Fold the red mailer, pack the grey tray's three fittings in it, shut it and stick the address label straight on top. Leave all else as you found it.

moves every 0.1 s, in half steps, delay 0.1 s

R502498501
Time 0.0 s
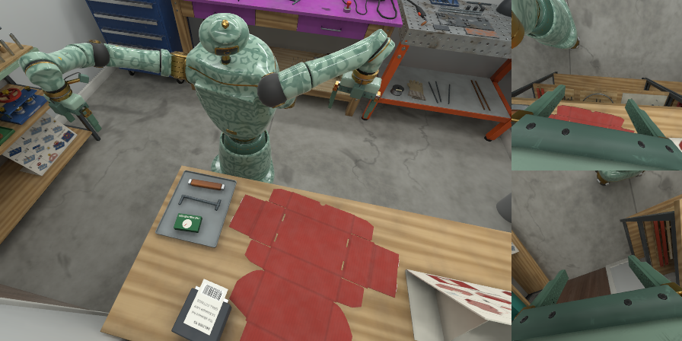C556 R348657401500600499593499463110e346630468 L578641407499600501593501463110e511608390

R500494503 L500494503
R500480503e505484504 L502484504e505488504
R502464504e508466506 L502470507e506476505
R504452505497500500500e512454507 L502458507497500500500e505466511
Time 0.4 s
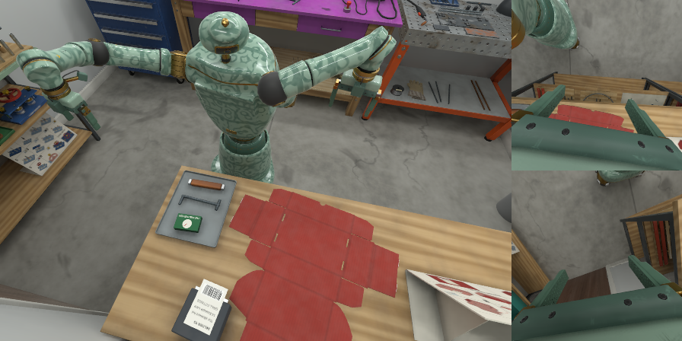C556 R348652401500600499593499463110e348626469 L578637407499600501593501463110e511605391

R502446504e515450503 L502448504e503460517
R499450502e516452502 L500450500e503460517
R499458502e514456501 L500458500e501464513
R502462501e512458501 L502460501e502466511
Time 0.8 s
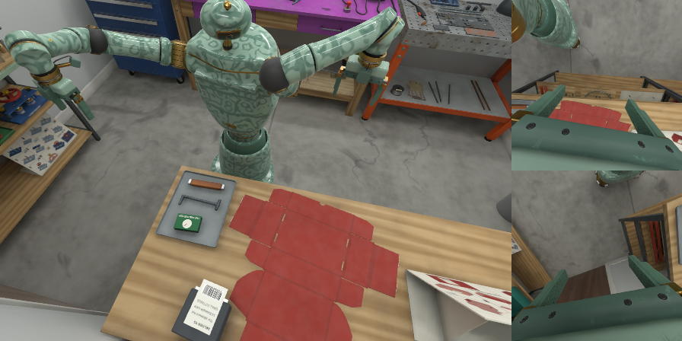C556 R348641402500600498593499463110e351615469 L578627408499600500593501463110e511597394

R502458501e514456501 L502458501e501464513
R500462500e513458499 L500462500e499468512
R500466500e513462499 L498466499e498470509
R498464499e513460499 L498462499e500466510
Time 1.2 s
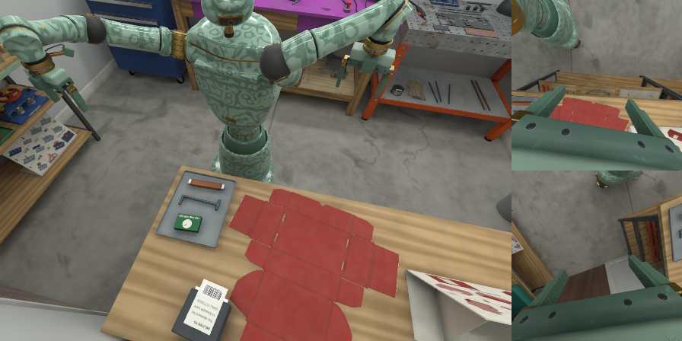C556 R348633402500600498593499463110e354606469 L578618408499600500593501463110e511589397

R500460500e516456499 L500458500e500464510
R500462500502500501500e514458498 L500462500502500501500e500468510
R500474500e511466498 L498472499e499476504
R500488497e506480499 L500486497e497488500
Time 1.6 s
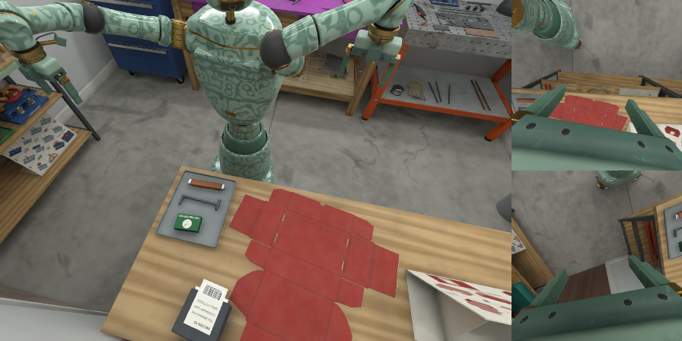C556 R348626401500600499593500463110e357597469 L578610407499600501593501463110e511583399

R498498499500500500500e501494498 L500496497
hold
hold
hold
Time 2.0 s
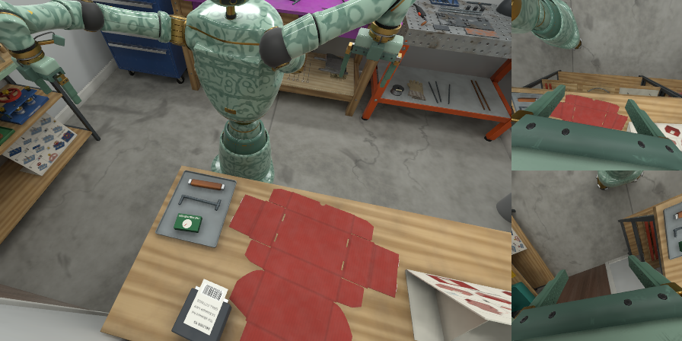C556 R348626401500600500593500463110e357597468 L578610407499600501593501463110e511582398

hold
B500502500
B500507500
B501514500
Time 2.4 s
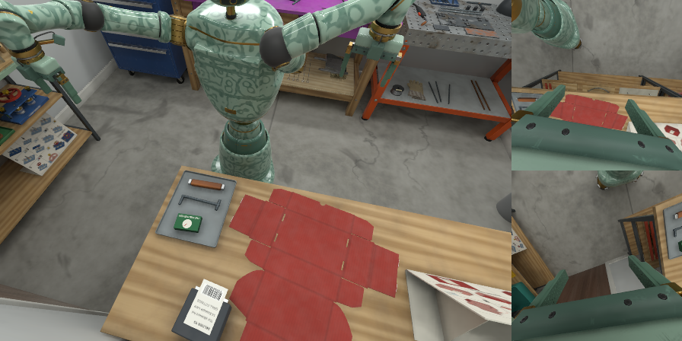C556 R349626401500600499593499463110e358596468 L579610407499600500593501463110e512582398

L504500501500500500500 B502521499
B502528499
B502534499
B503540499
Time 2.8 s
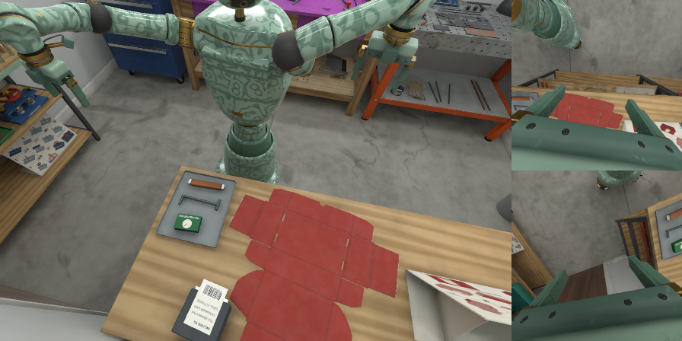C556 R359626396500600499593500463110e369597463 L589610401499600500593501463110e523582393

B503545499
B503550499
B504555499
B504558499
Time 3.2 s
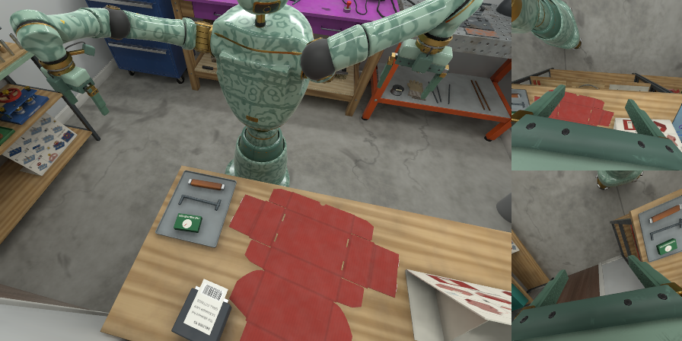C556 R379626387500600499593500462110e389596454 L609610391499600500593501462110e542582383

B504561499
B504563499
L502500501 B504564499
B505565499
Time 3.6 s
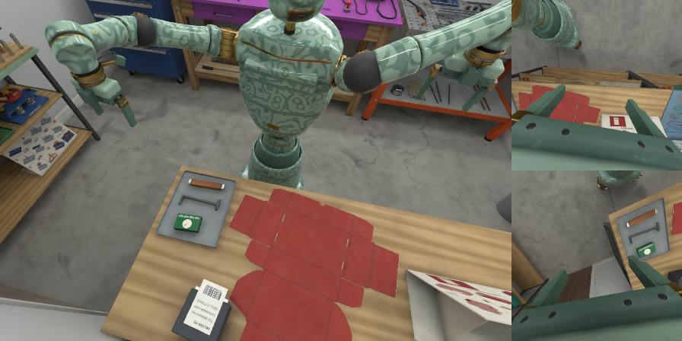C556 R404626375500600499593500462110e413596442 L634610379499600500593501462110e567582371

B505565498
B504563498
B504561499
B504558499
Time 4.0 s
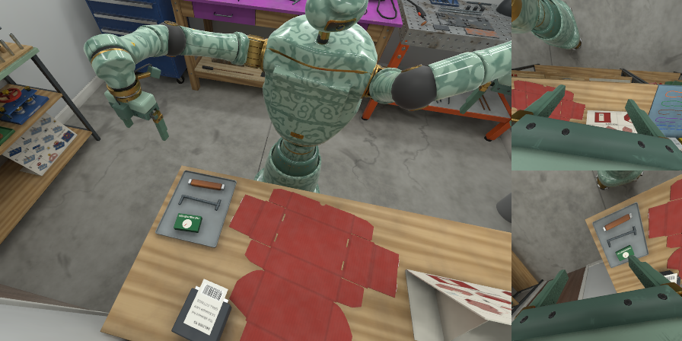C556 R429625363500600499592500462110e439596430 L659610366499600501592501462110e592582358

B504555499
B504551499
B503546499
B502541499
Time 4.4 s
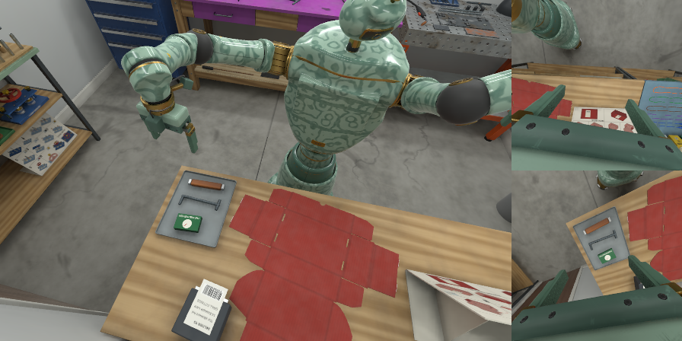C556 R449626353500600499592500461110e459596421 L679610355499600501592501461110e612582348

B502535499
B502528499
B502522500
B501516500
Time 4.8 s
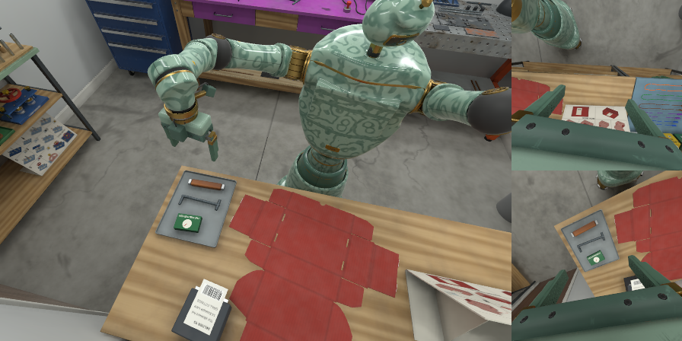C556 R460625348500600499592500461110e470596415 L690610349499600501592501461110e623582342

B500508500
hold
hold
hold
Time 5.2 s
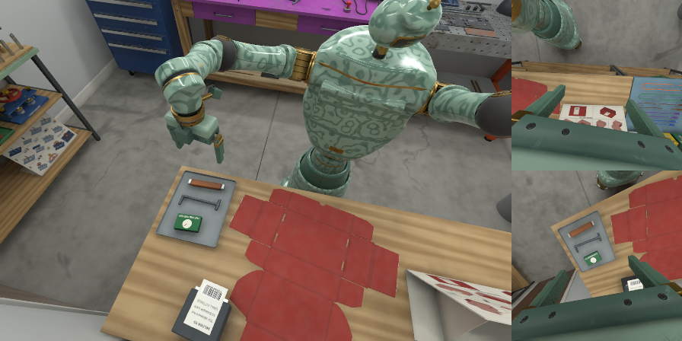C556 R462626347500600499592500461110e472596414 L692610349499600500592501461110e625582341

hold
hold
hold
hold
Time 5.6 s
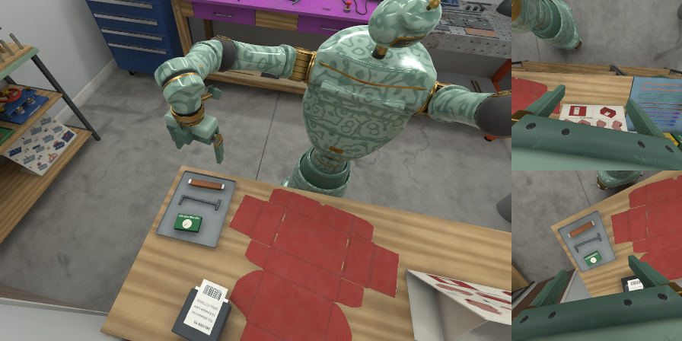C556 R462626347500600499592500461110e472596414 L692610349499600500592501461110e625582341

hold
hold
R505512486500472500492 L486480529514492468494
R509526474502446501483 L469460559527484436487
R506536468502438501500 L450448565533480425500
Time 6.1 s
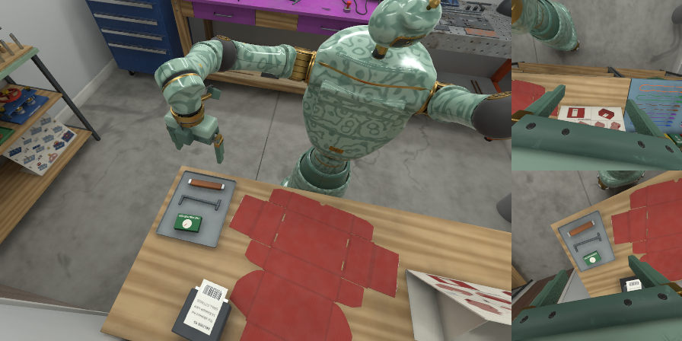C556 R463627345500600499597500475093e473597412 L690607353516598508593488465097e616593339

R509534467502436501492 L440444565534474426493
R514530471502436501500 L431444561538466431500e457638488
R516532472502438501491 L418446551539460437493e488636486
R515536469501438498500 L402452539541452441500e503628492
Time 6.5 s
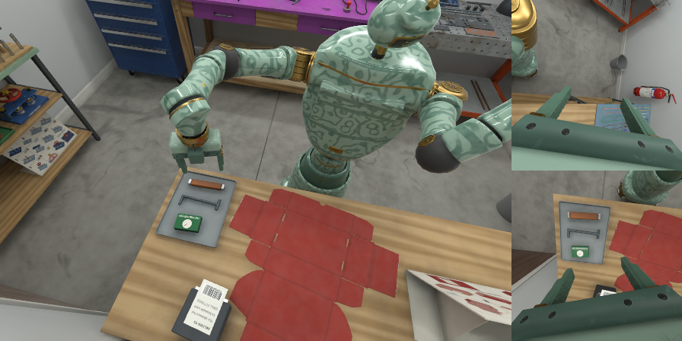C556 R465635338499600501597501523076e476600406 L676594367559571539581446475083e607621336

R515536469501438498492 L391458527542446446492e510616500
R516534472500436500500 L384468509541440451500
R517536473500436500491 L383482491539436454493
R518538471500438497500 L381494472538434456500
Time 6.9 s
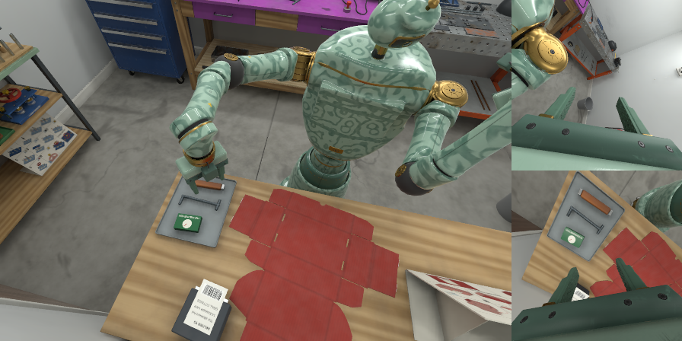C556 R468643331499600501575500566059e480603400 L651586370555528579561423485068e610645337

R520540473500438497492 L382504458535432456493
R520538473500438500500 L386518446530432452500
R522538474500438500491 L393530436522434449493
R523538475498436499500 L400540427516436445500
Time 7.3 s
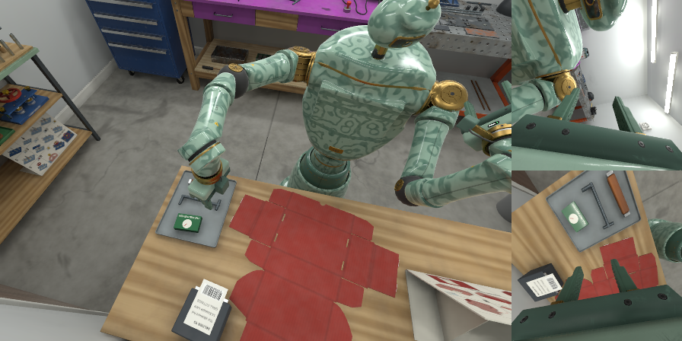C556 R472652325499600501535499594042e483608394 L625589360513493599537408489054e623659337

R522540477498436496492 L405550420512438439494
R524540478500438497500 L413562419505444436500
R524542478498438499491 L423572416496448430493
R527542477497438498500 L431580415489452427500
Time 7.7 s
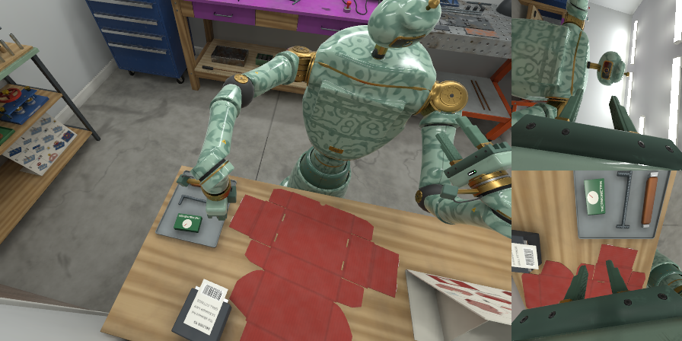C556 R477662319501600501487499599025e487613390 L605601342467493594496401491041e644660333

R528542478497436498491 L438588415484458427494
R527544480497436498500 L450594416479466427500
R529544481497438498493 L457600416473474428494
R529544481497438498500 L463604418468480432500
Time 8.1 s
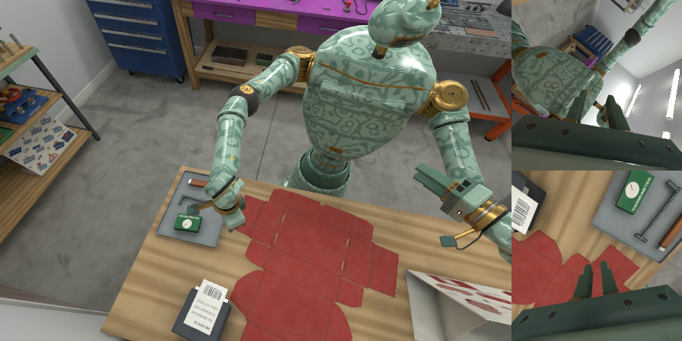C556 R483672314502600499442502581008e491618386 L592621324448529580446416495029e656644327

R530544482497438498492 L470604419467484436494
R529546484497440498500 L476606418463490443500
R525552486497446498500 L480606419459496450494
R511566495497468498500 L486604418458500456500
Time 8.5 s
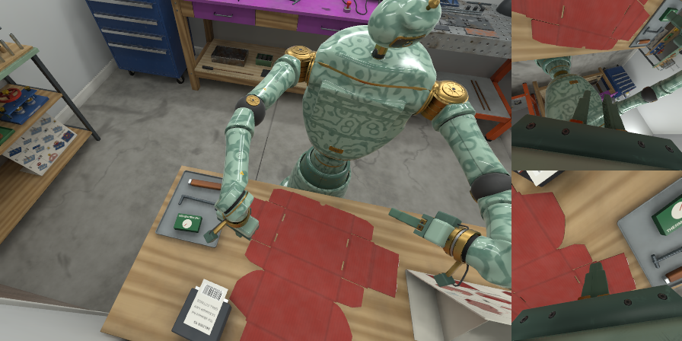C556 R490682310504600499412504546000e496625382 L586644306463567564415448506017e647627325

R498574503 L489602417454504464493
R495550504 L490602416451508472500
L493600411449512478490
L504596404443516483500
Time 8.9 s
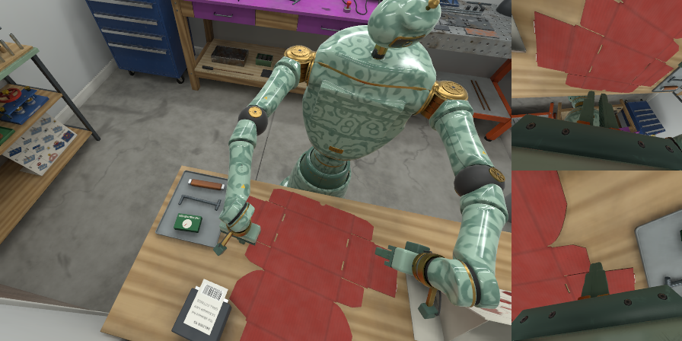C556 R490695310505600498408506538000e497631382 L584667287485591539406475522000e629625327

L511594404438516487500
L515600429452512495500
L514600461473506500500
L509564482487502501500
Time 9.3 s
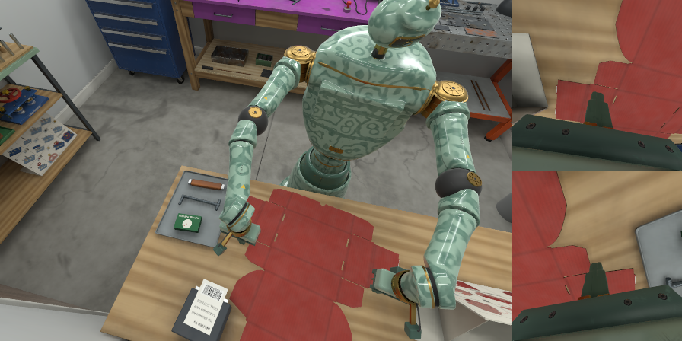C556 R490694310505600498408505539000e497630382 L586689271495600506408493538000e630635327

hold
hold
hold
L502500501
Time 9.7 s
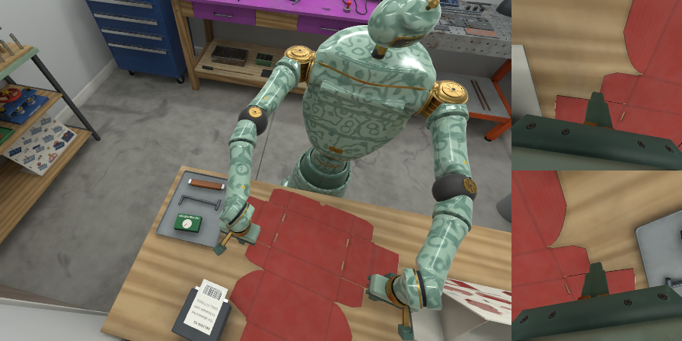C556 R490694310505600498408505539000e497630382 L587694269495600502408494538000e631637327

hold
R502514501 L498514499
R507542500 L498540493
R510554497 L498552493
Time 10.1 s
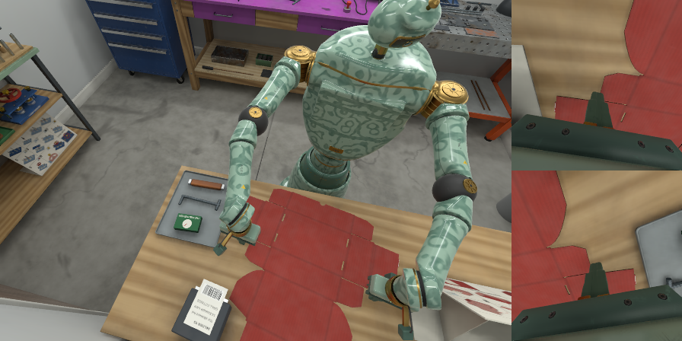C556 R490697310505600498408505539000e498633382 L587697269495600502408494538000e628638328

R504544498 L498544496
R502524501 L500524500
R500512503
hold
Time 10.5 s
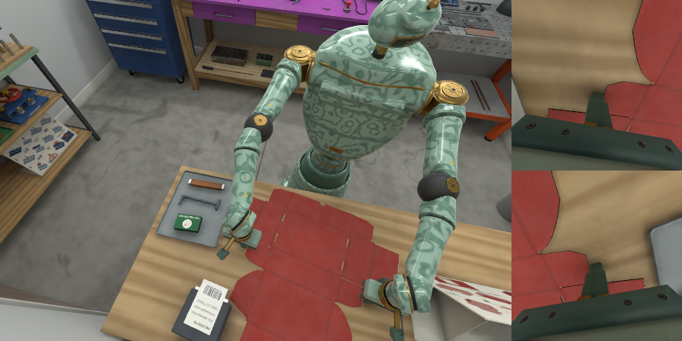C556 R491704309505600497408505539000e501636381 L586704268495600502408494538000e623640330

L500506500
hold
hold
hold
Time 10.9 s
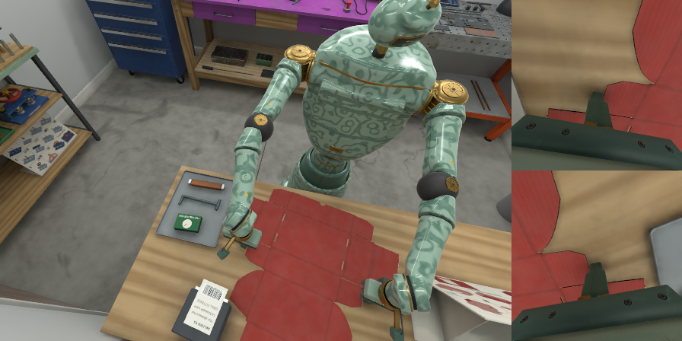C556 R491704309504600497408505539000e501636381 L586704268495600502408495538000e623640330

R508508499 L492504504
R518504496 L484502508
R519502494 L484500508
R514500495
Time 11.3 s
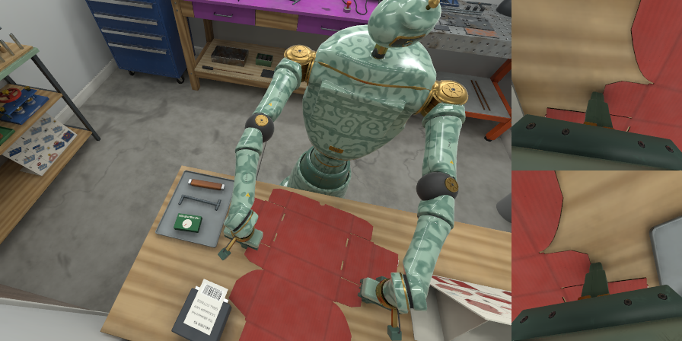C556 R492704309504600498408504539000e502636380 L585704268496600501408496538000e623640330

R512496497 L491496506
R514490498 L491490506
R514480498 L488478506
R515468496 L486468509
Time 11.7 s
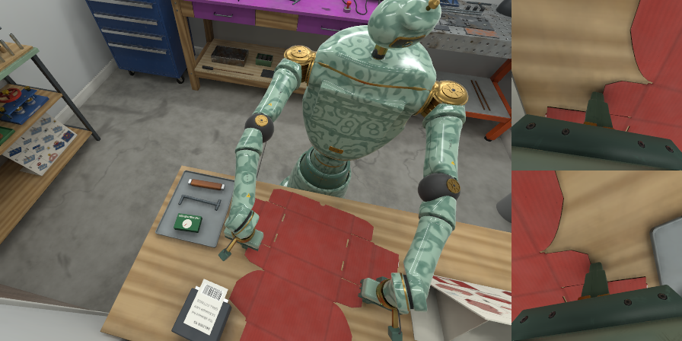C556 R492702308504600498408504539000e501635380 L585702268496600501408496538000e624639330

R521462495 L482462511
R526460492 L476458512500502503500
R535458489497498498500 L467458515499502504500
R543460485493498500500 L459460519496500505500
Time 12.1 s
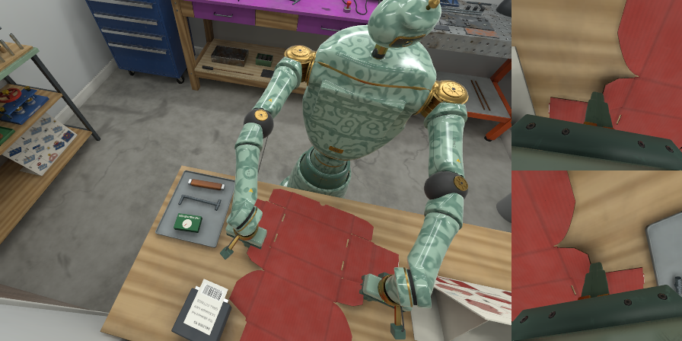C556 R496693307503600498408504539000e500630380 L582693270496600500408496538000e626635328

R551468481491500496500 L451468523496500509500
R559478477490500493500 L444476526496502512500
R566490474489498492500 L437490528498502513500
R567506472487498491500 L434504529499500514500
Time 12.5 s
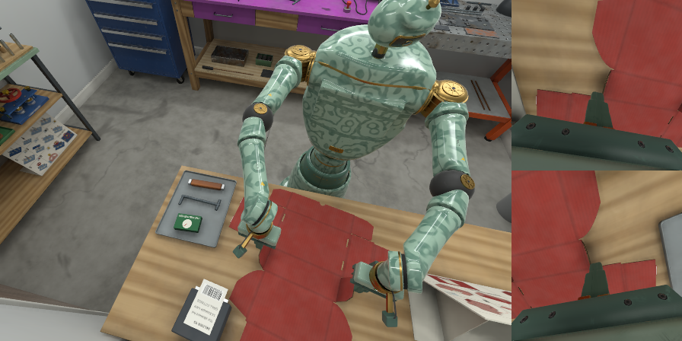C556 R507686303506599490408509538000e500626380 L570686275488599496408491539000e627635328

R562526476490500490500 L438524527502500514500
R554540480494500491500 L445540524503502512500
R543542482495498489500 L463554517503502510500
R532548486497498490500 L477560511504500508500
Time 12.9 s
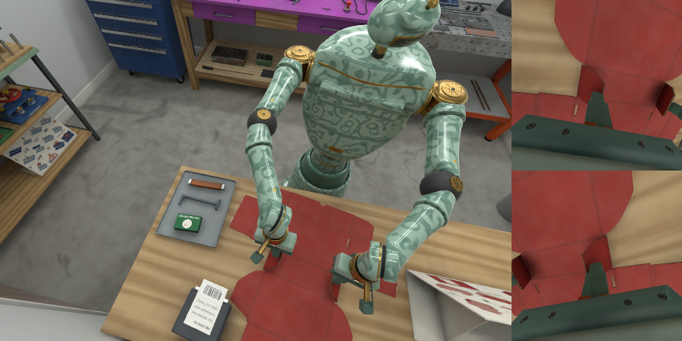C556 R519693298513598485409518537000e505632378 L558693280479598498410481539000e622640330

R518546493496500495500 L484550508
R508536499 L491536506
R502520501 L495520504
R500504500 L502502501
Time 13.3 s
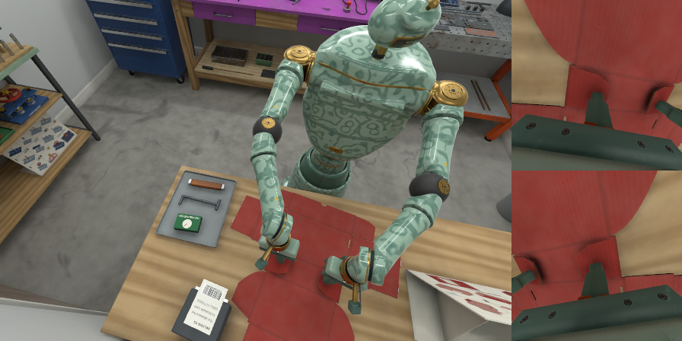C556 R522701297516597483409521537000e508637377 L556701281477597499410479539000e619644332

R492474504 L510474497e514498495
R482444507 L518446493
R475422511502500504500 L524424491498500496500
R476418519505504506500 L528418496499500494500
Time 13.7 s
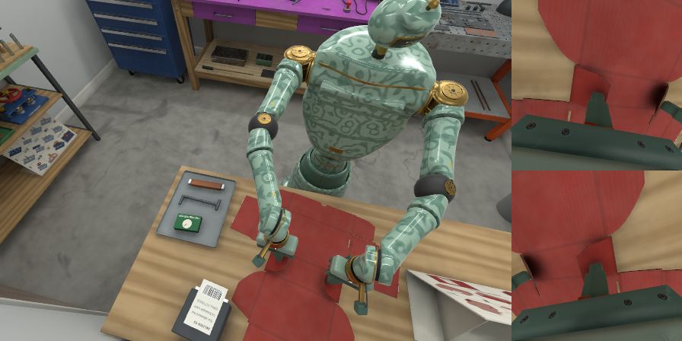C556 R518691298514598484409519537000e503630379 L559691279478598498410481539000e624640330

R503442550510526500500 L510446527508500503500
R532474585515550496500e426486543 L489482562518502513500
R543488601519560494500 L479502576523502517500
R548488604519562491500 L476508574520502517500
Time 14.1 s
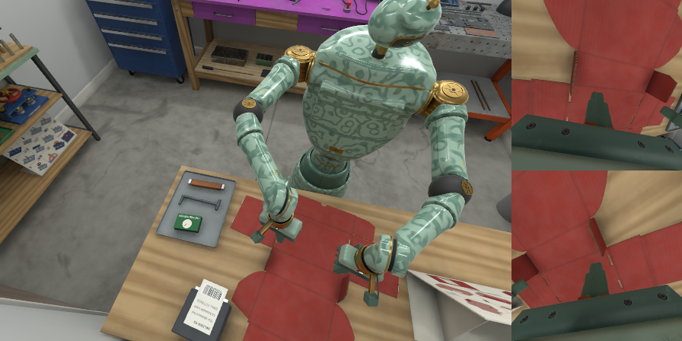C556 R523683314511599489425516565000e489625387 L559684289472596508412471537000e631641328

R553494601516560495500 L468526561514502515500
R555500597514560498500 L459542549511500513500
R560508591510556500500 L454548543506500512500
R564512589506554502500 L458548536505500511500
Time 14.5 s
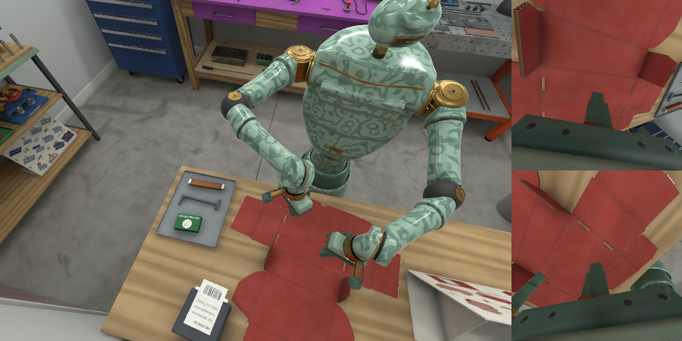C556 R534683335510599493462510592000e482627393 L550692301462591516416459535000e631650331

R567512588505552504500 L475550524504500508500
R567514588505552504500 L493550510
R568514587505552504500 L500538503
R567514588505552504500 L500524500
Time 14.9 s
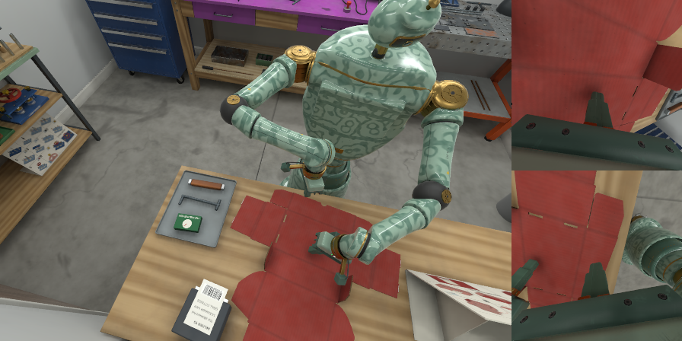C556 R549686354504600493500507600000e483631392 L547703303459590517417456534000e629656334

R567514588505552504500 L500510500
R565518585505550504500 L502510504e502514504
R562538561503536502500 L510510520
R556556536502522501500 L518508540
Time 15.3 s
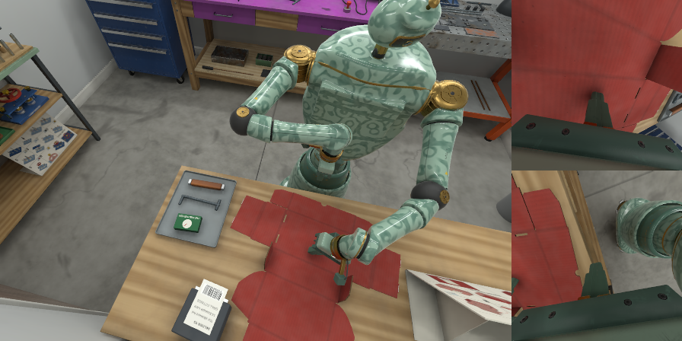C556 R563691370499600494535506594000e492639386 L547703305459590517417456535000e631659334

R534540518 L521508553
R512512507 L523510554
L523510554
L521510550
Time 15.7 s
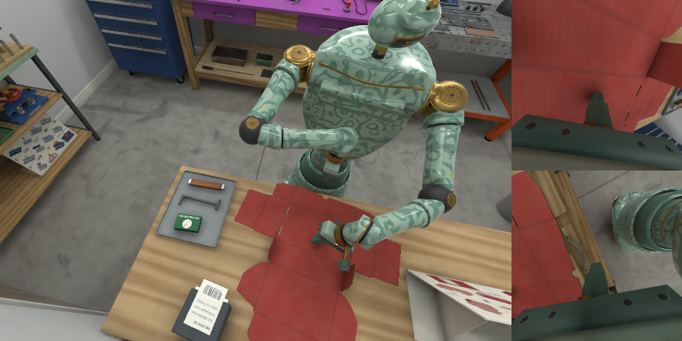C556 R567696373498600495538505592000e496643384 L552703315458590516417456535000e640663335

L512510531
L503510510
L499510502
hold
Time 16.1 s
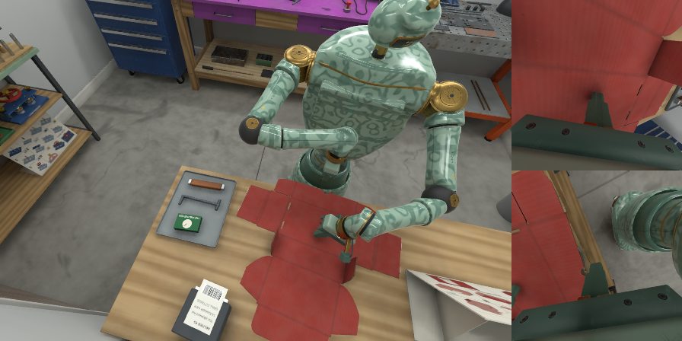C556 R567696373498600495538505592000e496643385 L553703318459590517417455534000e642664335

hold
R495526494492498504500
R489552487482496507500
R491552488477496508500
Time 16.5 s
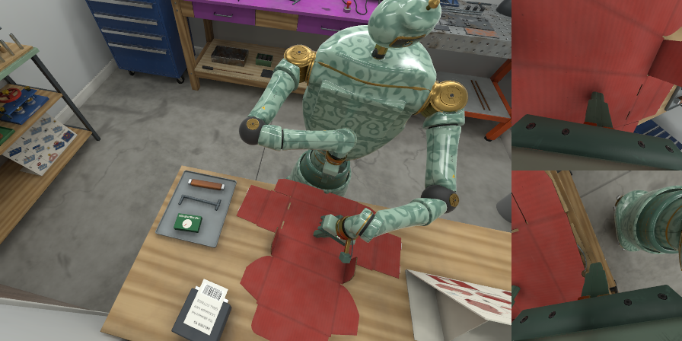C556 R566702371496599489537512592000e497645385 L553703318459590517417455534000e642664335

R495538489476498509500
R495520486482500507500
R493504480492500504500
R490496480
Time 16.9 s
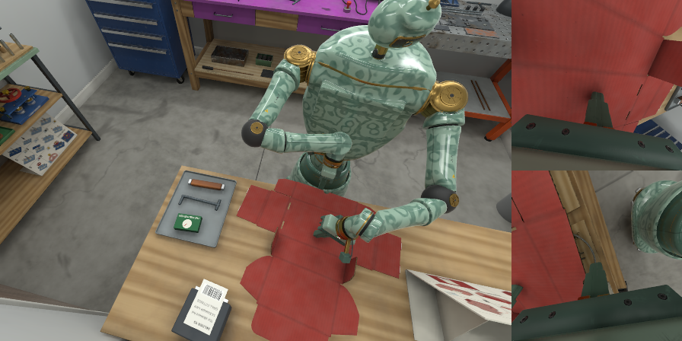C556 R565707368490597476535526590000e498646384 L553703318459590517417456534000e642664335

R493490485
R497478490
R499470492498500499500
R499472494496500499500
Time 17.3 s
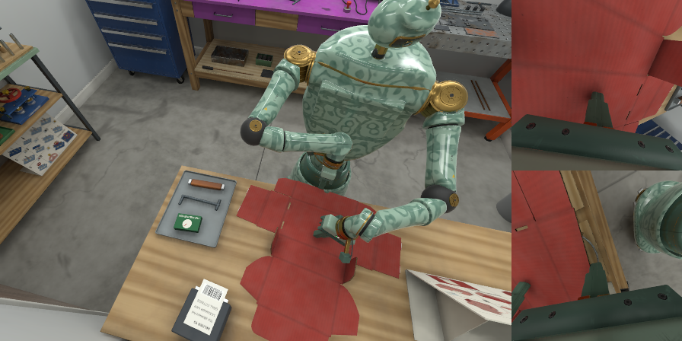C556 R564703366491597477535525590000e497643384 L553703318459590517417456534000e642664335

R500474497493500502500
R498468489489500505500
R494460478488498503500
R489454465488498499500
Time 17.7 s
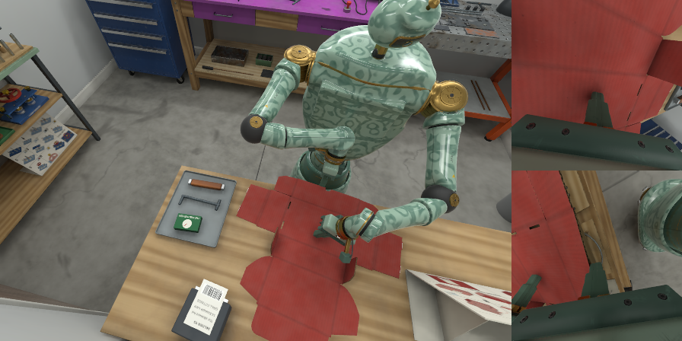C556 R563697365488595471534532589000e497638383 L553702318459590517417455535000e642664335

R483456453490498493500 L500514503
R479466445492498487500e457486525
R471474442493498482500
R462488440491496481500
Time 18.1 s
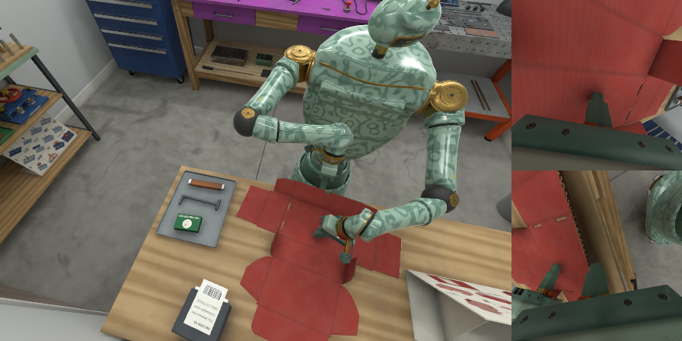C556 R559689354498594465536533587000e489635388 L553703318459589517417455535000e642664335

R456500445491496481500
R452514447500498480500
R454524451507498480500
R461532462509498487500
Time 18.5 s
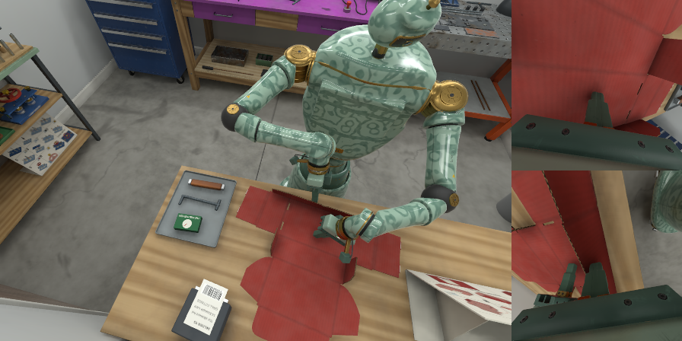C556 R550691343513593465538528588000e480642398 L553703318458589517417455534000e642664335

R468534472512498494500
R477530481510500497500
R481530486508502499500
R483526490
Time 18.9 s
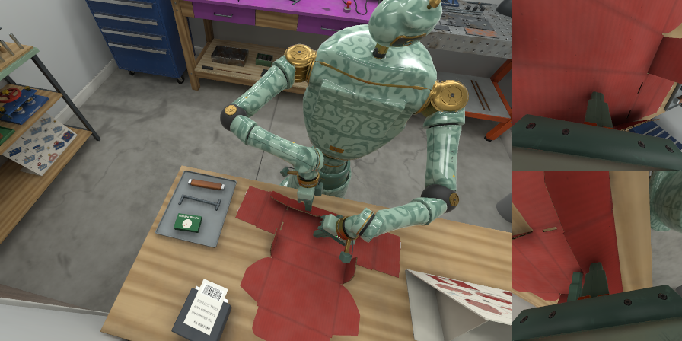C556 R547695339518594472537520591000e480644399 L553703318458589516418455535000e642664335

hold
hold
R485516497503502502500
R483490503509502502500
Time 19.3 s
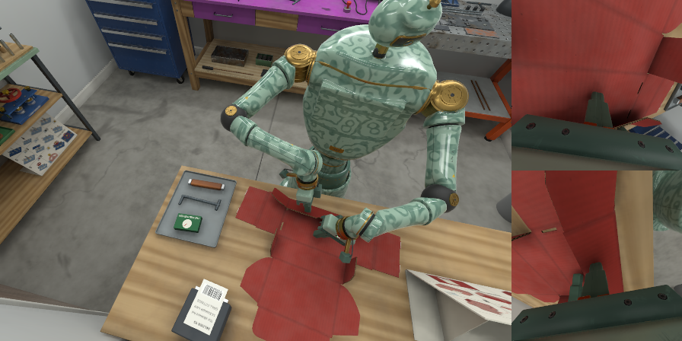C556 R547695339519594473537519591000e480645399 L553703318458589517418455535000e642664335

R498502499500500500500 L497502498500500500510
L498502499500500500505
R506510499
hold
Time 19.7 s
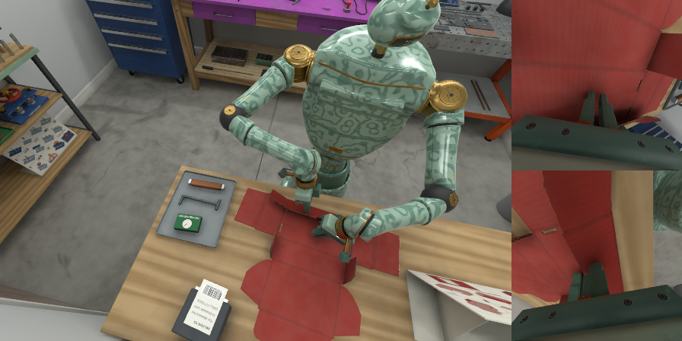C556 R546695339518594472537520591000e479644399 L553703318458589517418455534000e642664335

hold
R495492506508500499500 L498510499
R489472515516500502500 L500516500
R485440534517502507500 L500518500
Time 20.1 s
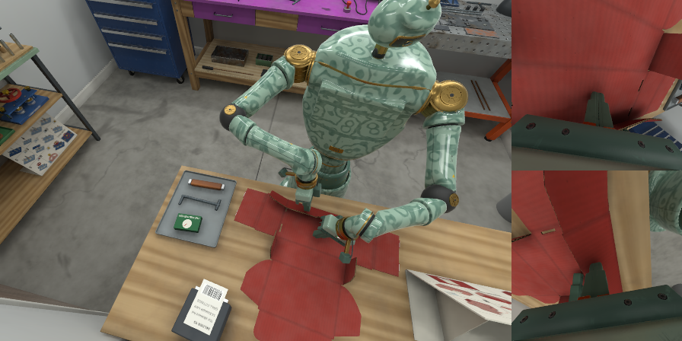C556 R545692340518596478537515592000e479642398 L553703317457589517418454534000e642664335

R485420558516502509500
R481444580515500506500
R476480594516498502500
R471496598517498500500
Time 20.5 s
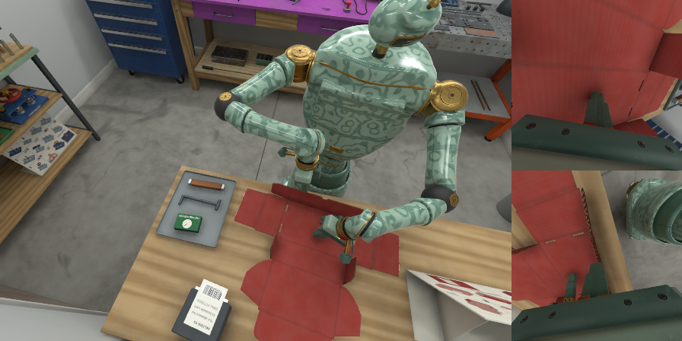C556 R541680357513598488536506593000e474633403 L553703317457589517418454534000e642664335

R473498591516498499500
R485500558510500500500
R495500521
hold
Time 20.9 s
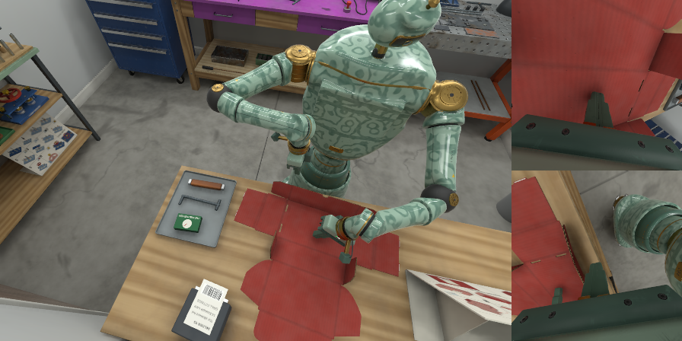C556 R538680370513599494536500593000e469633410 L553703317457589517418454535000e642664335

hold
R479544495495496504500
R458586489488492506500
R447590491480494507500
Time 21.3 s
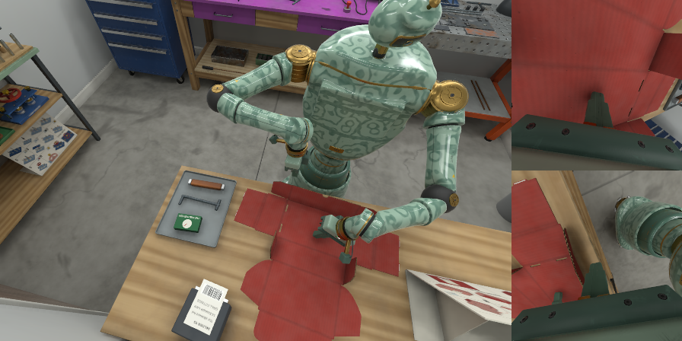C556 R533689368511599491533505594000e467637414 L553703317457589517418454535000e642664335

R444572491477500508510e477524558
R444548479481502506507
R448528462488500503523
R468514459
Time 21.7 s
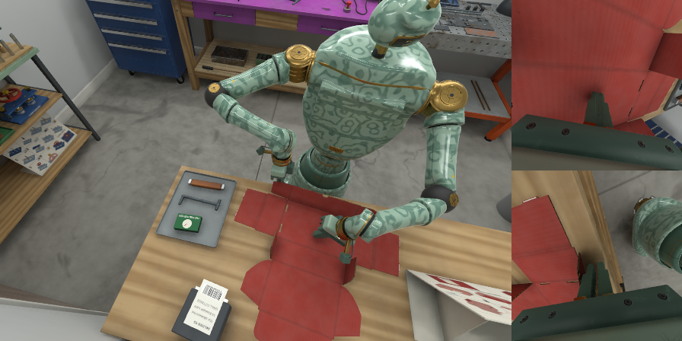C556 R522701363507597478533519593008e464641424 L553703317457589517418454535000e642664335

R490506460499500502540
R514492468508500499540
R534478478516500495535
R547468480519500494500
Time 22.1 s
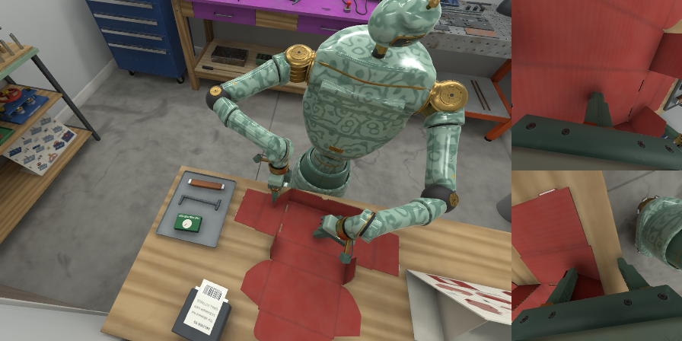C556 R524699357509598483533513594083e467640416 L553703317457589517418454535000e642664335

R555466479516498495492
R561474481510498497500
R563484485503500500468
R559490484
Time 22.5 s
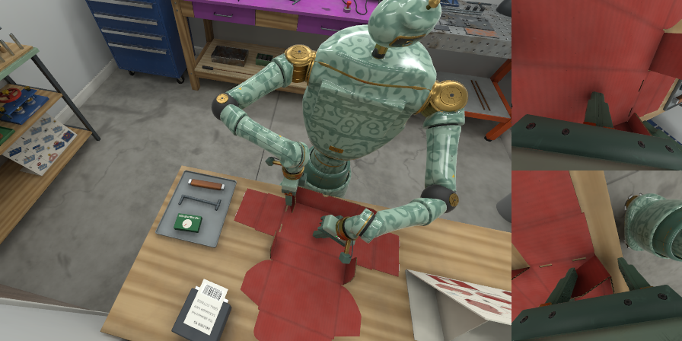C556 R537693353511599492533504594048e475639403 L553703317457589517418454535000e642664335

R551494481496500499475
R543498482495500494500
R538502486495500489500e514510488
R543502485495500486500
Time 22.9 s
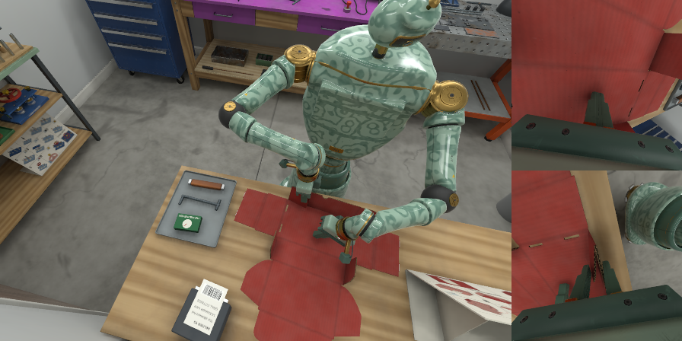C556 R547693349514598489533506594023e480640397 L553703317457589517418454535000e642664335

R550500482495500484500
R534500488497498488497
R511500495498500496477
R501502498498500499500
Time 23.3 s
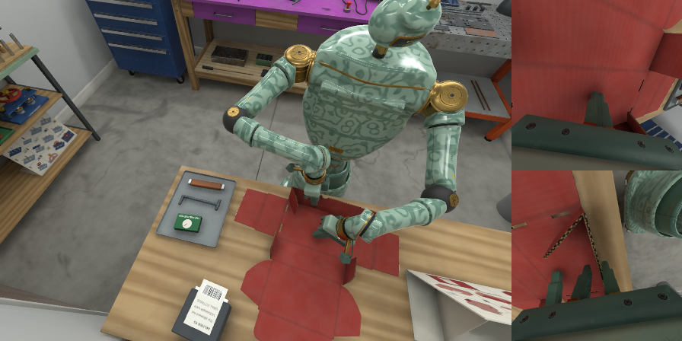C556 R554693347522597486533506594003e482643396 L553703317457589517418454535000e642664335

L500508500
L498476489501494496500
R502502504 L504442478500486493500
R509502514501506498500 L532430484504476491500
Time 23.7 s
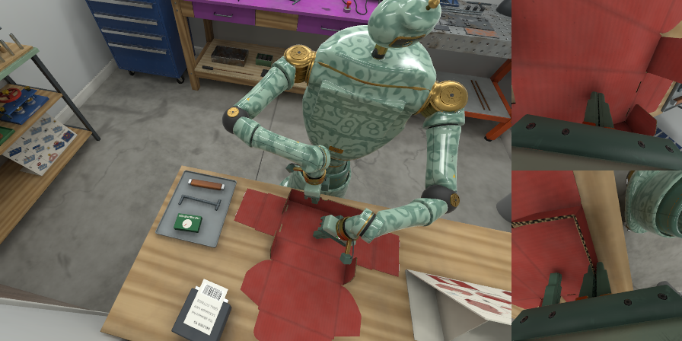C556 R554693347522597486533507594003e482643396 L553697315459590515415456530000e641660333

R515500526501510498500 L564442500512468487500
R515500521 L578452508513466485500
L579454511515462483500
L571462525515446479500
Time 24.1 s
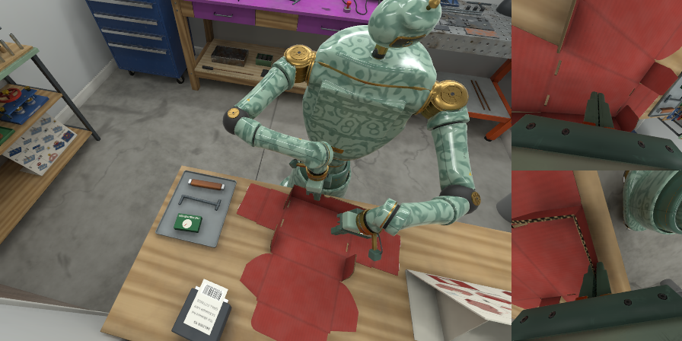C556 R556693350521597485537506593003e482644396 L568685316464593513407464502000e653655331

L566470541515430473500e536494502
L566474548515422469500
L564476552515420469500e530476497
L564484562513422472500e537470497
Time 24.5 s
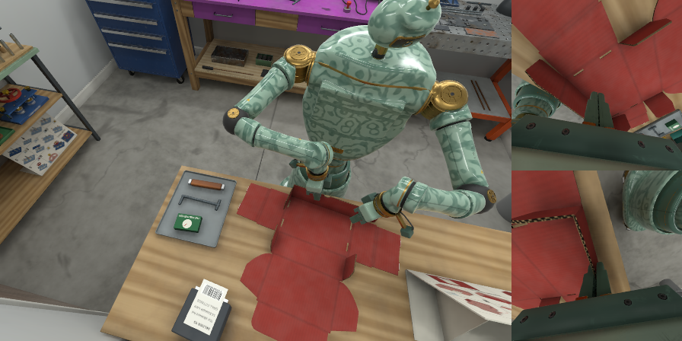C556 R556693350522597485537506593003e482644396 L582679325478597506417484447000e661652331

L566492576512424477500e540482502
L567502591512424484500e543496509
L560510594509432487500e543500512
L538508563506458492500e524500508
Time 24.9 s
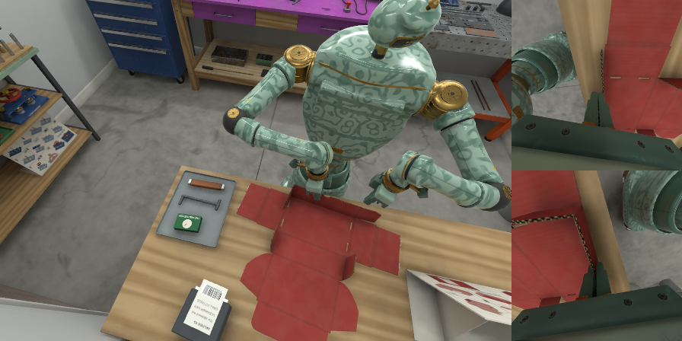C556 R556693350522597485537506593003e482644396 L596680343486599504457497410000e670650332

L514502525505486496500e508500503
L502502504504498498500
L500500500
L502508501
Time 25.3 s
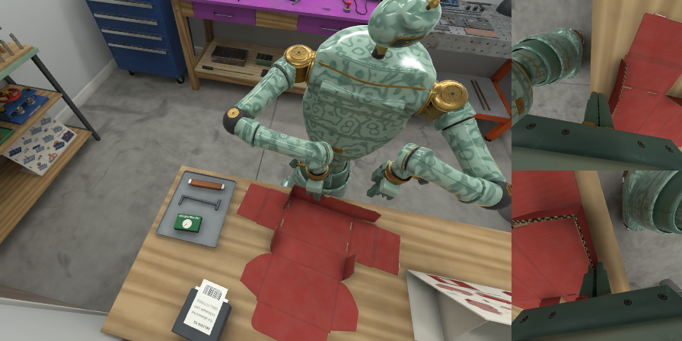C556 R556693350522597485537506593003e482644396 L598680346487599505463500407000e671650333

L506546502493500502500
L516586499485498507500
L528588486478496509500
L534570468477498511507
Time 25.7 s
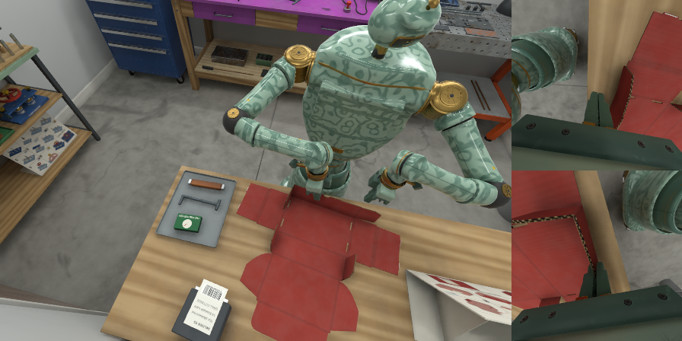C556 R556693350522597485537506593003e482644396 L601695345484599495465490407000e679657339

L528546449482498507500
L516526437488498503520
L495512442493500502500
L479502457499500502539
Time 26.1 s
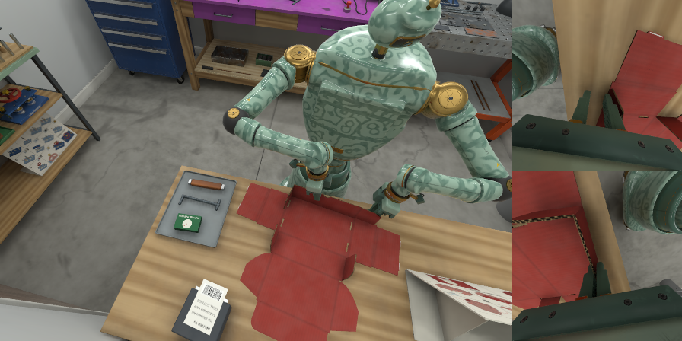C556 R556693350521597485537506593003e482644396 L604702333480597486466480408024e686658343

R500500503500500500500 L467490484508500496500
L462478504515502493521
L453468517518502493500
L445464521516502495492
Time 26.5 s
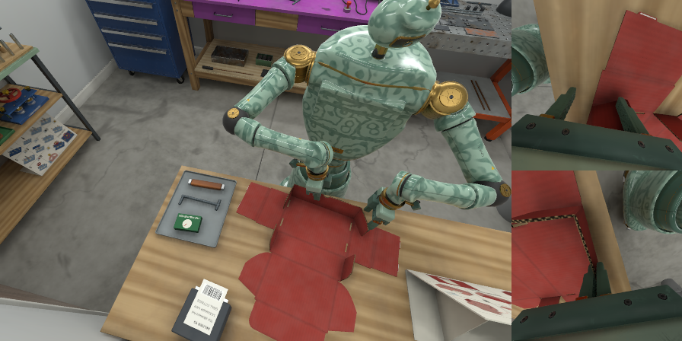C556 R556693350521596485538506592003e482644396 L596698332484599496465490407074e675658337

L441472526510502497500e432482468
L442484529503500500468e440482473
L449490529497500500500e447486481
L455492527496500502460e455488487
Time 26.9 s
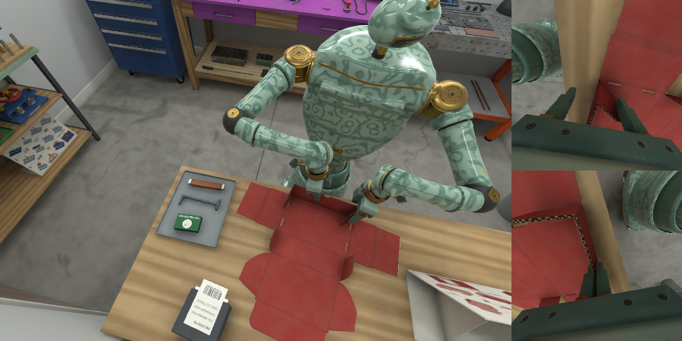C556 R556693350521597485537506593003e482644396 L583694338486599499464494407048e661654332

L474496518498500503467e476492492
L492498507e494498498
hold
hold
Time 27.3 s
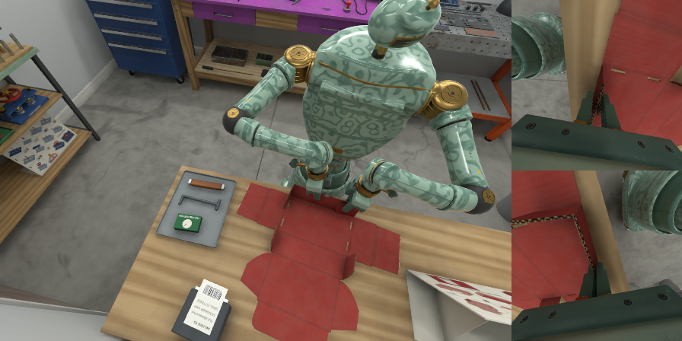C556 R556693351522597486537506593003e482644396 L580693340485599498465492407015e658653330

hold
L500500503501502498515
hold
L502500501500500500500
hold
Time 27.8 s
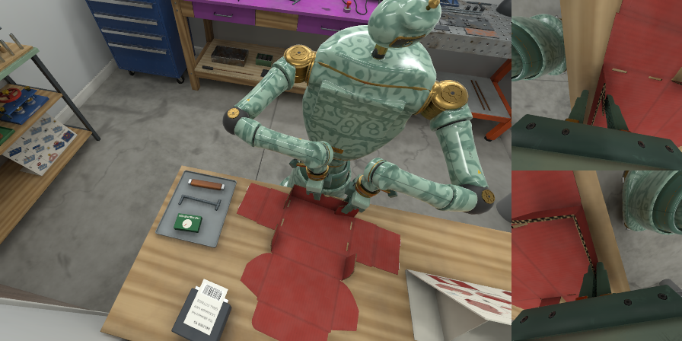C556 R556693350521597485537506593003e482644396 L580693340485599498464493407031e657653330

L504500498502500501535
L521496485503500500500
R500500500500500500540 L541492475503500500520
R500496500500500500540 L552482476504500498500
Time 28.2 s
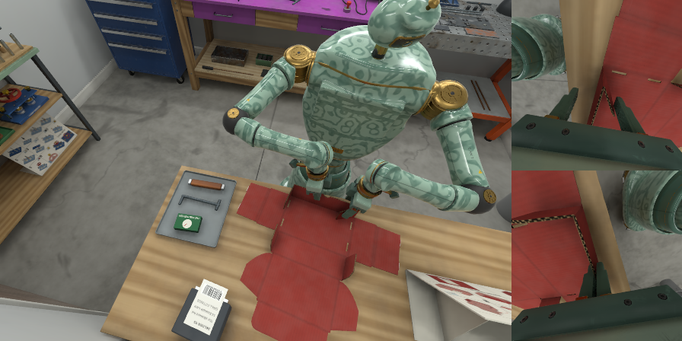C556 R556693350521597485537506593003e482644396 L583693338485599499464494407078e663652331

R499484504500500500536 L553466485504500498500
R490444510500500503500 L544440490507500498500
R475412517502500507500 L537424490507506498490
R438428527505500514500 L550448465500530497500
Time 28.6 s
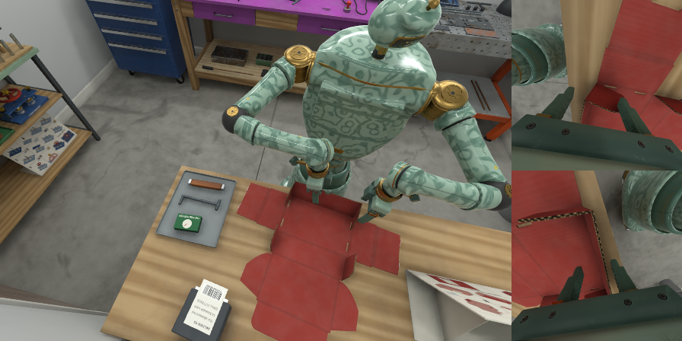C556 R555684352520597485537506593050e480637396 L593683334486599504463498407078e671644331

R402464539507500518495 L565484441494556498480
R385488545506500512500 L563504437493572500500
R385500542504494505493 L554512443491582498479
R398508524501464506500 L549516447490584500500
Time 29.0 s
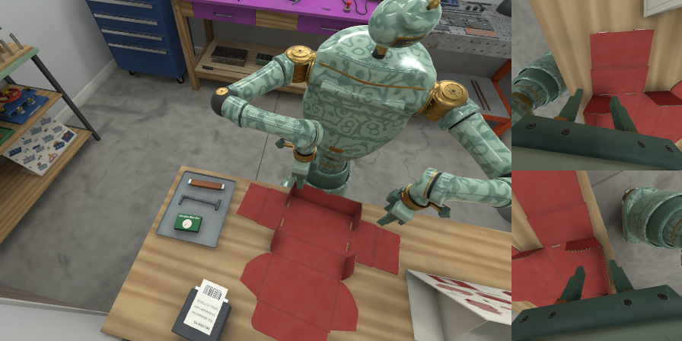C556 R534677360511599489536506593038e468630412 L607680322489599505427495432036e682637334

R413512501500434507492 L549520447492584501484
R421514489500422507500 L555532446492586501500
R422516488500418507493 L558544448490586500488
R421514489498418509500 L557556453491584498500
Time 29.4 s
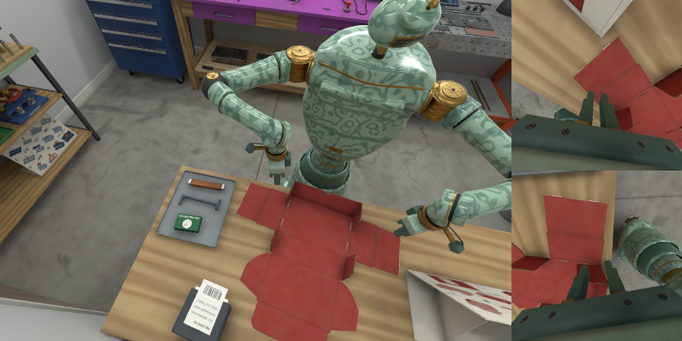C556 R515680360511599494488508599023e463627421 L618686310492600504401493491000e689634337

R423516490498418509489 L555560456491578498500
R423528493497418508500 L535540473496550499500
R424544499497418508488 L513514492
R423556503497418508500
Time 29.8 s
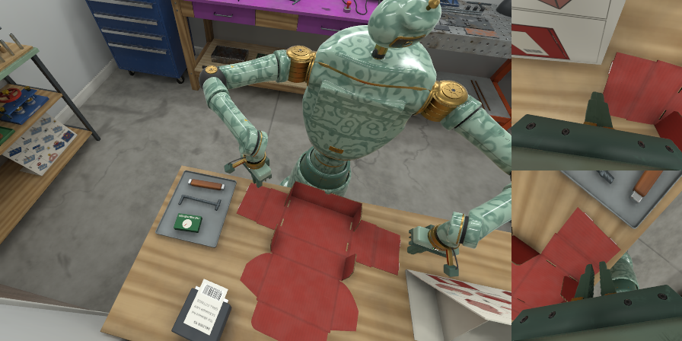C556 R498686358508600498432507573000e462626425 L627696302495600503407495536000e691635338

R431560506496424505500e496504512
R459538505498454503500e497502510
R486510502498484503500 L500498500
hold
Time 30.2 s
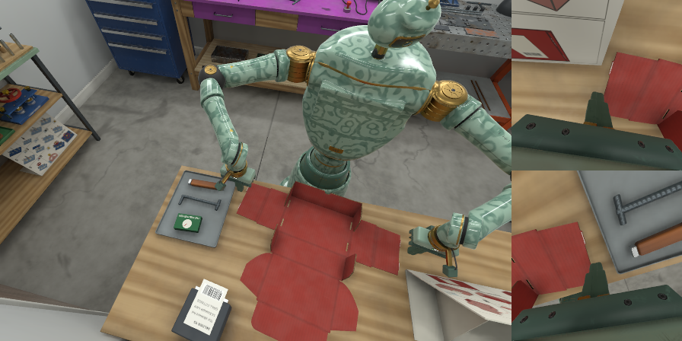C556 R486696359505600500407505536000e461626427 L627696303496600502407495536000e691635338

hold
hold
hold
hold
R503498500 L500498503
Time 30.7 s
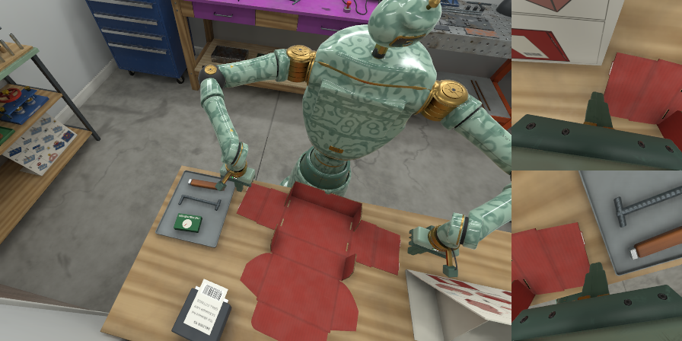C556 R486695359505600499407505536000e461626427 L627696303496600502407495536000e691635338

hold
hold
hold
R502532501 L496528502487500501500
R504560501500500503500 L493556502479500502500
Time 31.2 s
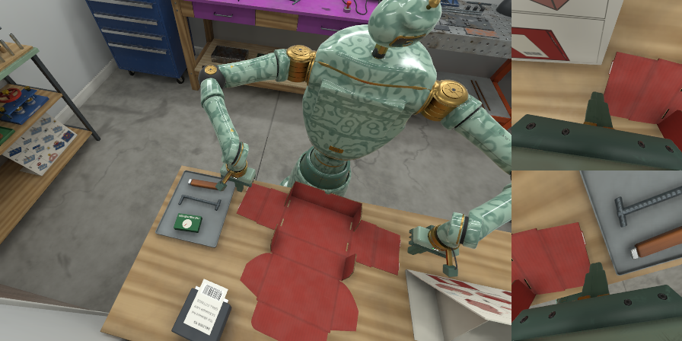C556 R486696359505600499407505536000e461628426 L627696303495600501407495536000e691636339

R504550501 L493548502483502503500
R506524499 L495524504489500502500
R511510495 L491508506497500500500
R518510493 L484508508506500499500
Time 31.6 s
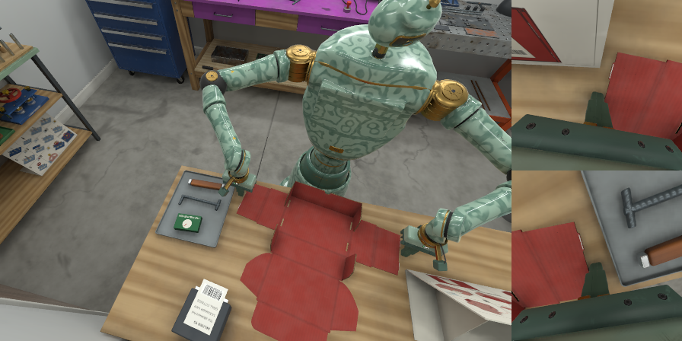C556 R487704359503600499407503536000e462630425 L626704303495599489407499537000e692639340

R519506494501500498500 L482504507
R514502495 L489500505504502501500
R510496497 L493496502506502502500
R510490497 L493490502509500502500
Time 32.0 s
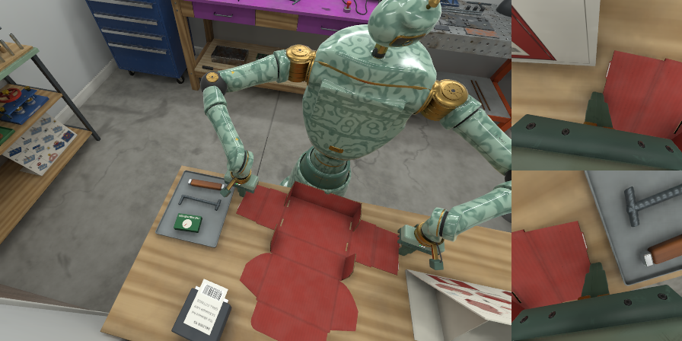C556 R488704358502600500407501537000e463630423 L625704304496600492407500537000e690639339

R510480497 L492478504509500502500
R511470498 L491470506509500502500
R518458496 L484460508510502500500
R523450492 L477452511510502500500
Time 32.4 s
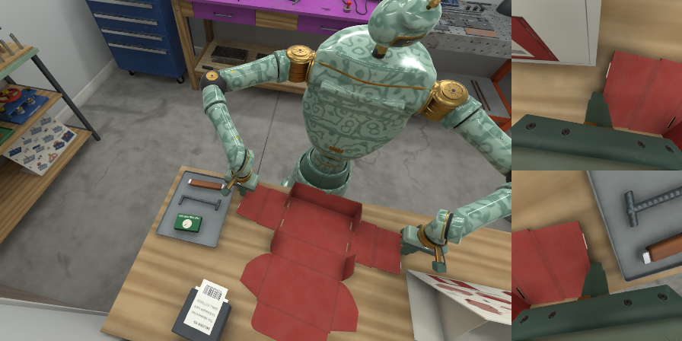C556 R489699358502600500407502537000e462628423 L624699304497600497407498536000e689636337

R534448488 L468448514503500502500
R535456486499498494500 L467456515496500505500
R507488498497498488500 L495490504495502514500
R473526513493500480500 L527526490498502523500
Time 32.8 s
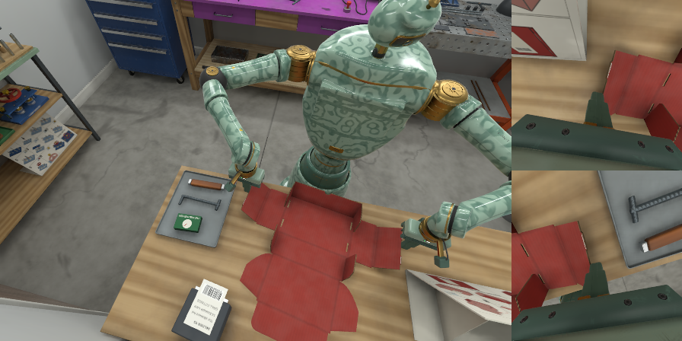C556 R494690356504600500407504536000e463625423 L619689306495600497407497537000e689634337

R464554518488500472500 L537552487500502530500
R471564516487500471500 L529562491501502533500
R488548506491502481500 L511546498502502521500
R507520498496502492500 L495520504502500511500
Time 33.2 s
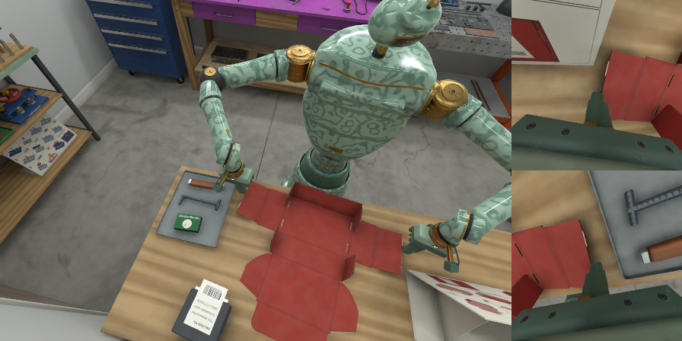C556 R487701359523597492410524535000e460633432 L626701303475597498410478538000e698639345

R516496495495500489500 L485498507503500512500
R519482494495500484500 L484482508507502515500
R520468493495500489500 L480466510508502509500
R527460490 L473460513510502503500
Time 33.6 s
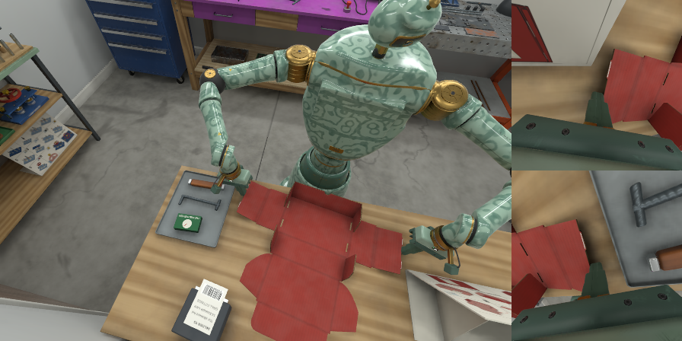C556 R490700357531595489412533535000e460633433 L623699304467594501413469538000e699639345

R535458486 L465462514513502499500
R542464484500500497500 L459466515511502498500
R545470483 L458472516511500498500
R547470483e507484470 L453470520511500498500
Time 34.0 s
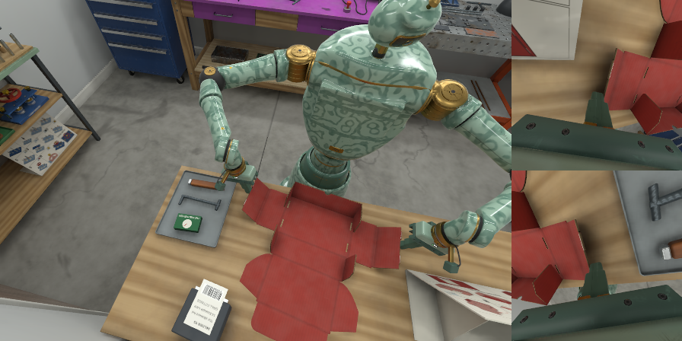C556 R497691354532594488413534535000e461631430 L616691307468594508413467536000e693638341

R555454479 L446454523
R562438476 L441440523
R572438473 L430440528
R580452469 L420450531
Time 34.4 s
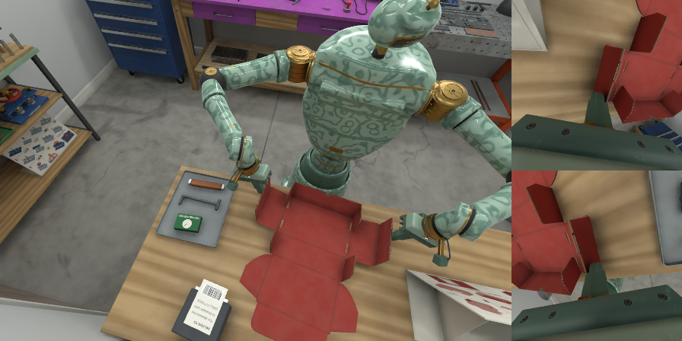C556 R509680350532594489413534535000e463626421 L604680312468594512412466534000e684636335

R586468467 L414468533
R590484465 L411484537500500500500
R589502466 L411502537
R577510472499500502500 L423510530500500497500
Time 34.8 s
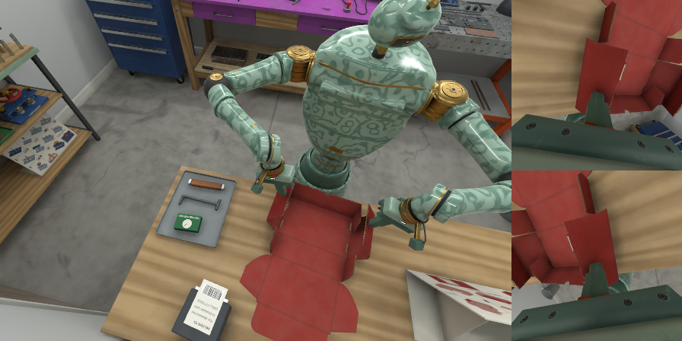C556 R528675342532594489412533535000e471625406 L585674319468594512412466534000e669636328

R515486496503500510500 L485486507495500489500
R451454519507500520500 L551454481491500481500
R437438525509498524500 L567440477491500476500
R449444515509498524513 L548446478492502474517
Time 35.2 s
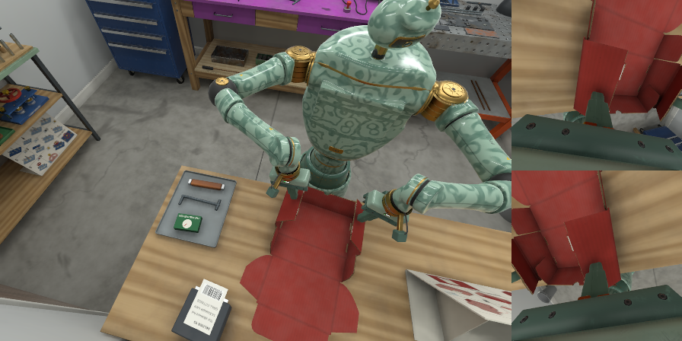C556 R528669342522597492409523536000e473616405 L585669319478597508409477535000e666627327

R466476485509500519500 L506478458495502476500
R482506457509500512513 L470510436500500480535
R489520445508500509500 L453526426501500481500
R491522444507500508513 L453530426500502483509
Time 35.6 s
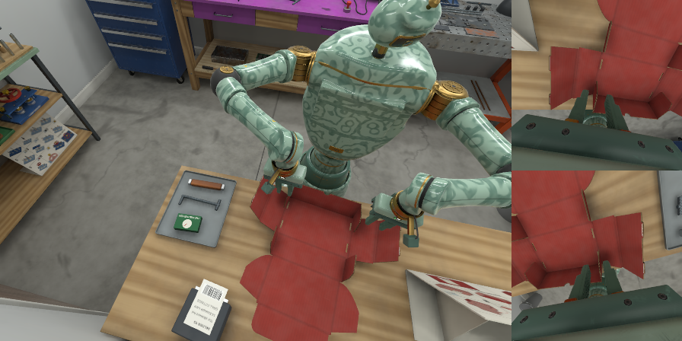C556 R522666337510599499407510536025e479612397 L584667309495600506407493536035e652620325

R493520445505500506500 L458538432502502487500
R491520444507500508513 L465548437504500491506
R491524444507500508500 L469560438506500495500
R492522447505498506500 L473562443507500498500
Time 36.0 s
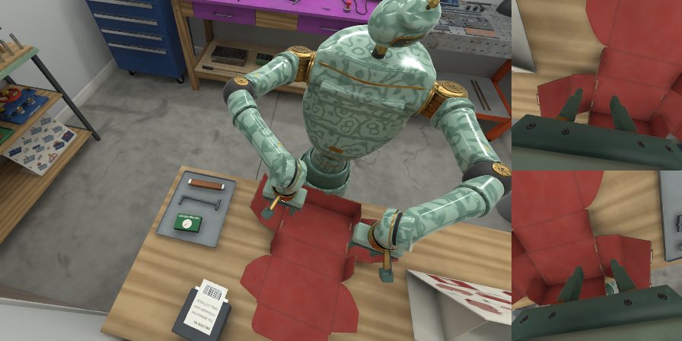C556 R520671324505600506407503537051e491613387 L575676294505599510407500537050e631623326

R495512469 L485538467
L495512489
R499496502499500502500
hold
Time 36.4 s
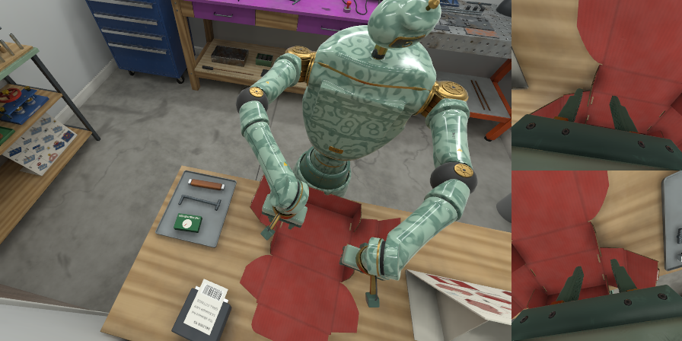C556 R520673319503600508407500536051e496614383 L572683288505599513407500537050e623625329

L501500498500500500500
hold
hold
L502518504
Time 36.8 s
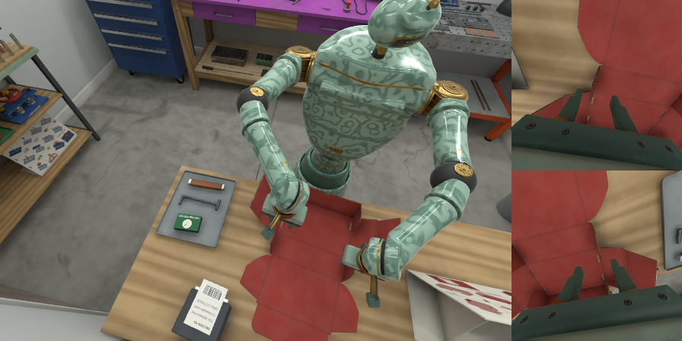C556 R519673318503600508407500536051e496614383 L572683288505599513407500537050e623625329

L503538502500498500500
L503546502
L503544502
L503544502
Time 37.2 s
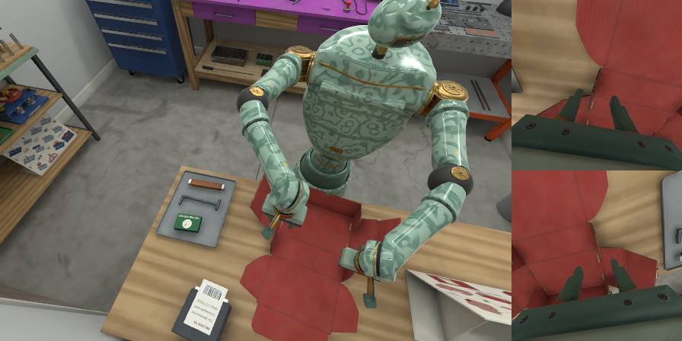C556 R519673318503600508407500536051e496614383 L572691288506599513407500536050e623631329

L503540502500498500480
L500524503
hold
hold
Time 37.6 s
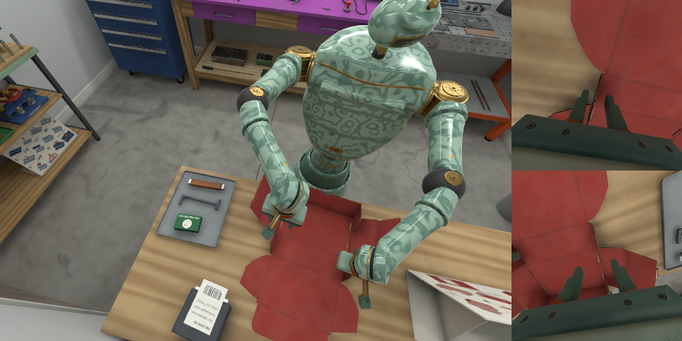C556 R519673318503600508407500536051e496614383 L573698288506599513406500535030e622634329

L502498501499500502470
hold
hold
hold
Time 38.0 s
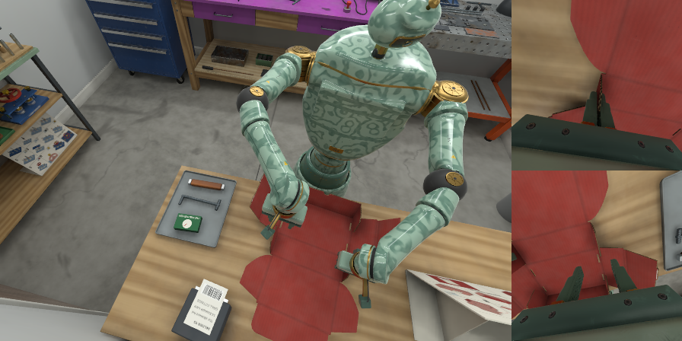C556 R519673318503600508407500536051e496614383 L573698288505599513406500535002e623634329

L500500500498500499500
L500496503489500502500
L504492505477500508500
L506490509468502514500
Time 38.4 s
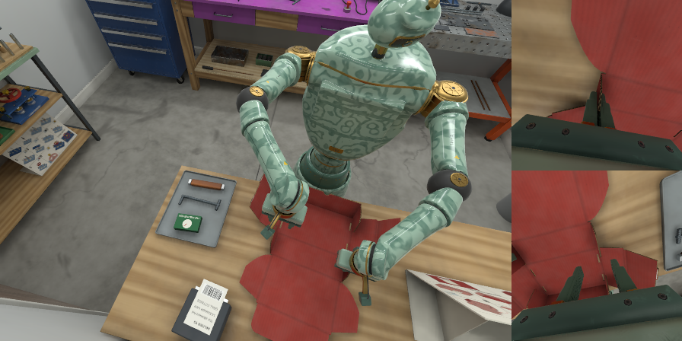C556 R519673318503600508407500536051e496614383 L573697289503600504406501535002e630634327

R502504501 L507488510461502516500
R500524500 L508488513455500517500
R500544500 L507488515453500517500
R499554502 L507490518453502517500
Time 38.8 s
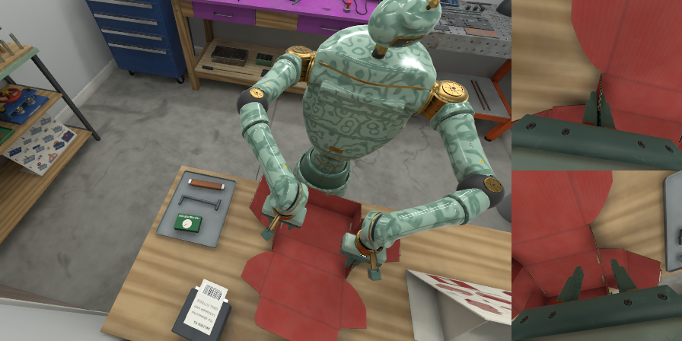C556 R519679318503600508407500536051e496617383 L574694292490596472406501535003e648634325

R499554502 L507492518453502517500
R500554503500498500500 L507494518454502516500e539502504
R502552501500498500480 L505496516459500515500e518470499
R500532500 L505498511476500509500e502464497
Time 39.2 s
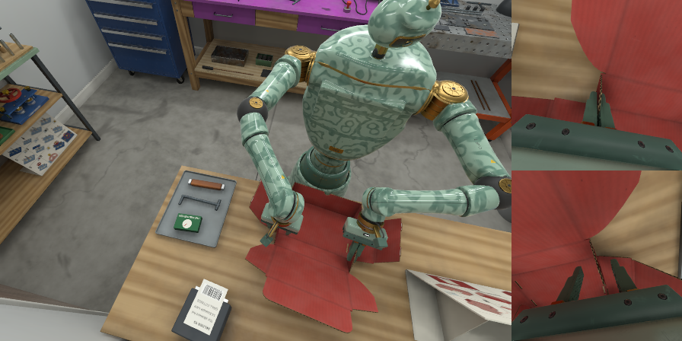C556 R519691318503600508406500535036e496624382 L575692296479579443406500535002e657632325

Le498482499
hold
R502498501499500502470
hold
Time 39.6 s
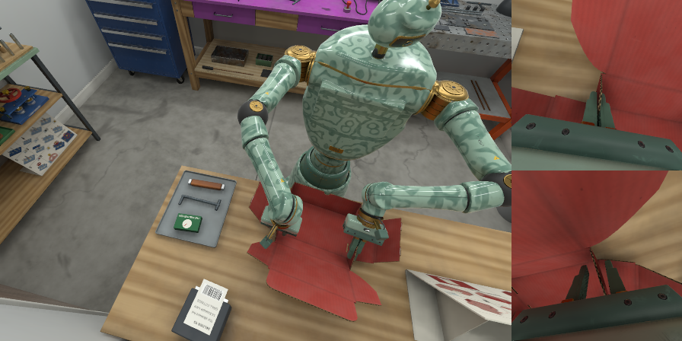C556 R519692318502600508406500535003e496625382 L575692296477577441406500535002e657630325

hold
hold
L500502500498500499528
hold
hold
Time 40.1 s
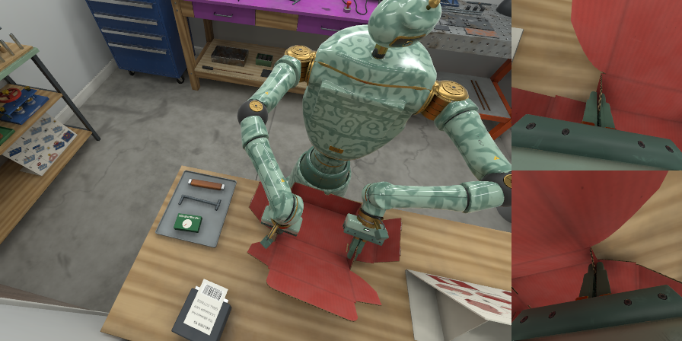C556 R519692318503600508407500536002e496625382 L575692296478577440406500535028e656630325

hold
R500500500496498502500 L504492505500500500505
R502500504486498505500 L510460527507500498500
R501500508476500509500 L519428551514500495512
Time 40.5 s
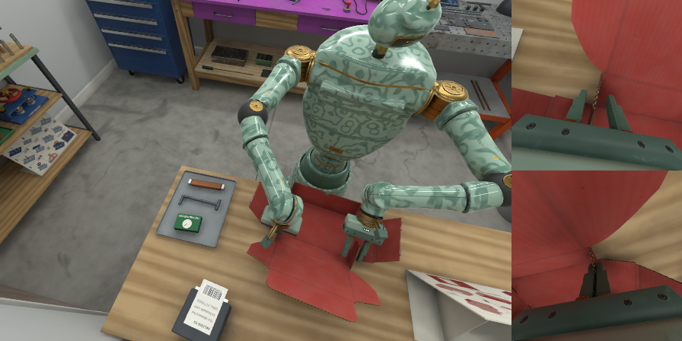C556 R520692318502600506406500535002e494625383 L576691297478578441406500535035e657628325

R504500515465500514500 L528428570512500494500
R505502521457498518500 L532454575508500496503
R508506523451498519500 L524504555
R509510524449498519500 L513548529504500498490
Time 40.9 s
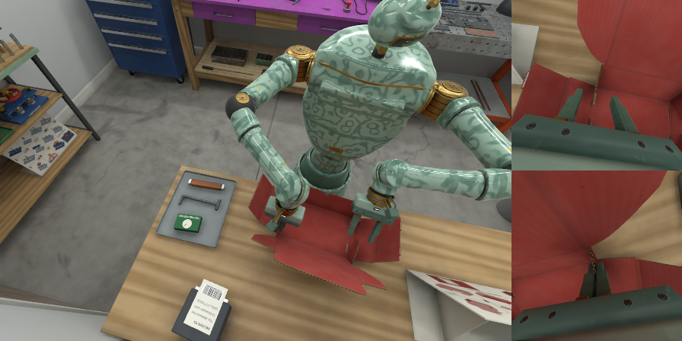C556 R520692322491597478407499536002e482624393 L582679312480582446407500536050e662621326

R509512522449498519500 L503572510
R509512522455498517500 L498574499500500500488e487536498
R508510513475500511500 L497558498
R504506505492500504500 L496540495500500500494
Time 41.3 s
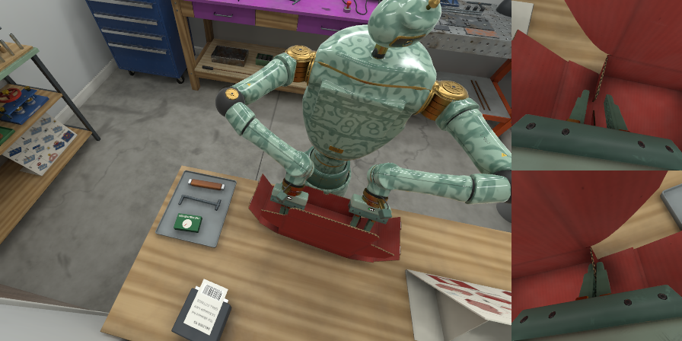C556 R522693326479580444406500535002e478626397 L582694313480583447407501536028e660629326

L495526489e493512500
L495524484e493506500
L494524478
L494524481
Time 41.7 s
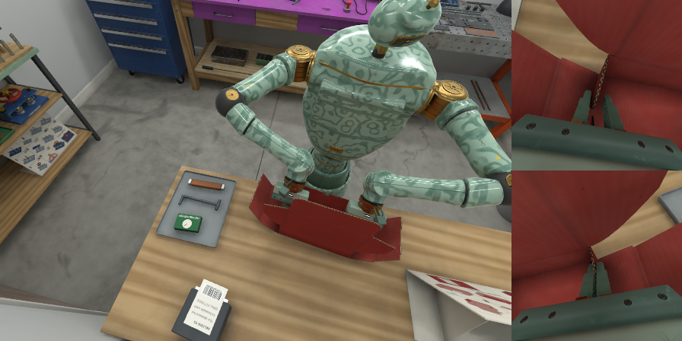C556 R522693326479579443406500535002e478626397 L581698310480584449407500536022e658630326

L498518489
L501514496493498502478
hold
hold
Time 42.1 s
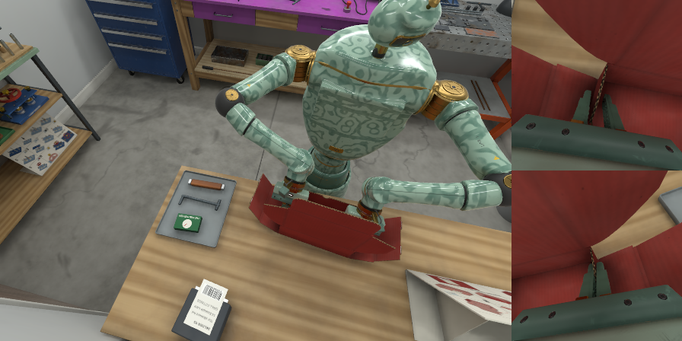C556 R522693326479579443406500535002e478626397 L580699308480585451407499536006e658631326

hold
R500504500503500500528
hold
L502512501492500501500
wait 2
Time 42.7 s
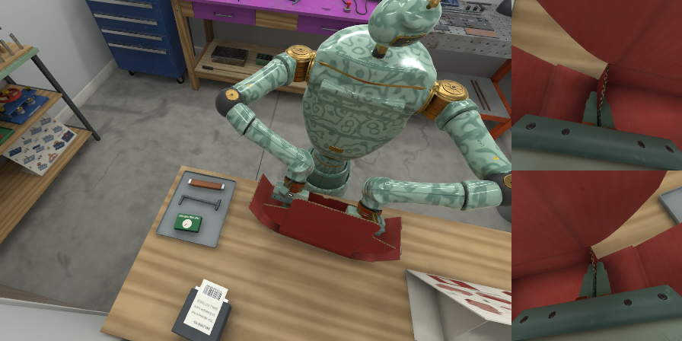C556 R522693326479579443406500535002e478626397 L580699308481585451407500536003e658630326

hold
hold
hold
R501492506500500500505
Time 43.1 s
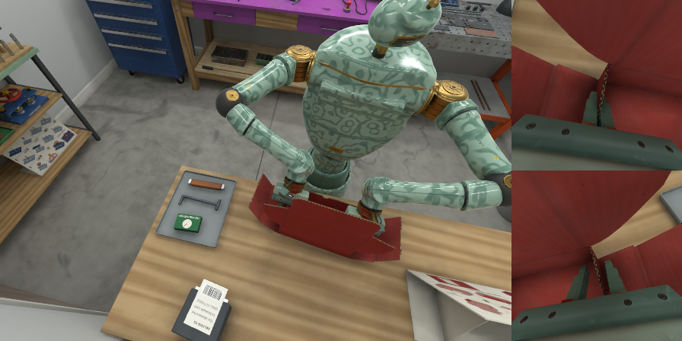C556 R522694326479580444406500535030e478626397 L580699308481585451407500536003e658630326

R508454526503500500500
R516416546506500499515
R507402548509500494500
R489408542513500489503
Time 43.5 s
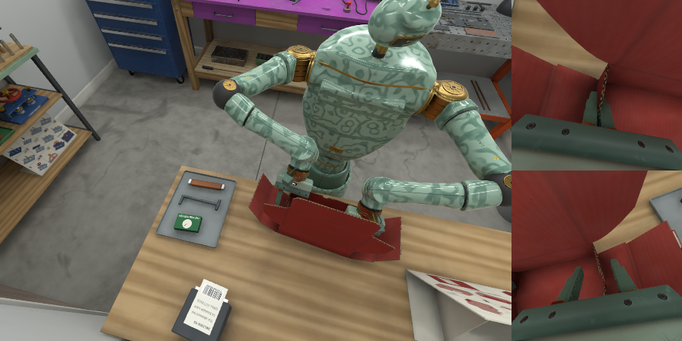C556 R524679334481582447406501535050e475617401 L580699308481585451407500536003e658630325

R454432536516498475500
R424456533520496460500
R409472533515496452500
R409482533508496452500
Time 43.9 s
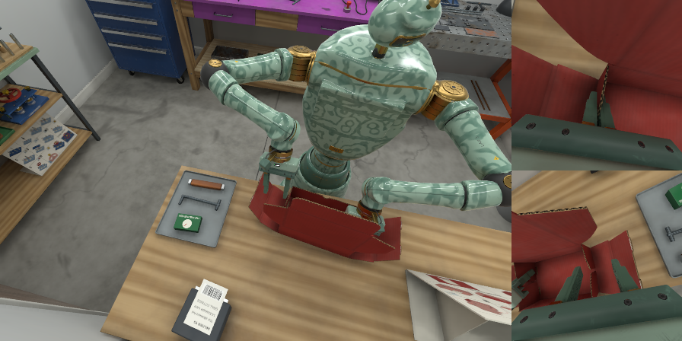C556 R511668342505590457408521534053e463617423 L580699308481585451407500536003e658630326

R411500534498498452500
R414520533488500452500
R428548527484500451500
R447564521483502453500
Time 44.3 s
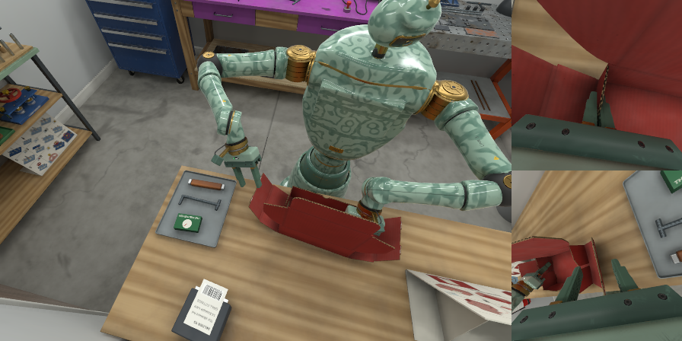C556 R493672349538579451422556529053e458627447 L580699308481585451407500536003e658630326

R472544512488502472500
R490514503
hold
R503500500500500500500
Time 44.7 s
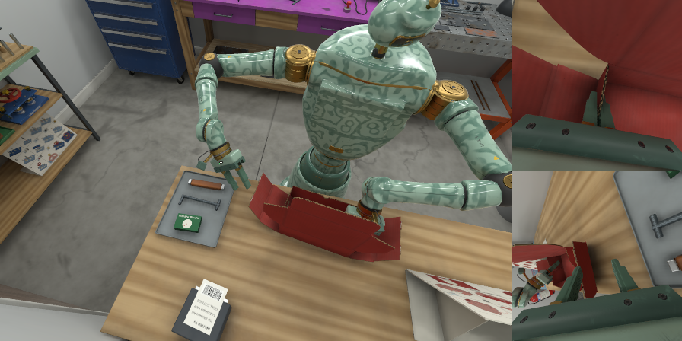C556 R489678350547570447430567527053e458630451 L580699308481585451407500536003e658630326

hold
R503506500500500500511
R521530495498500493500
R543550489496498485510e501516486
R560530482494498481500
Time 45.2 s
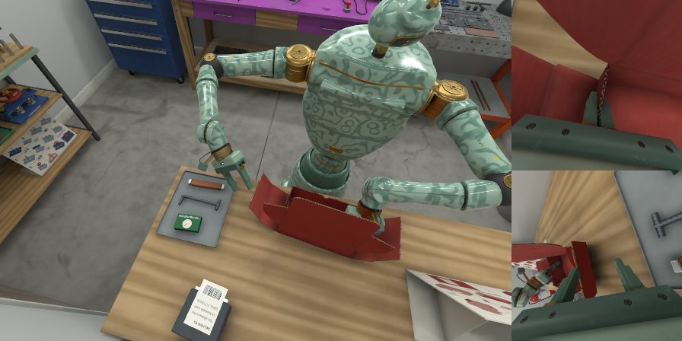C556 R492682350550568446433570526075e458633450 L580699308481585451407500536003e658631325

R573498474491500481500
R582490473495500486500
R586492471498500493500
R587504469
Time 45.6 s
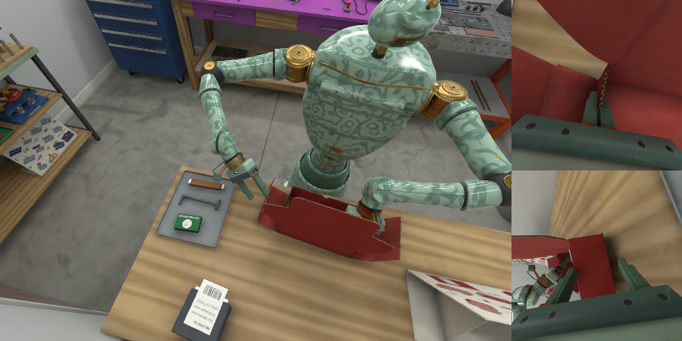C556 R508683344557559443442578522074e459636442 L580699308481585450407500536003e658631325

R586510471502498504500
R567504477507498515500
R546494484510500527491
R535492489513500539500e518446429
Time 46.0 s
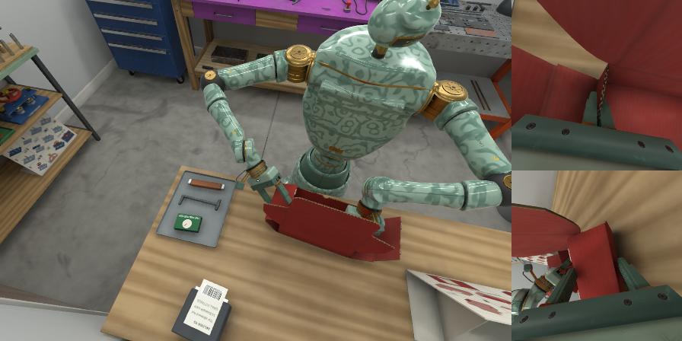C556 R524684338553565445436573524075e461633429 L580699308481585451407500536003e658631325

R534498488516498549484e529438412
R524502488518500553500e541438406
R515508493520500557495
R505514496521500560500
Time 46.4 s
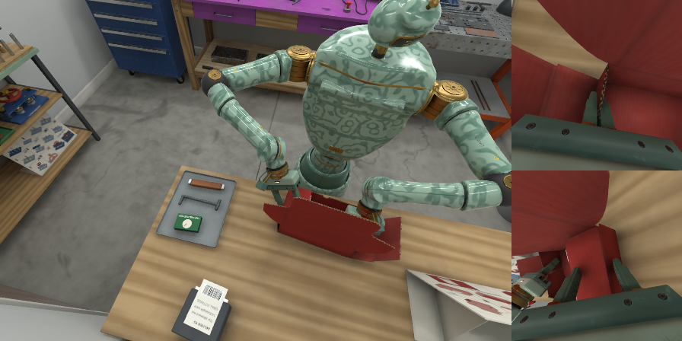C556 R530684336526586455415542531054e469619409 L580699308481585451407500536003e658631325

R500516497519500559497
R494526495510502547500
R490536490498502533495
R487538488490500520500
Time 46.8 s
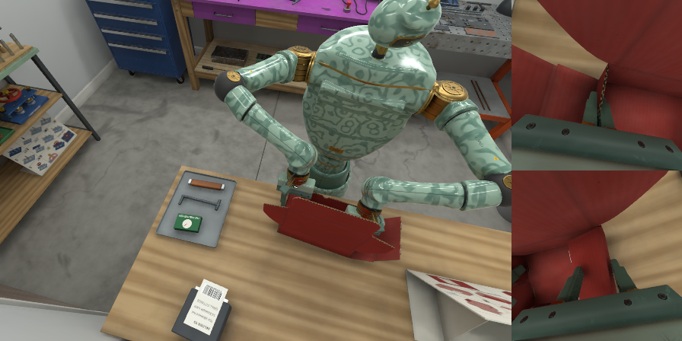C556 R530689335491593464406504534046e482612395 L580699308481585450407500536003e658631325

R488536489486500509484
R485528497489500505500
R486520502498500503492e495504504
R478510506504500508500e503490500
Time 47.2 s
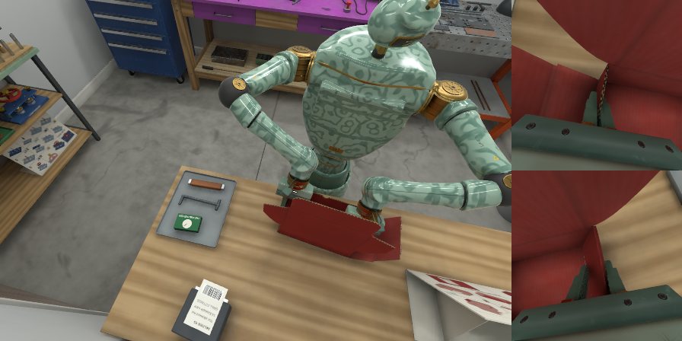C556 R527695333484589456406500534027e482615394 L580699308481585450407500536003e658631325

R470506510505500514496
R471506509505502516500
R478506506507502515500
R485512504505502511500
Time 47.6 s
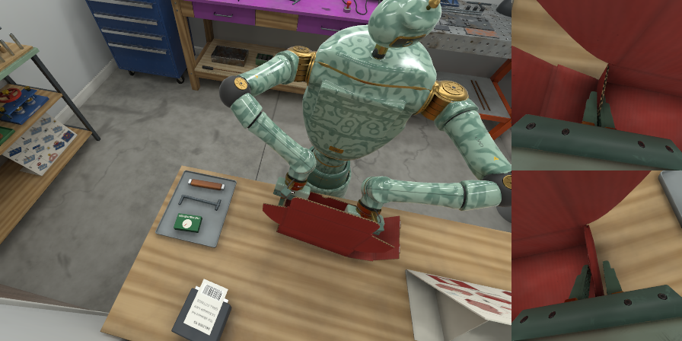C556 R523697335477588459406491533024e484613392 L579699309481585451407500536003e657631325

R489520502504502508500
R490526503
R490524503504502505500
R490524503
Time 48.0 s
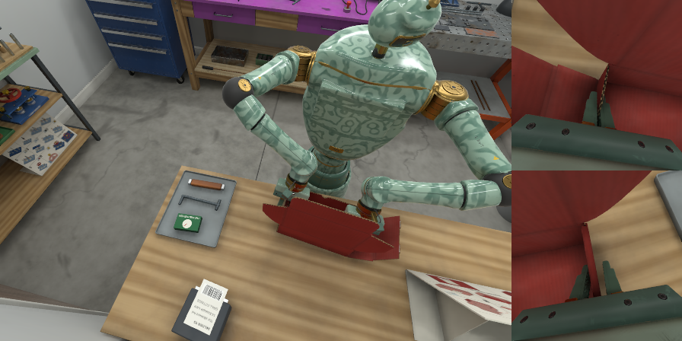C556 R523698335474588460407487533023e485613391 L579699309480585451407500536003e657631325

hold
hold
hold
R492520501
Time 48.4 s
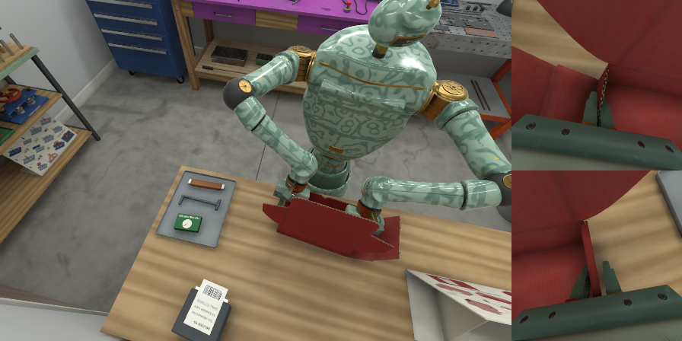C556 R523699335474589462407487533023e486614391 L579699309480585451407500536003e657631325

R492524501499502504505
R490526500
hold
R492520497494500505500
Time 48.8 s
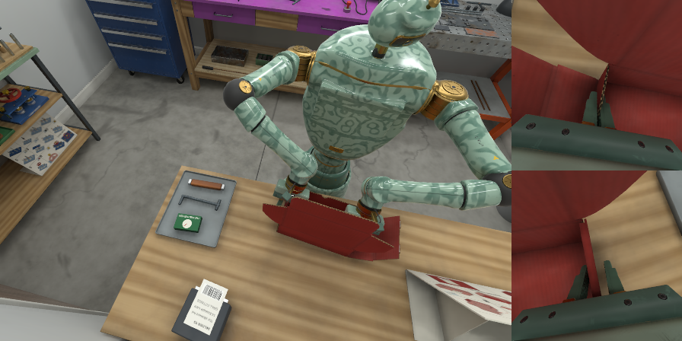C556 R523700336474590464407486533028e486614391 L579699309480585451407500536003e657631325

hold
hold
R492520497494500505506
R498520496
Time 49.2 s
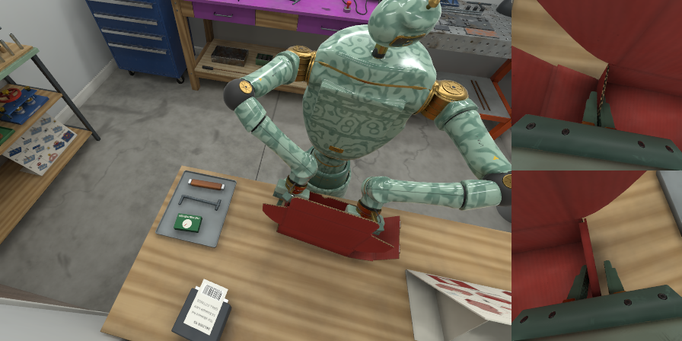C556 R522700336474590464407486533033e486614390 L579699309480585451407500536003e657631325

R502518494
hold
hold
R499518494
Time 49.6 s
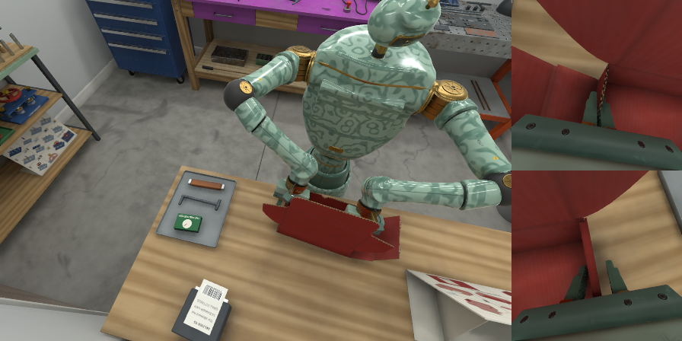C556 R523700336474590464407486533034e486614390 L579699309480585451407500536003e658631325

R499516494490502503496
R506500492487502491500
R513486489484502478500
R509486492485502484500
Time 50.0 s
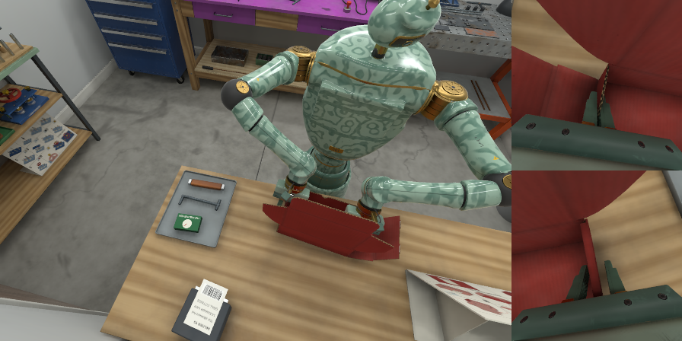C556 R524699334483590460406497533030e482616394 L579699309481585451407500536003e658631325

R504492495
hold
hold
R500500500
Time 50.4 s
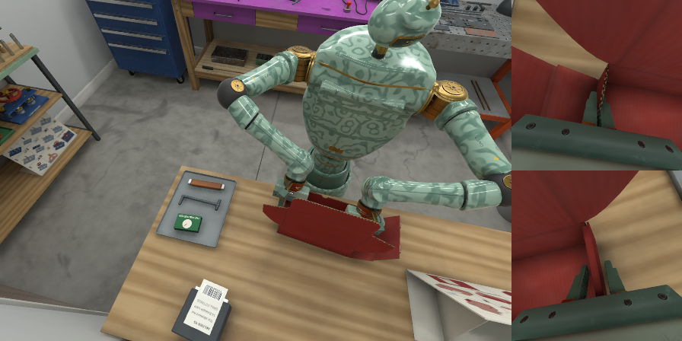C556 R525698334484589457406500534030e481616395 L580699308481585451407500536003e658631325

hold
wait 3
R500502500
R501504498
hold
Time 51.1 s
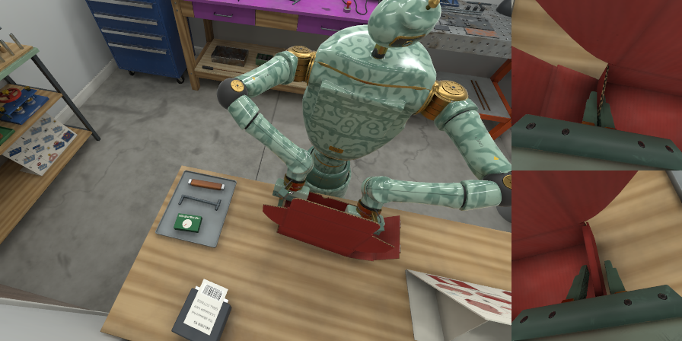C556 R525698334484589456406500534030e481617395 L580699308481585450407500536003e658631325

hold
R500500500
hold
R500508500500500500490 L504512495492500501518
R500520500
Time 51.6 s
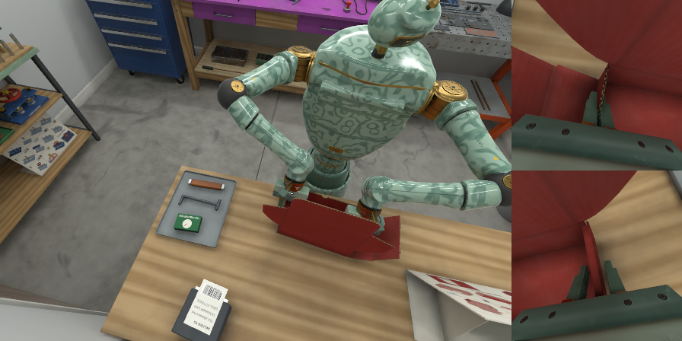C556 R525699334484589456406500534022e481617395 L580699308481585450407500536007e658631325

R500522500500500500486 L507488510492500501525
L514448532493498502500
R500520500499500502500 L514408532493498502515
L513386522
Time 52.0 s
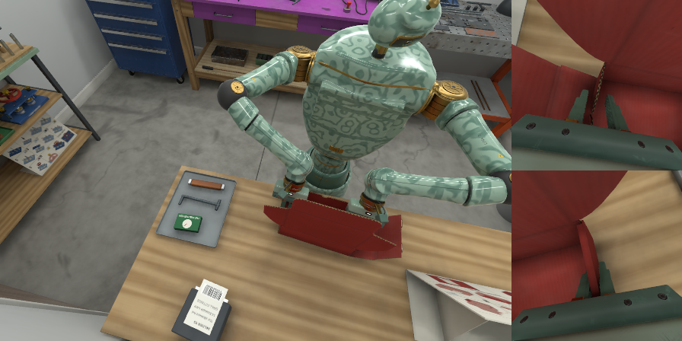C556 R525699334485589458406500534010e481618395 L582688314481583448406500535047e660624326

R498518499498500503497 L529394501508500503506
L557422483526502512500e608472532
L581450470537504520500e641500551
L595464465544504525500
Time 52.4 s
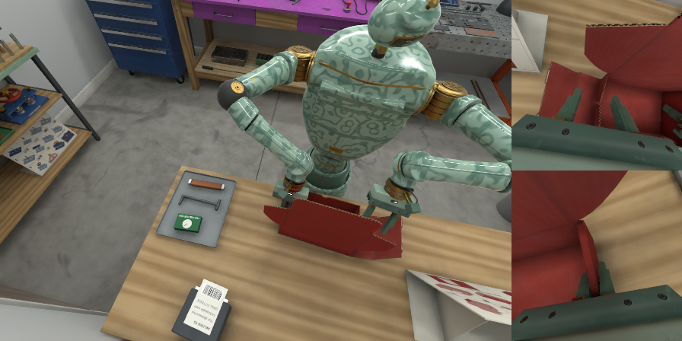C556 R525699334485589458406500534010e481617395 L594670312473588462407487535053e680618332

L599480463542504534500
L597504462531504545500
L588534465523502554503
L572560473522500558500
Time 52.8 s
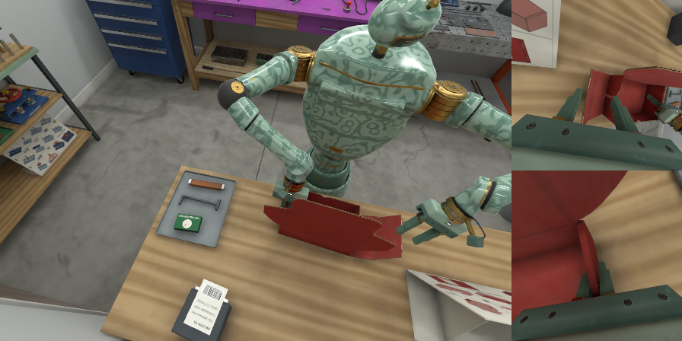C556 R525699334485589458406500534010e481618395 L615672304445582485419451531056e705626350

L547556480516498546500
L522528487
hold
L497500500500498500500
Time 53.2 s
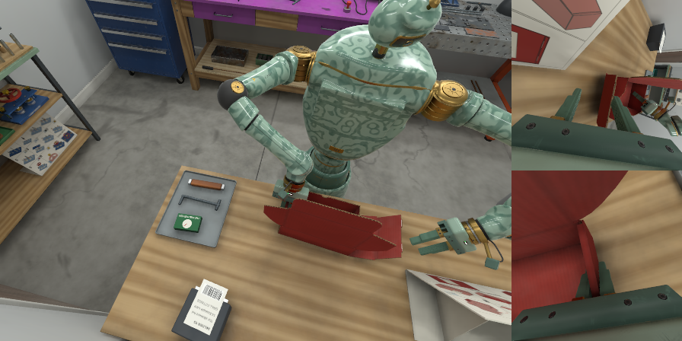C556 R525699334485589458406500534010e481617395 L621679301429570490430433526056e710629356

hold
hold
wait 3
L498502496
hold
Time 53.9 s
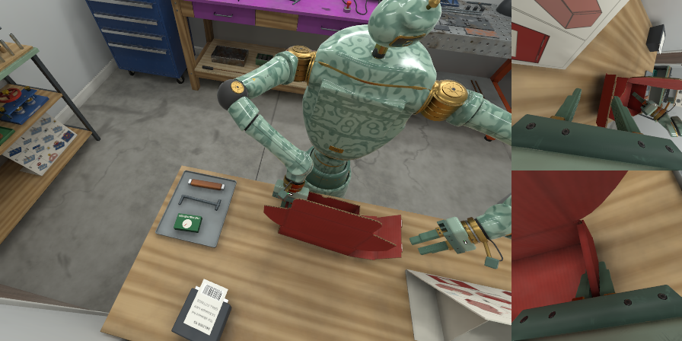C556 R525699334485589458406500534010e481617395 L621679301429570489430433526056e710629356

hold
hold
L484536518502496507508
L464562536507492515518
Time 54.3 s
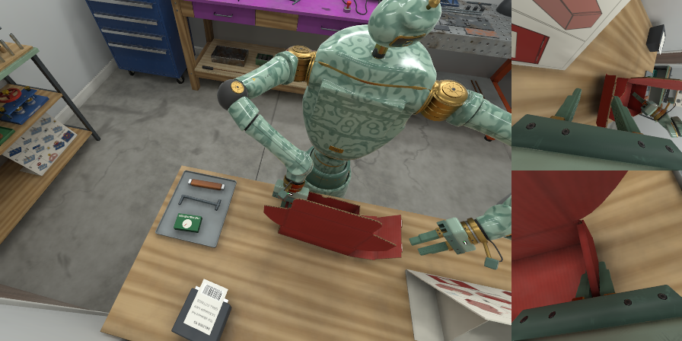C556 R525699334485589458406500534010e481617395 L620682303428569489431432525064e710630356

L438530537507494520500
L416490533506498519500
R498518499 L410480528503498512500e472502464
L414490526502500507500
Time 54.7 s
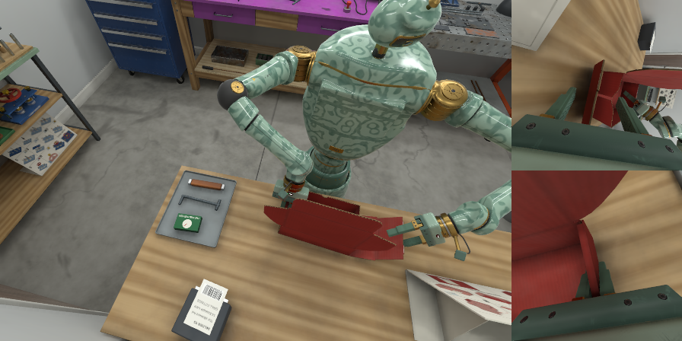C556 R525699334485589458406500533010e481618395 L603684310420559489440422519074e706632351

L415504525502500501500
L418514527499500494500
L431508526496502485500
L434510526492502477488
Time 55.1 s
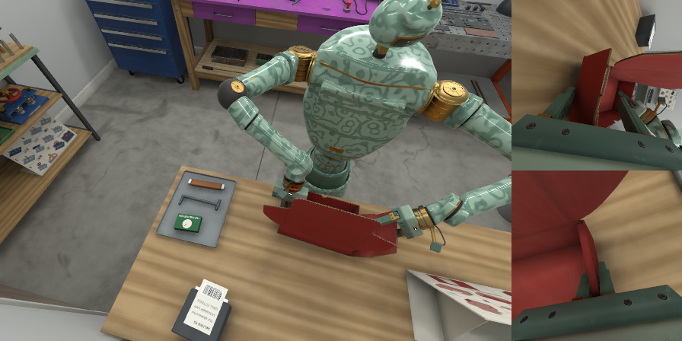C556 R524699334485589458406500533010e480618395 L590681315425565490435427520077e697630342

L438520517485498469500
L445530511480498460490
R497502498500500500500 L498502496500500500500
R497502498 L518496486504496518509
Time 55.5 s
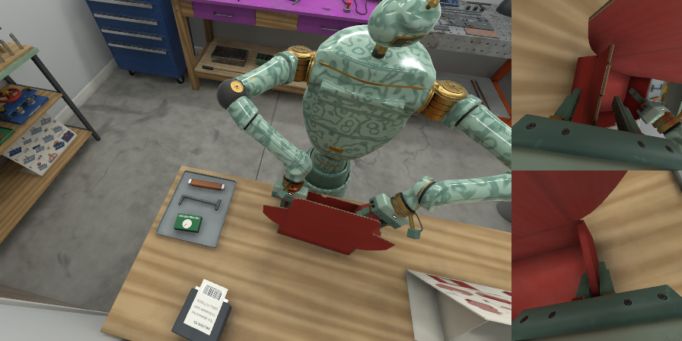C556 R524699335486590459406501533010e480618395 L582681318440580490421444525058e685626334

hold
hold
hold
L501504498498498503500
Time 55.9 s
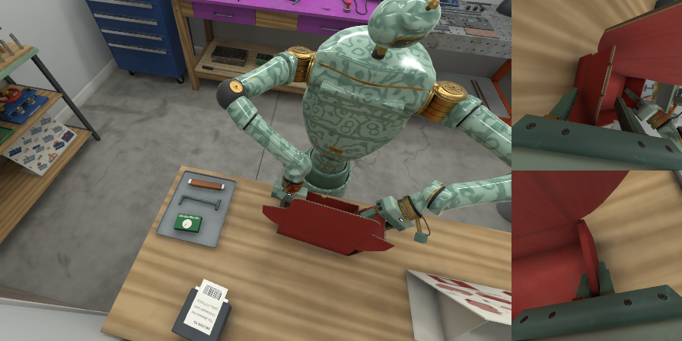C556 R524699334486590459406500533010e480618395 L584679317436576491425439524067e688627336

hold
R500506500 L516488492493498502500
R500512500 L534466480488494506500
R500514500 L557452473
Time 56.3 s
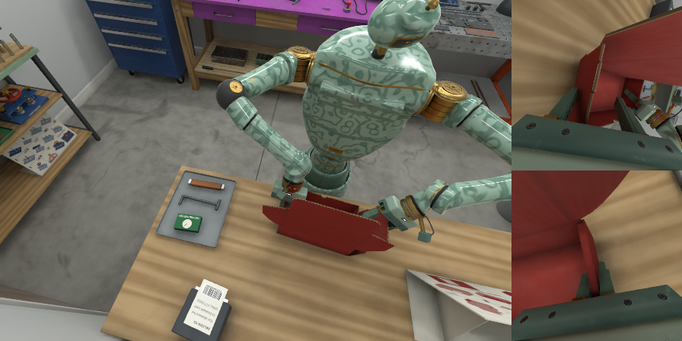C556 R524699334486590459406500533010e480618395 L587676315434574486426438525067e693626339

L575456473496498505496
L590474469501500506500
L598494468501500506491
L598516468502500504500
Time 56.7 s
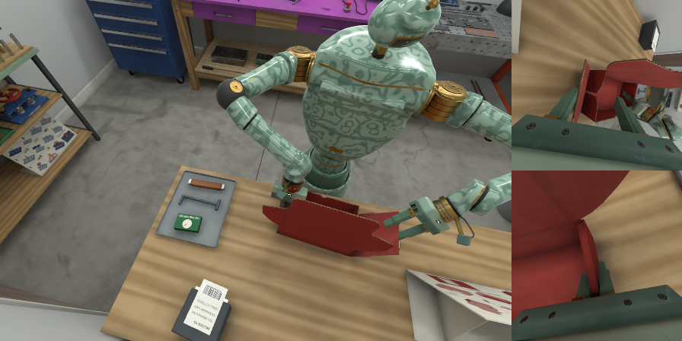C556 R524699334486590459406500533010e480618395 L606670309431571485428435525067e707625351

L592530469502502504488
L573542474504502505500
L550548482502500504500
L527534490
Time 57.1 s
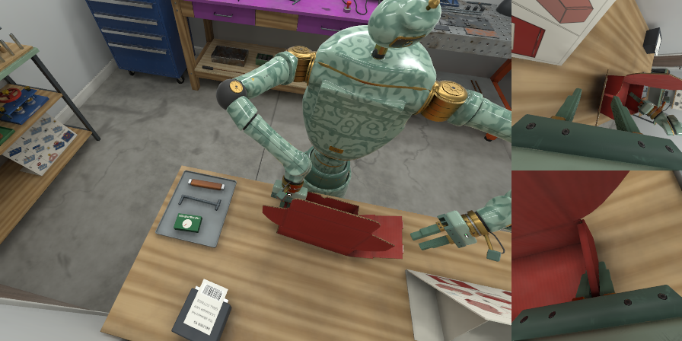C556 R524699334486590459406500533010e480618395 L623678303429569486430433524055e713627359

hold
L501502498500500500500
hold
hold
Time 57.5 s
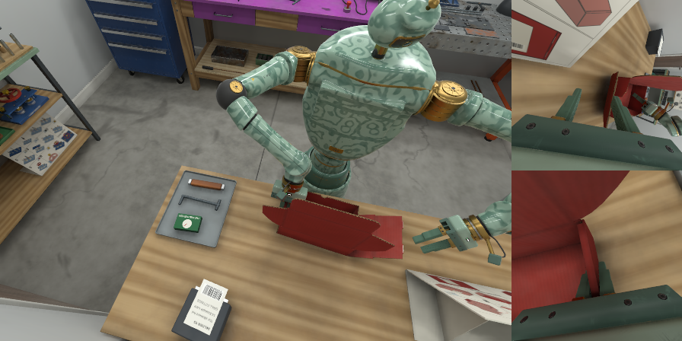C556 R524699334486590459406500533010e480618395 L624680303429569486430433524055e713628360

L495536504503498502503
L490566507506498505509
L468550514505498506500e487506481
L447516518504498508506
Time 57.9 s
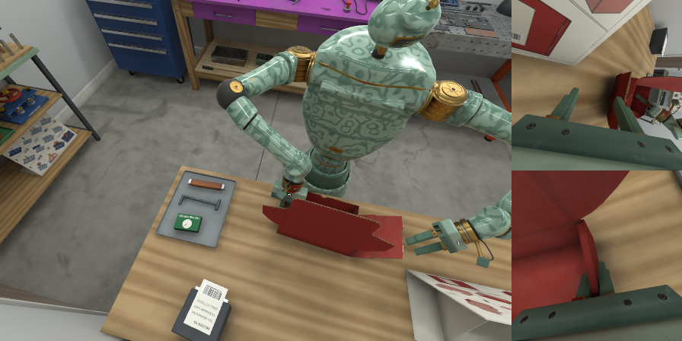C556 R524699334486590459406500533010e480618396 L621689304427567488432430521064e711629357

L441492519503500510500
L444486519503500512504
L449480515503500512500
R501514498 L448482517504500508500
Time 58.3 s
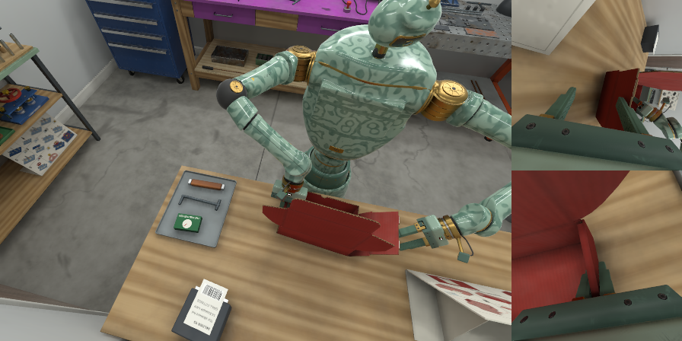C556 R524699334486590459406500533010e480618395 L609686308421560489439423519074e708630353

L437484518502500504500
L423490523500502503500
L415504525498502499500e451492449
L415516527498502493500
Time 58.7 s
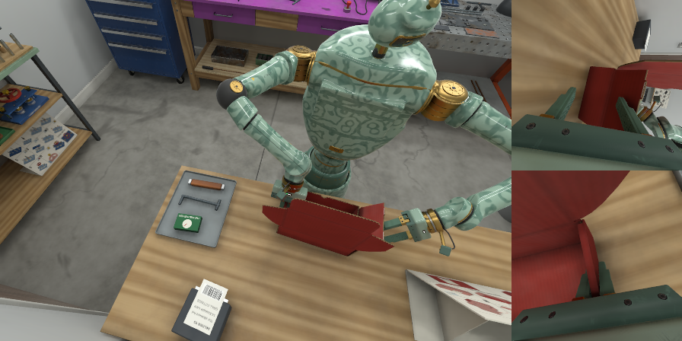C556 R524699334486590459406500533010e480618395 L593684313419558490441421518074e700630345

L436504520495500484500
L457494515493500472492
L465492511487500461500
L466500510484500451493e409450451
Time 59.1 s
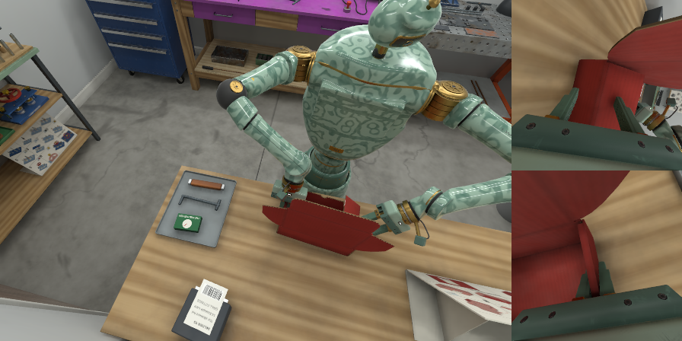C556 R524699334486590459406500533010e480618396 L582683317432572486427435523065e687624335

L472506504481500444500
L484510501481500441495
L496514499481500439500
L502518497481500441500
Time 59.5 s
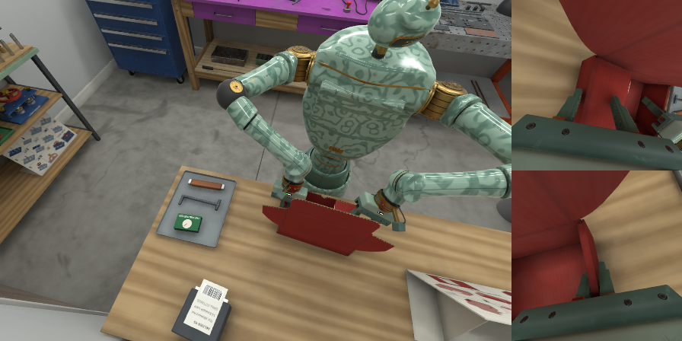C556 R524699334486590459406500533010e480618395 L577685318467591474408474529053e663611327

L503526490480500456497e396460496
L503536482477500473493
L504540481478498489500
L504540481483500500484
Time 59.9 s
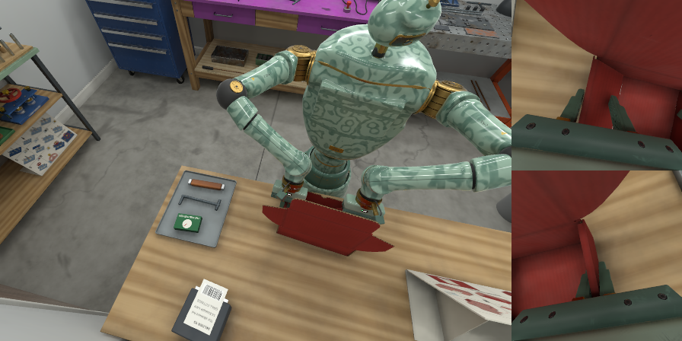C556 R524699334486590459406500533010e480617395 L577692316487590459405499530046e646607327

L511528485490500503500
L514518491496500499492
L523508492496500492494
L533506489496498485496
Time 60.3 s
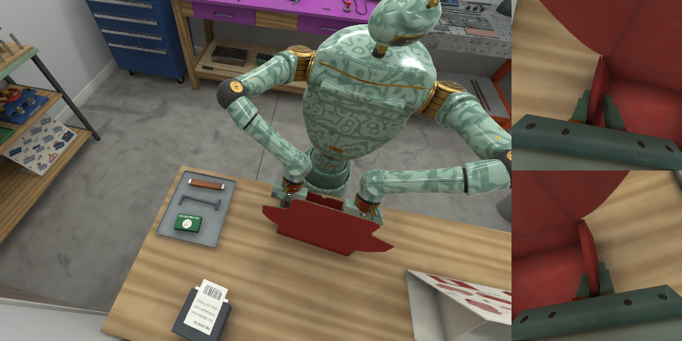C556 R524699334486590458406501533010e480618395 L579695314486588455405501531026e646609326

L531510488496498482500
L528514488496496482500
L525522489496496485500
L524532491498496486500
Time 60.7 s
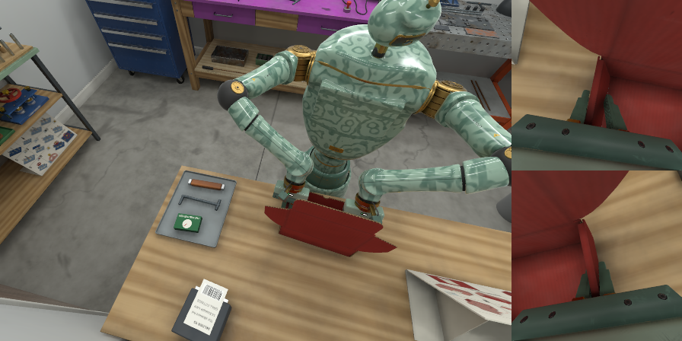C556 R526699334486590458405501533010e481618394 L581695313491588453406507532028e644608327

L524540491499494484500
L525546489499494484500
hold
L527542490
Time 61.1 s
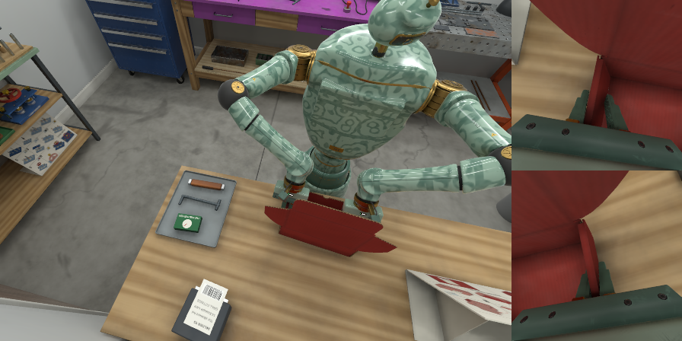C556 R526699334486590458405501533010e481618394 L581696313491587451406508532030e643608327

hold
hold
R494514501 L514520495506496499510
R498514499 L501502498511498513507
L491494498507500510500
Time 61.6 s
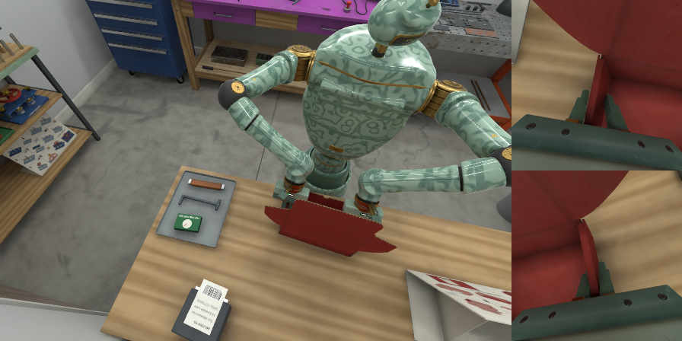C556 R526699334486590459406501533010e481618394 L581697313488588454405503531039e648611326

R498514499 L494498501502500501491
hold
L503502500500500497492
L507500498
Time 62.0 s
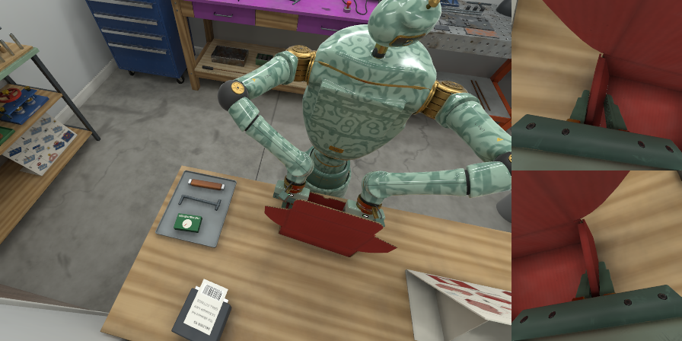C556 R526699334486590459406500533009e481618394 L580696313484588456405499532026e649611326

L510498497500500497490
L511498495
L511498495
hold
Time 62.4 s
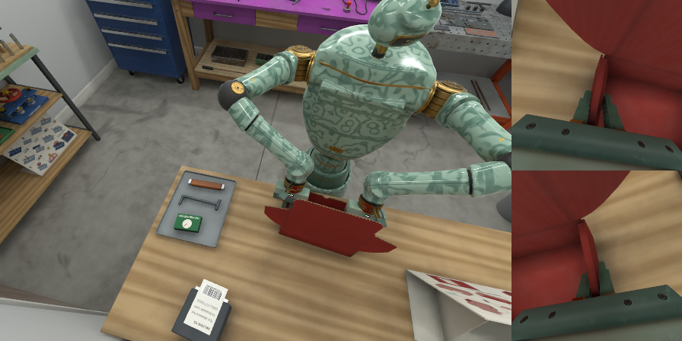C556 R526699334486590459406501533009e481618394 L581696313484588456405498532021e650611326

hold
hold
L505502496494500481516e455478504
L507504498489500467509
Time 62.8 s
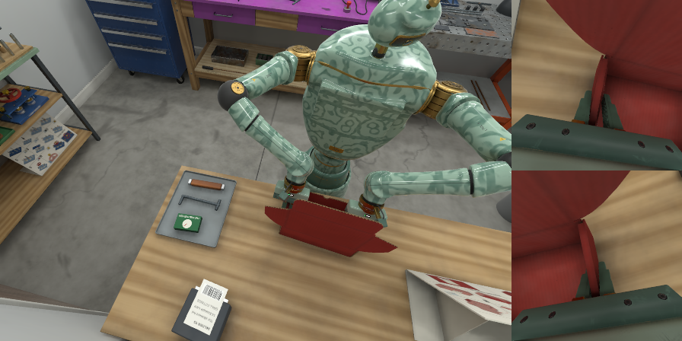C556 R526699334487590458405501533009e481618394 L581696313485588456405500532022e647609326

L500502500492500474500
hold
L501502498
L501502498500500500490
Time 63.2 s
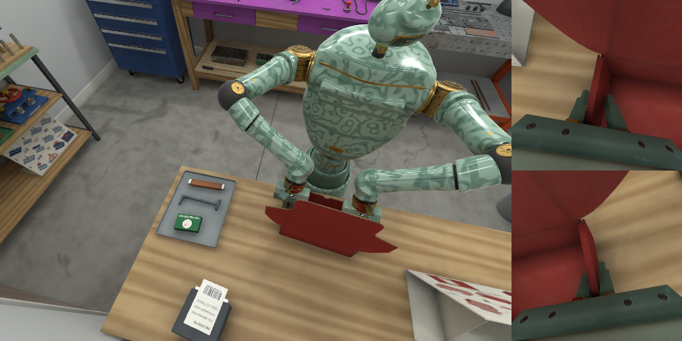C556 R526699334486590459406501533009e481618394 L582696313498587451406515532030e640606327

L501502498502498501490
L501502498500498503490
L498502499502500507490
L497502500505500511491
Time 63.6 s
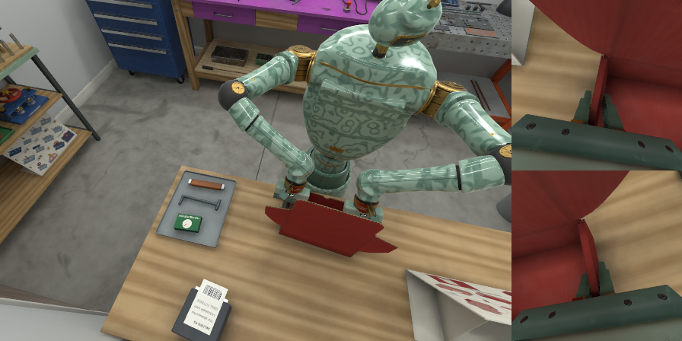C556 R526699334486590459406501533009e481618394 L583696313495588452406511531017e643607327

L497502500503500512492
L497502500505500511494
L498502499503500510500
L500502500501498506500
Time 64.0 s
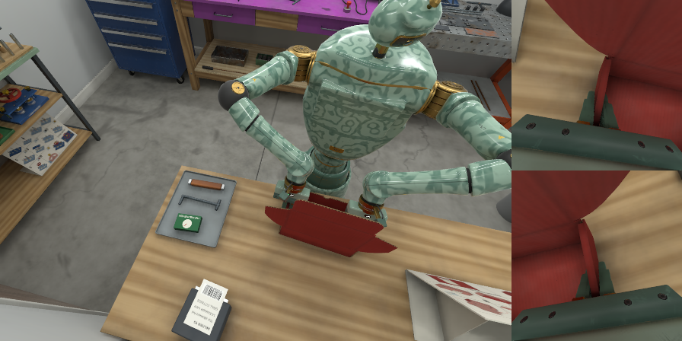C556 R526699334486590459406501533009e481618394 L582696313485588456405500532009e650610326

L500502500500498503500
L500502500502500501497
hold
hold
L508502496498500493511
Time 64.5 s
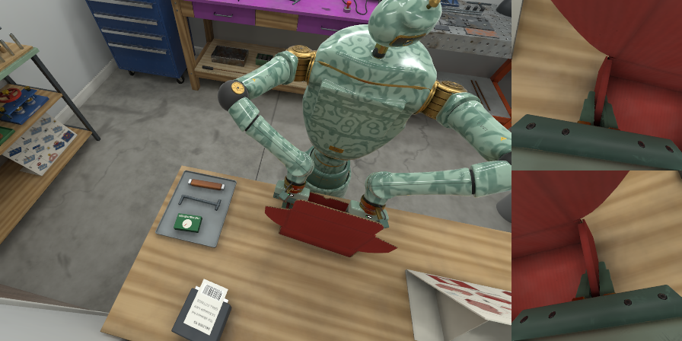C556 R526699334486590459406501533009e481618394 L582696313484588456405499532009e651610326

L518502493495500486513
L515502493495500484500
L514506495496498482500
L514516495497498488500
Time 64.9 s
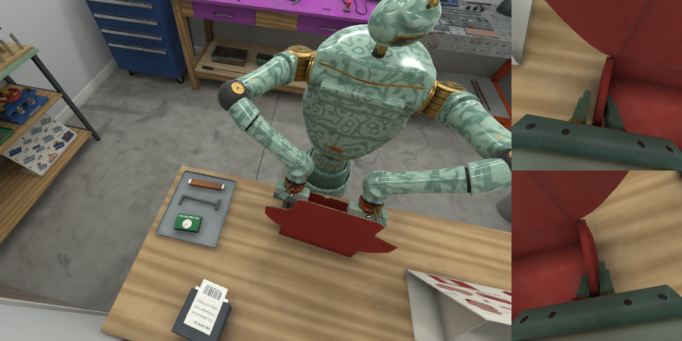C556 R526699334486590459406501533009e481618394 L584696312493588453406510532025e646608327

L514524495499498492500
L514528495500498493500
L515530493499498492500
hold
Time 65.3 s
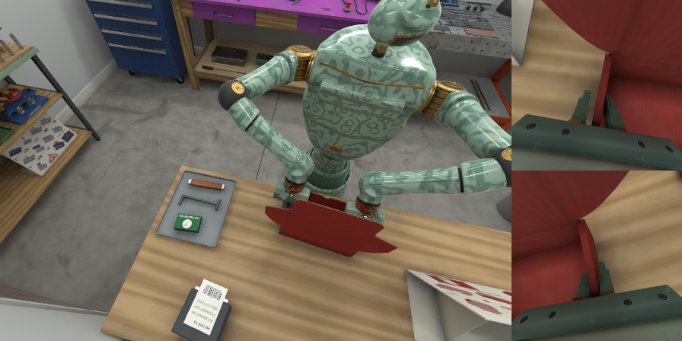C556 R526699334486590459406501533009e481618394 L584698312495587452406512532025e644609326

hold
L515522493
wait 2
L515522493
L515524493498498493503
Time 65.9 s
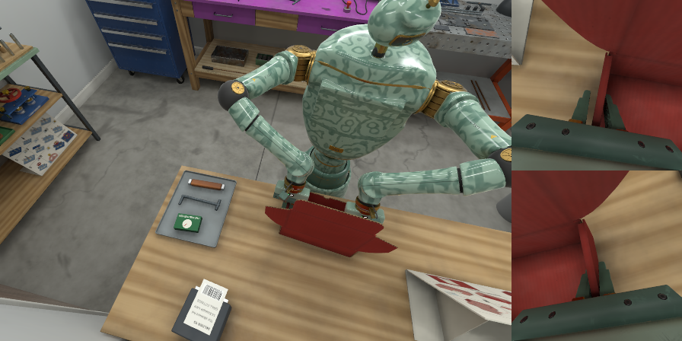C556 R526699334486590459406501533009e481618394 L584698312495588453406512532025e644609326

hold
hold
hold
L510520493494500498505
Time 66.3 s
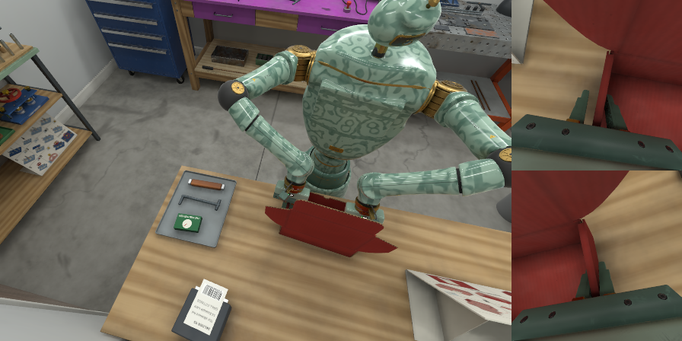C556 R526699334486590459406501533009e481618394 L584699312497589454406514532029e643609326

L506520495
L501518496
L499518494
hold
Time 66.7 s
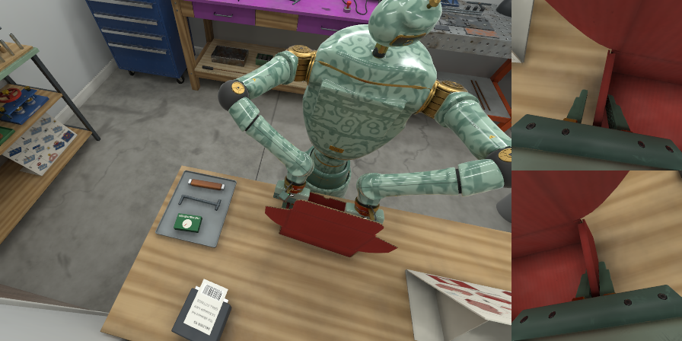C556 R526699334486590459406501533009e481618394 L584699313498589455406514532034e643609326

hold
L499514494492500504496
L492502497495500516500
L487492498499498529500
L490490497499498522500
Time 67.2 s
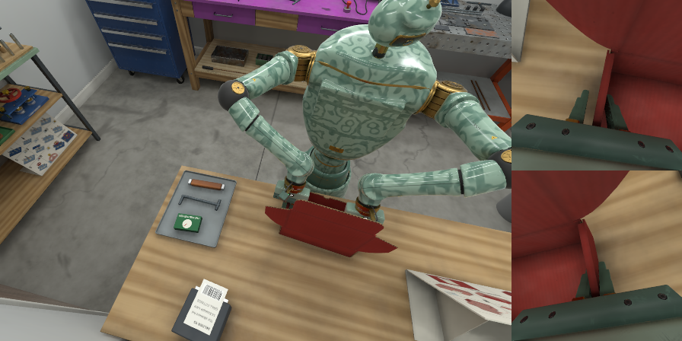C556 R526699334486590459406501533009e481618394 L583699313491590457405506532030e648611326

hold
hold
hold
L498500499
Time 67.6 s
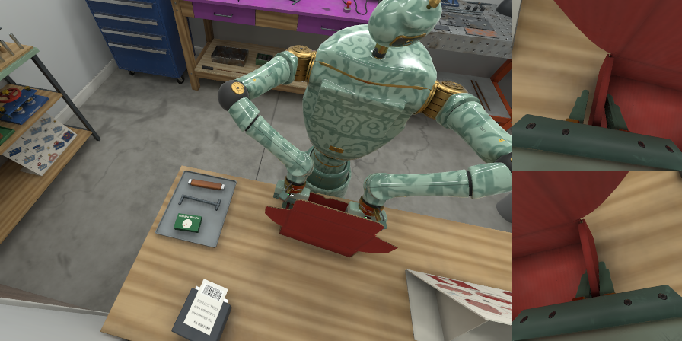C556 R526699334486590459406501533009e481618394 L582698313486589456405500531030e650611326

hold
hold
L494494501
L493490502498500499494e492486501
L507492498498500493500e490482503
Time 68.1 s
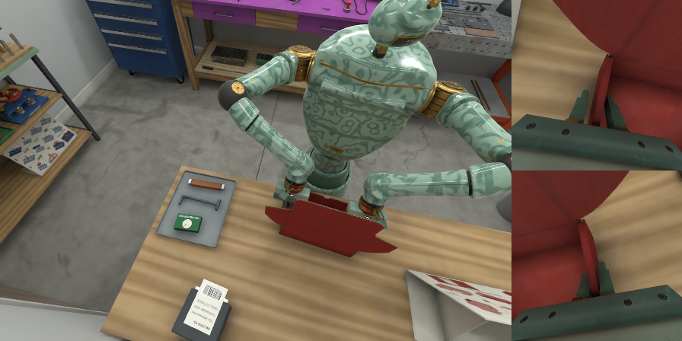C556 R526699334486590459406501533009e481618394 L582697313486588456405500531030e649610326

L520498493495500486496
L520504493496500485500
L514508495496500485500
L514516495
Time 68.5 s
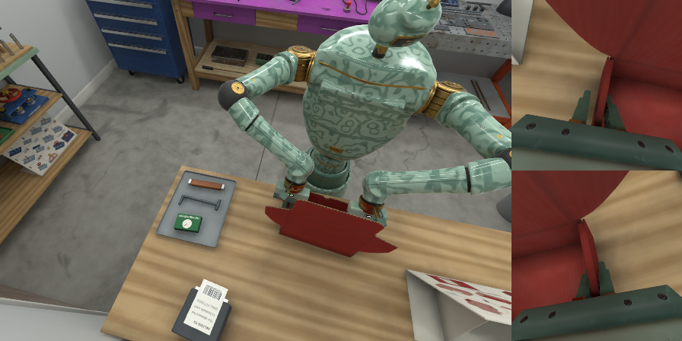C556 R526699334486590459406501533009e481618394 L584696312492588453406509532025e646607327

L512526494499498494500
L514530495500498493500
L514530495500498490500
hold
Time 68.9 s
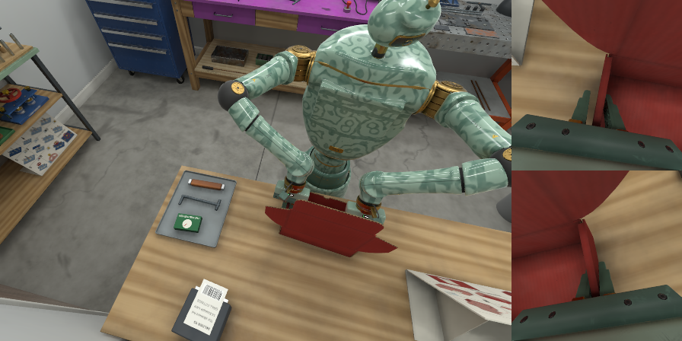C556 R526699334486590459406501533009e481618394 L584698312494588452406511533025e644609326

hold
hold
hold
L515524493
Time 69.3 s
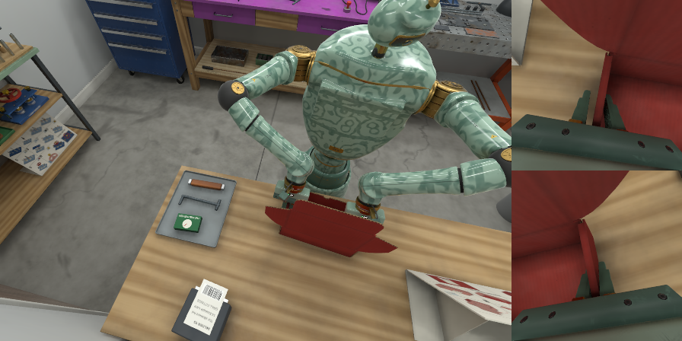C556 R526699334486590459406501533009e481618394 L584698312495588453406512533025e644609326

L515526493496496495503
hold
hold
hold
L510522493494500498505
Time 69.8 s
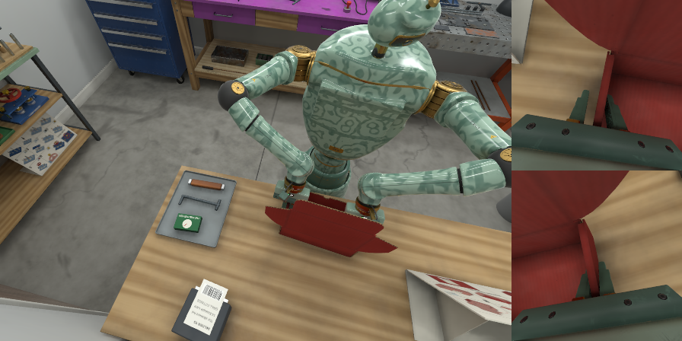C556 R526699334486590459406501533009e481618394 L584699312497589454406513532029e644609326

L505520494
L501520496
L499518494
hold
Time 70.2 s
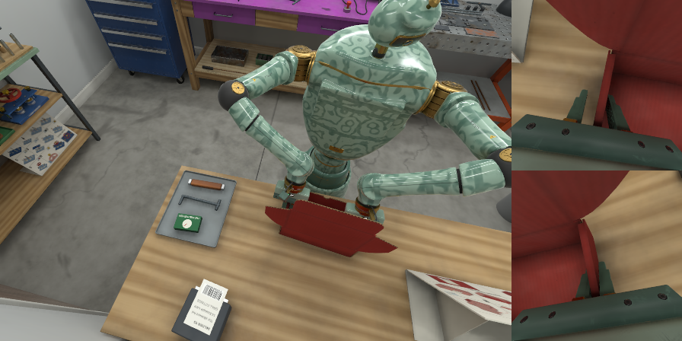C556 R526699334486590459406501533009e481618394 L585699313498589455406513532034e643609326

hold
L499516494492500501496
L492504497497498515500
L486492499500498527500
L490490497496500522500
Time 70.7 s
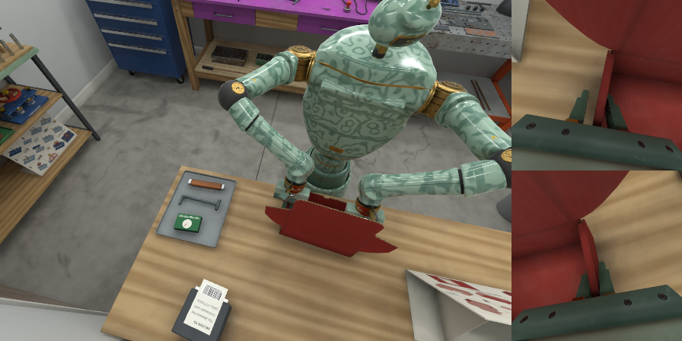C556 R526699334486590459406501533009e481618394 L583699313491590457405506531030e648611326

L494494498496500509500
hold
hold
hold
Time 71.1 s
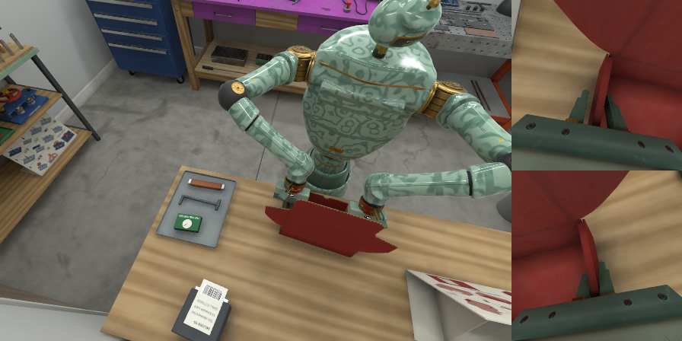C556 R526699334486590459406501533009e481618394 L582698313485588456405500531030e650611326

hold
L498498499500500500477
L498496499
L504498498
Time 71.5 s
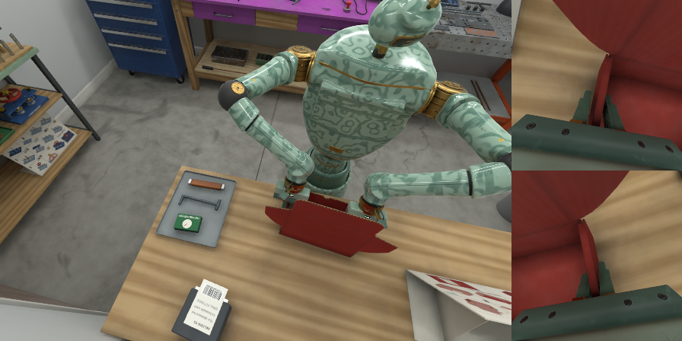C556 R526699334486590459406501533009e481618394 L582697313485588456405500532009e650611326

L508500496
hold
L508500496501500498504
L511500495499500494500
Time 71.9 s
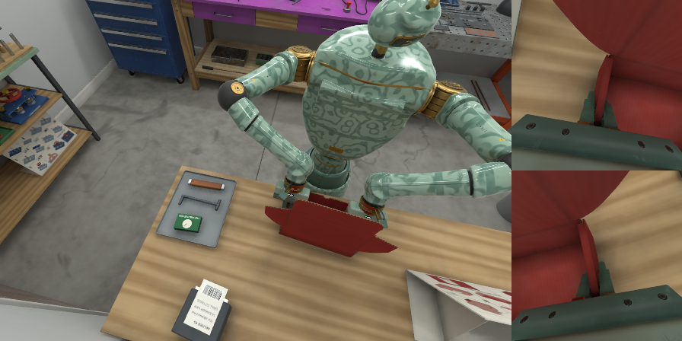C556 R526699334487590458406501533009e481618394 L583697312485588456405500532014e651611326

L510498497497500490504
L508500496495498489500
L508500496497498490500e480484503
L511502495497500490500e483486503
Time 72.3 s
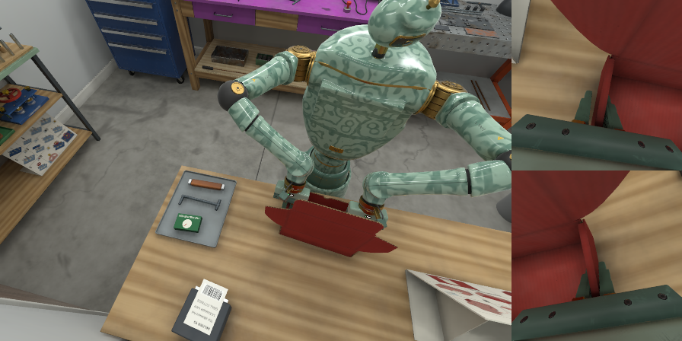C556 R526699334487590458405501533009e481618394 L584697312490588454405506532020e648608326

L511504495497498490500
L511512495497498490500
L511518495
L511524495499498494500
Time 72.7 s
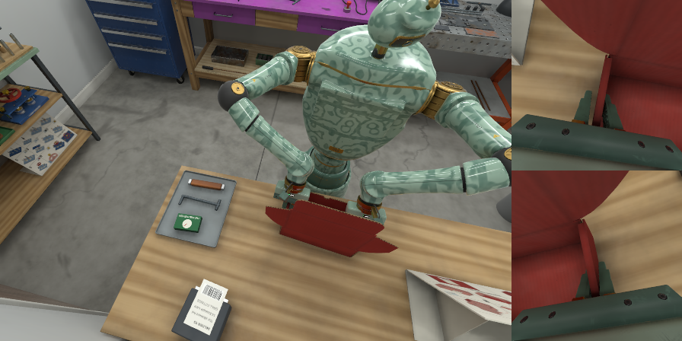C556 R526699333487590458405501533009e481618394 L584698312493588452406510532020e645608326

L512526494
hold
L512520494
hold
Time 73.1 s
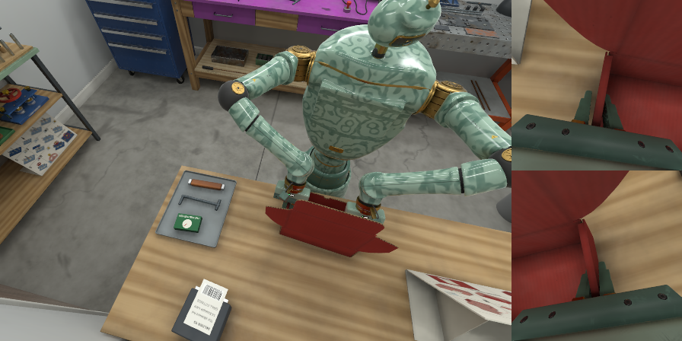C556 R526699333487590458405501533009e481618394 L584699312494588453406510532020e645609326

hold
L512522494496498495503
L512526494
hold
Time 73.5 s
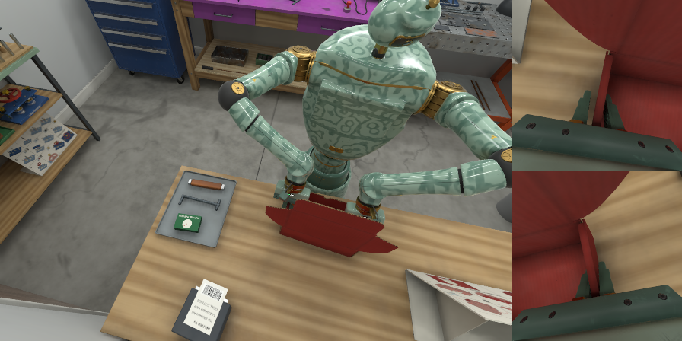C556 R526699333487590458405501533009e481618394 L584699312495588454406511532024e644609326

L510522493497500498505
hold
hold
hold
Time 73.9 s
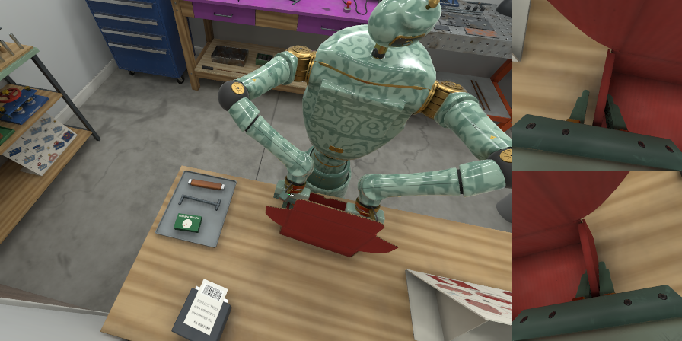C556 R526699333487590458405501533009e481618394 L585700313497589455406512531029e644609326

L504518491492502501506
L500518493
L498518493
L496518495
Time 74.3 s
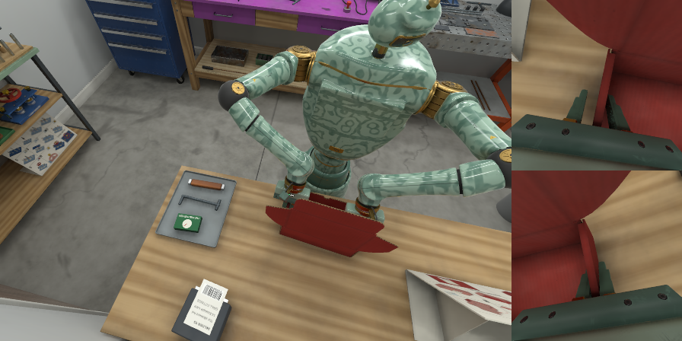C556 R526699333487590458405501533009e481618394 L584700313497590456406512532035e643609326

hold
hold
hold
R494514501499502502521 L498468506498498513497
R496506502499502502523 L496420519502498524500
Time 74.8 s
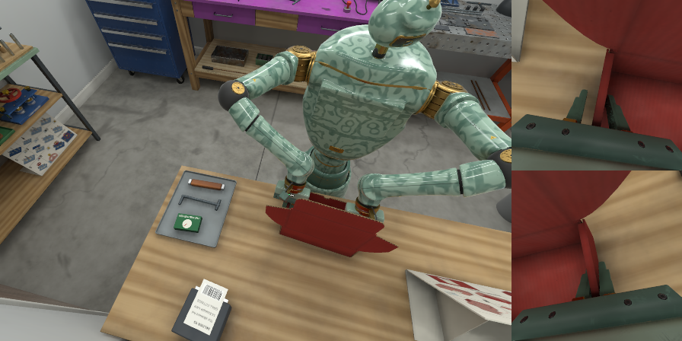C556 R526699333487590459405501533009e481618394 L584699313495590457406511532035e647609326

R500466507495500504500e502502501 L500396530505498516500e556442519
R505420516492498504500e491446518 L511404533511496505505e545442520
R507400528498498499500e494420525 L528428516521480513500e571474518
R504404538509504494511 L546454499530464527504e600508519
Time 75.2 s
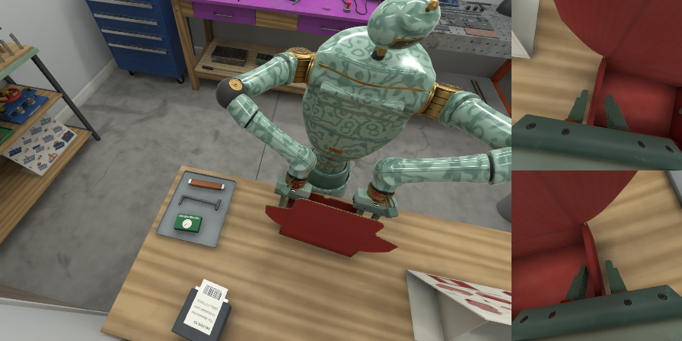C556 R526688336486589457405500532032e480608398 L585679319486592463404497529037e661599330

R474434553516532485500 L553468489535456533500e612530523
R434460566520560473508 L549468487538454533500
R411476564518568471500 L538470486540456530500
R407482546517566477505 L527470483542458528500
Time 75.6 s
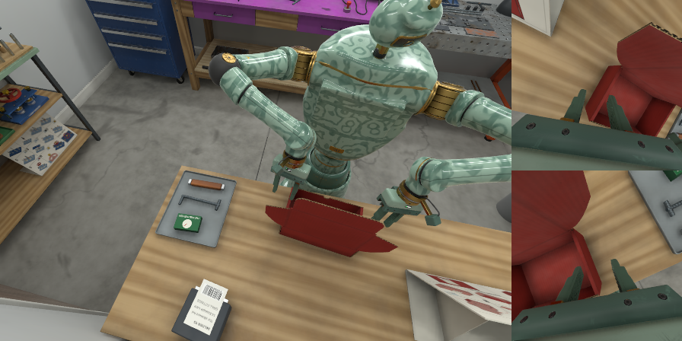C556 R518675348489595471420509559051e470605413 L596671316472594482405471492039e683606336

R400496504513558489500 L517474477545460526500
R392508465506550502504 L506478472551464525500
R386516449504546508500 L498478469551466525500
R386516449505546511505 L498474469551464525500
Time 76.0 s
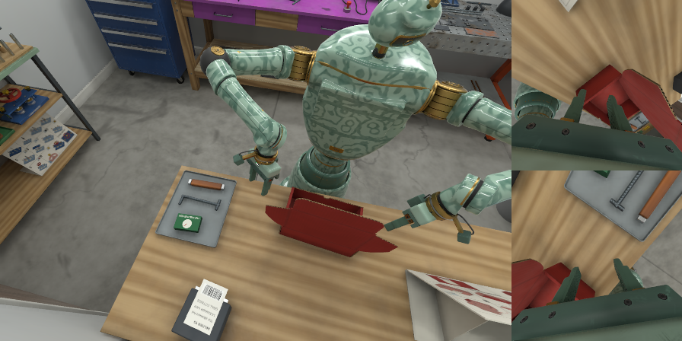C556 R496675347485597483451508587060e467607417 L599665311456589506420463453039e689612338

R388512450503544512500 L500472470551464525500
R388512450502544511505 L499472467549464524500
R389514448502544511500 L498474466549466524500
R389514451502544511505 L498472466549466524500
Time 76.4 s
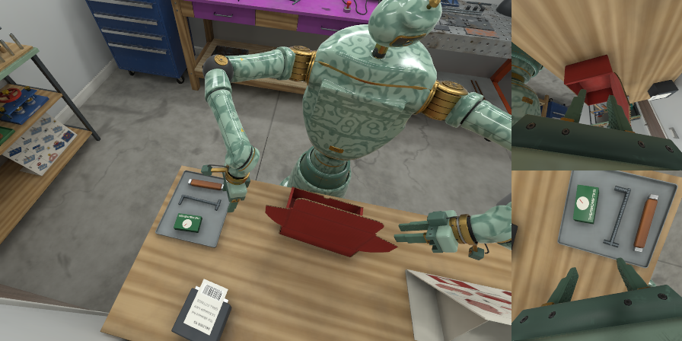C556 R471678336474596493482503598070e472610407 L599659304436573523443475421039e689617337

R402512455502540511500 L500474470545468523500
R412508461500534510500 L500478473540472520500
R431506469500526510500 L501482478531478515500
R463504486500514507500 L500490490516488509500
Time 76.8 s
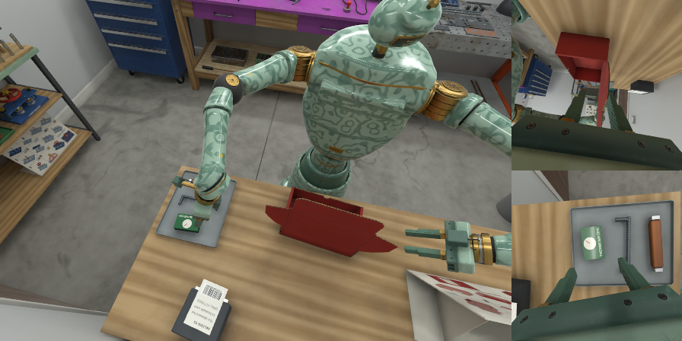C556 R450680326468595503510500599075e482618394 L599654297420553528466497406039e689622337

hold
hold
hold
hold
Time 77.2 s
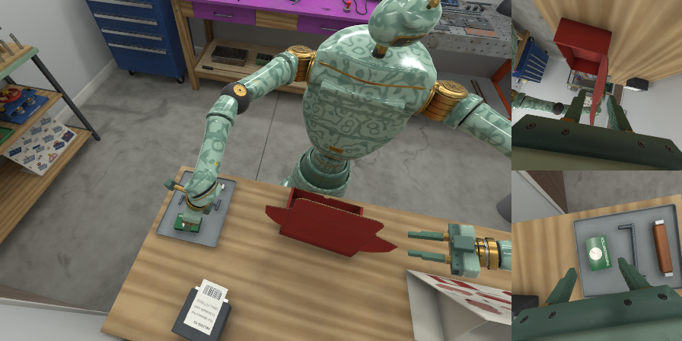C556 R448681325466594504514501599075e483618393 L599653296418550527469500405039e689622337

L500500500
R500496500 L500500503
hold
hold
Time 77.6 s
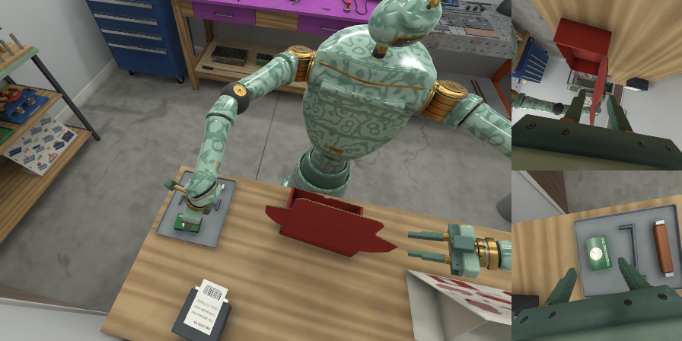C556 R447681325466594504514501599075e483618393 L599653296418550527469500405039e690622337

L502498501
hold
R499502502
R485534507500502500500
R468574514500504500500
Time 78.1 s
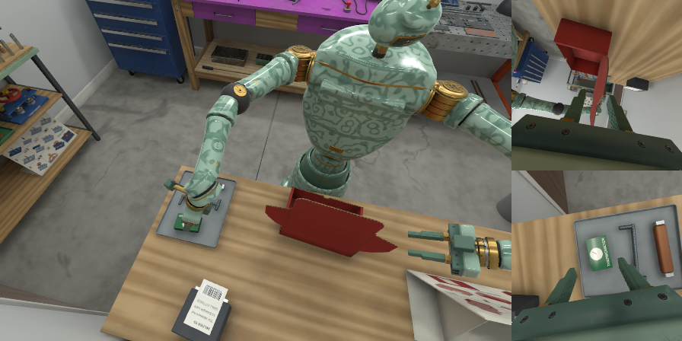C556 R446683325466594504515501599075e483620392 L600653296418550527469500405039e690622337

R471586513
R485574507
R496548502
R502526501
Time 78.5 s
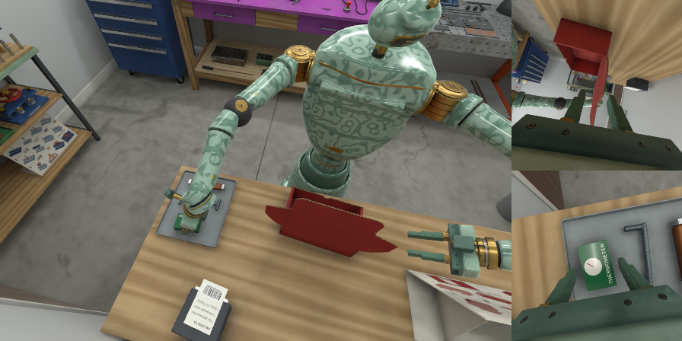C556 R442699327466594505516501599075e485631391 L599653296418550527469500405039e690622337

R500512500
R499504502500500500473
hold
hold
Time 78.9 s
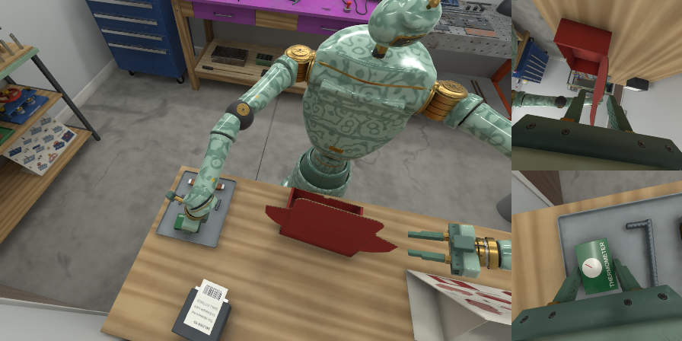C556 R442701327466594505516501599054e486632390 L599653296418550527469500405039e690622337

hold
hold
R500490500500500500494
R502476501
R510454500
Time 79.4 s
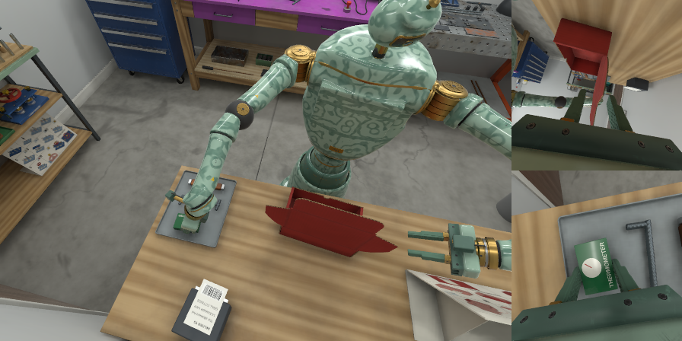C556 R442699327466594505516501599054e485631391 L599653296418550527469500405039e690622337

R520434497
R518448496
R507478500500502500500
hold
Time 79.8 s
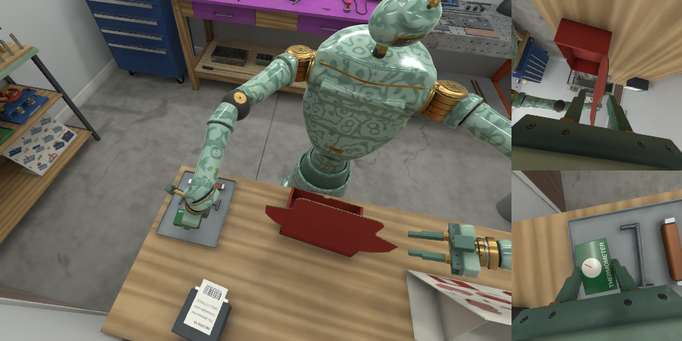C556 R445689326466594505516501599054e483624392 L600653296418550527469500405039e690622337

hold
hold
hold
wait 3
R539484521498504499500
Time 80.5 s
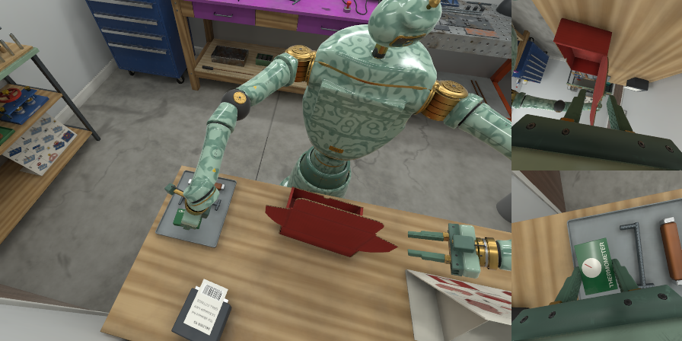C556 R445689326466594505516501599054e483624392 L599653296418550527469500405039e690622337

R578470542498508499500
R594464554500510500500
R599464555501512498500e481446533
R601464555502512497500 Le502494501
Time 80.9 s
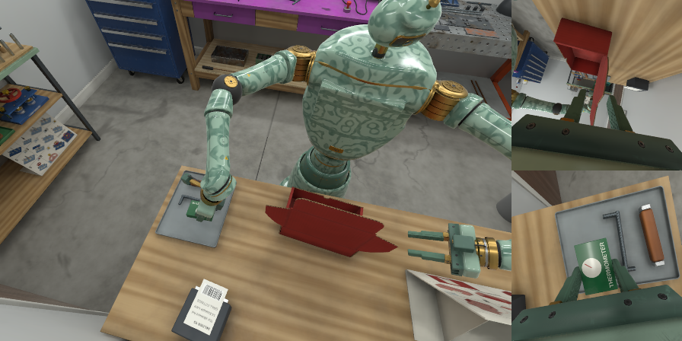C556 R461684335465594506522502598054e475612402 L599653296418550527469500405039e690622337

R601464555502512497500
R602466547501510498500
R603470539501510498500
R608480512
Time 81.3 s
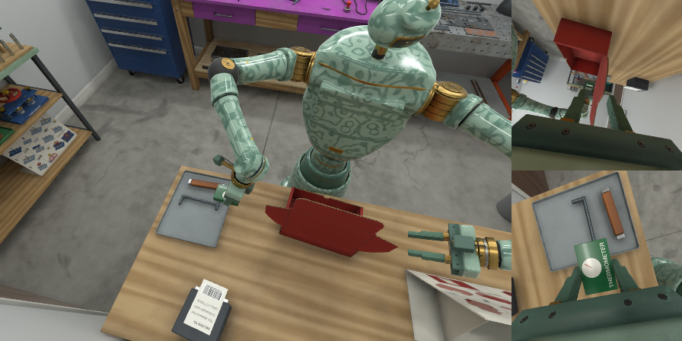C556 R483677346467594508529502596054e475605405 L599653296418550527469500405039e690621337

R612490483
R614496467
R613496464
R614496467
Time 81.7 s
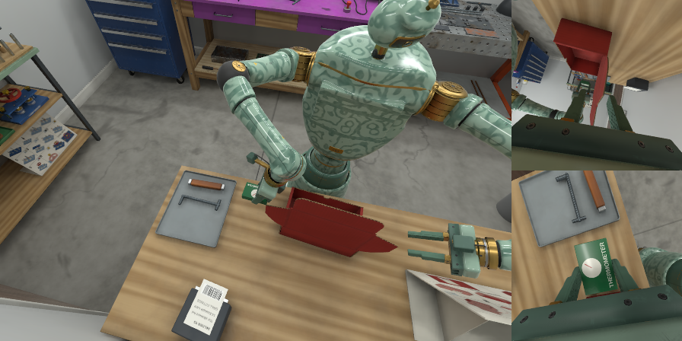C556 R508674341467594510531501595054e488604392 L599653296418550527469500405039e690621337

R614496467
R612498466
R612498466
R608510465
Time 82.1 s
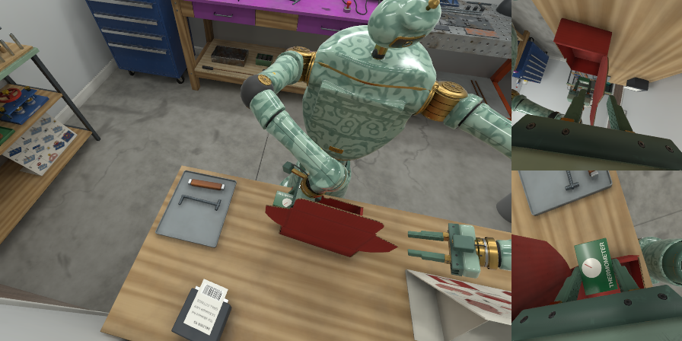C556 R532674333467594510531500595054e507606380 L599653296418550527469500405039e690621337

R602528469
R583558474
R560582479
R533592489
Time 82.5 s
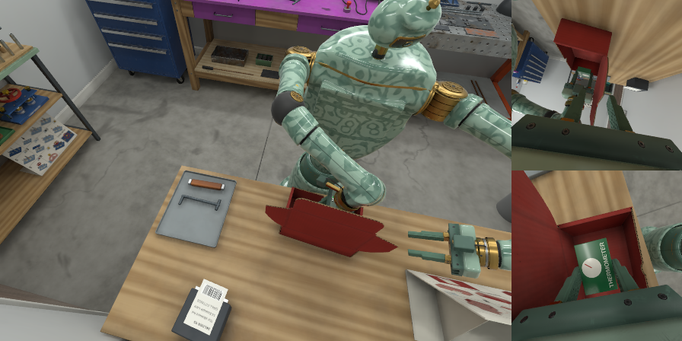C556 R553683327467594511531500595054e525616373 L600653296418550527469500405039e690621337

R511590495
R500566500
R497536500497500500510
R497516500
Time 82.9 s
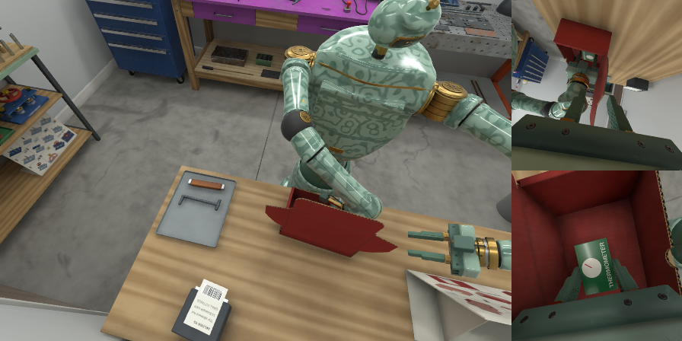C556 R556700326467594510531501595054e528626372 L599653296418550527469500405039e690621337

hold
hold
R499496502
R499474502
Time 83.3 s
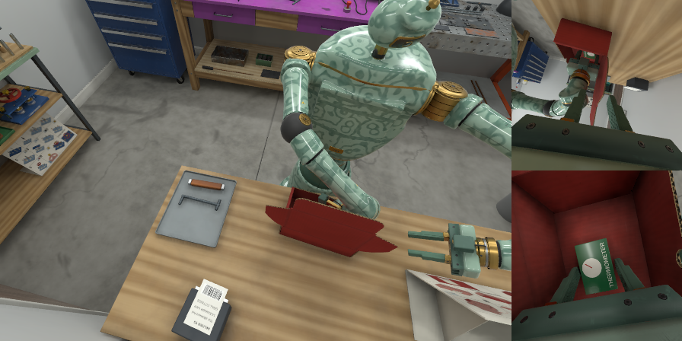C556 R556701326467594509531501595064e528627372 L599653296418550527469500405039e690621337

R499446502
R485422507501500498500
R469408512500500497500
R441420519497500488500
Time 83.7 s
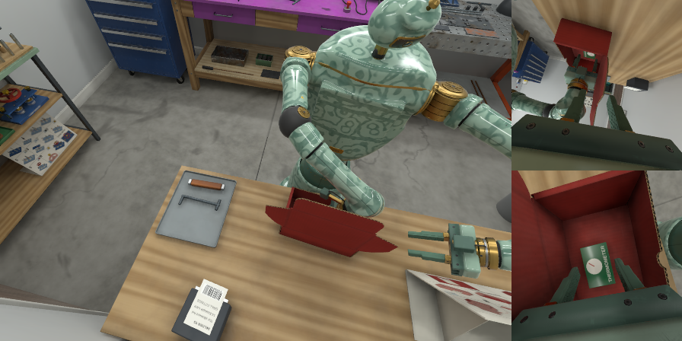C556 R553688326468594509531501595064e522616373 L600653296418550527469500405039e690621337

R417442528494500478500
R402464535493500475500
R397478539494500478500
R398488541496500482500
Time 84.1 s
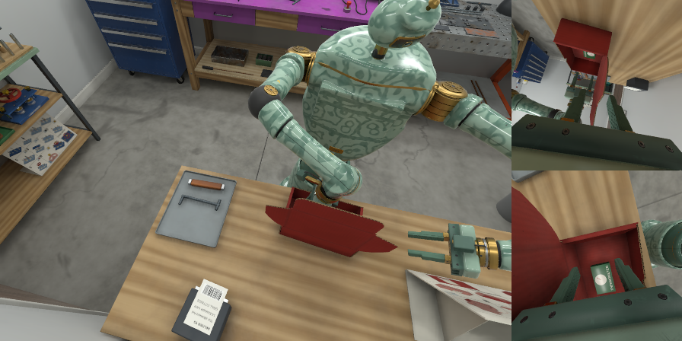C556 R535677333482598504531502595064e494610386 L599653296418550527469500405039e690621337

R398496541498500486500
R395500542498502489500
R392500542498502489497
R394500539498500489500
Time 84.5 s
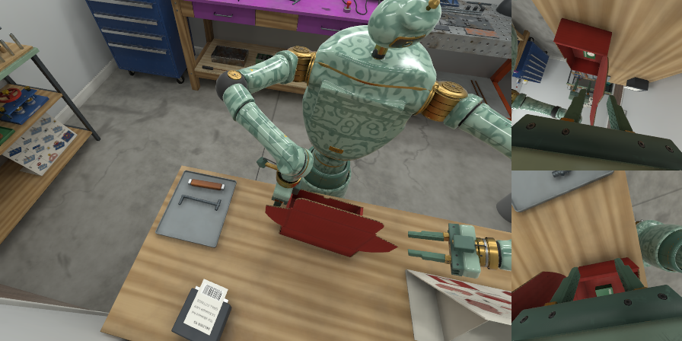C556 R513676342493600501532502595064e474612404 L599653296418550527469500405039e690621337

R394502536498498489490
R392508522498496493500
R388512507498494499489
R387514499502492501500
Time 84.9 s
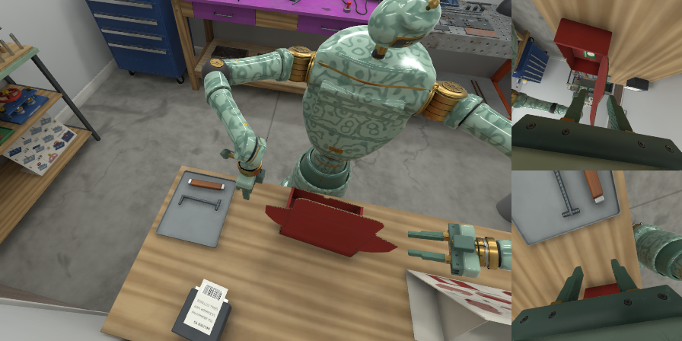C556 R489677348500600498529502596041e465615418 L599653296418550527469500405039e690621337

R388516497502492501489
R388516497500492503500
R388514497500492503500
R424510499
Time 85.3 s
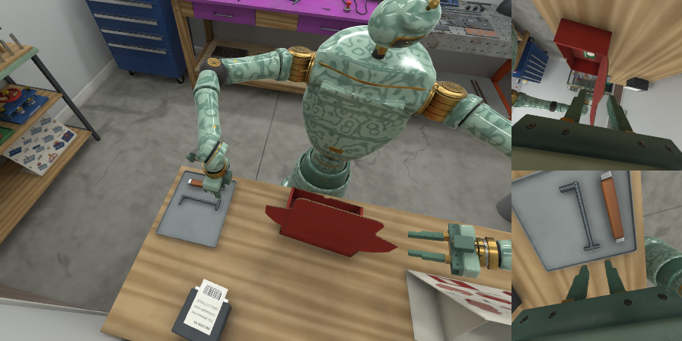C556 R464681347500600499523501597030e464617420 L599653296418550527469500405039e690621337

R473502500499498502500
hold
R503498500
R500500500
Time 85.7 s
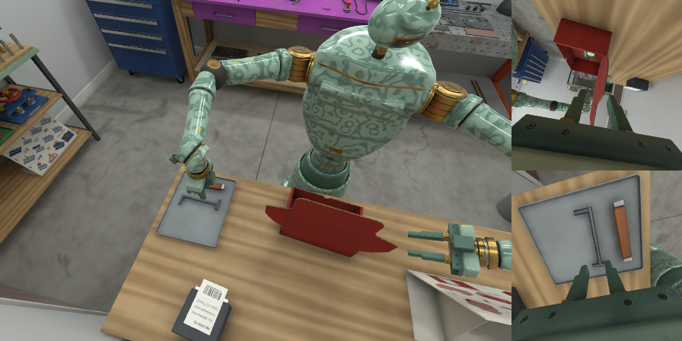C556 R457681347500600499521501598030e464617420 L600653296418550527469500405039e690621337

hold
R492516504500502500500
R468554514500506500500
R456584520500508500500
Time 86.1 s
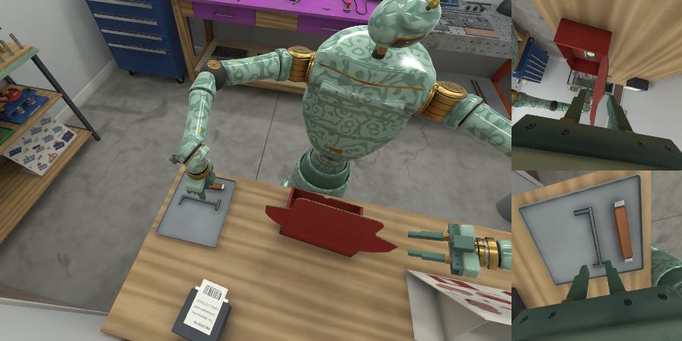C556 R455684348500600499523501597030e464620420 L600653296418550527469500405039e690621337

R469584515
R489566505
R499540502
R500520503
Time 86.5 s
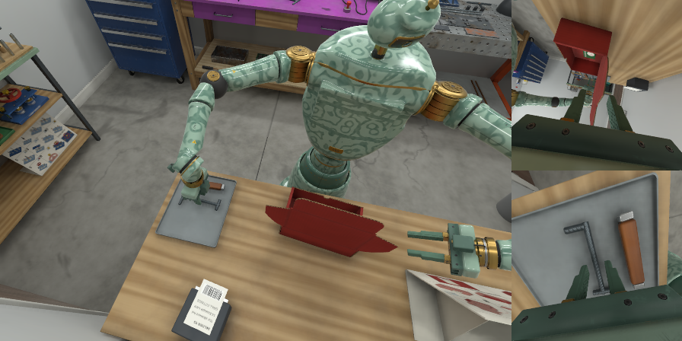C556 R450701350500600499525501597030e464628419 L599653296418550527469500405039e690621337

hold
R500502500500500500477
hold
hold
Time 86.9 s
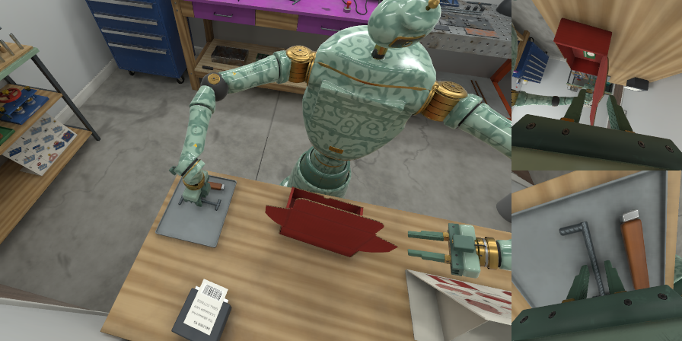C556 R450703350500600499525501597011e464628419 L599653296418550527469500405039e690621337

R502498501
R502494501
R500484500
R503464500
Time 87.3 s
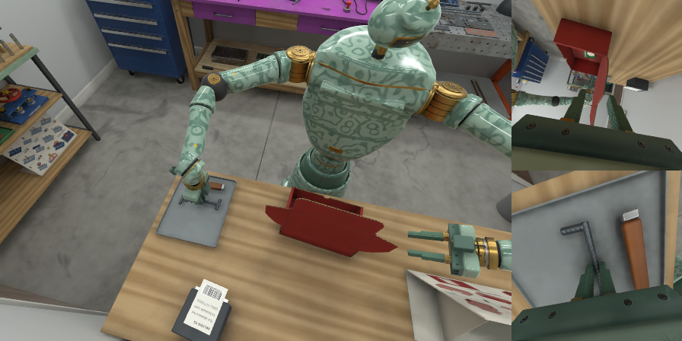C556 R450701350500600499525501597011e464628419 L599653296418550527469500405039e690621337

R514438498
R521430495
R514458498
hold
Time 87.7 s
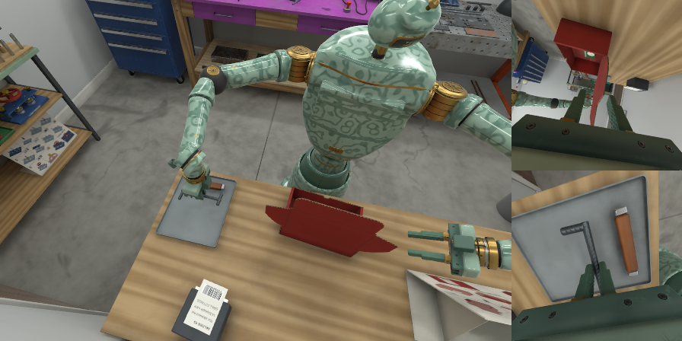C556 R453690349500600499525501597011e463622420 L600653296418550527469500405039e690621337

hold
R500498500
R518490499e502486501
R564476497500504500500
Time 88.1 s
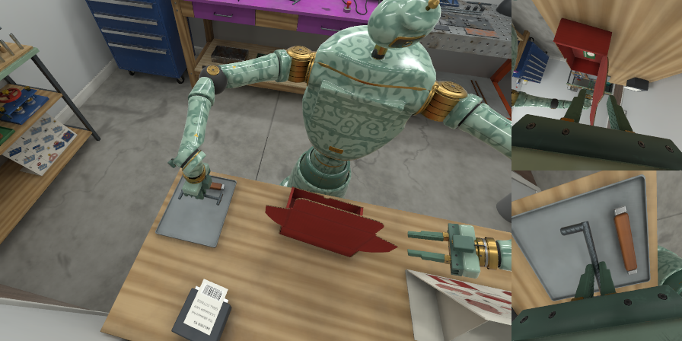C556 R454690349500600499526501597011e464621420 L599653296418550527469500405039e690621337

R601464495
R612458496500504500500
R614458494498504499500
R614460494500504497500
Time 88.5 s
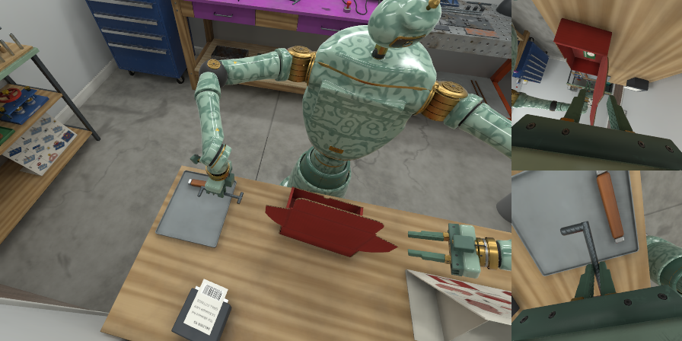C556 R477682348499600498529502596011e465616419 L599653296418550527469500405039e690621337

R615462495501504498500
R616468494500504500500
R618476492
R619486493
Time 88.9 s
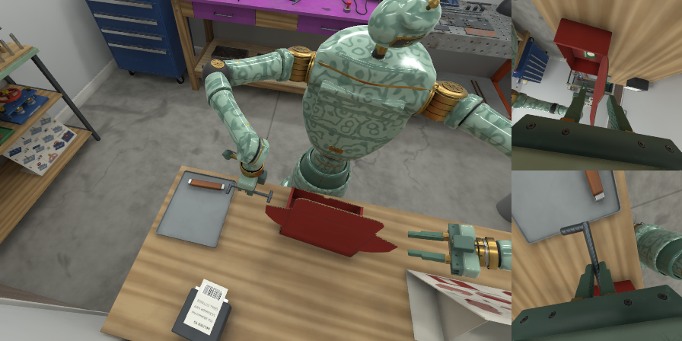C556 R502675346499600499531502595011e469613411 L599653296418550527469500405039e690621337

R619494493
R620496492e548496438
R621496490500500497500e557494435
R621496490
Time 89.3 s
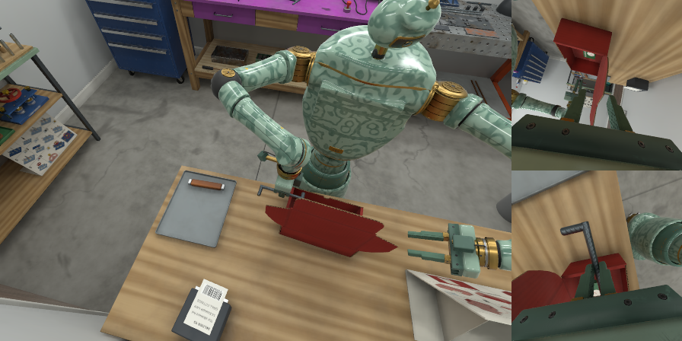C556 R529674344499600499531501595011e480612397 L599653296418550527469500405039e690621337

R617502489
R612518483
R598542478
R577570480
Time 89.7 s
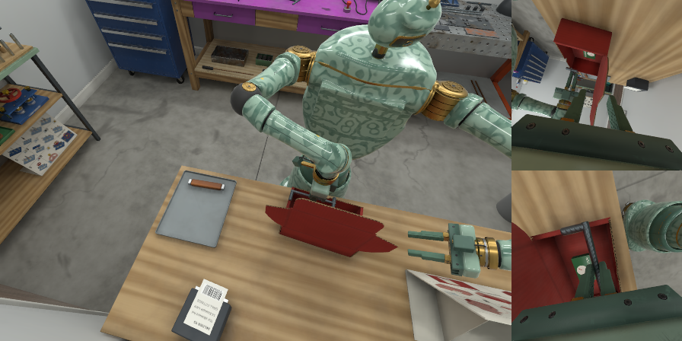C556 R553679340499600499531501595011e495616383 L599653296418550527469500405039e690621337

R551590485
R523598492
R504588498
R499558502
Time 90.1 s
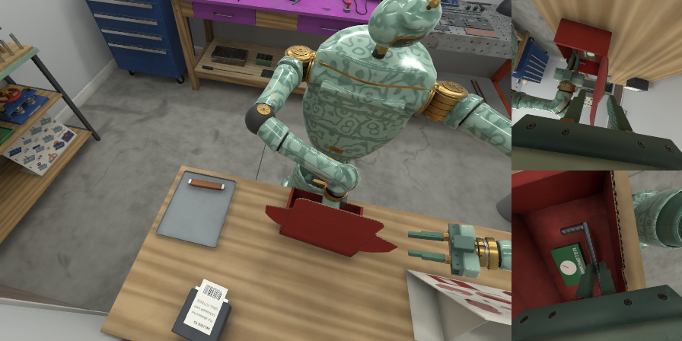C556 R560699338500600499531501595011e502629379 L599653296418550527469500405039e690621337

R497526500500500500510
R499508502500500500508
hold
hold
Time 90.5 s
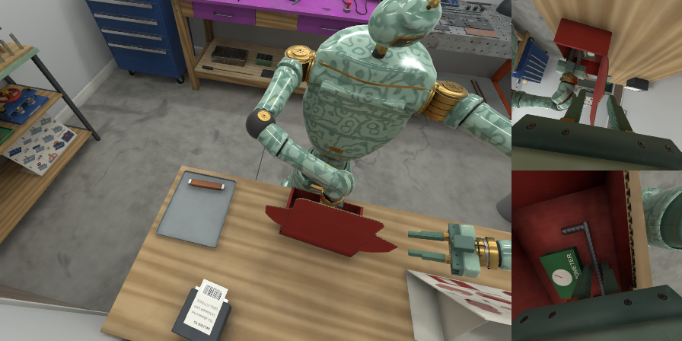C556 R560702338500600499531501595019e502631379 L599653296418550527469500405039e690621337

R500490500
R500462500
R495432504
R482410507
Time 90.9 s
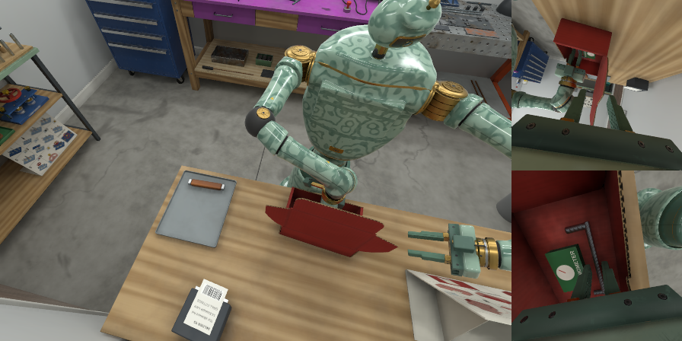C556 R559695338500600499531501595019e501626380 L599653296418550527469500405039e690621337

R462406514
R431426524
R407450529
R397470529
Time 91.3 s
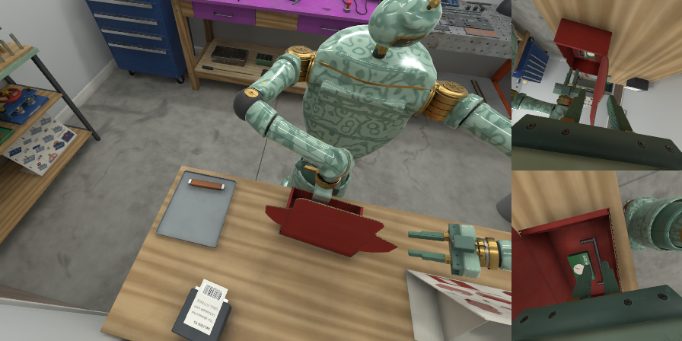C556 R545678342500600498531502595019e489615388 L599653296418550527469500405039e690621337

R393482528
R389492526
R386498523
R386500523
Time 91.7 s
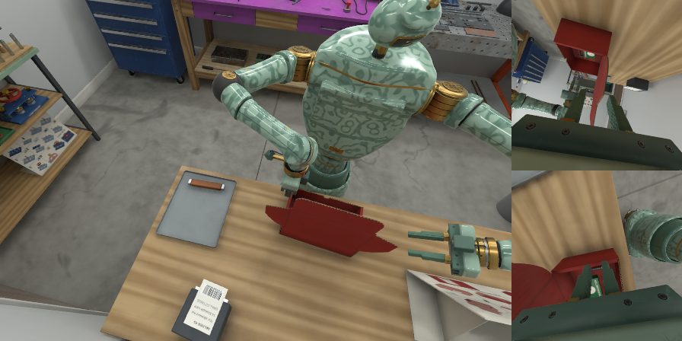C556 R522676348500600498531501595019e474614403 L599653296418550527469500405039e690621337

R386502523
R387502522
R388504524500496503509
R390510531500492503500
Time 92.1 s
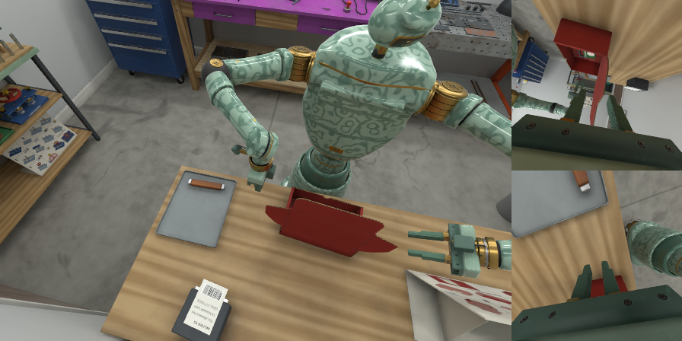C556 R497676353500600498530501595029e465614419 L599653296418550527469500405039e690621337

R392514535502490501509e474502565
R392516535502488501500e480502557
R392516535502488501509
R394514536500488503500
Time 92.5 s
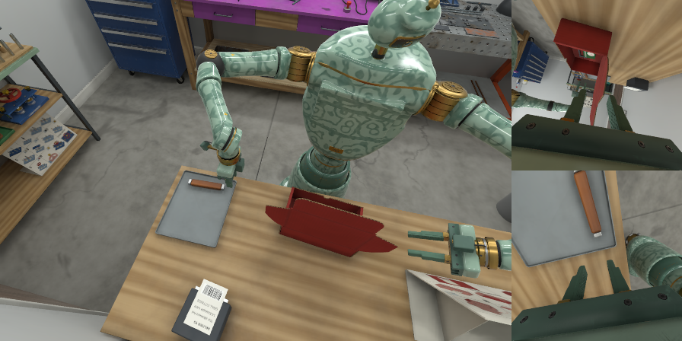C556 R473680360501600499522501598047e460616432 L599653296418550527469500405039e690621337

R410512531499490502500
R453506517
hold
hold
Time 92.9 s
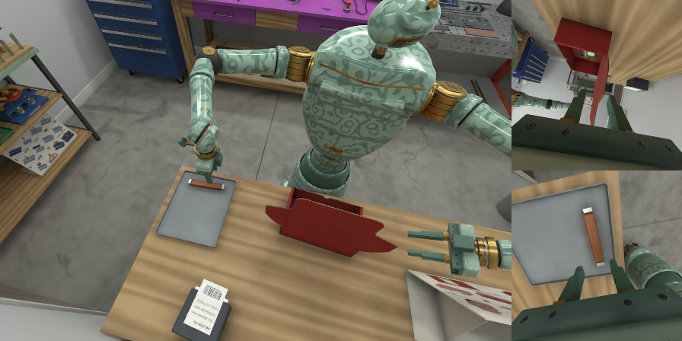C556 R461682365500600498517502599047e459617437 L599653296418550527469500405039e690621337

R503500500502500501500
hold
hold
R473542510
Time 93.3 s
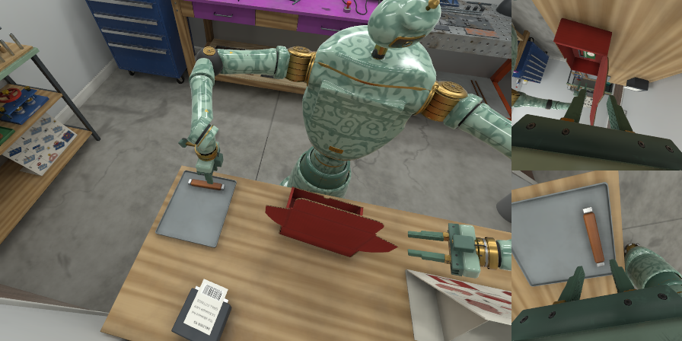C556 R461682365500600499517501599047e459617437 L599653296418550527469500405039e690621337

R451582516
R462586514
R485568507
R498546503
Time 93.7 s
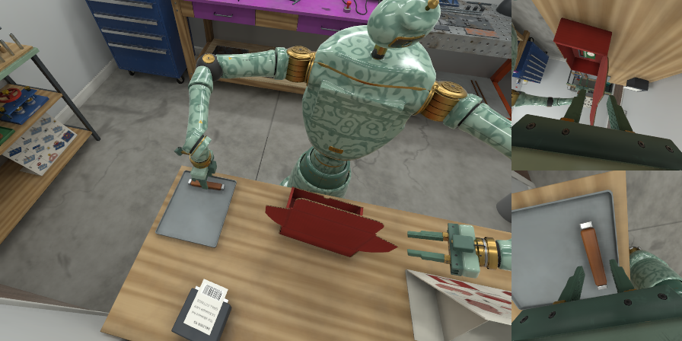C556 R454699367500600499517501598047e459624437 L599653296418550527469500405039e690621337

R500524500
R500510500
R500502500499500502473
hold
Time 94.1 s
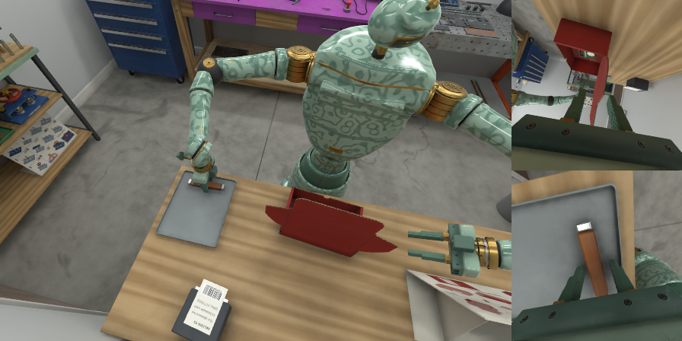C556 R454702367500600499517501599036e459625436 L599653296418550527469500405039e690621337

hold
hold
R500496503
R500488503500500500493
R503474500500500500504
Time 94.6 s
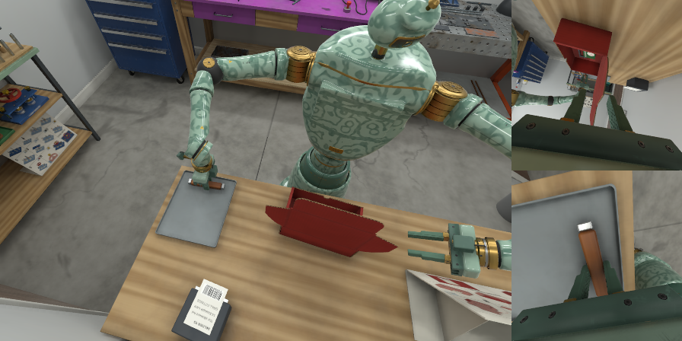C556 R454701367499600499517501598025e459625437 L599653296418550527469500405039e690621337

R511448495
R519434494e501468506
R515454496
R507484500
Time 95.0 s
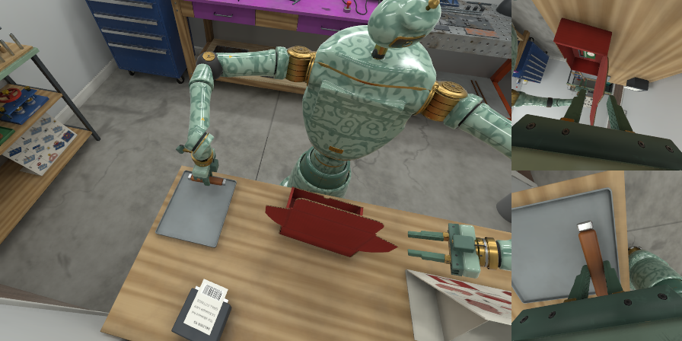C556 R457690366499600499517501599025e459620438 L600653296418550527469500405039e690621337

hold
hold
hold
hold
R543482482500504500500
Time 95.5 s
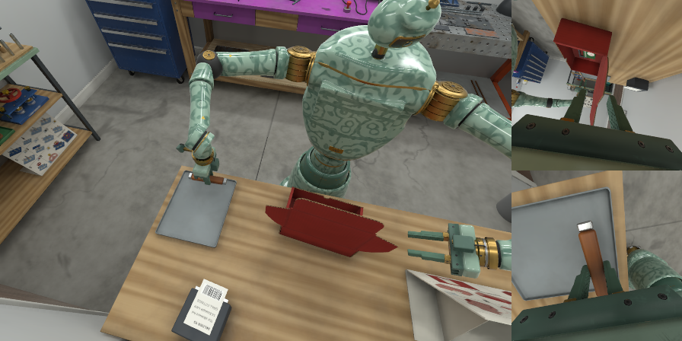C556 R457690366499600499517501599025e459620438 L599653296418550527469500405039e690621337

R587466462500510500500
R605458455500510500500
R605460458498510499500
R602460459498510499500
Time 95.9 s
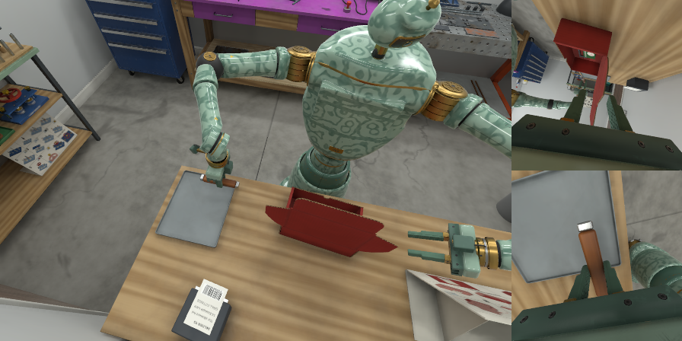C556 R475683358499600499523501597025e461617428 L600653296418550527469500405039e690621337

R602462459500510497500e527474436
R605468458501508498500e534476430
R606474456500506500500
R608484458498504499500
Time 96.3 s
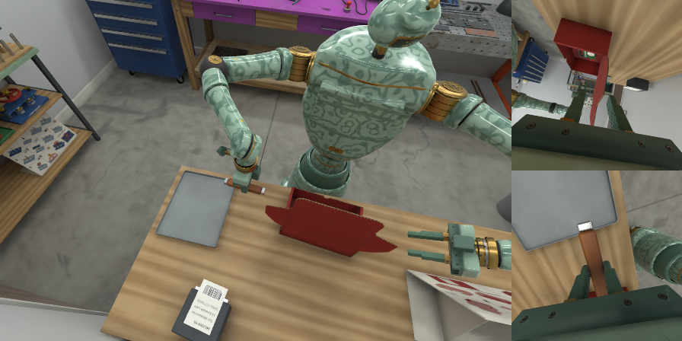C556 R498676349499600499530501595025e469612412 L599653296418550527469500405039e690621337

R608492458
R609496456
R609496456
R609496456
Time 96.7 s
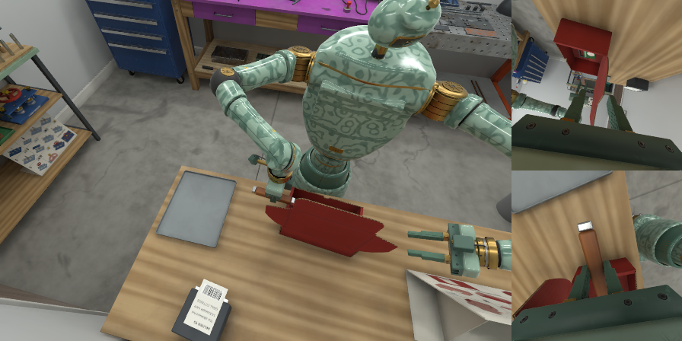C556 R522674339499600499531501595025e481612395 L599653296418550527469500405039e690621337

R608498458
R606514461
R598534465
R579562474
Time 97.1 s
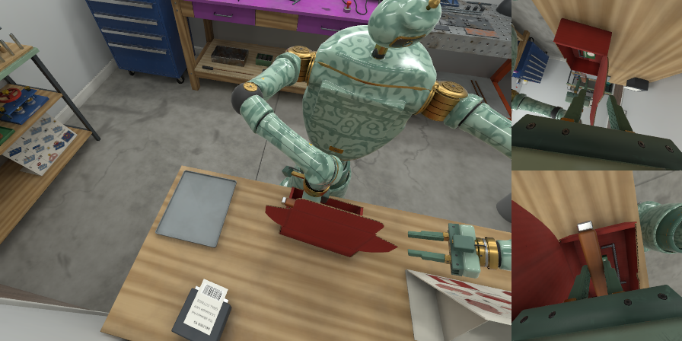C556 R545676329499600500531501595025e499615381 L599653296418550527469500405039e690621337

R556582481
R527576490
R507560498
R500540500
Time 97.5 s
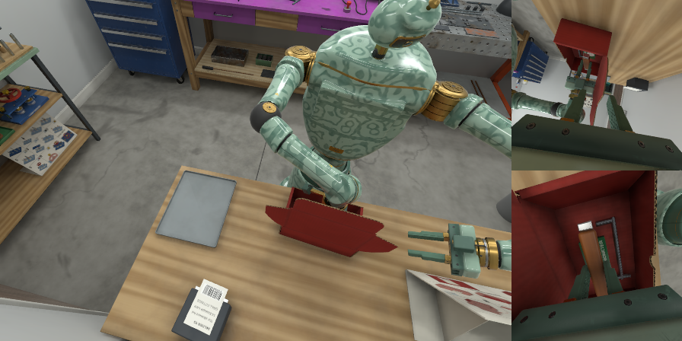C556 R556692326500600499531501595025e506626377 L599653296418550527469500405039e690621337

R497524500500500500510
R497512500
hold
hold
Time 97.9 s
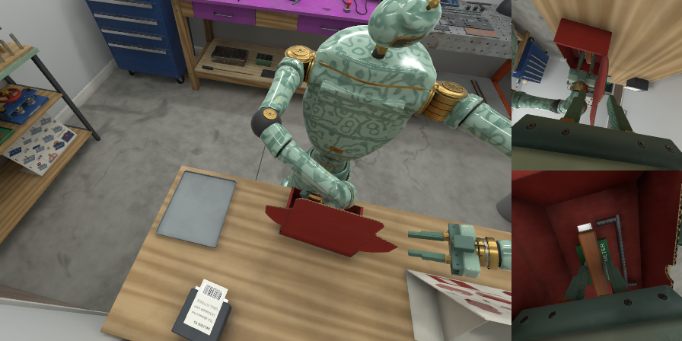C556 R555697326500600499532501595035e506628377 L599653296418550527469500405039e690621337

R499494502
R500470500
R496442502
R472426512
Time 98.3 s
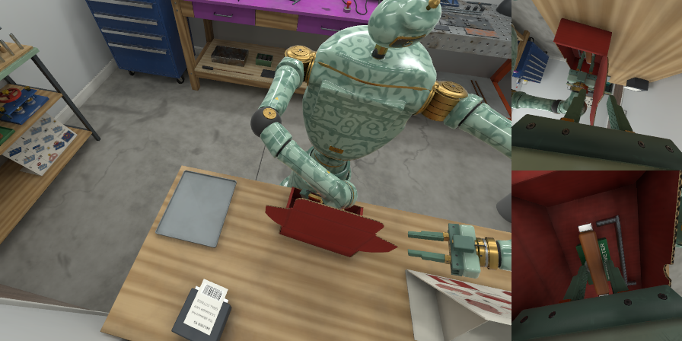C556 R555693326500600499532501595035e505624378 L599653296418550527469500405039e690621337

R442424522
R417436528
R405452535498500496493
R404464536493500475500
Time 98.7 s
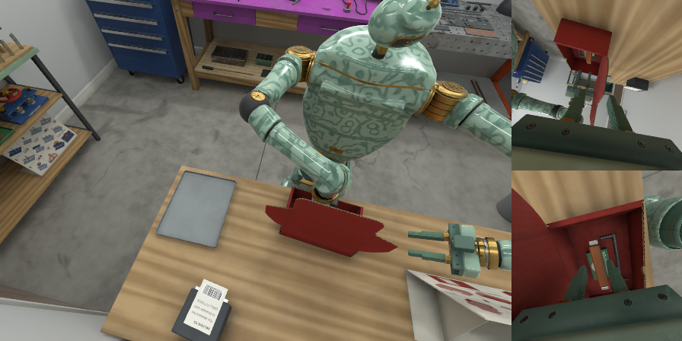C556 R541678330500600498531502595035e490615387 L599653296418550527469500405039e690621337

R407470536488500456493
R408472537485500447500
R411470534483498443494
R420464508480498436500
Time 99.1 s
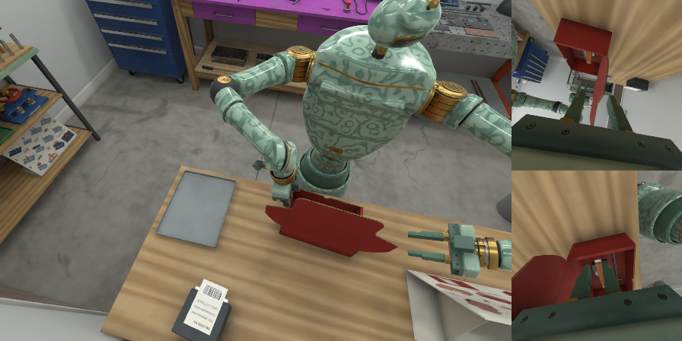C556 R521671338533594488531501595015e467624412 L599653296418550527469500405039e690621337

R427460481479500430495
R429456465479500427500
R434456462478500429500
R460470473484502454500
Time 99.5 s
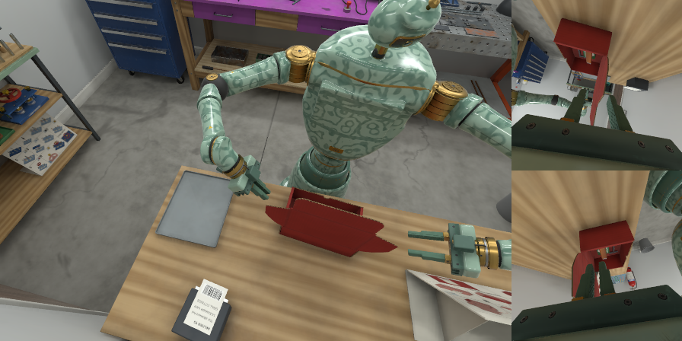C556 R505661334575562475531501595010e464634420 L599653296418550527469500405039e690621337

R487490491
R501498498500500497500
hold
hold
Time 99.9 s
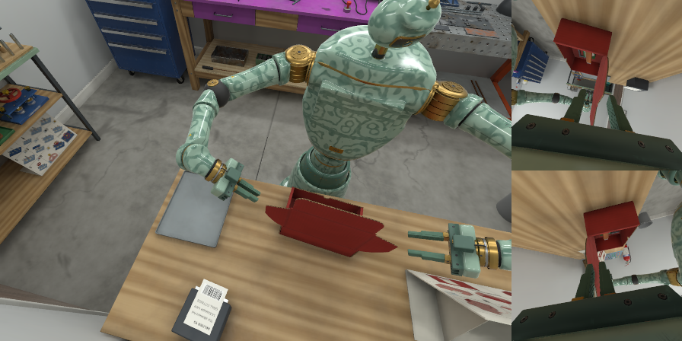C556 R502659332582550472531501595010e465636419 L600653296418550527469500405039e690621337

hold
hold
R500502490500500500503 L479496492
R497504478 L453494486500500500491
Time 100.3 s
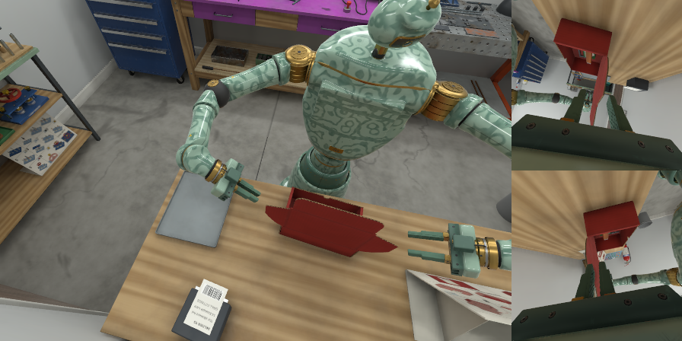C556 R502659331582550472531501595013e465636418 L598653295418550527469500405039e688621336

R491504471500500500495 L420498504
R493502472 L397500526500500500496
R495502474 L394506536
R493504475 L409514533498498499494
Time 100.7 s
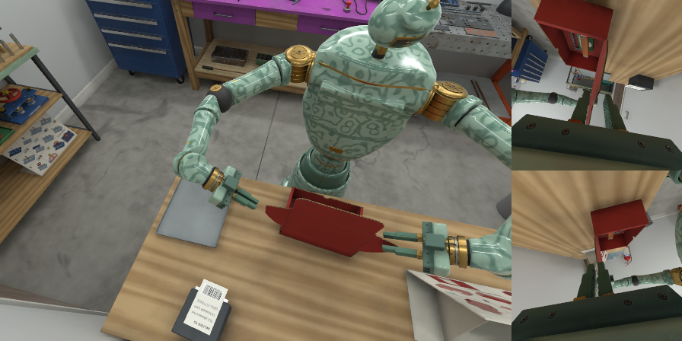C556 R500660325582549472531501595007e469635411 L577653299418550528468501405026e677621330

R495504474 L444514519
R500504473 L480506507499498502480
R535508473502502501503 L498500503
R564510477500502500528 L502498501500500500500
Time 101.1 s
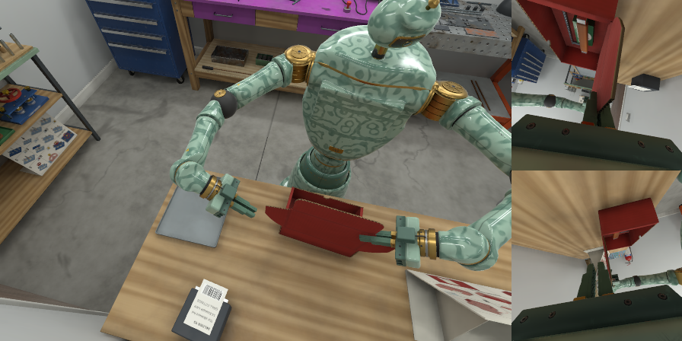C556 R502661319582550472531501595009e473635405 L570655301418550527469500405003e673622329

R552508491
R525502506499500502525
R515498513
R521498515500500500508
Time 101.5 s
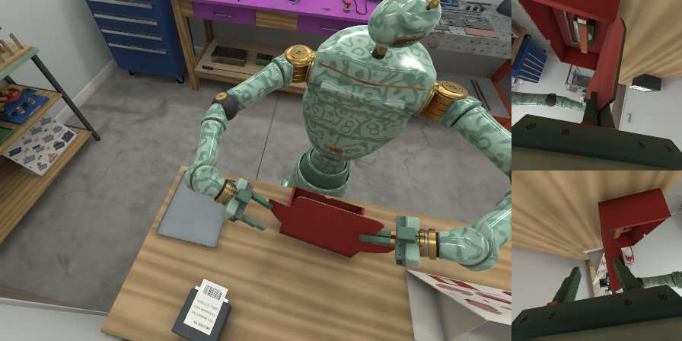C556 R509662318582550472532502595059e472637406 L570655302418550528468501405003e672622329

R534498518
R547498517500500500503
R556500509
R561500498498500499492
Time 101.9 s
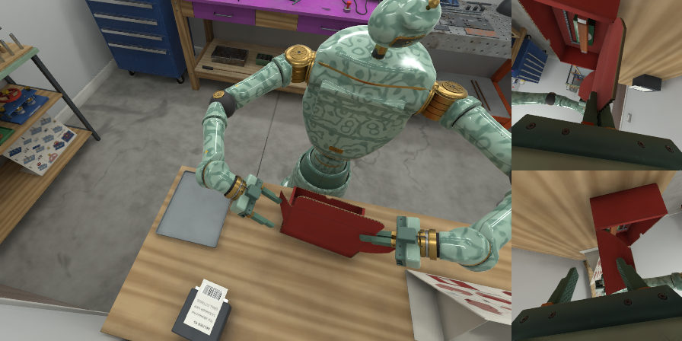C556 R519662321582550472532501595071e471639409 L570655301418550528468501405003e673622329

R562498483
R559498477500500500478
R548498478
R535498483500502500482e513498482
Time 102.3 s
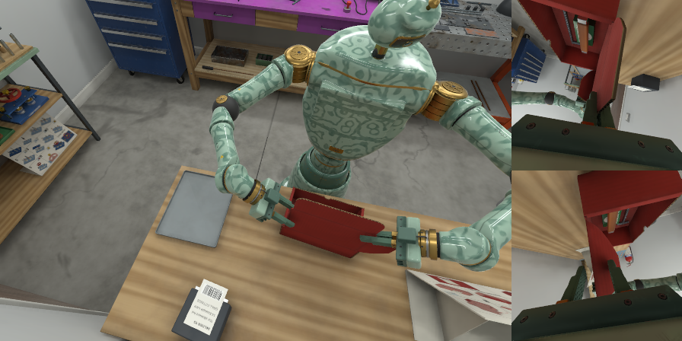C556 R531662317582550473531501595041e474640404 L570655301418550527469501405003e673622329

R519498491e506498492
R507498498500500500477e502498497
Re500498500
R500500500498502499500
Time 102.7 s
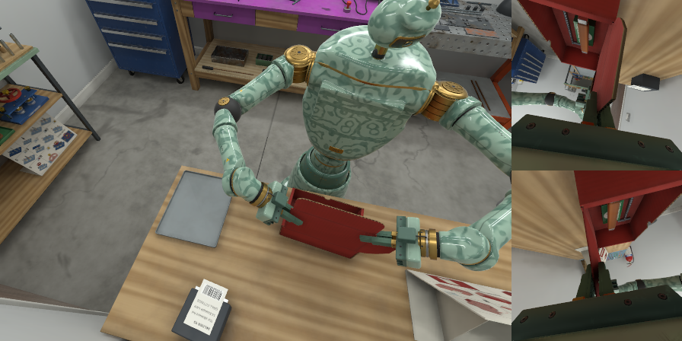C556 R533662316582550473531501595008e475639402 L570655301418550527469500405003e673622329

hold
hold
hold
L499500504502500501513
hold
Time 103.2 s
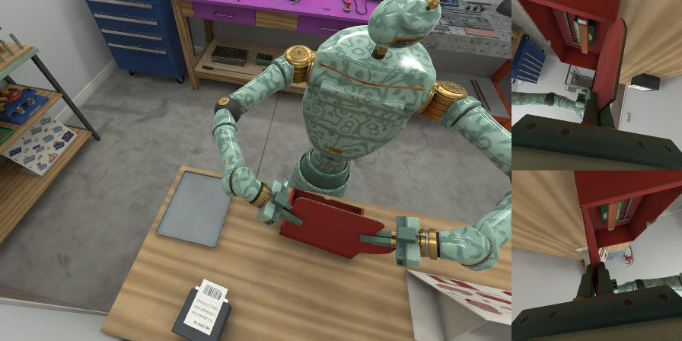C556 R533662316582550473531501595008e475639402 L570655301418550527469500405016e673622329

hold
L500498500
L528496488497500490500
L575494468490502473500
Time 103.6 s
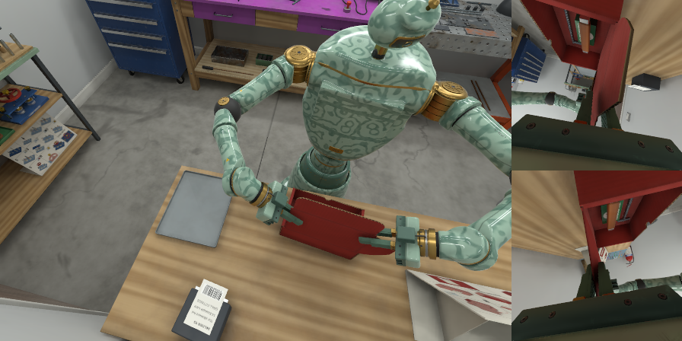C556 R533662316582550472532501595008e475639402 L572655300419552527469500405016e674621329

L612502456487502461500
L622514455486502455500e521450515
L594524453486502455491e495454506
L543528442486502455500
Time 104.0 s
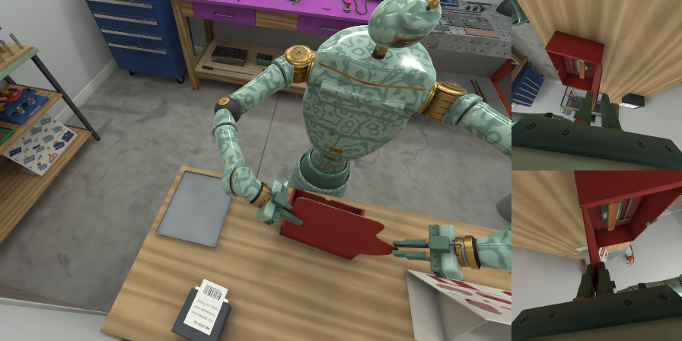C556 R533662316582550472532501595008e475640403 L595657291439576521468500405003e677611332

L489528457487500463500
L449526495494500481500
L449518519498500493532
L473508520
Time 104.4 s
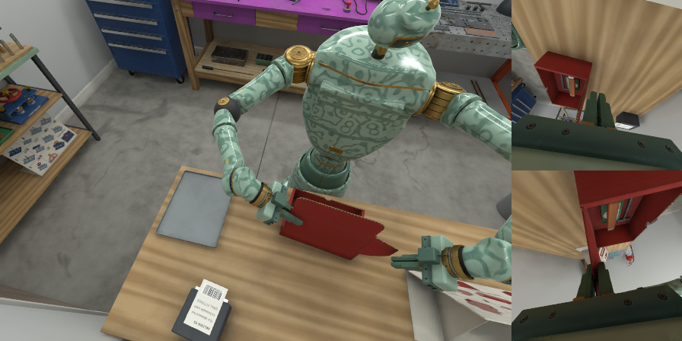C556 R533662316582550472532501595008e475639403 L588663287453587517468501405020e665608328

L491500518501500508540
L495498524506500522500
L489500532511500533508
L479498539515500541500
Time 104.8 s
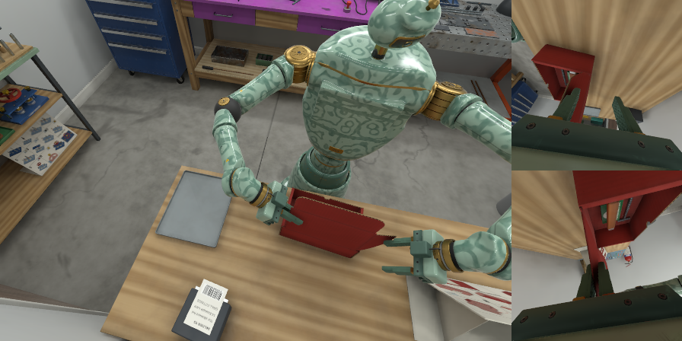C556 R533662316582550473530501595008e475639402 L586663292441578520468500405068e671613329

L468498541517500545500
L454498538517500545500
L446498530513500537494
L440498521508500523500
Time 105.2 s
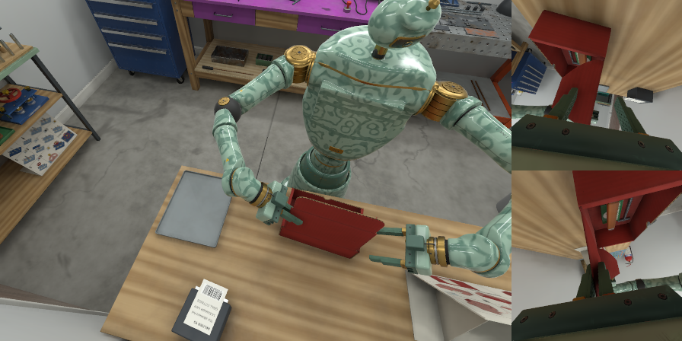C556 R533662316582550472531501595008e475639402 L577663299421554528467500405062e676624330

L442498515503500512478
R502500501500500500500 L453500510
L471500506500498500482
hold
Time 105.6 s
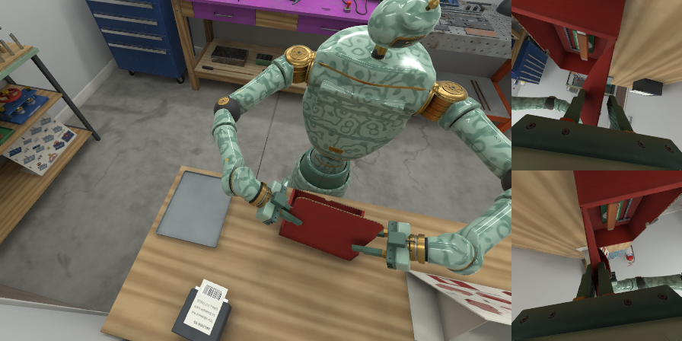C556 R533662316582550471532501595008e475640403 L567663302418550529467501406022e670626328

hold
hold
L500498500499500502478
hold
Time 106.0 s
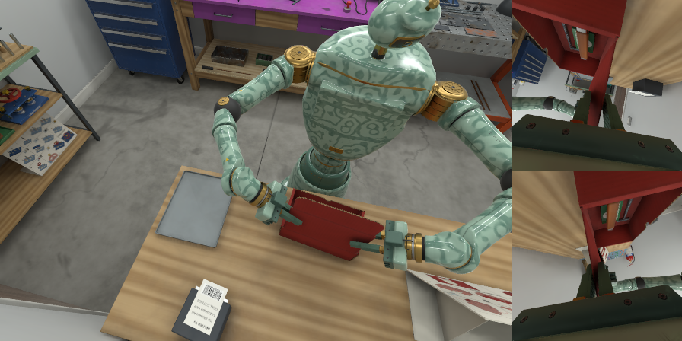C556 R533662316582550472532501595008e475640403 L567663302418550529467500406009e670626328

hold
hold
L500498500501498498527
hold
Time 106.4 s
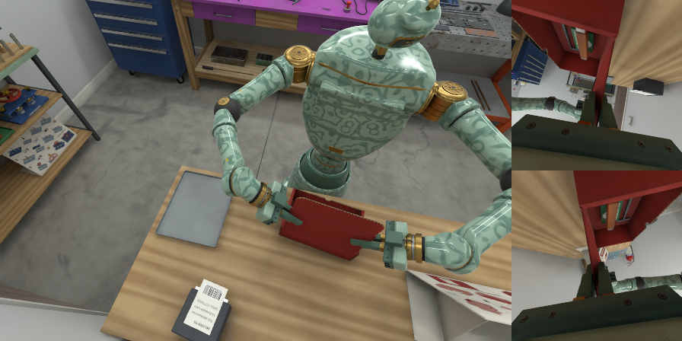C556 R533662316582550472532501595008e475639403 L567663302418550529466500406026e670626328

L500500500
hold
L511496498500498500526
L531490498
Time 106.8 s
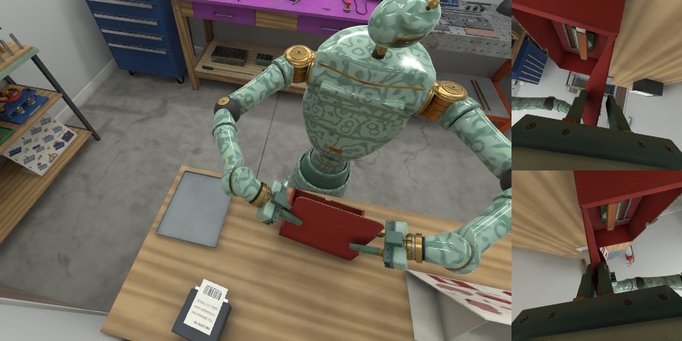C556 R533662316582550472532501595008e475639403 L568663301418550528468501405062e670626328

L552472493
L572452483
L568428475500500500493
L545404469
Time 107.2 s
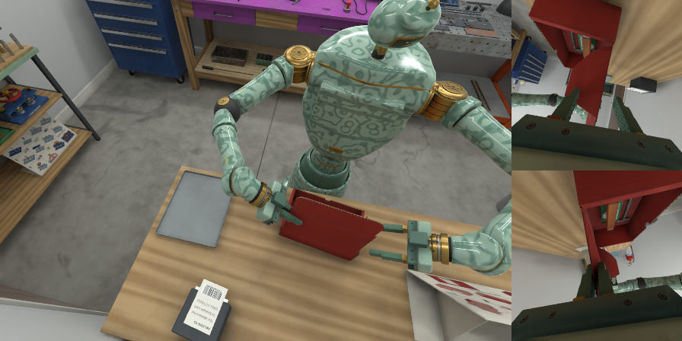C556 R533662316582550472532501595008e475640403 L581653298418550528468500405055e679622331

L520390470499502494480
L501386476495502484500e460426493
R500500500 L477400473493500482500e438426489
L449424465497500490500
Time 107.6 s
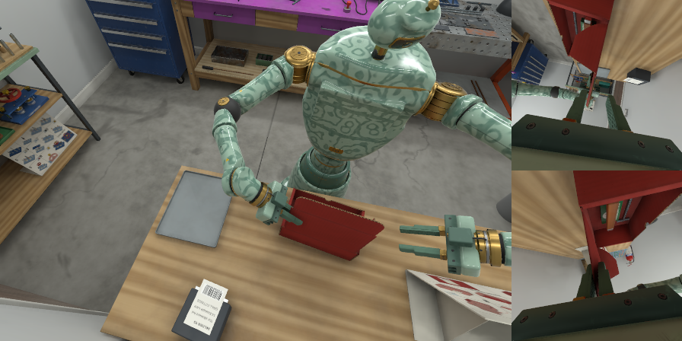C556 R533662316582550472532501595008e475640403 L582630292423558526468500405035e672608330

L419454475500500497500
L399482503
L395512528498500496500
L400542541495500489500
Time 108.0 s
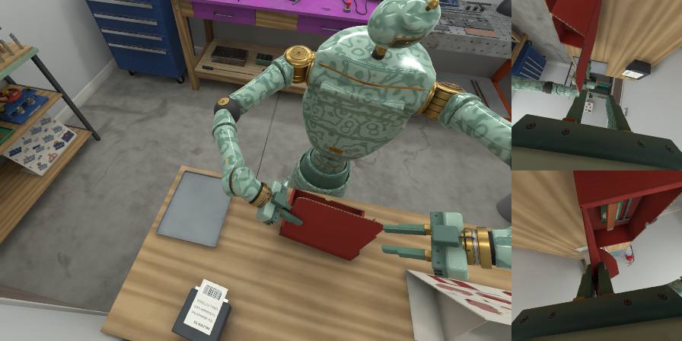C556 R533662316582550472532501595008e475640402 L562625291425560527467501406035e653605327

L427546536495500489500
L466524520
hold
hold
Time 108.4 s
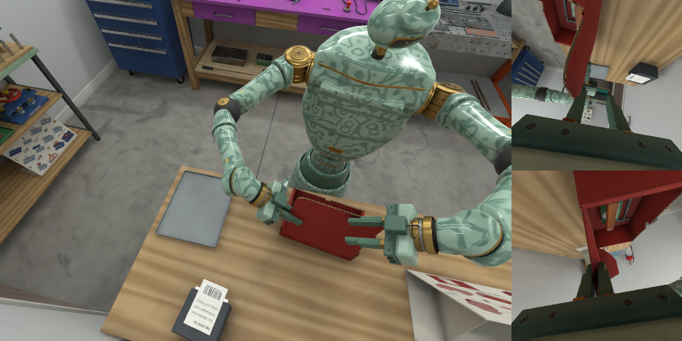C556 R533662316582550472532501595008e475640402 L553631296427564525467500406035e647605327

hold
hold
L506498519497500500515
L512498538497502500523
R502500504496500502500 L520506554497502500500
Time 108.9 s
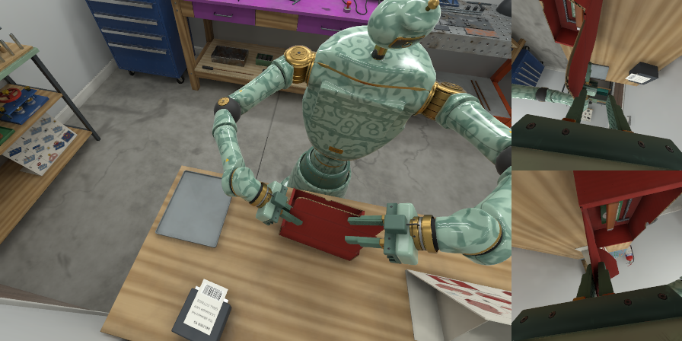C556 R533662316582550472531501595008e475640402 L553631298427564525467499406058e652605327

R501500506493502502500 L525520568500502500505
R501500508488504503500 L525540571
R502500511482504507500 L526556566
R504500515477504508500 L523568557498502499500
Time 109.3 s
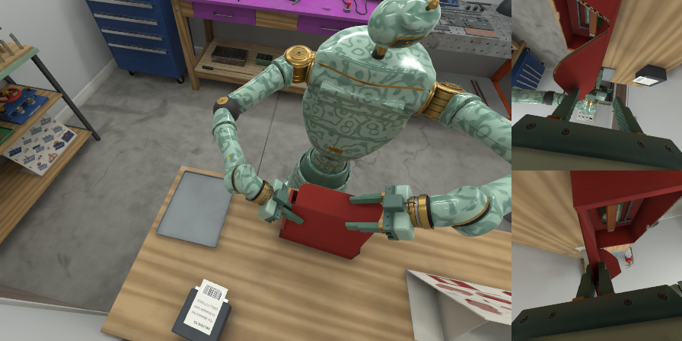C556 R534663318581550468531511595009e473641406 L558636312427563524467498406062e664607329

R504502518473502510500 L522576548497502498497
R507506525466502512500 L518582540
R509510529461502513500 L514582535501502498496e513526499
R510516530455500514500 L512576528494502501500
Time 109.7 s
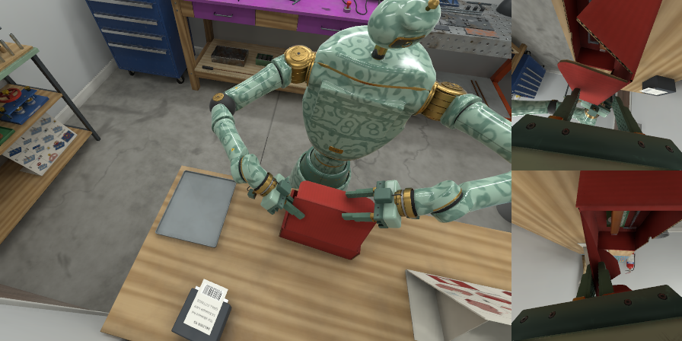C556 R535664322576548455530536588008e468644416 L562652322427564524467498406055e671613329

R512520531451498516500 L511570525483500503500
R512522531453500517500 L511566525470500508500
R510522527457500515500 L512558524460500510500
R509518522466498510500 L511546518464500508497
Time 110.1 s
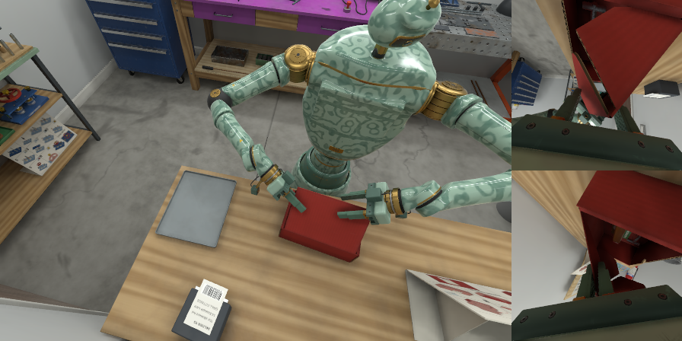C556 R538669329569539439522569569008e465649427 L564665328423562513467479408056e676614331

R507514515472498507500 L509538514471500506508e500480503
R505512514475500507500 L507534515476500505508e503510500
R506512512475500507500 L505532514476500505500e516554499
R505512511477498508500 L505532514477500508505e523580502
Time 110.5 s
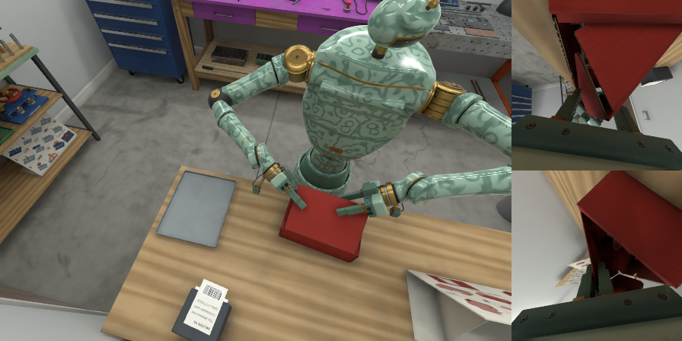C556 R539673332567529431516584551008e465654432 L565671331418557500469457415055e678617331

R506512509478498506500 L503528512478500509500e524584508
R504510505482500504500 L503524510484500505508e516568509
R503506502489502502500 L502516507489500502500e510544507
R502502501494502501500 L502510504494500501500
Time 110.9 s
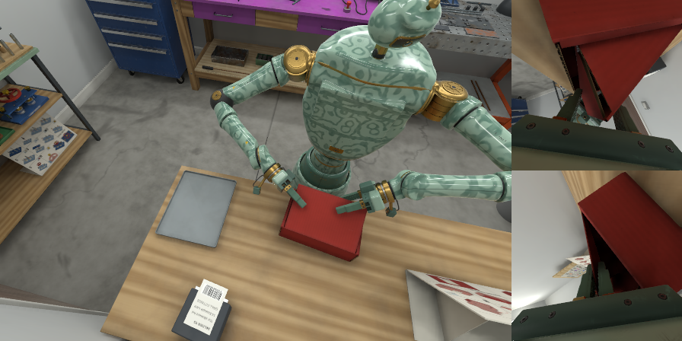C556 R539676334566522428510592538008e466657435 L566676333415552492472443423053e682631333

hold
hold
hold
hold
R501498498501500498511
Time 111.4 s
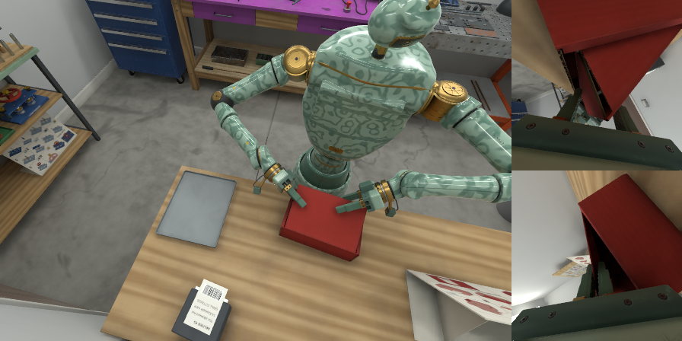C556 R540677334565522428510593537008e466657435 L566676333415552491473441424052e683632333

hold
R500500500
hold
R486500505
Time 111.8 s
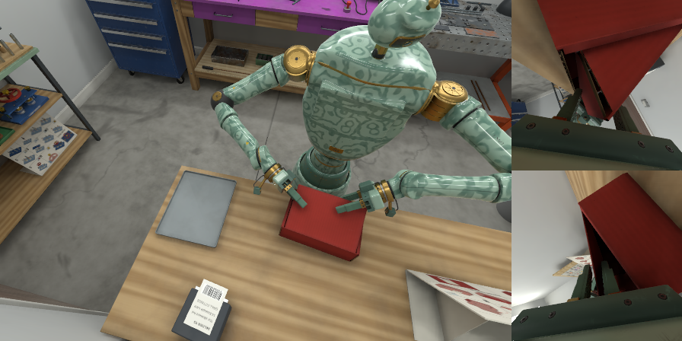C556 R540676333566522428511592537019e466657435 L566677334415551491473441424053e683632333

R453500517
R427500528 L500502503508500496510
R429498530 L501500508524500488500
R438496524 L502498514539502484500
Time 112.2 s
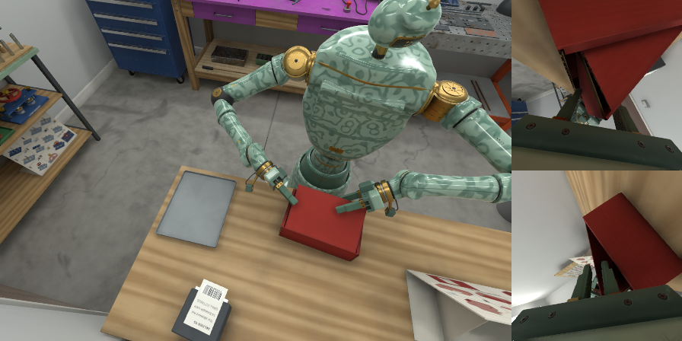C556 R528676338565521428511592537019e465659446 L566677334416554494471446421063e681629332

R439490522500500500511 L502496511545502483505
R441468523 L501494508546500482500e482470491
R443444523 L501490508549500481500
R458448516e485460524 L503492510541502485500
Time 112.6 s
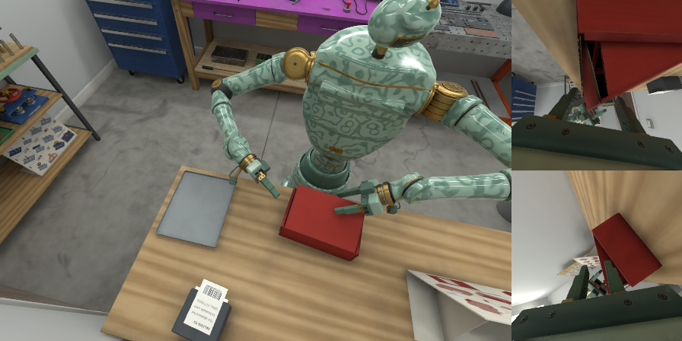C556 R515671343565521427511592537030e463654455 L566675336423563513467479408068e677621330

R480474507e487460508 L502496507520502493500
R496492502e488462496
Re489462492
Re490468493
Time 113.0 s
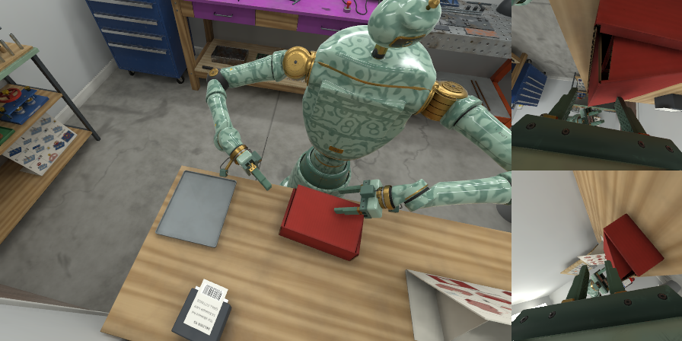C556 R511666344566521428511592537030e461645455 L567674337427564523465493407068e676622330

Re493470492
Re493470492
Re494472491
Re496474492
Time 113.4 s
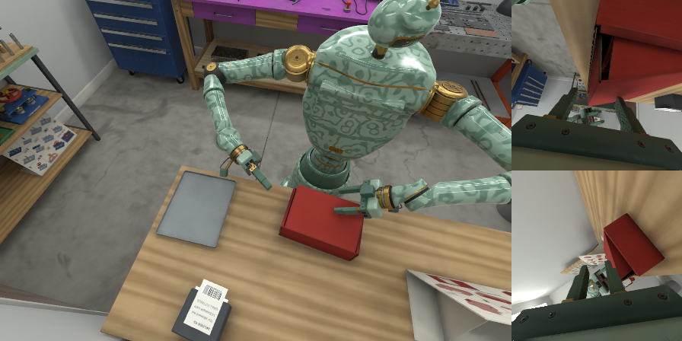C556 R511666344565521427511592537030e459639453 L567675337427564523465493407068e676622330

Re496472492
Re496472492
R487496491498508503504e498480493 L500504503504500498500
R459488465494530508500e499490502 L501514506511500495500
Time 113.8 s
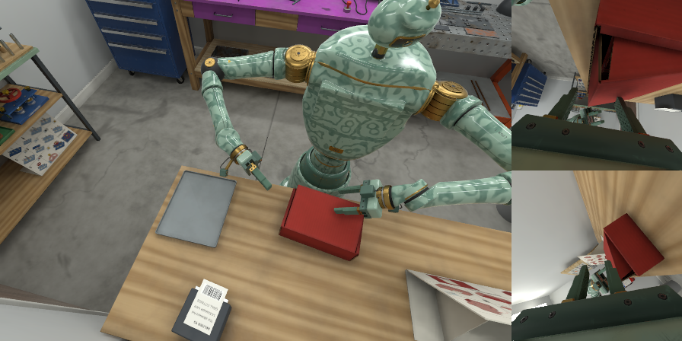C556 R511666344565521427511592536030e458633452 L567675337427564523465493407068e676623330

R435484440491552513500 L502526507514500495500
R425492420487566518500 L502532507
R423500409486576519500 L501534506
R419502408486580519500 L500526503
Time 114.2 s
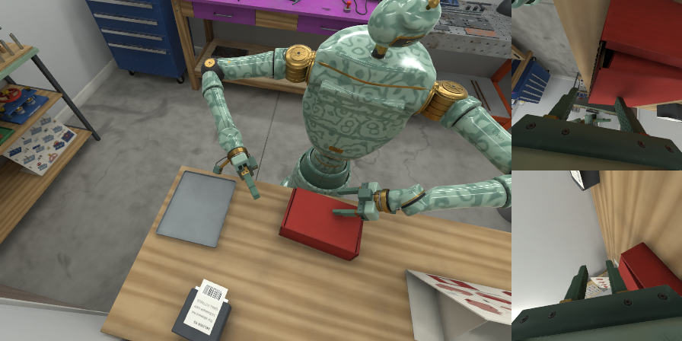C556 R496664330528520406513596525034e460641447 L567680338428564527465500406068e675627330

R416498411486582519500 L502516501
R417496417483582520500e548578394
R420498419483582520500e566576380 L501496498501500498492
R421498422483582520500e589572369 L497466490
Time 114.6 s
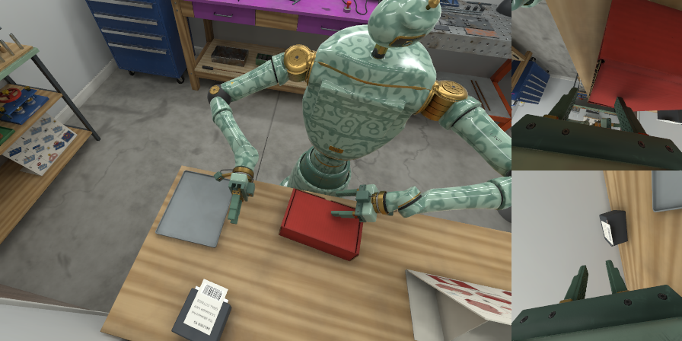C556 R478664310468510406508599508034e469658425 L567683338428564527465499406067e675627330

R436498438487570518500e591552386 L487440473495506494481
R470498473493540510500 L475438447481522476500
L462446427468536462480
L456446418465542457500
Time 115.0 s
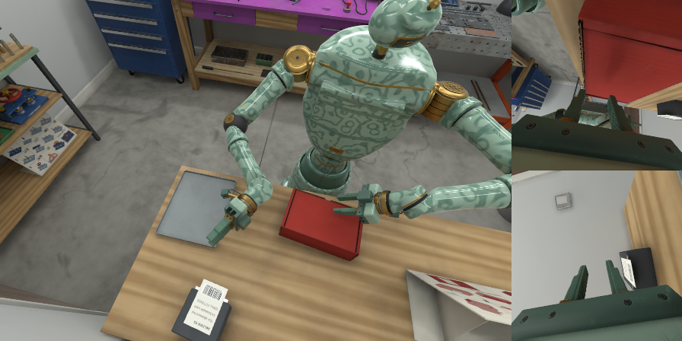C556 R468664300434499425499600500034e481664410 L563672329439575527454496411026e662615326

L457446414463542456480
L458444412462540457500
L464450427469534465500
L480470463481518481500
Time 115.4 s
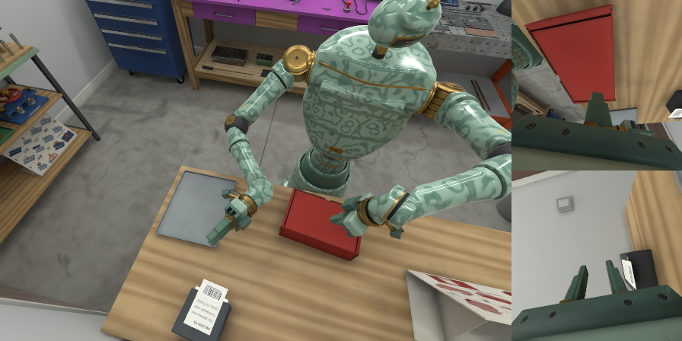C556 R468664300434499425499600499034e481664410 L554660311474595518428493431000e631601330

hold
hold
hold
B500498502
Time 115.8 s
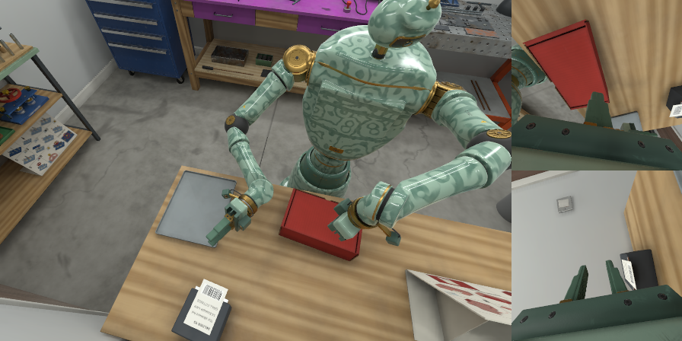C556 R468664300434499425499600499034e481664410 L553658308480597514424494435000e628600331

B498491511
B495479524
B493468536
B491461545
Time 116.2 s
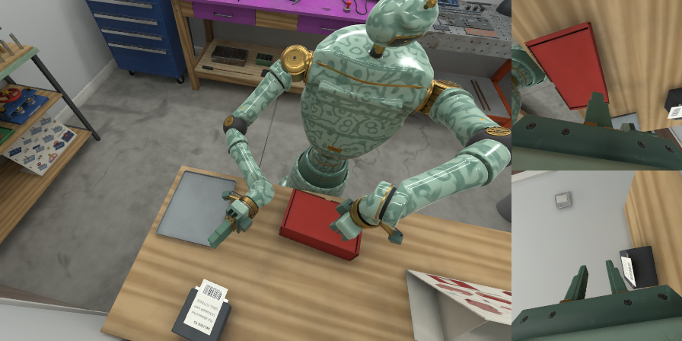C556 R470664297438499422499600499034e476664407 L555658309479597513428493431000e629600339

B491458548
B491458548
B492463542
B494472532
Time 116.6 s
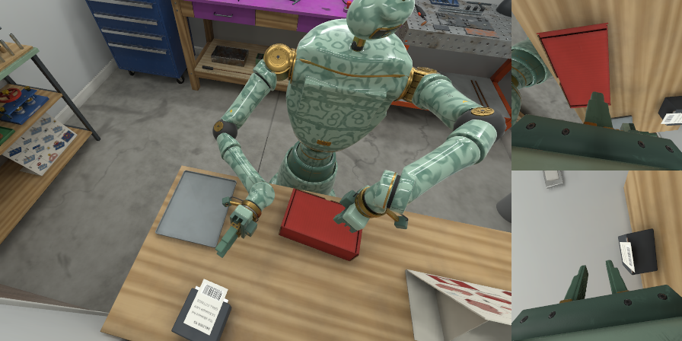C556 R477664290449499414500600499034e468664400 L558658315477597510439493421000e628600354

B496484518
R504498498500500500500
hold
hold
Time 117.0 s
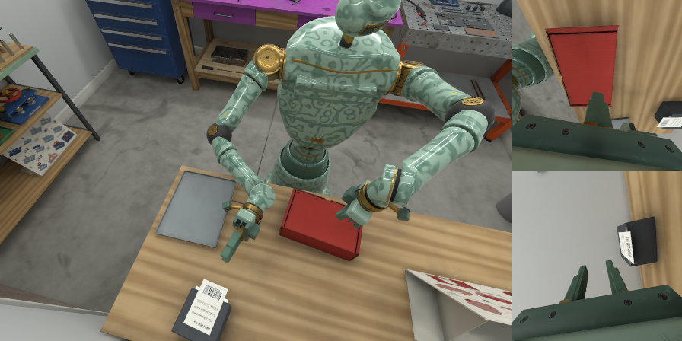C556 R479664288453499412500600499034e466664398 L560658316477597509442493419000e628600357

R499500502
hold
hold
hold
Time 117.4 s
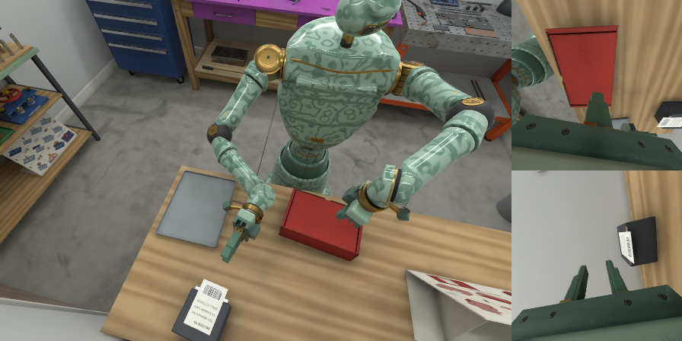C556 R479664288453499412500600499034e466664399 L560658316477597509442494419000e628600357

R496530495
R494560488
R495570484502500501500
R495568484
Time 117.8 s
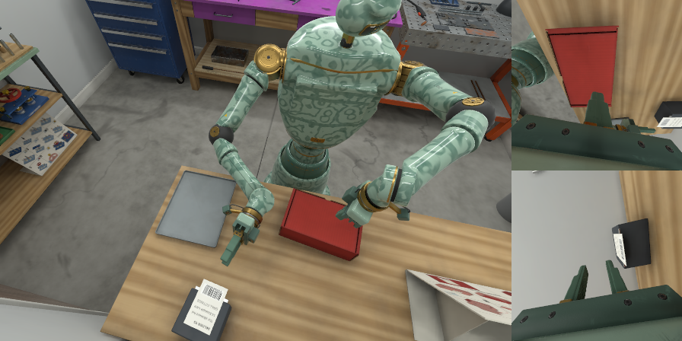C556 R478673286453499412500600499034e470667398 L560658316477597509442494419000e628600357

R489556477
R484542468
R482522464501498498500
R482506464501498498497
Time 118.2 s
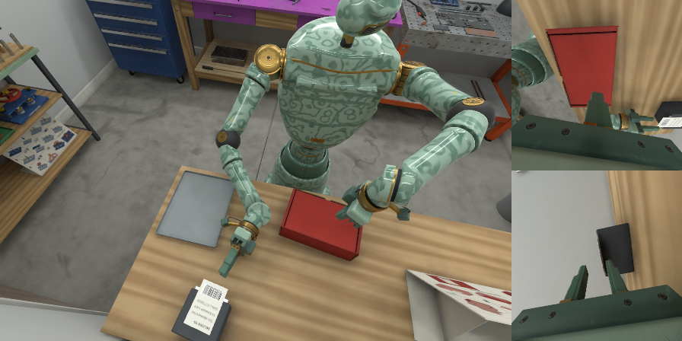C556 R475685280453499412499600499034e476668394 L560658316477597509442493419000e628600357

R486498472
R493498485
hold
R500498500502500501470
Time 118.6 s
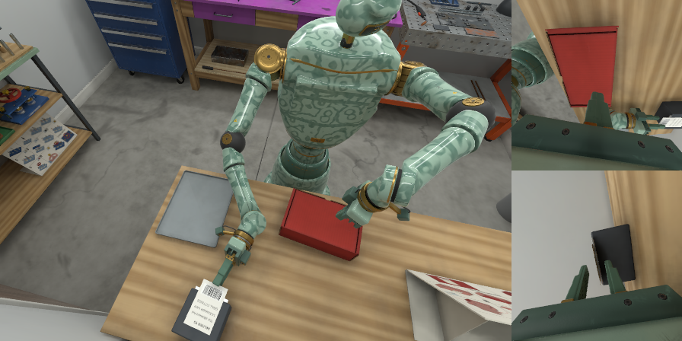C556 R472685275454500411500600500031e479666391 L560658316477597509442493419000e628600357

hold
hold
hold
R499498502
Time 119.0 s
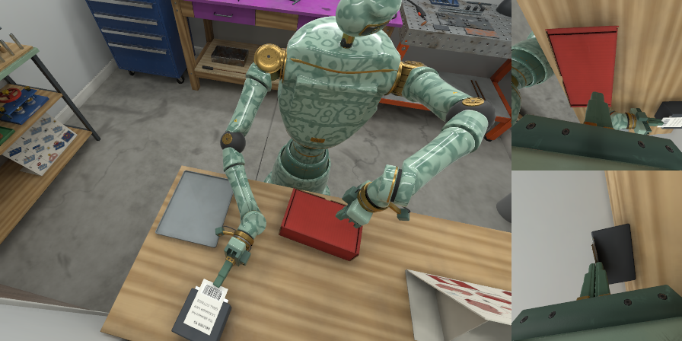C556 R472685275454500411500600500000e479666391 L560658316477597509442494419000e628600357

R499494504
R503486510
R508472523e473496513
R513460537e462498522
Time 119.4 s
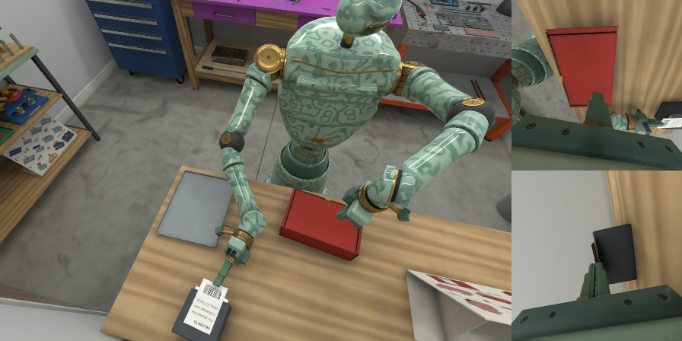C556 R473683276454500411500600500000e475665393 L560658316477597509442494419000e628600357

R517448547e457502528
R524440555e458504531
R543446566498502499500e472510529
R564456572
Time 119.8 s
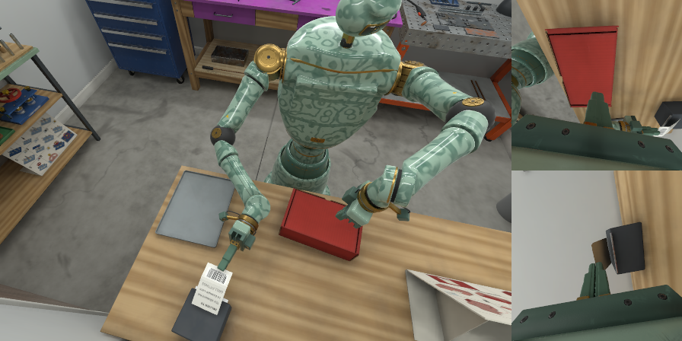C556 R478672287454501411500600501000e467666400 L560658316477597509442494419000e628600357

R585474570
R599490565499500502500
R606496565
R607496564e558544503
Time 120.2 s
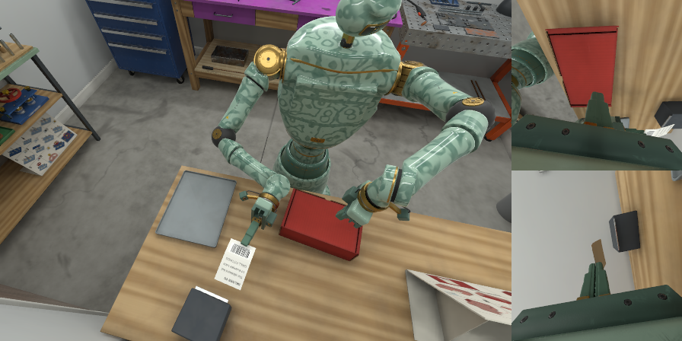C556 R497668302454501411500600501000e473675403 L560658316477597509442494419000e628600357

R607496564e564540500
R607498564498500499500e572542503
R606496565e580540506
R608496566e586536508
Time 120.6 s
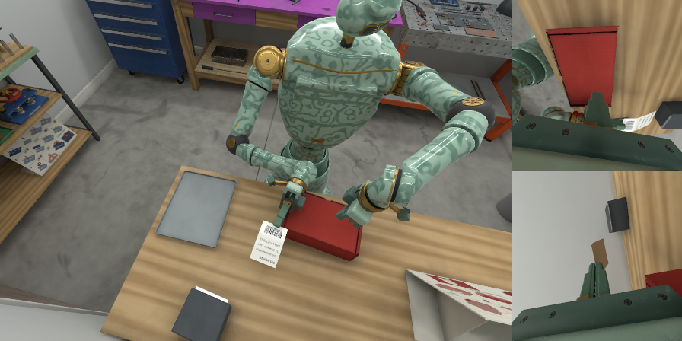C556 R520668316454501411500600501000e488684403 L560658316477597509442494419000e628600357

R609496565
R609498565
R607498564
R598496559
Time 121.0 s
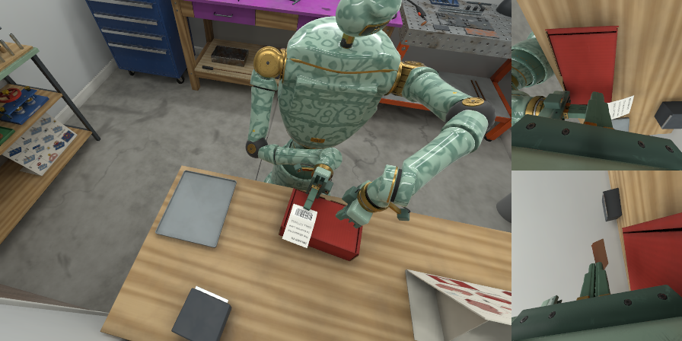C556 R544667330454500411500600501000e509690407 L560658316477597509442494419000e628600357

R560496537
R519498514
hold
hold
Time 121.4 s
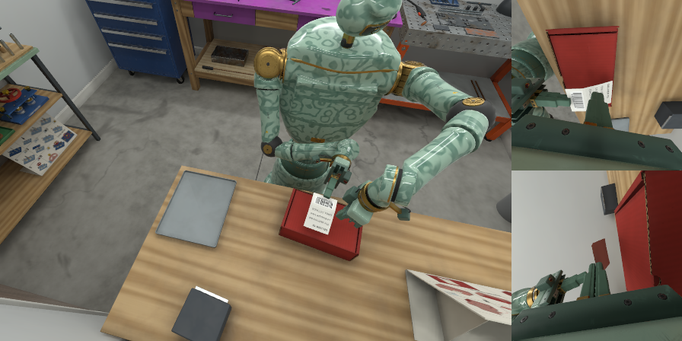C556 R555667336454500411500600500000e516692409 L560658316477597509442494419000e628600357

hold
hold
hold
hold
hold
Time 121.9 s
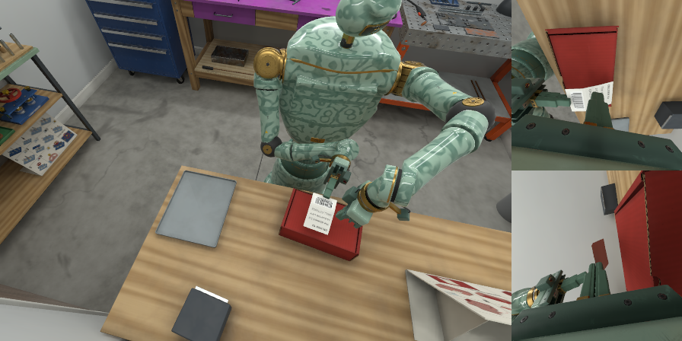C556 R555667336454500411500600500000e516692409 L560658316477597509442494419000e628600357

R503526510e492504507 L478522503
R507550518 L455546507500498500500
R503548512 L445556507
R502534504 L451556506
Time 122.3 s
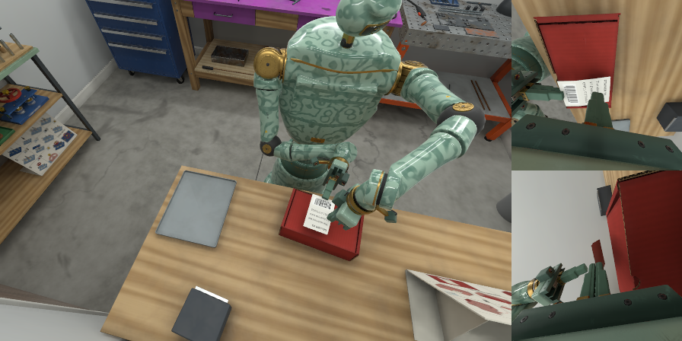C556 R556675338454500411500600500000e515693412 L552666317477597509443494418000e621605356

R502522501 L471564506
R500512503 L490570503
R502504501 L500558500
L502540501
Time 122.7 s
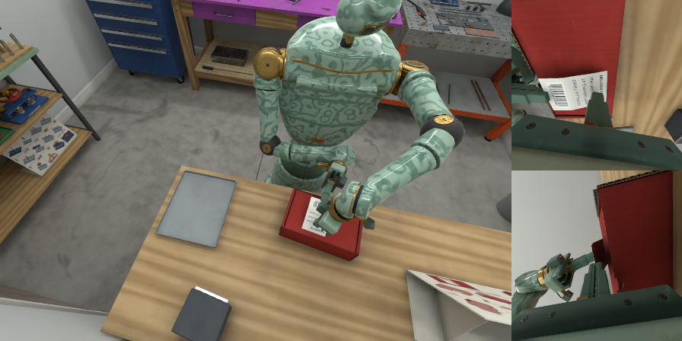C556 R556678338454500411500600500000e515694413 L548680318477597509443494418000e617613355

R499500502 L502526501
R499500502 L500520500
L500514500
R499498502500500500514
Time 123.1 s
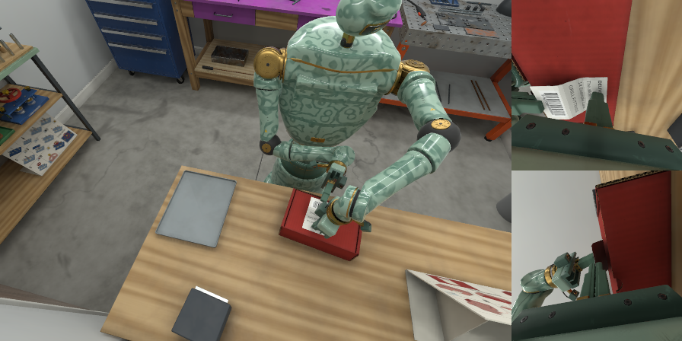C556 R556679338454501411500600500000e515694413 L548683318477597508443493418000e617615354

hold
hold
hold
R502500504
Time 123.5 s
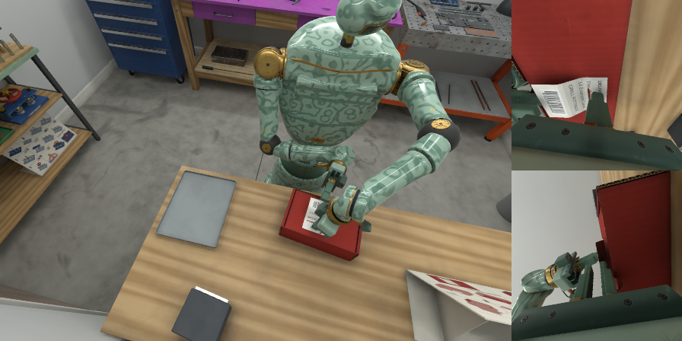C556 R556678339454500411500600500014e515694413 L548683318477597508443493418000e617615354

R514498525
R517494547 L500510500
R475478541 L502498501
R424462519e432504502 L504484508
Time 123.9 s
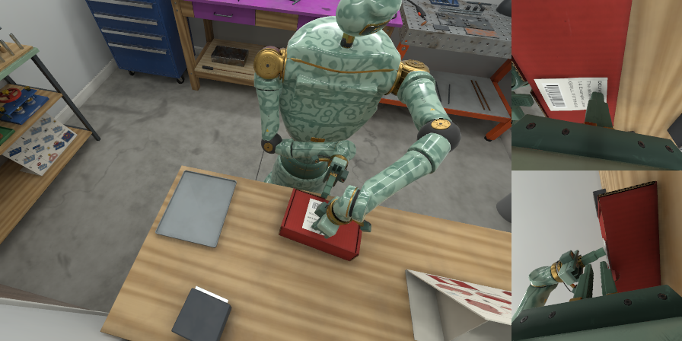C556 R556676346454501411500600501014e514696417 L548683318477597508443494418000e617615354

R396456496e407494489 L509476532
R391454482e404484489 L518480553
R406460476e418482490 L518500543
R425470470 L509520522
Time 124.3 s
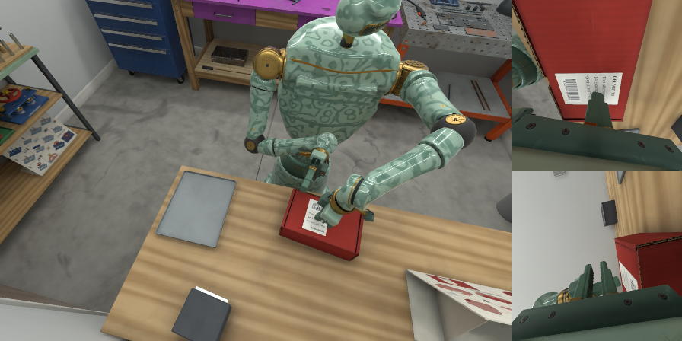C556 R534667344455501411500600501014e495693415 L551680326477597508443493418000e625610354

R435476467 L502526507501500498500
R437474471 L500520503
R435462480 L500510503
R433452483e444472491 L500508503
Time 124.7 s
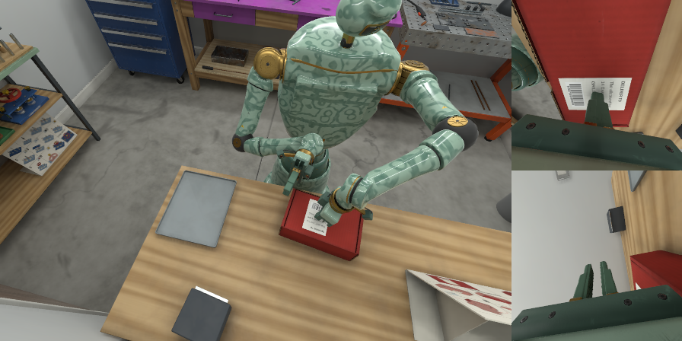C556 R519661338454500411500600500014e483689414 L551684326477597508443493418000e625612354

R433448483e445468490 L499494504
R438450487 L503482510
R462466494 L512474534
R489486502499500502536 L520480554
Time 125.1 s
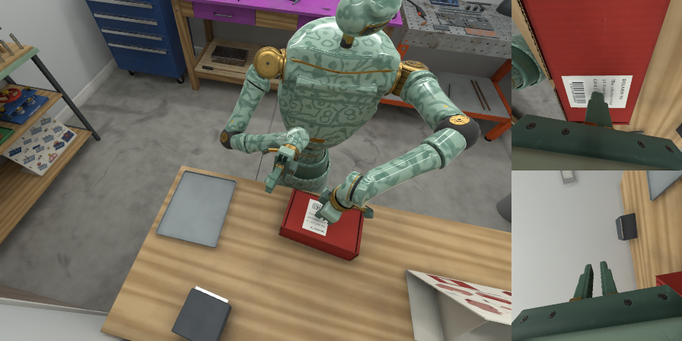C556 R507651335454501411500600501014e474683412 L552681330477597508443494418000e628609355

L516502542
L509520519
L502526507
R500500500 L500520503
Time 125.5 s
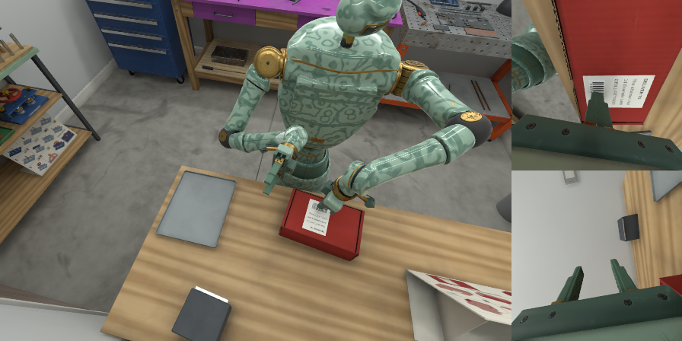C556 R507651335454500411499600500050e473683413 L554684335477597508443494418000e631609355

L500510503
L502502501
L502480501
L508454499500500500515
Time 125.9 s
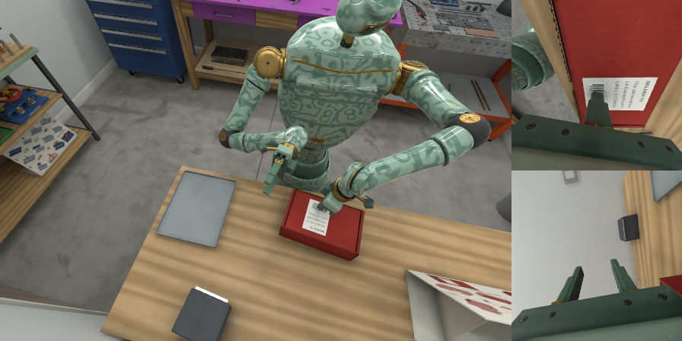C556 R507651335454500411499600500050e473683412 L555682335477597508443494418000e632609355

L544442490
L585446483500500500521
L605450478
L609452476501500498515
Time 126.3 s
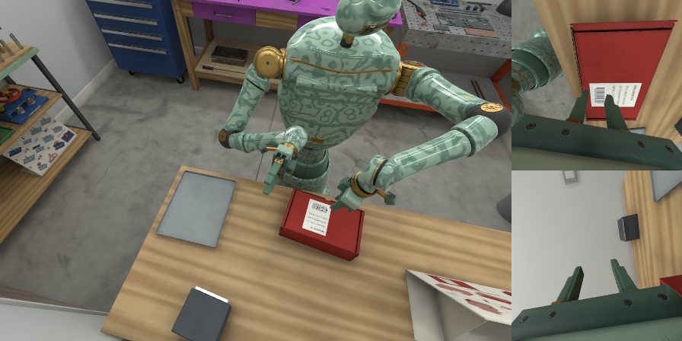C556 R507651335454500411499600500050e473683412 L570671332477597508443493418030e646602358

L607452476
L605452478501500498515
L607450476
L598454478e553478536
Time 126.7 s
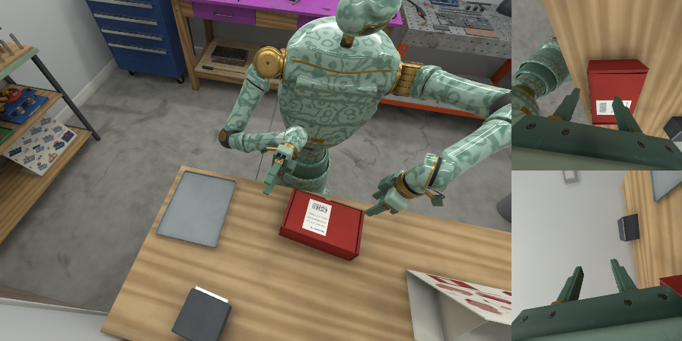C556 R507651335454500411499600500050e473683413 L593660327477597508443493418060e663598366

L561472488
hold
hold
L501500498500500500500
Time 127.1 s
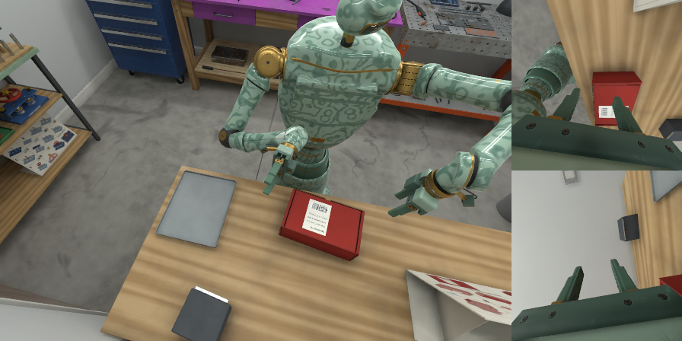C556 R507651335454500411499600500050e473683413 L601657325477597508443494418060e666596368

hold
L502498501
hold
L497498500
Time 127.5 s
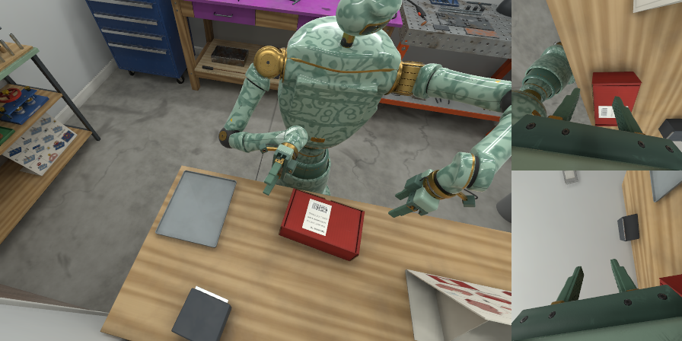C556 R507651335454500411499600500050e473683413 L601657325477597508443493418060e667596368

hold
L499498502
hold
hold
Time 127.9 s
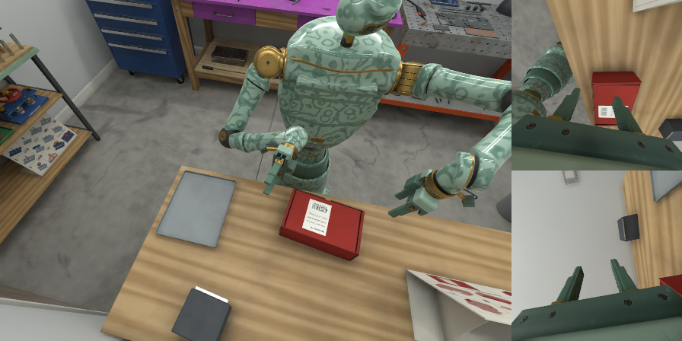C556 R507651335454500411499600500050e473683413 L601656325477597508443494418060e666596368

hold
hold
hold
hold
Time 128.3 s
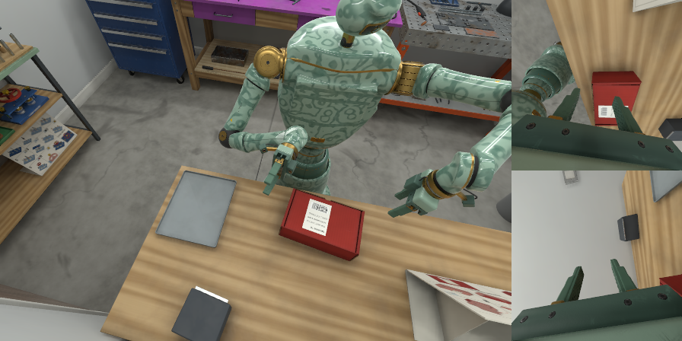C556 R507651335454500411499600500050e473683413 L601656325477597508443494418060e666596368

done
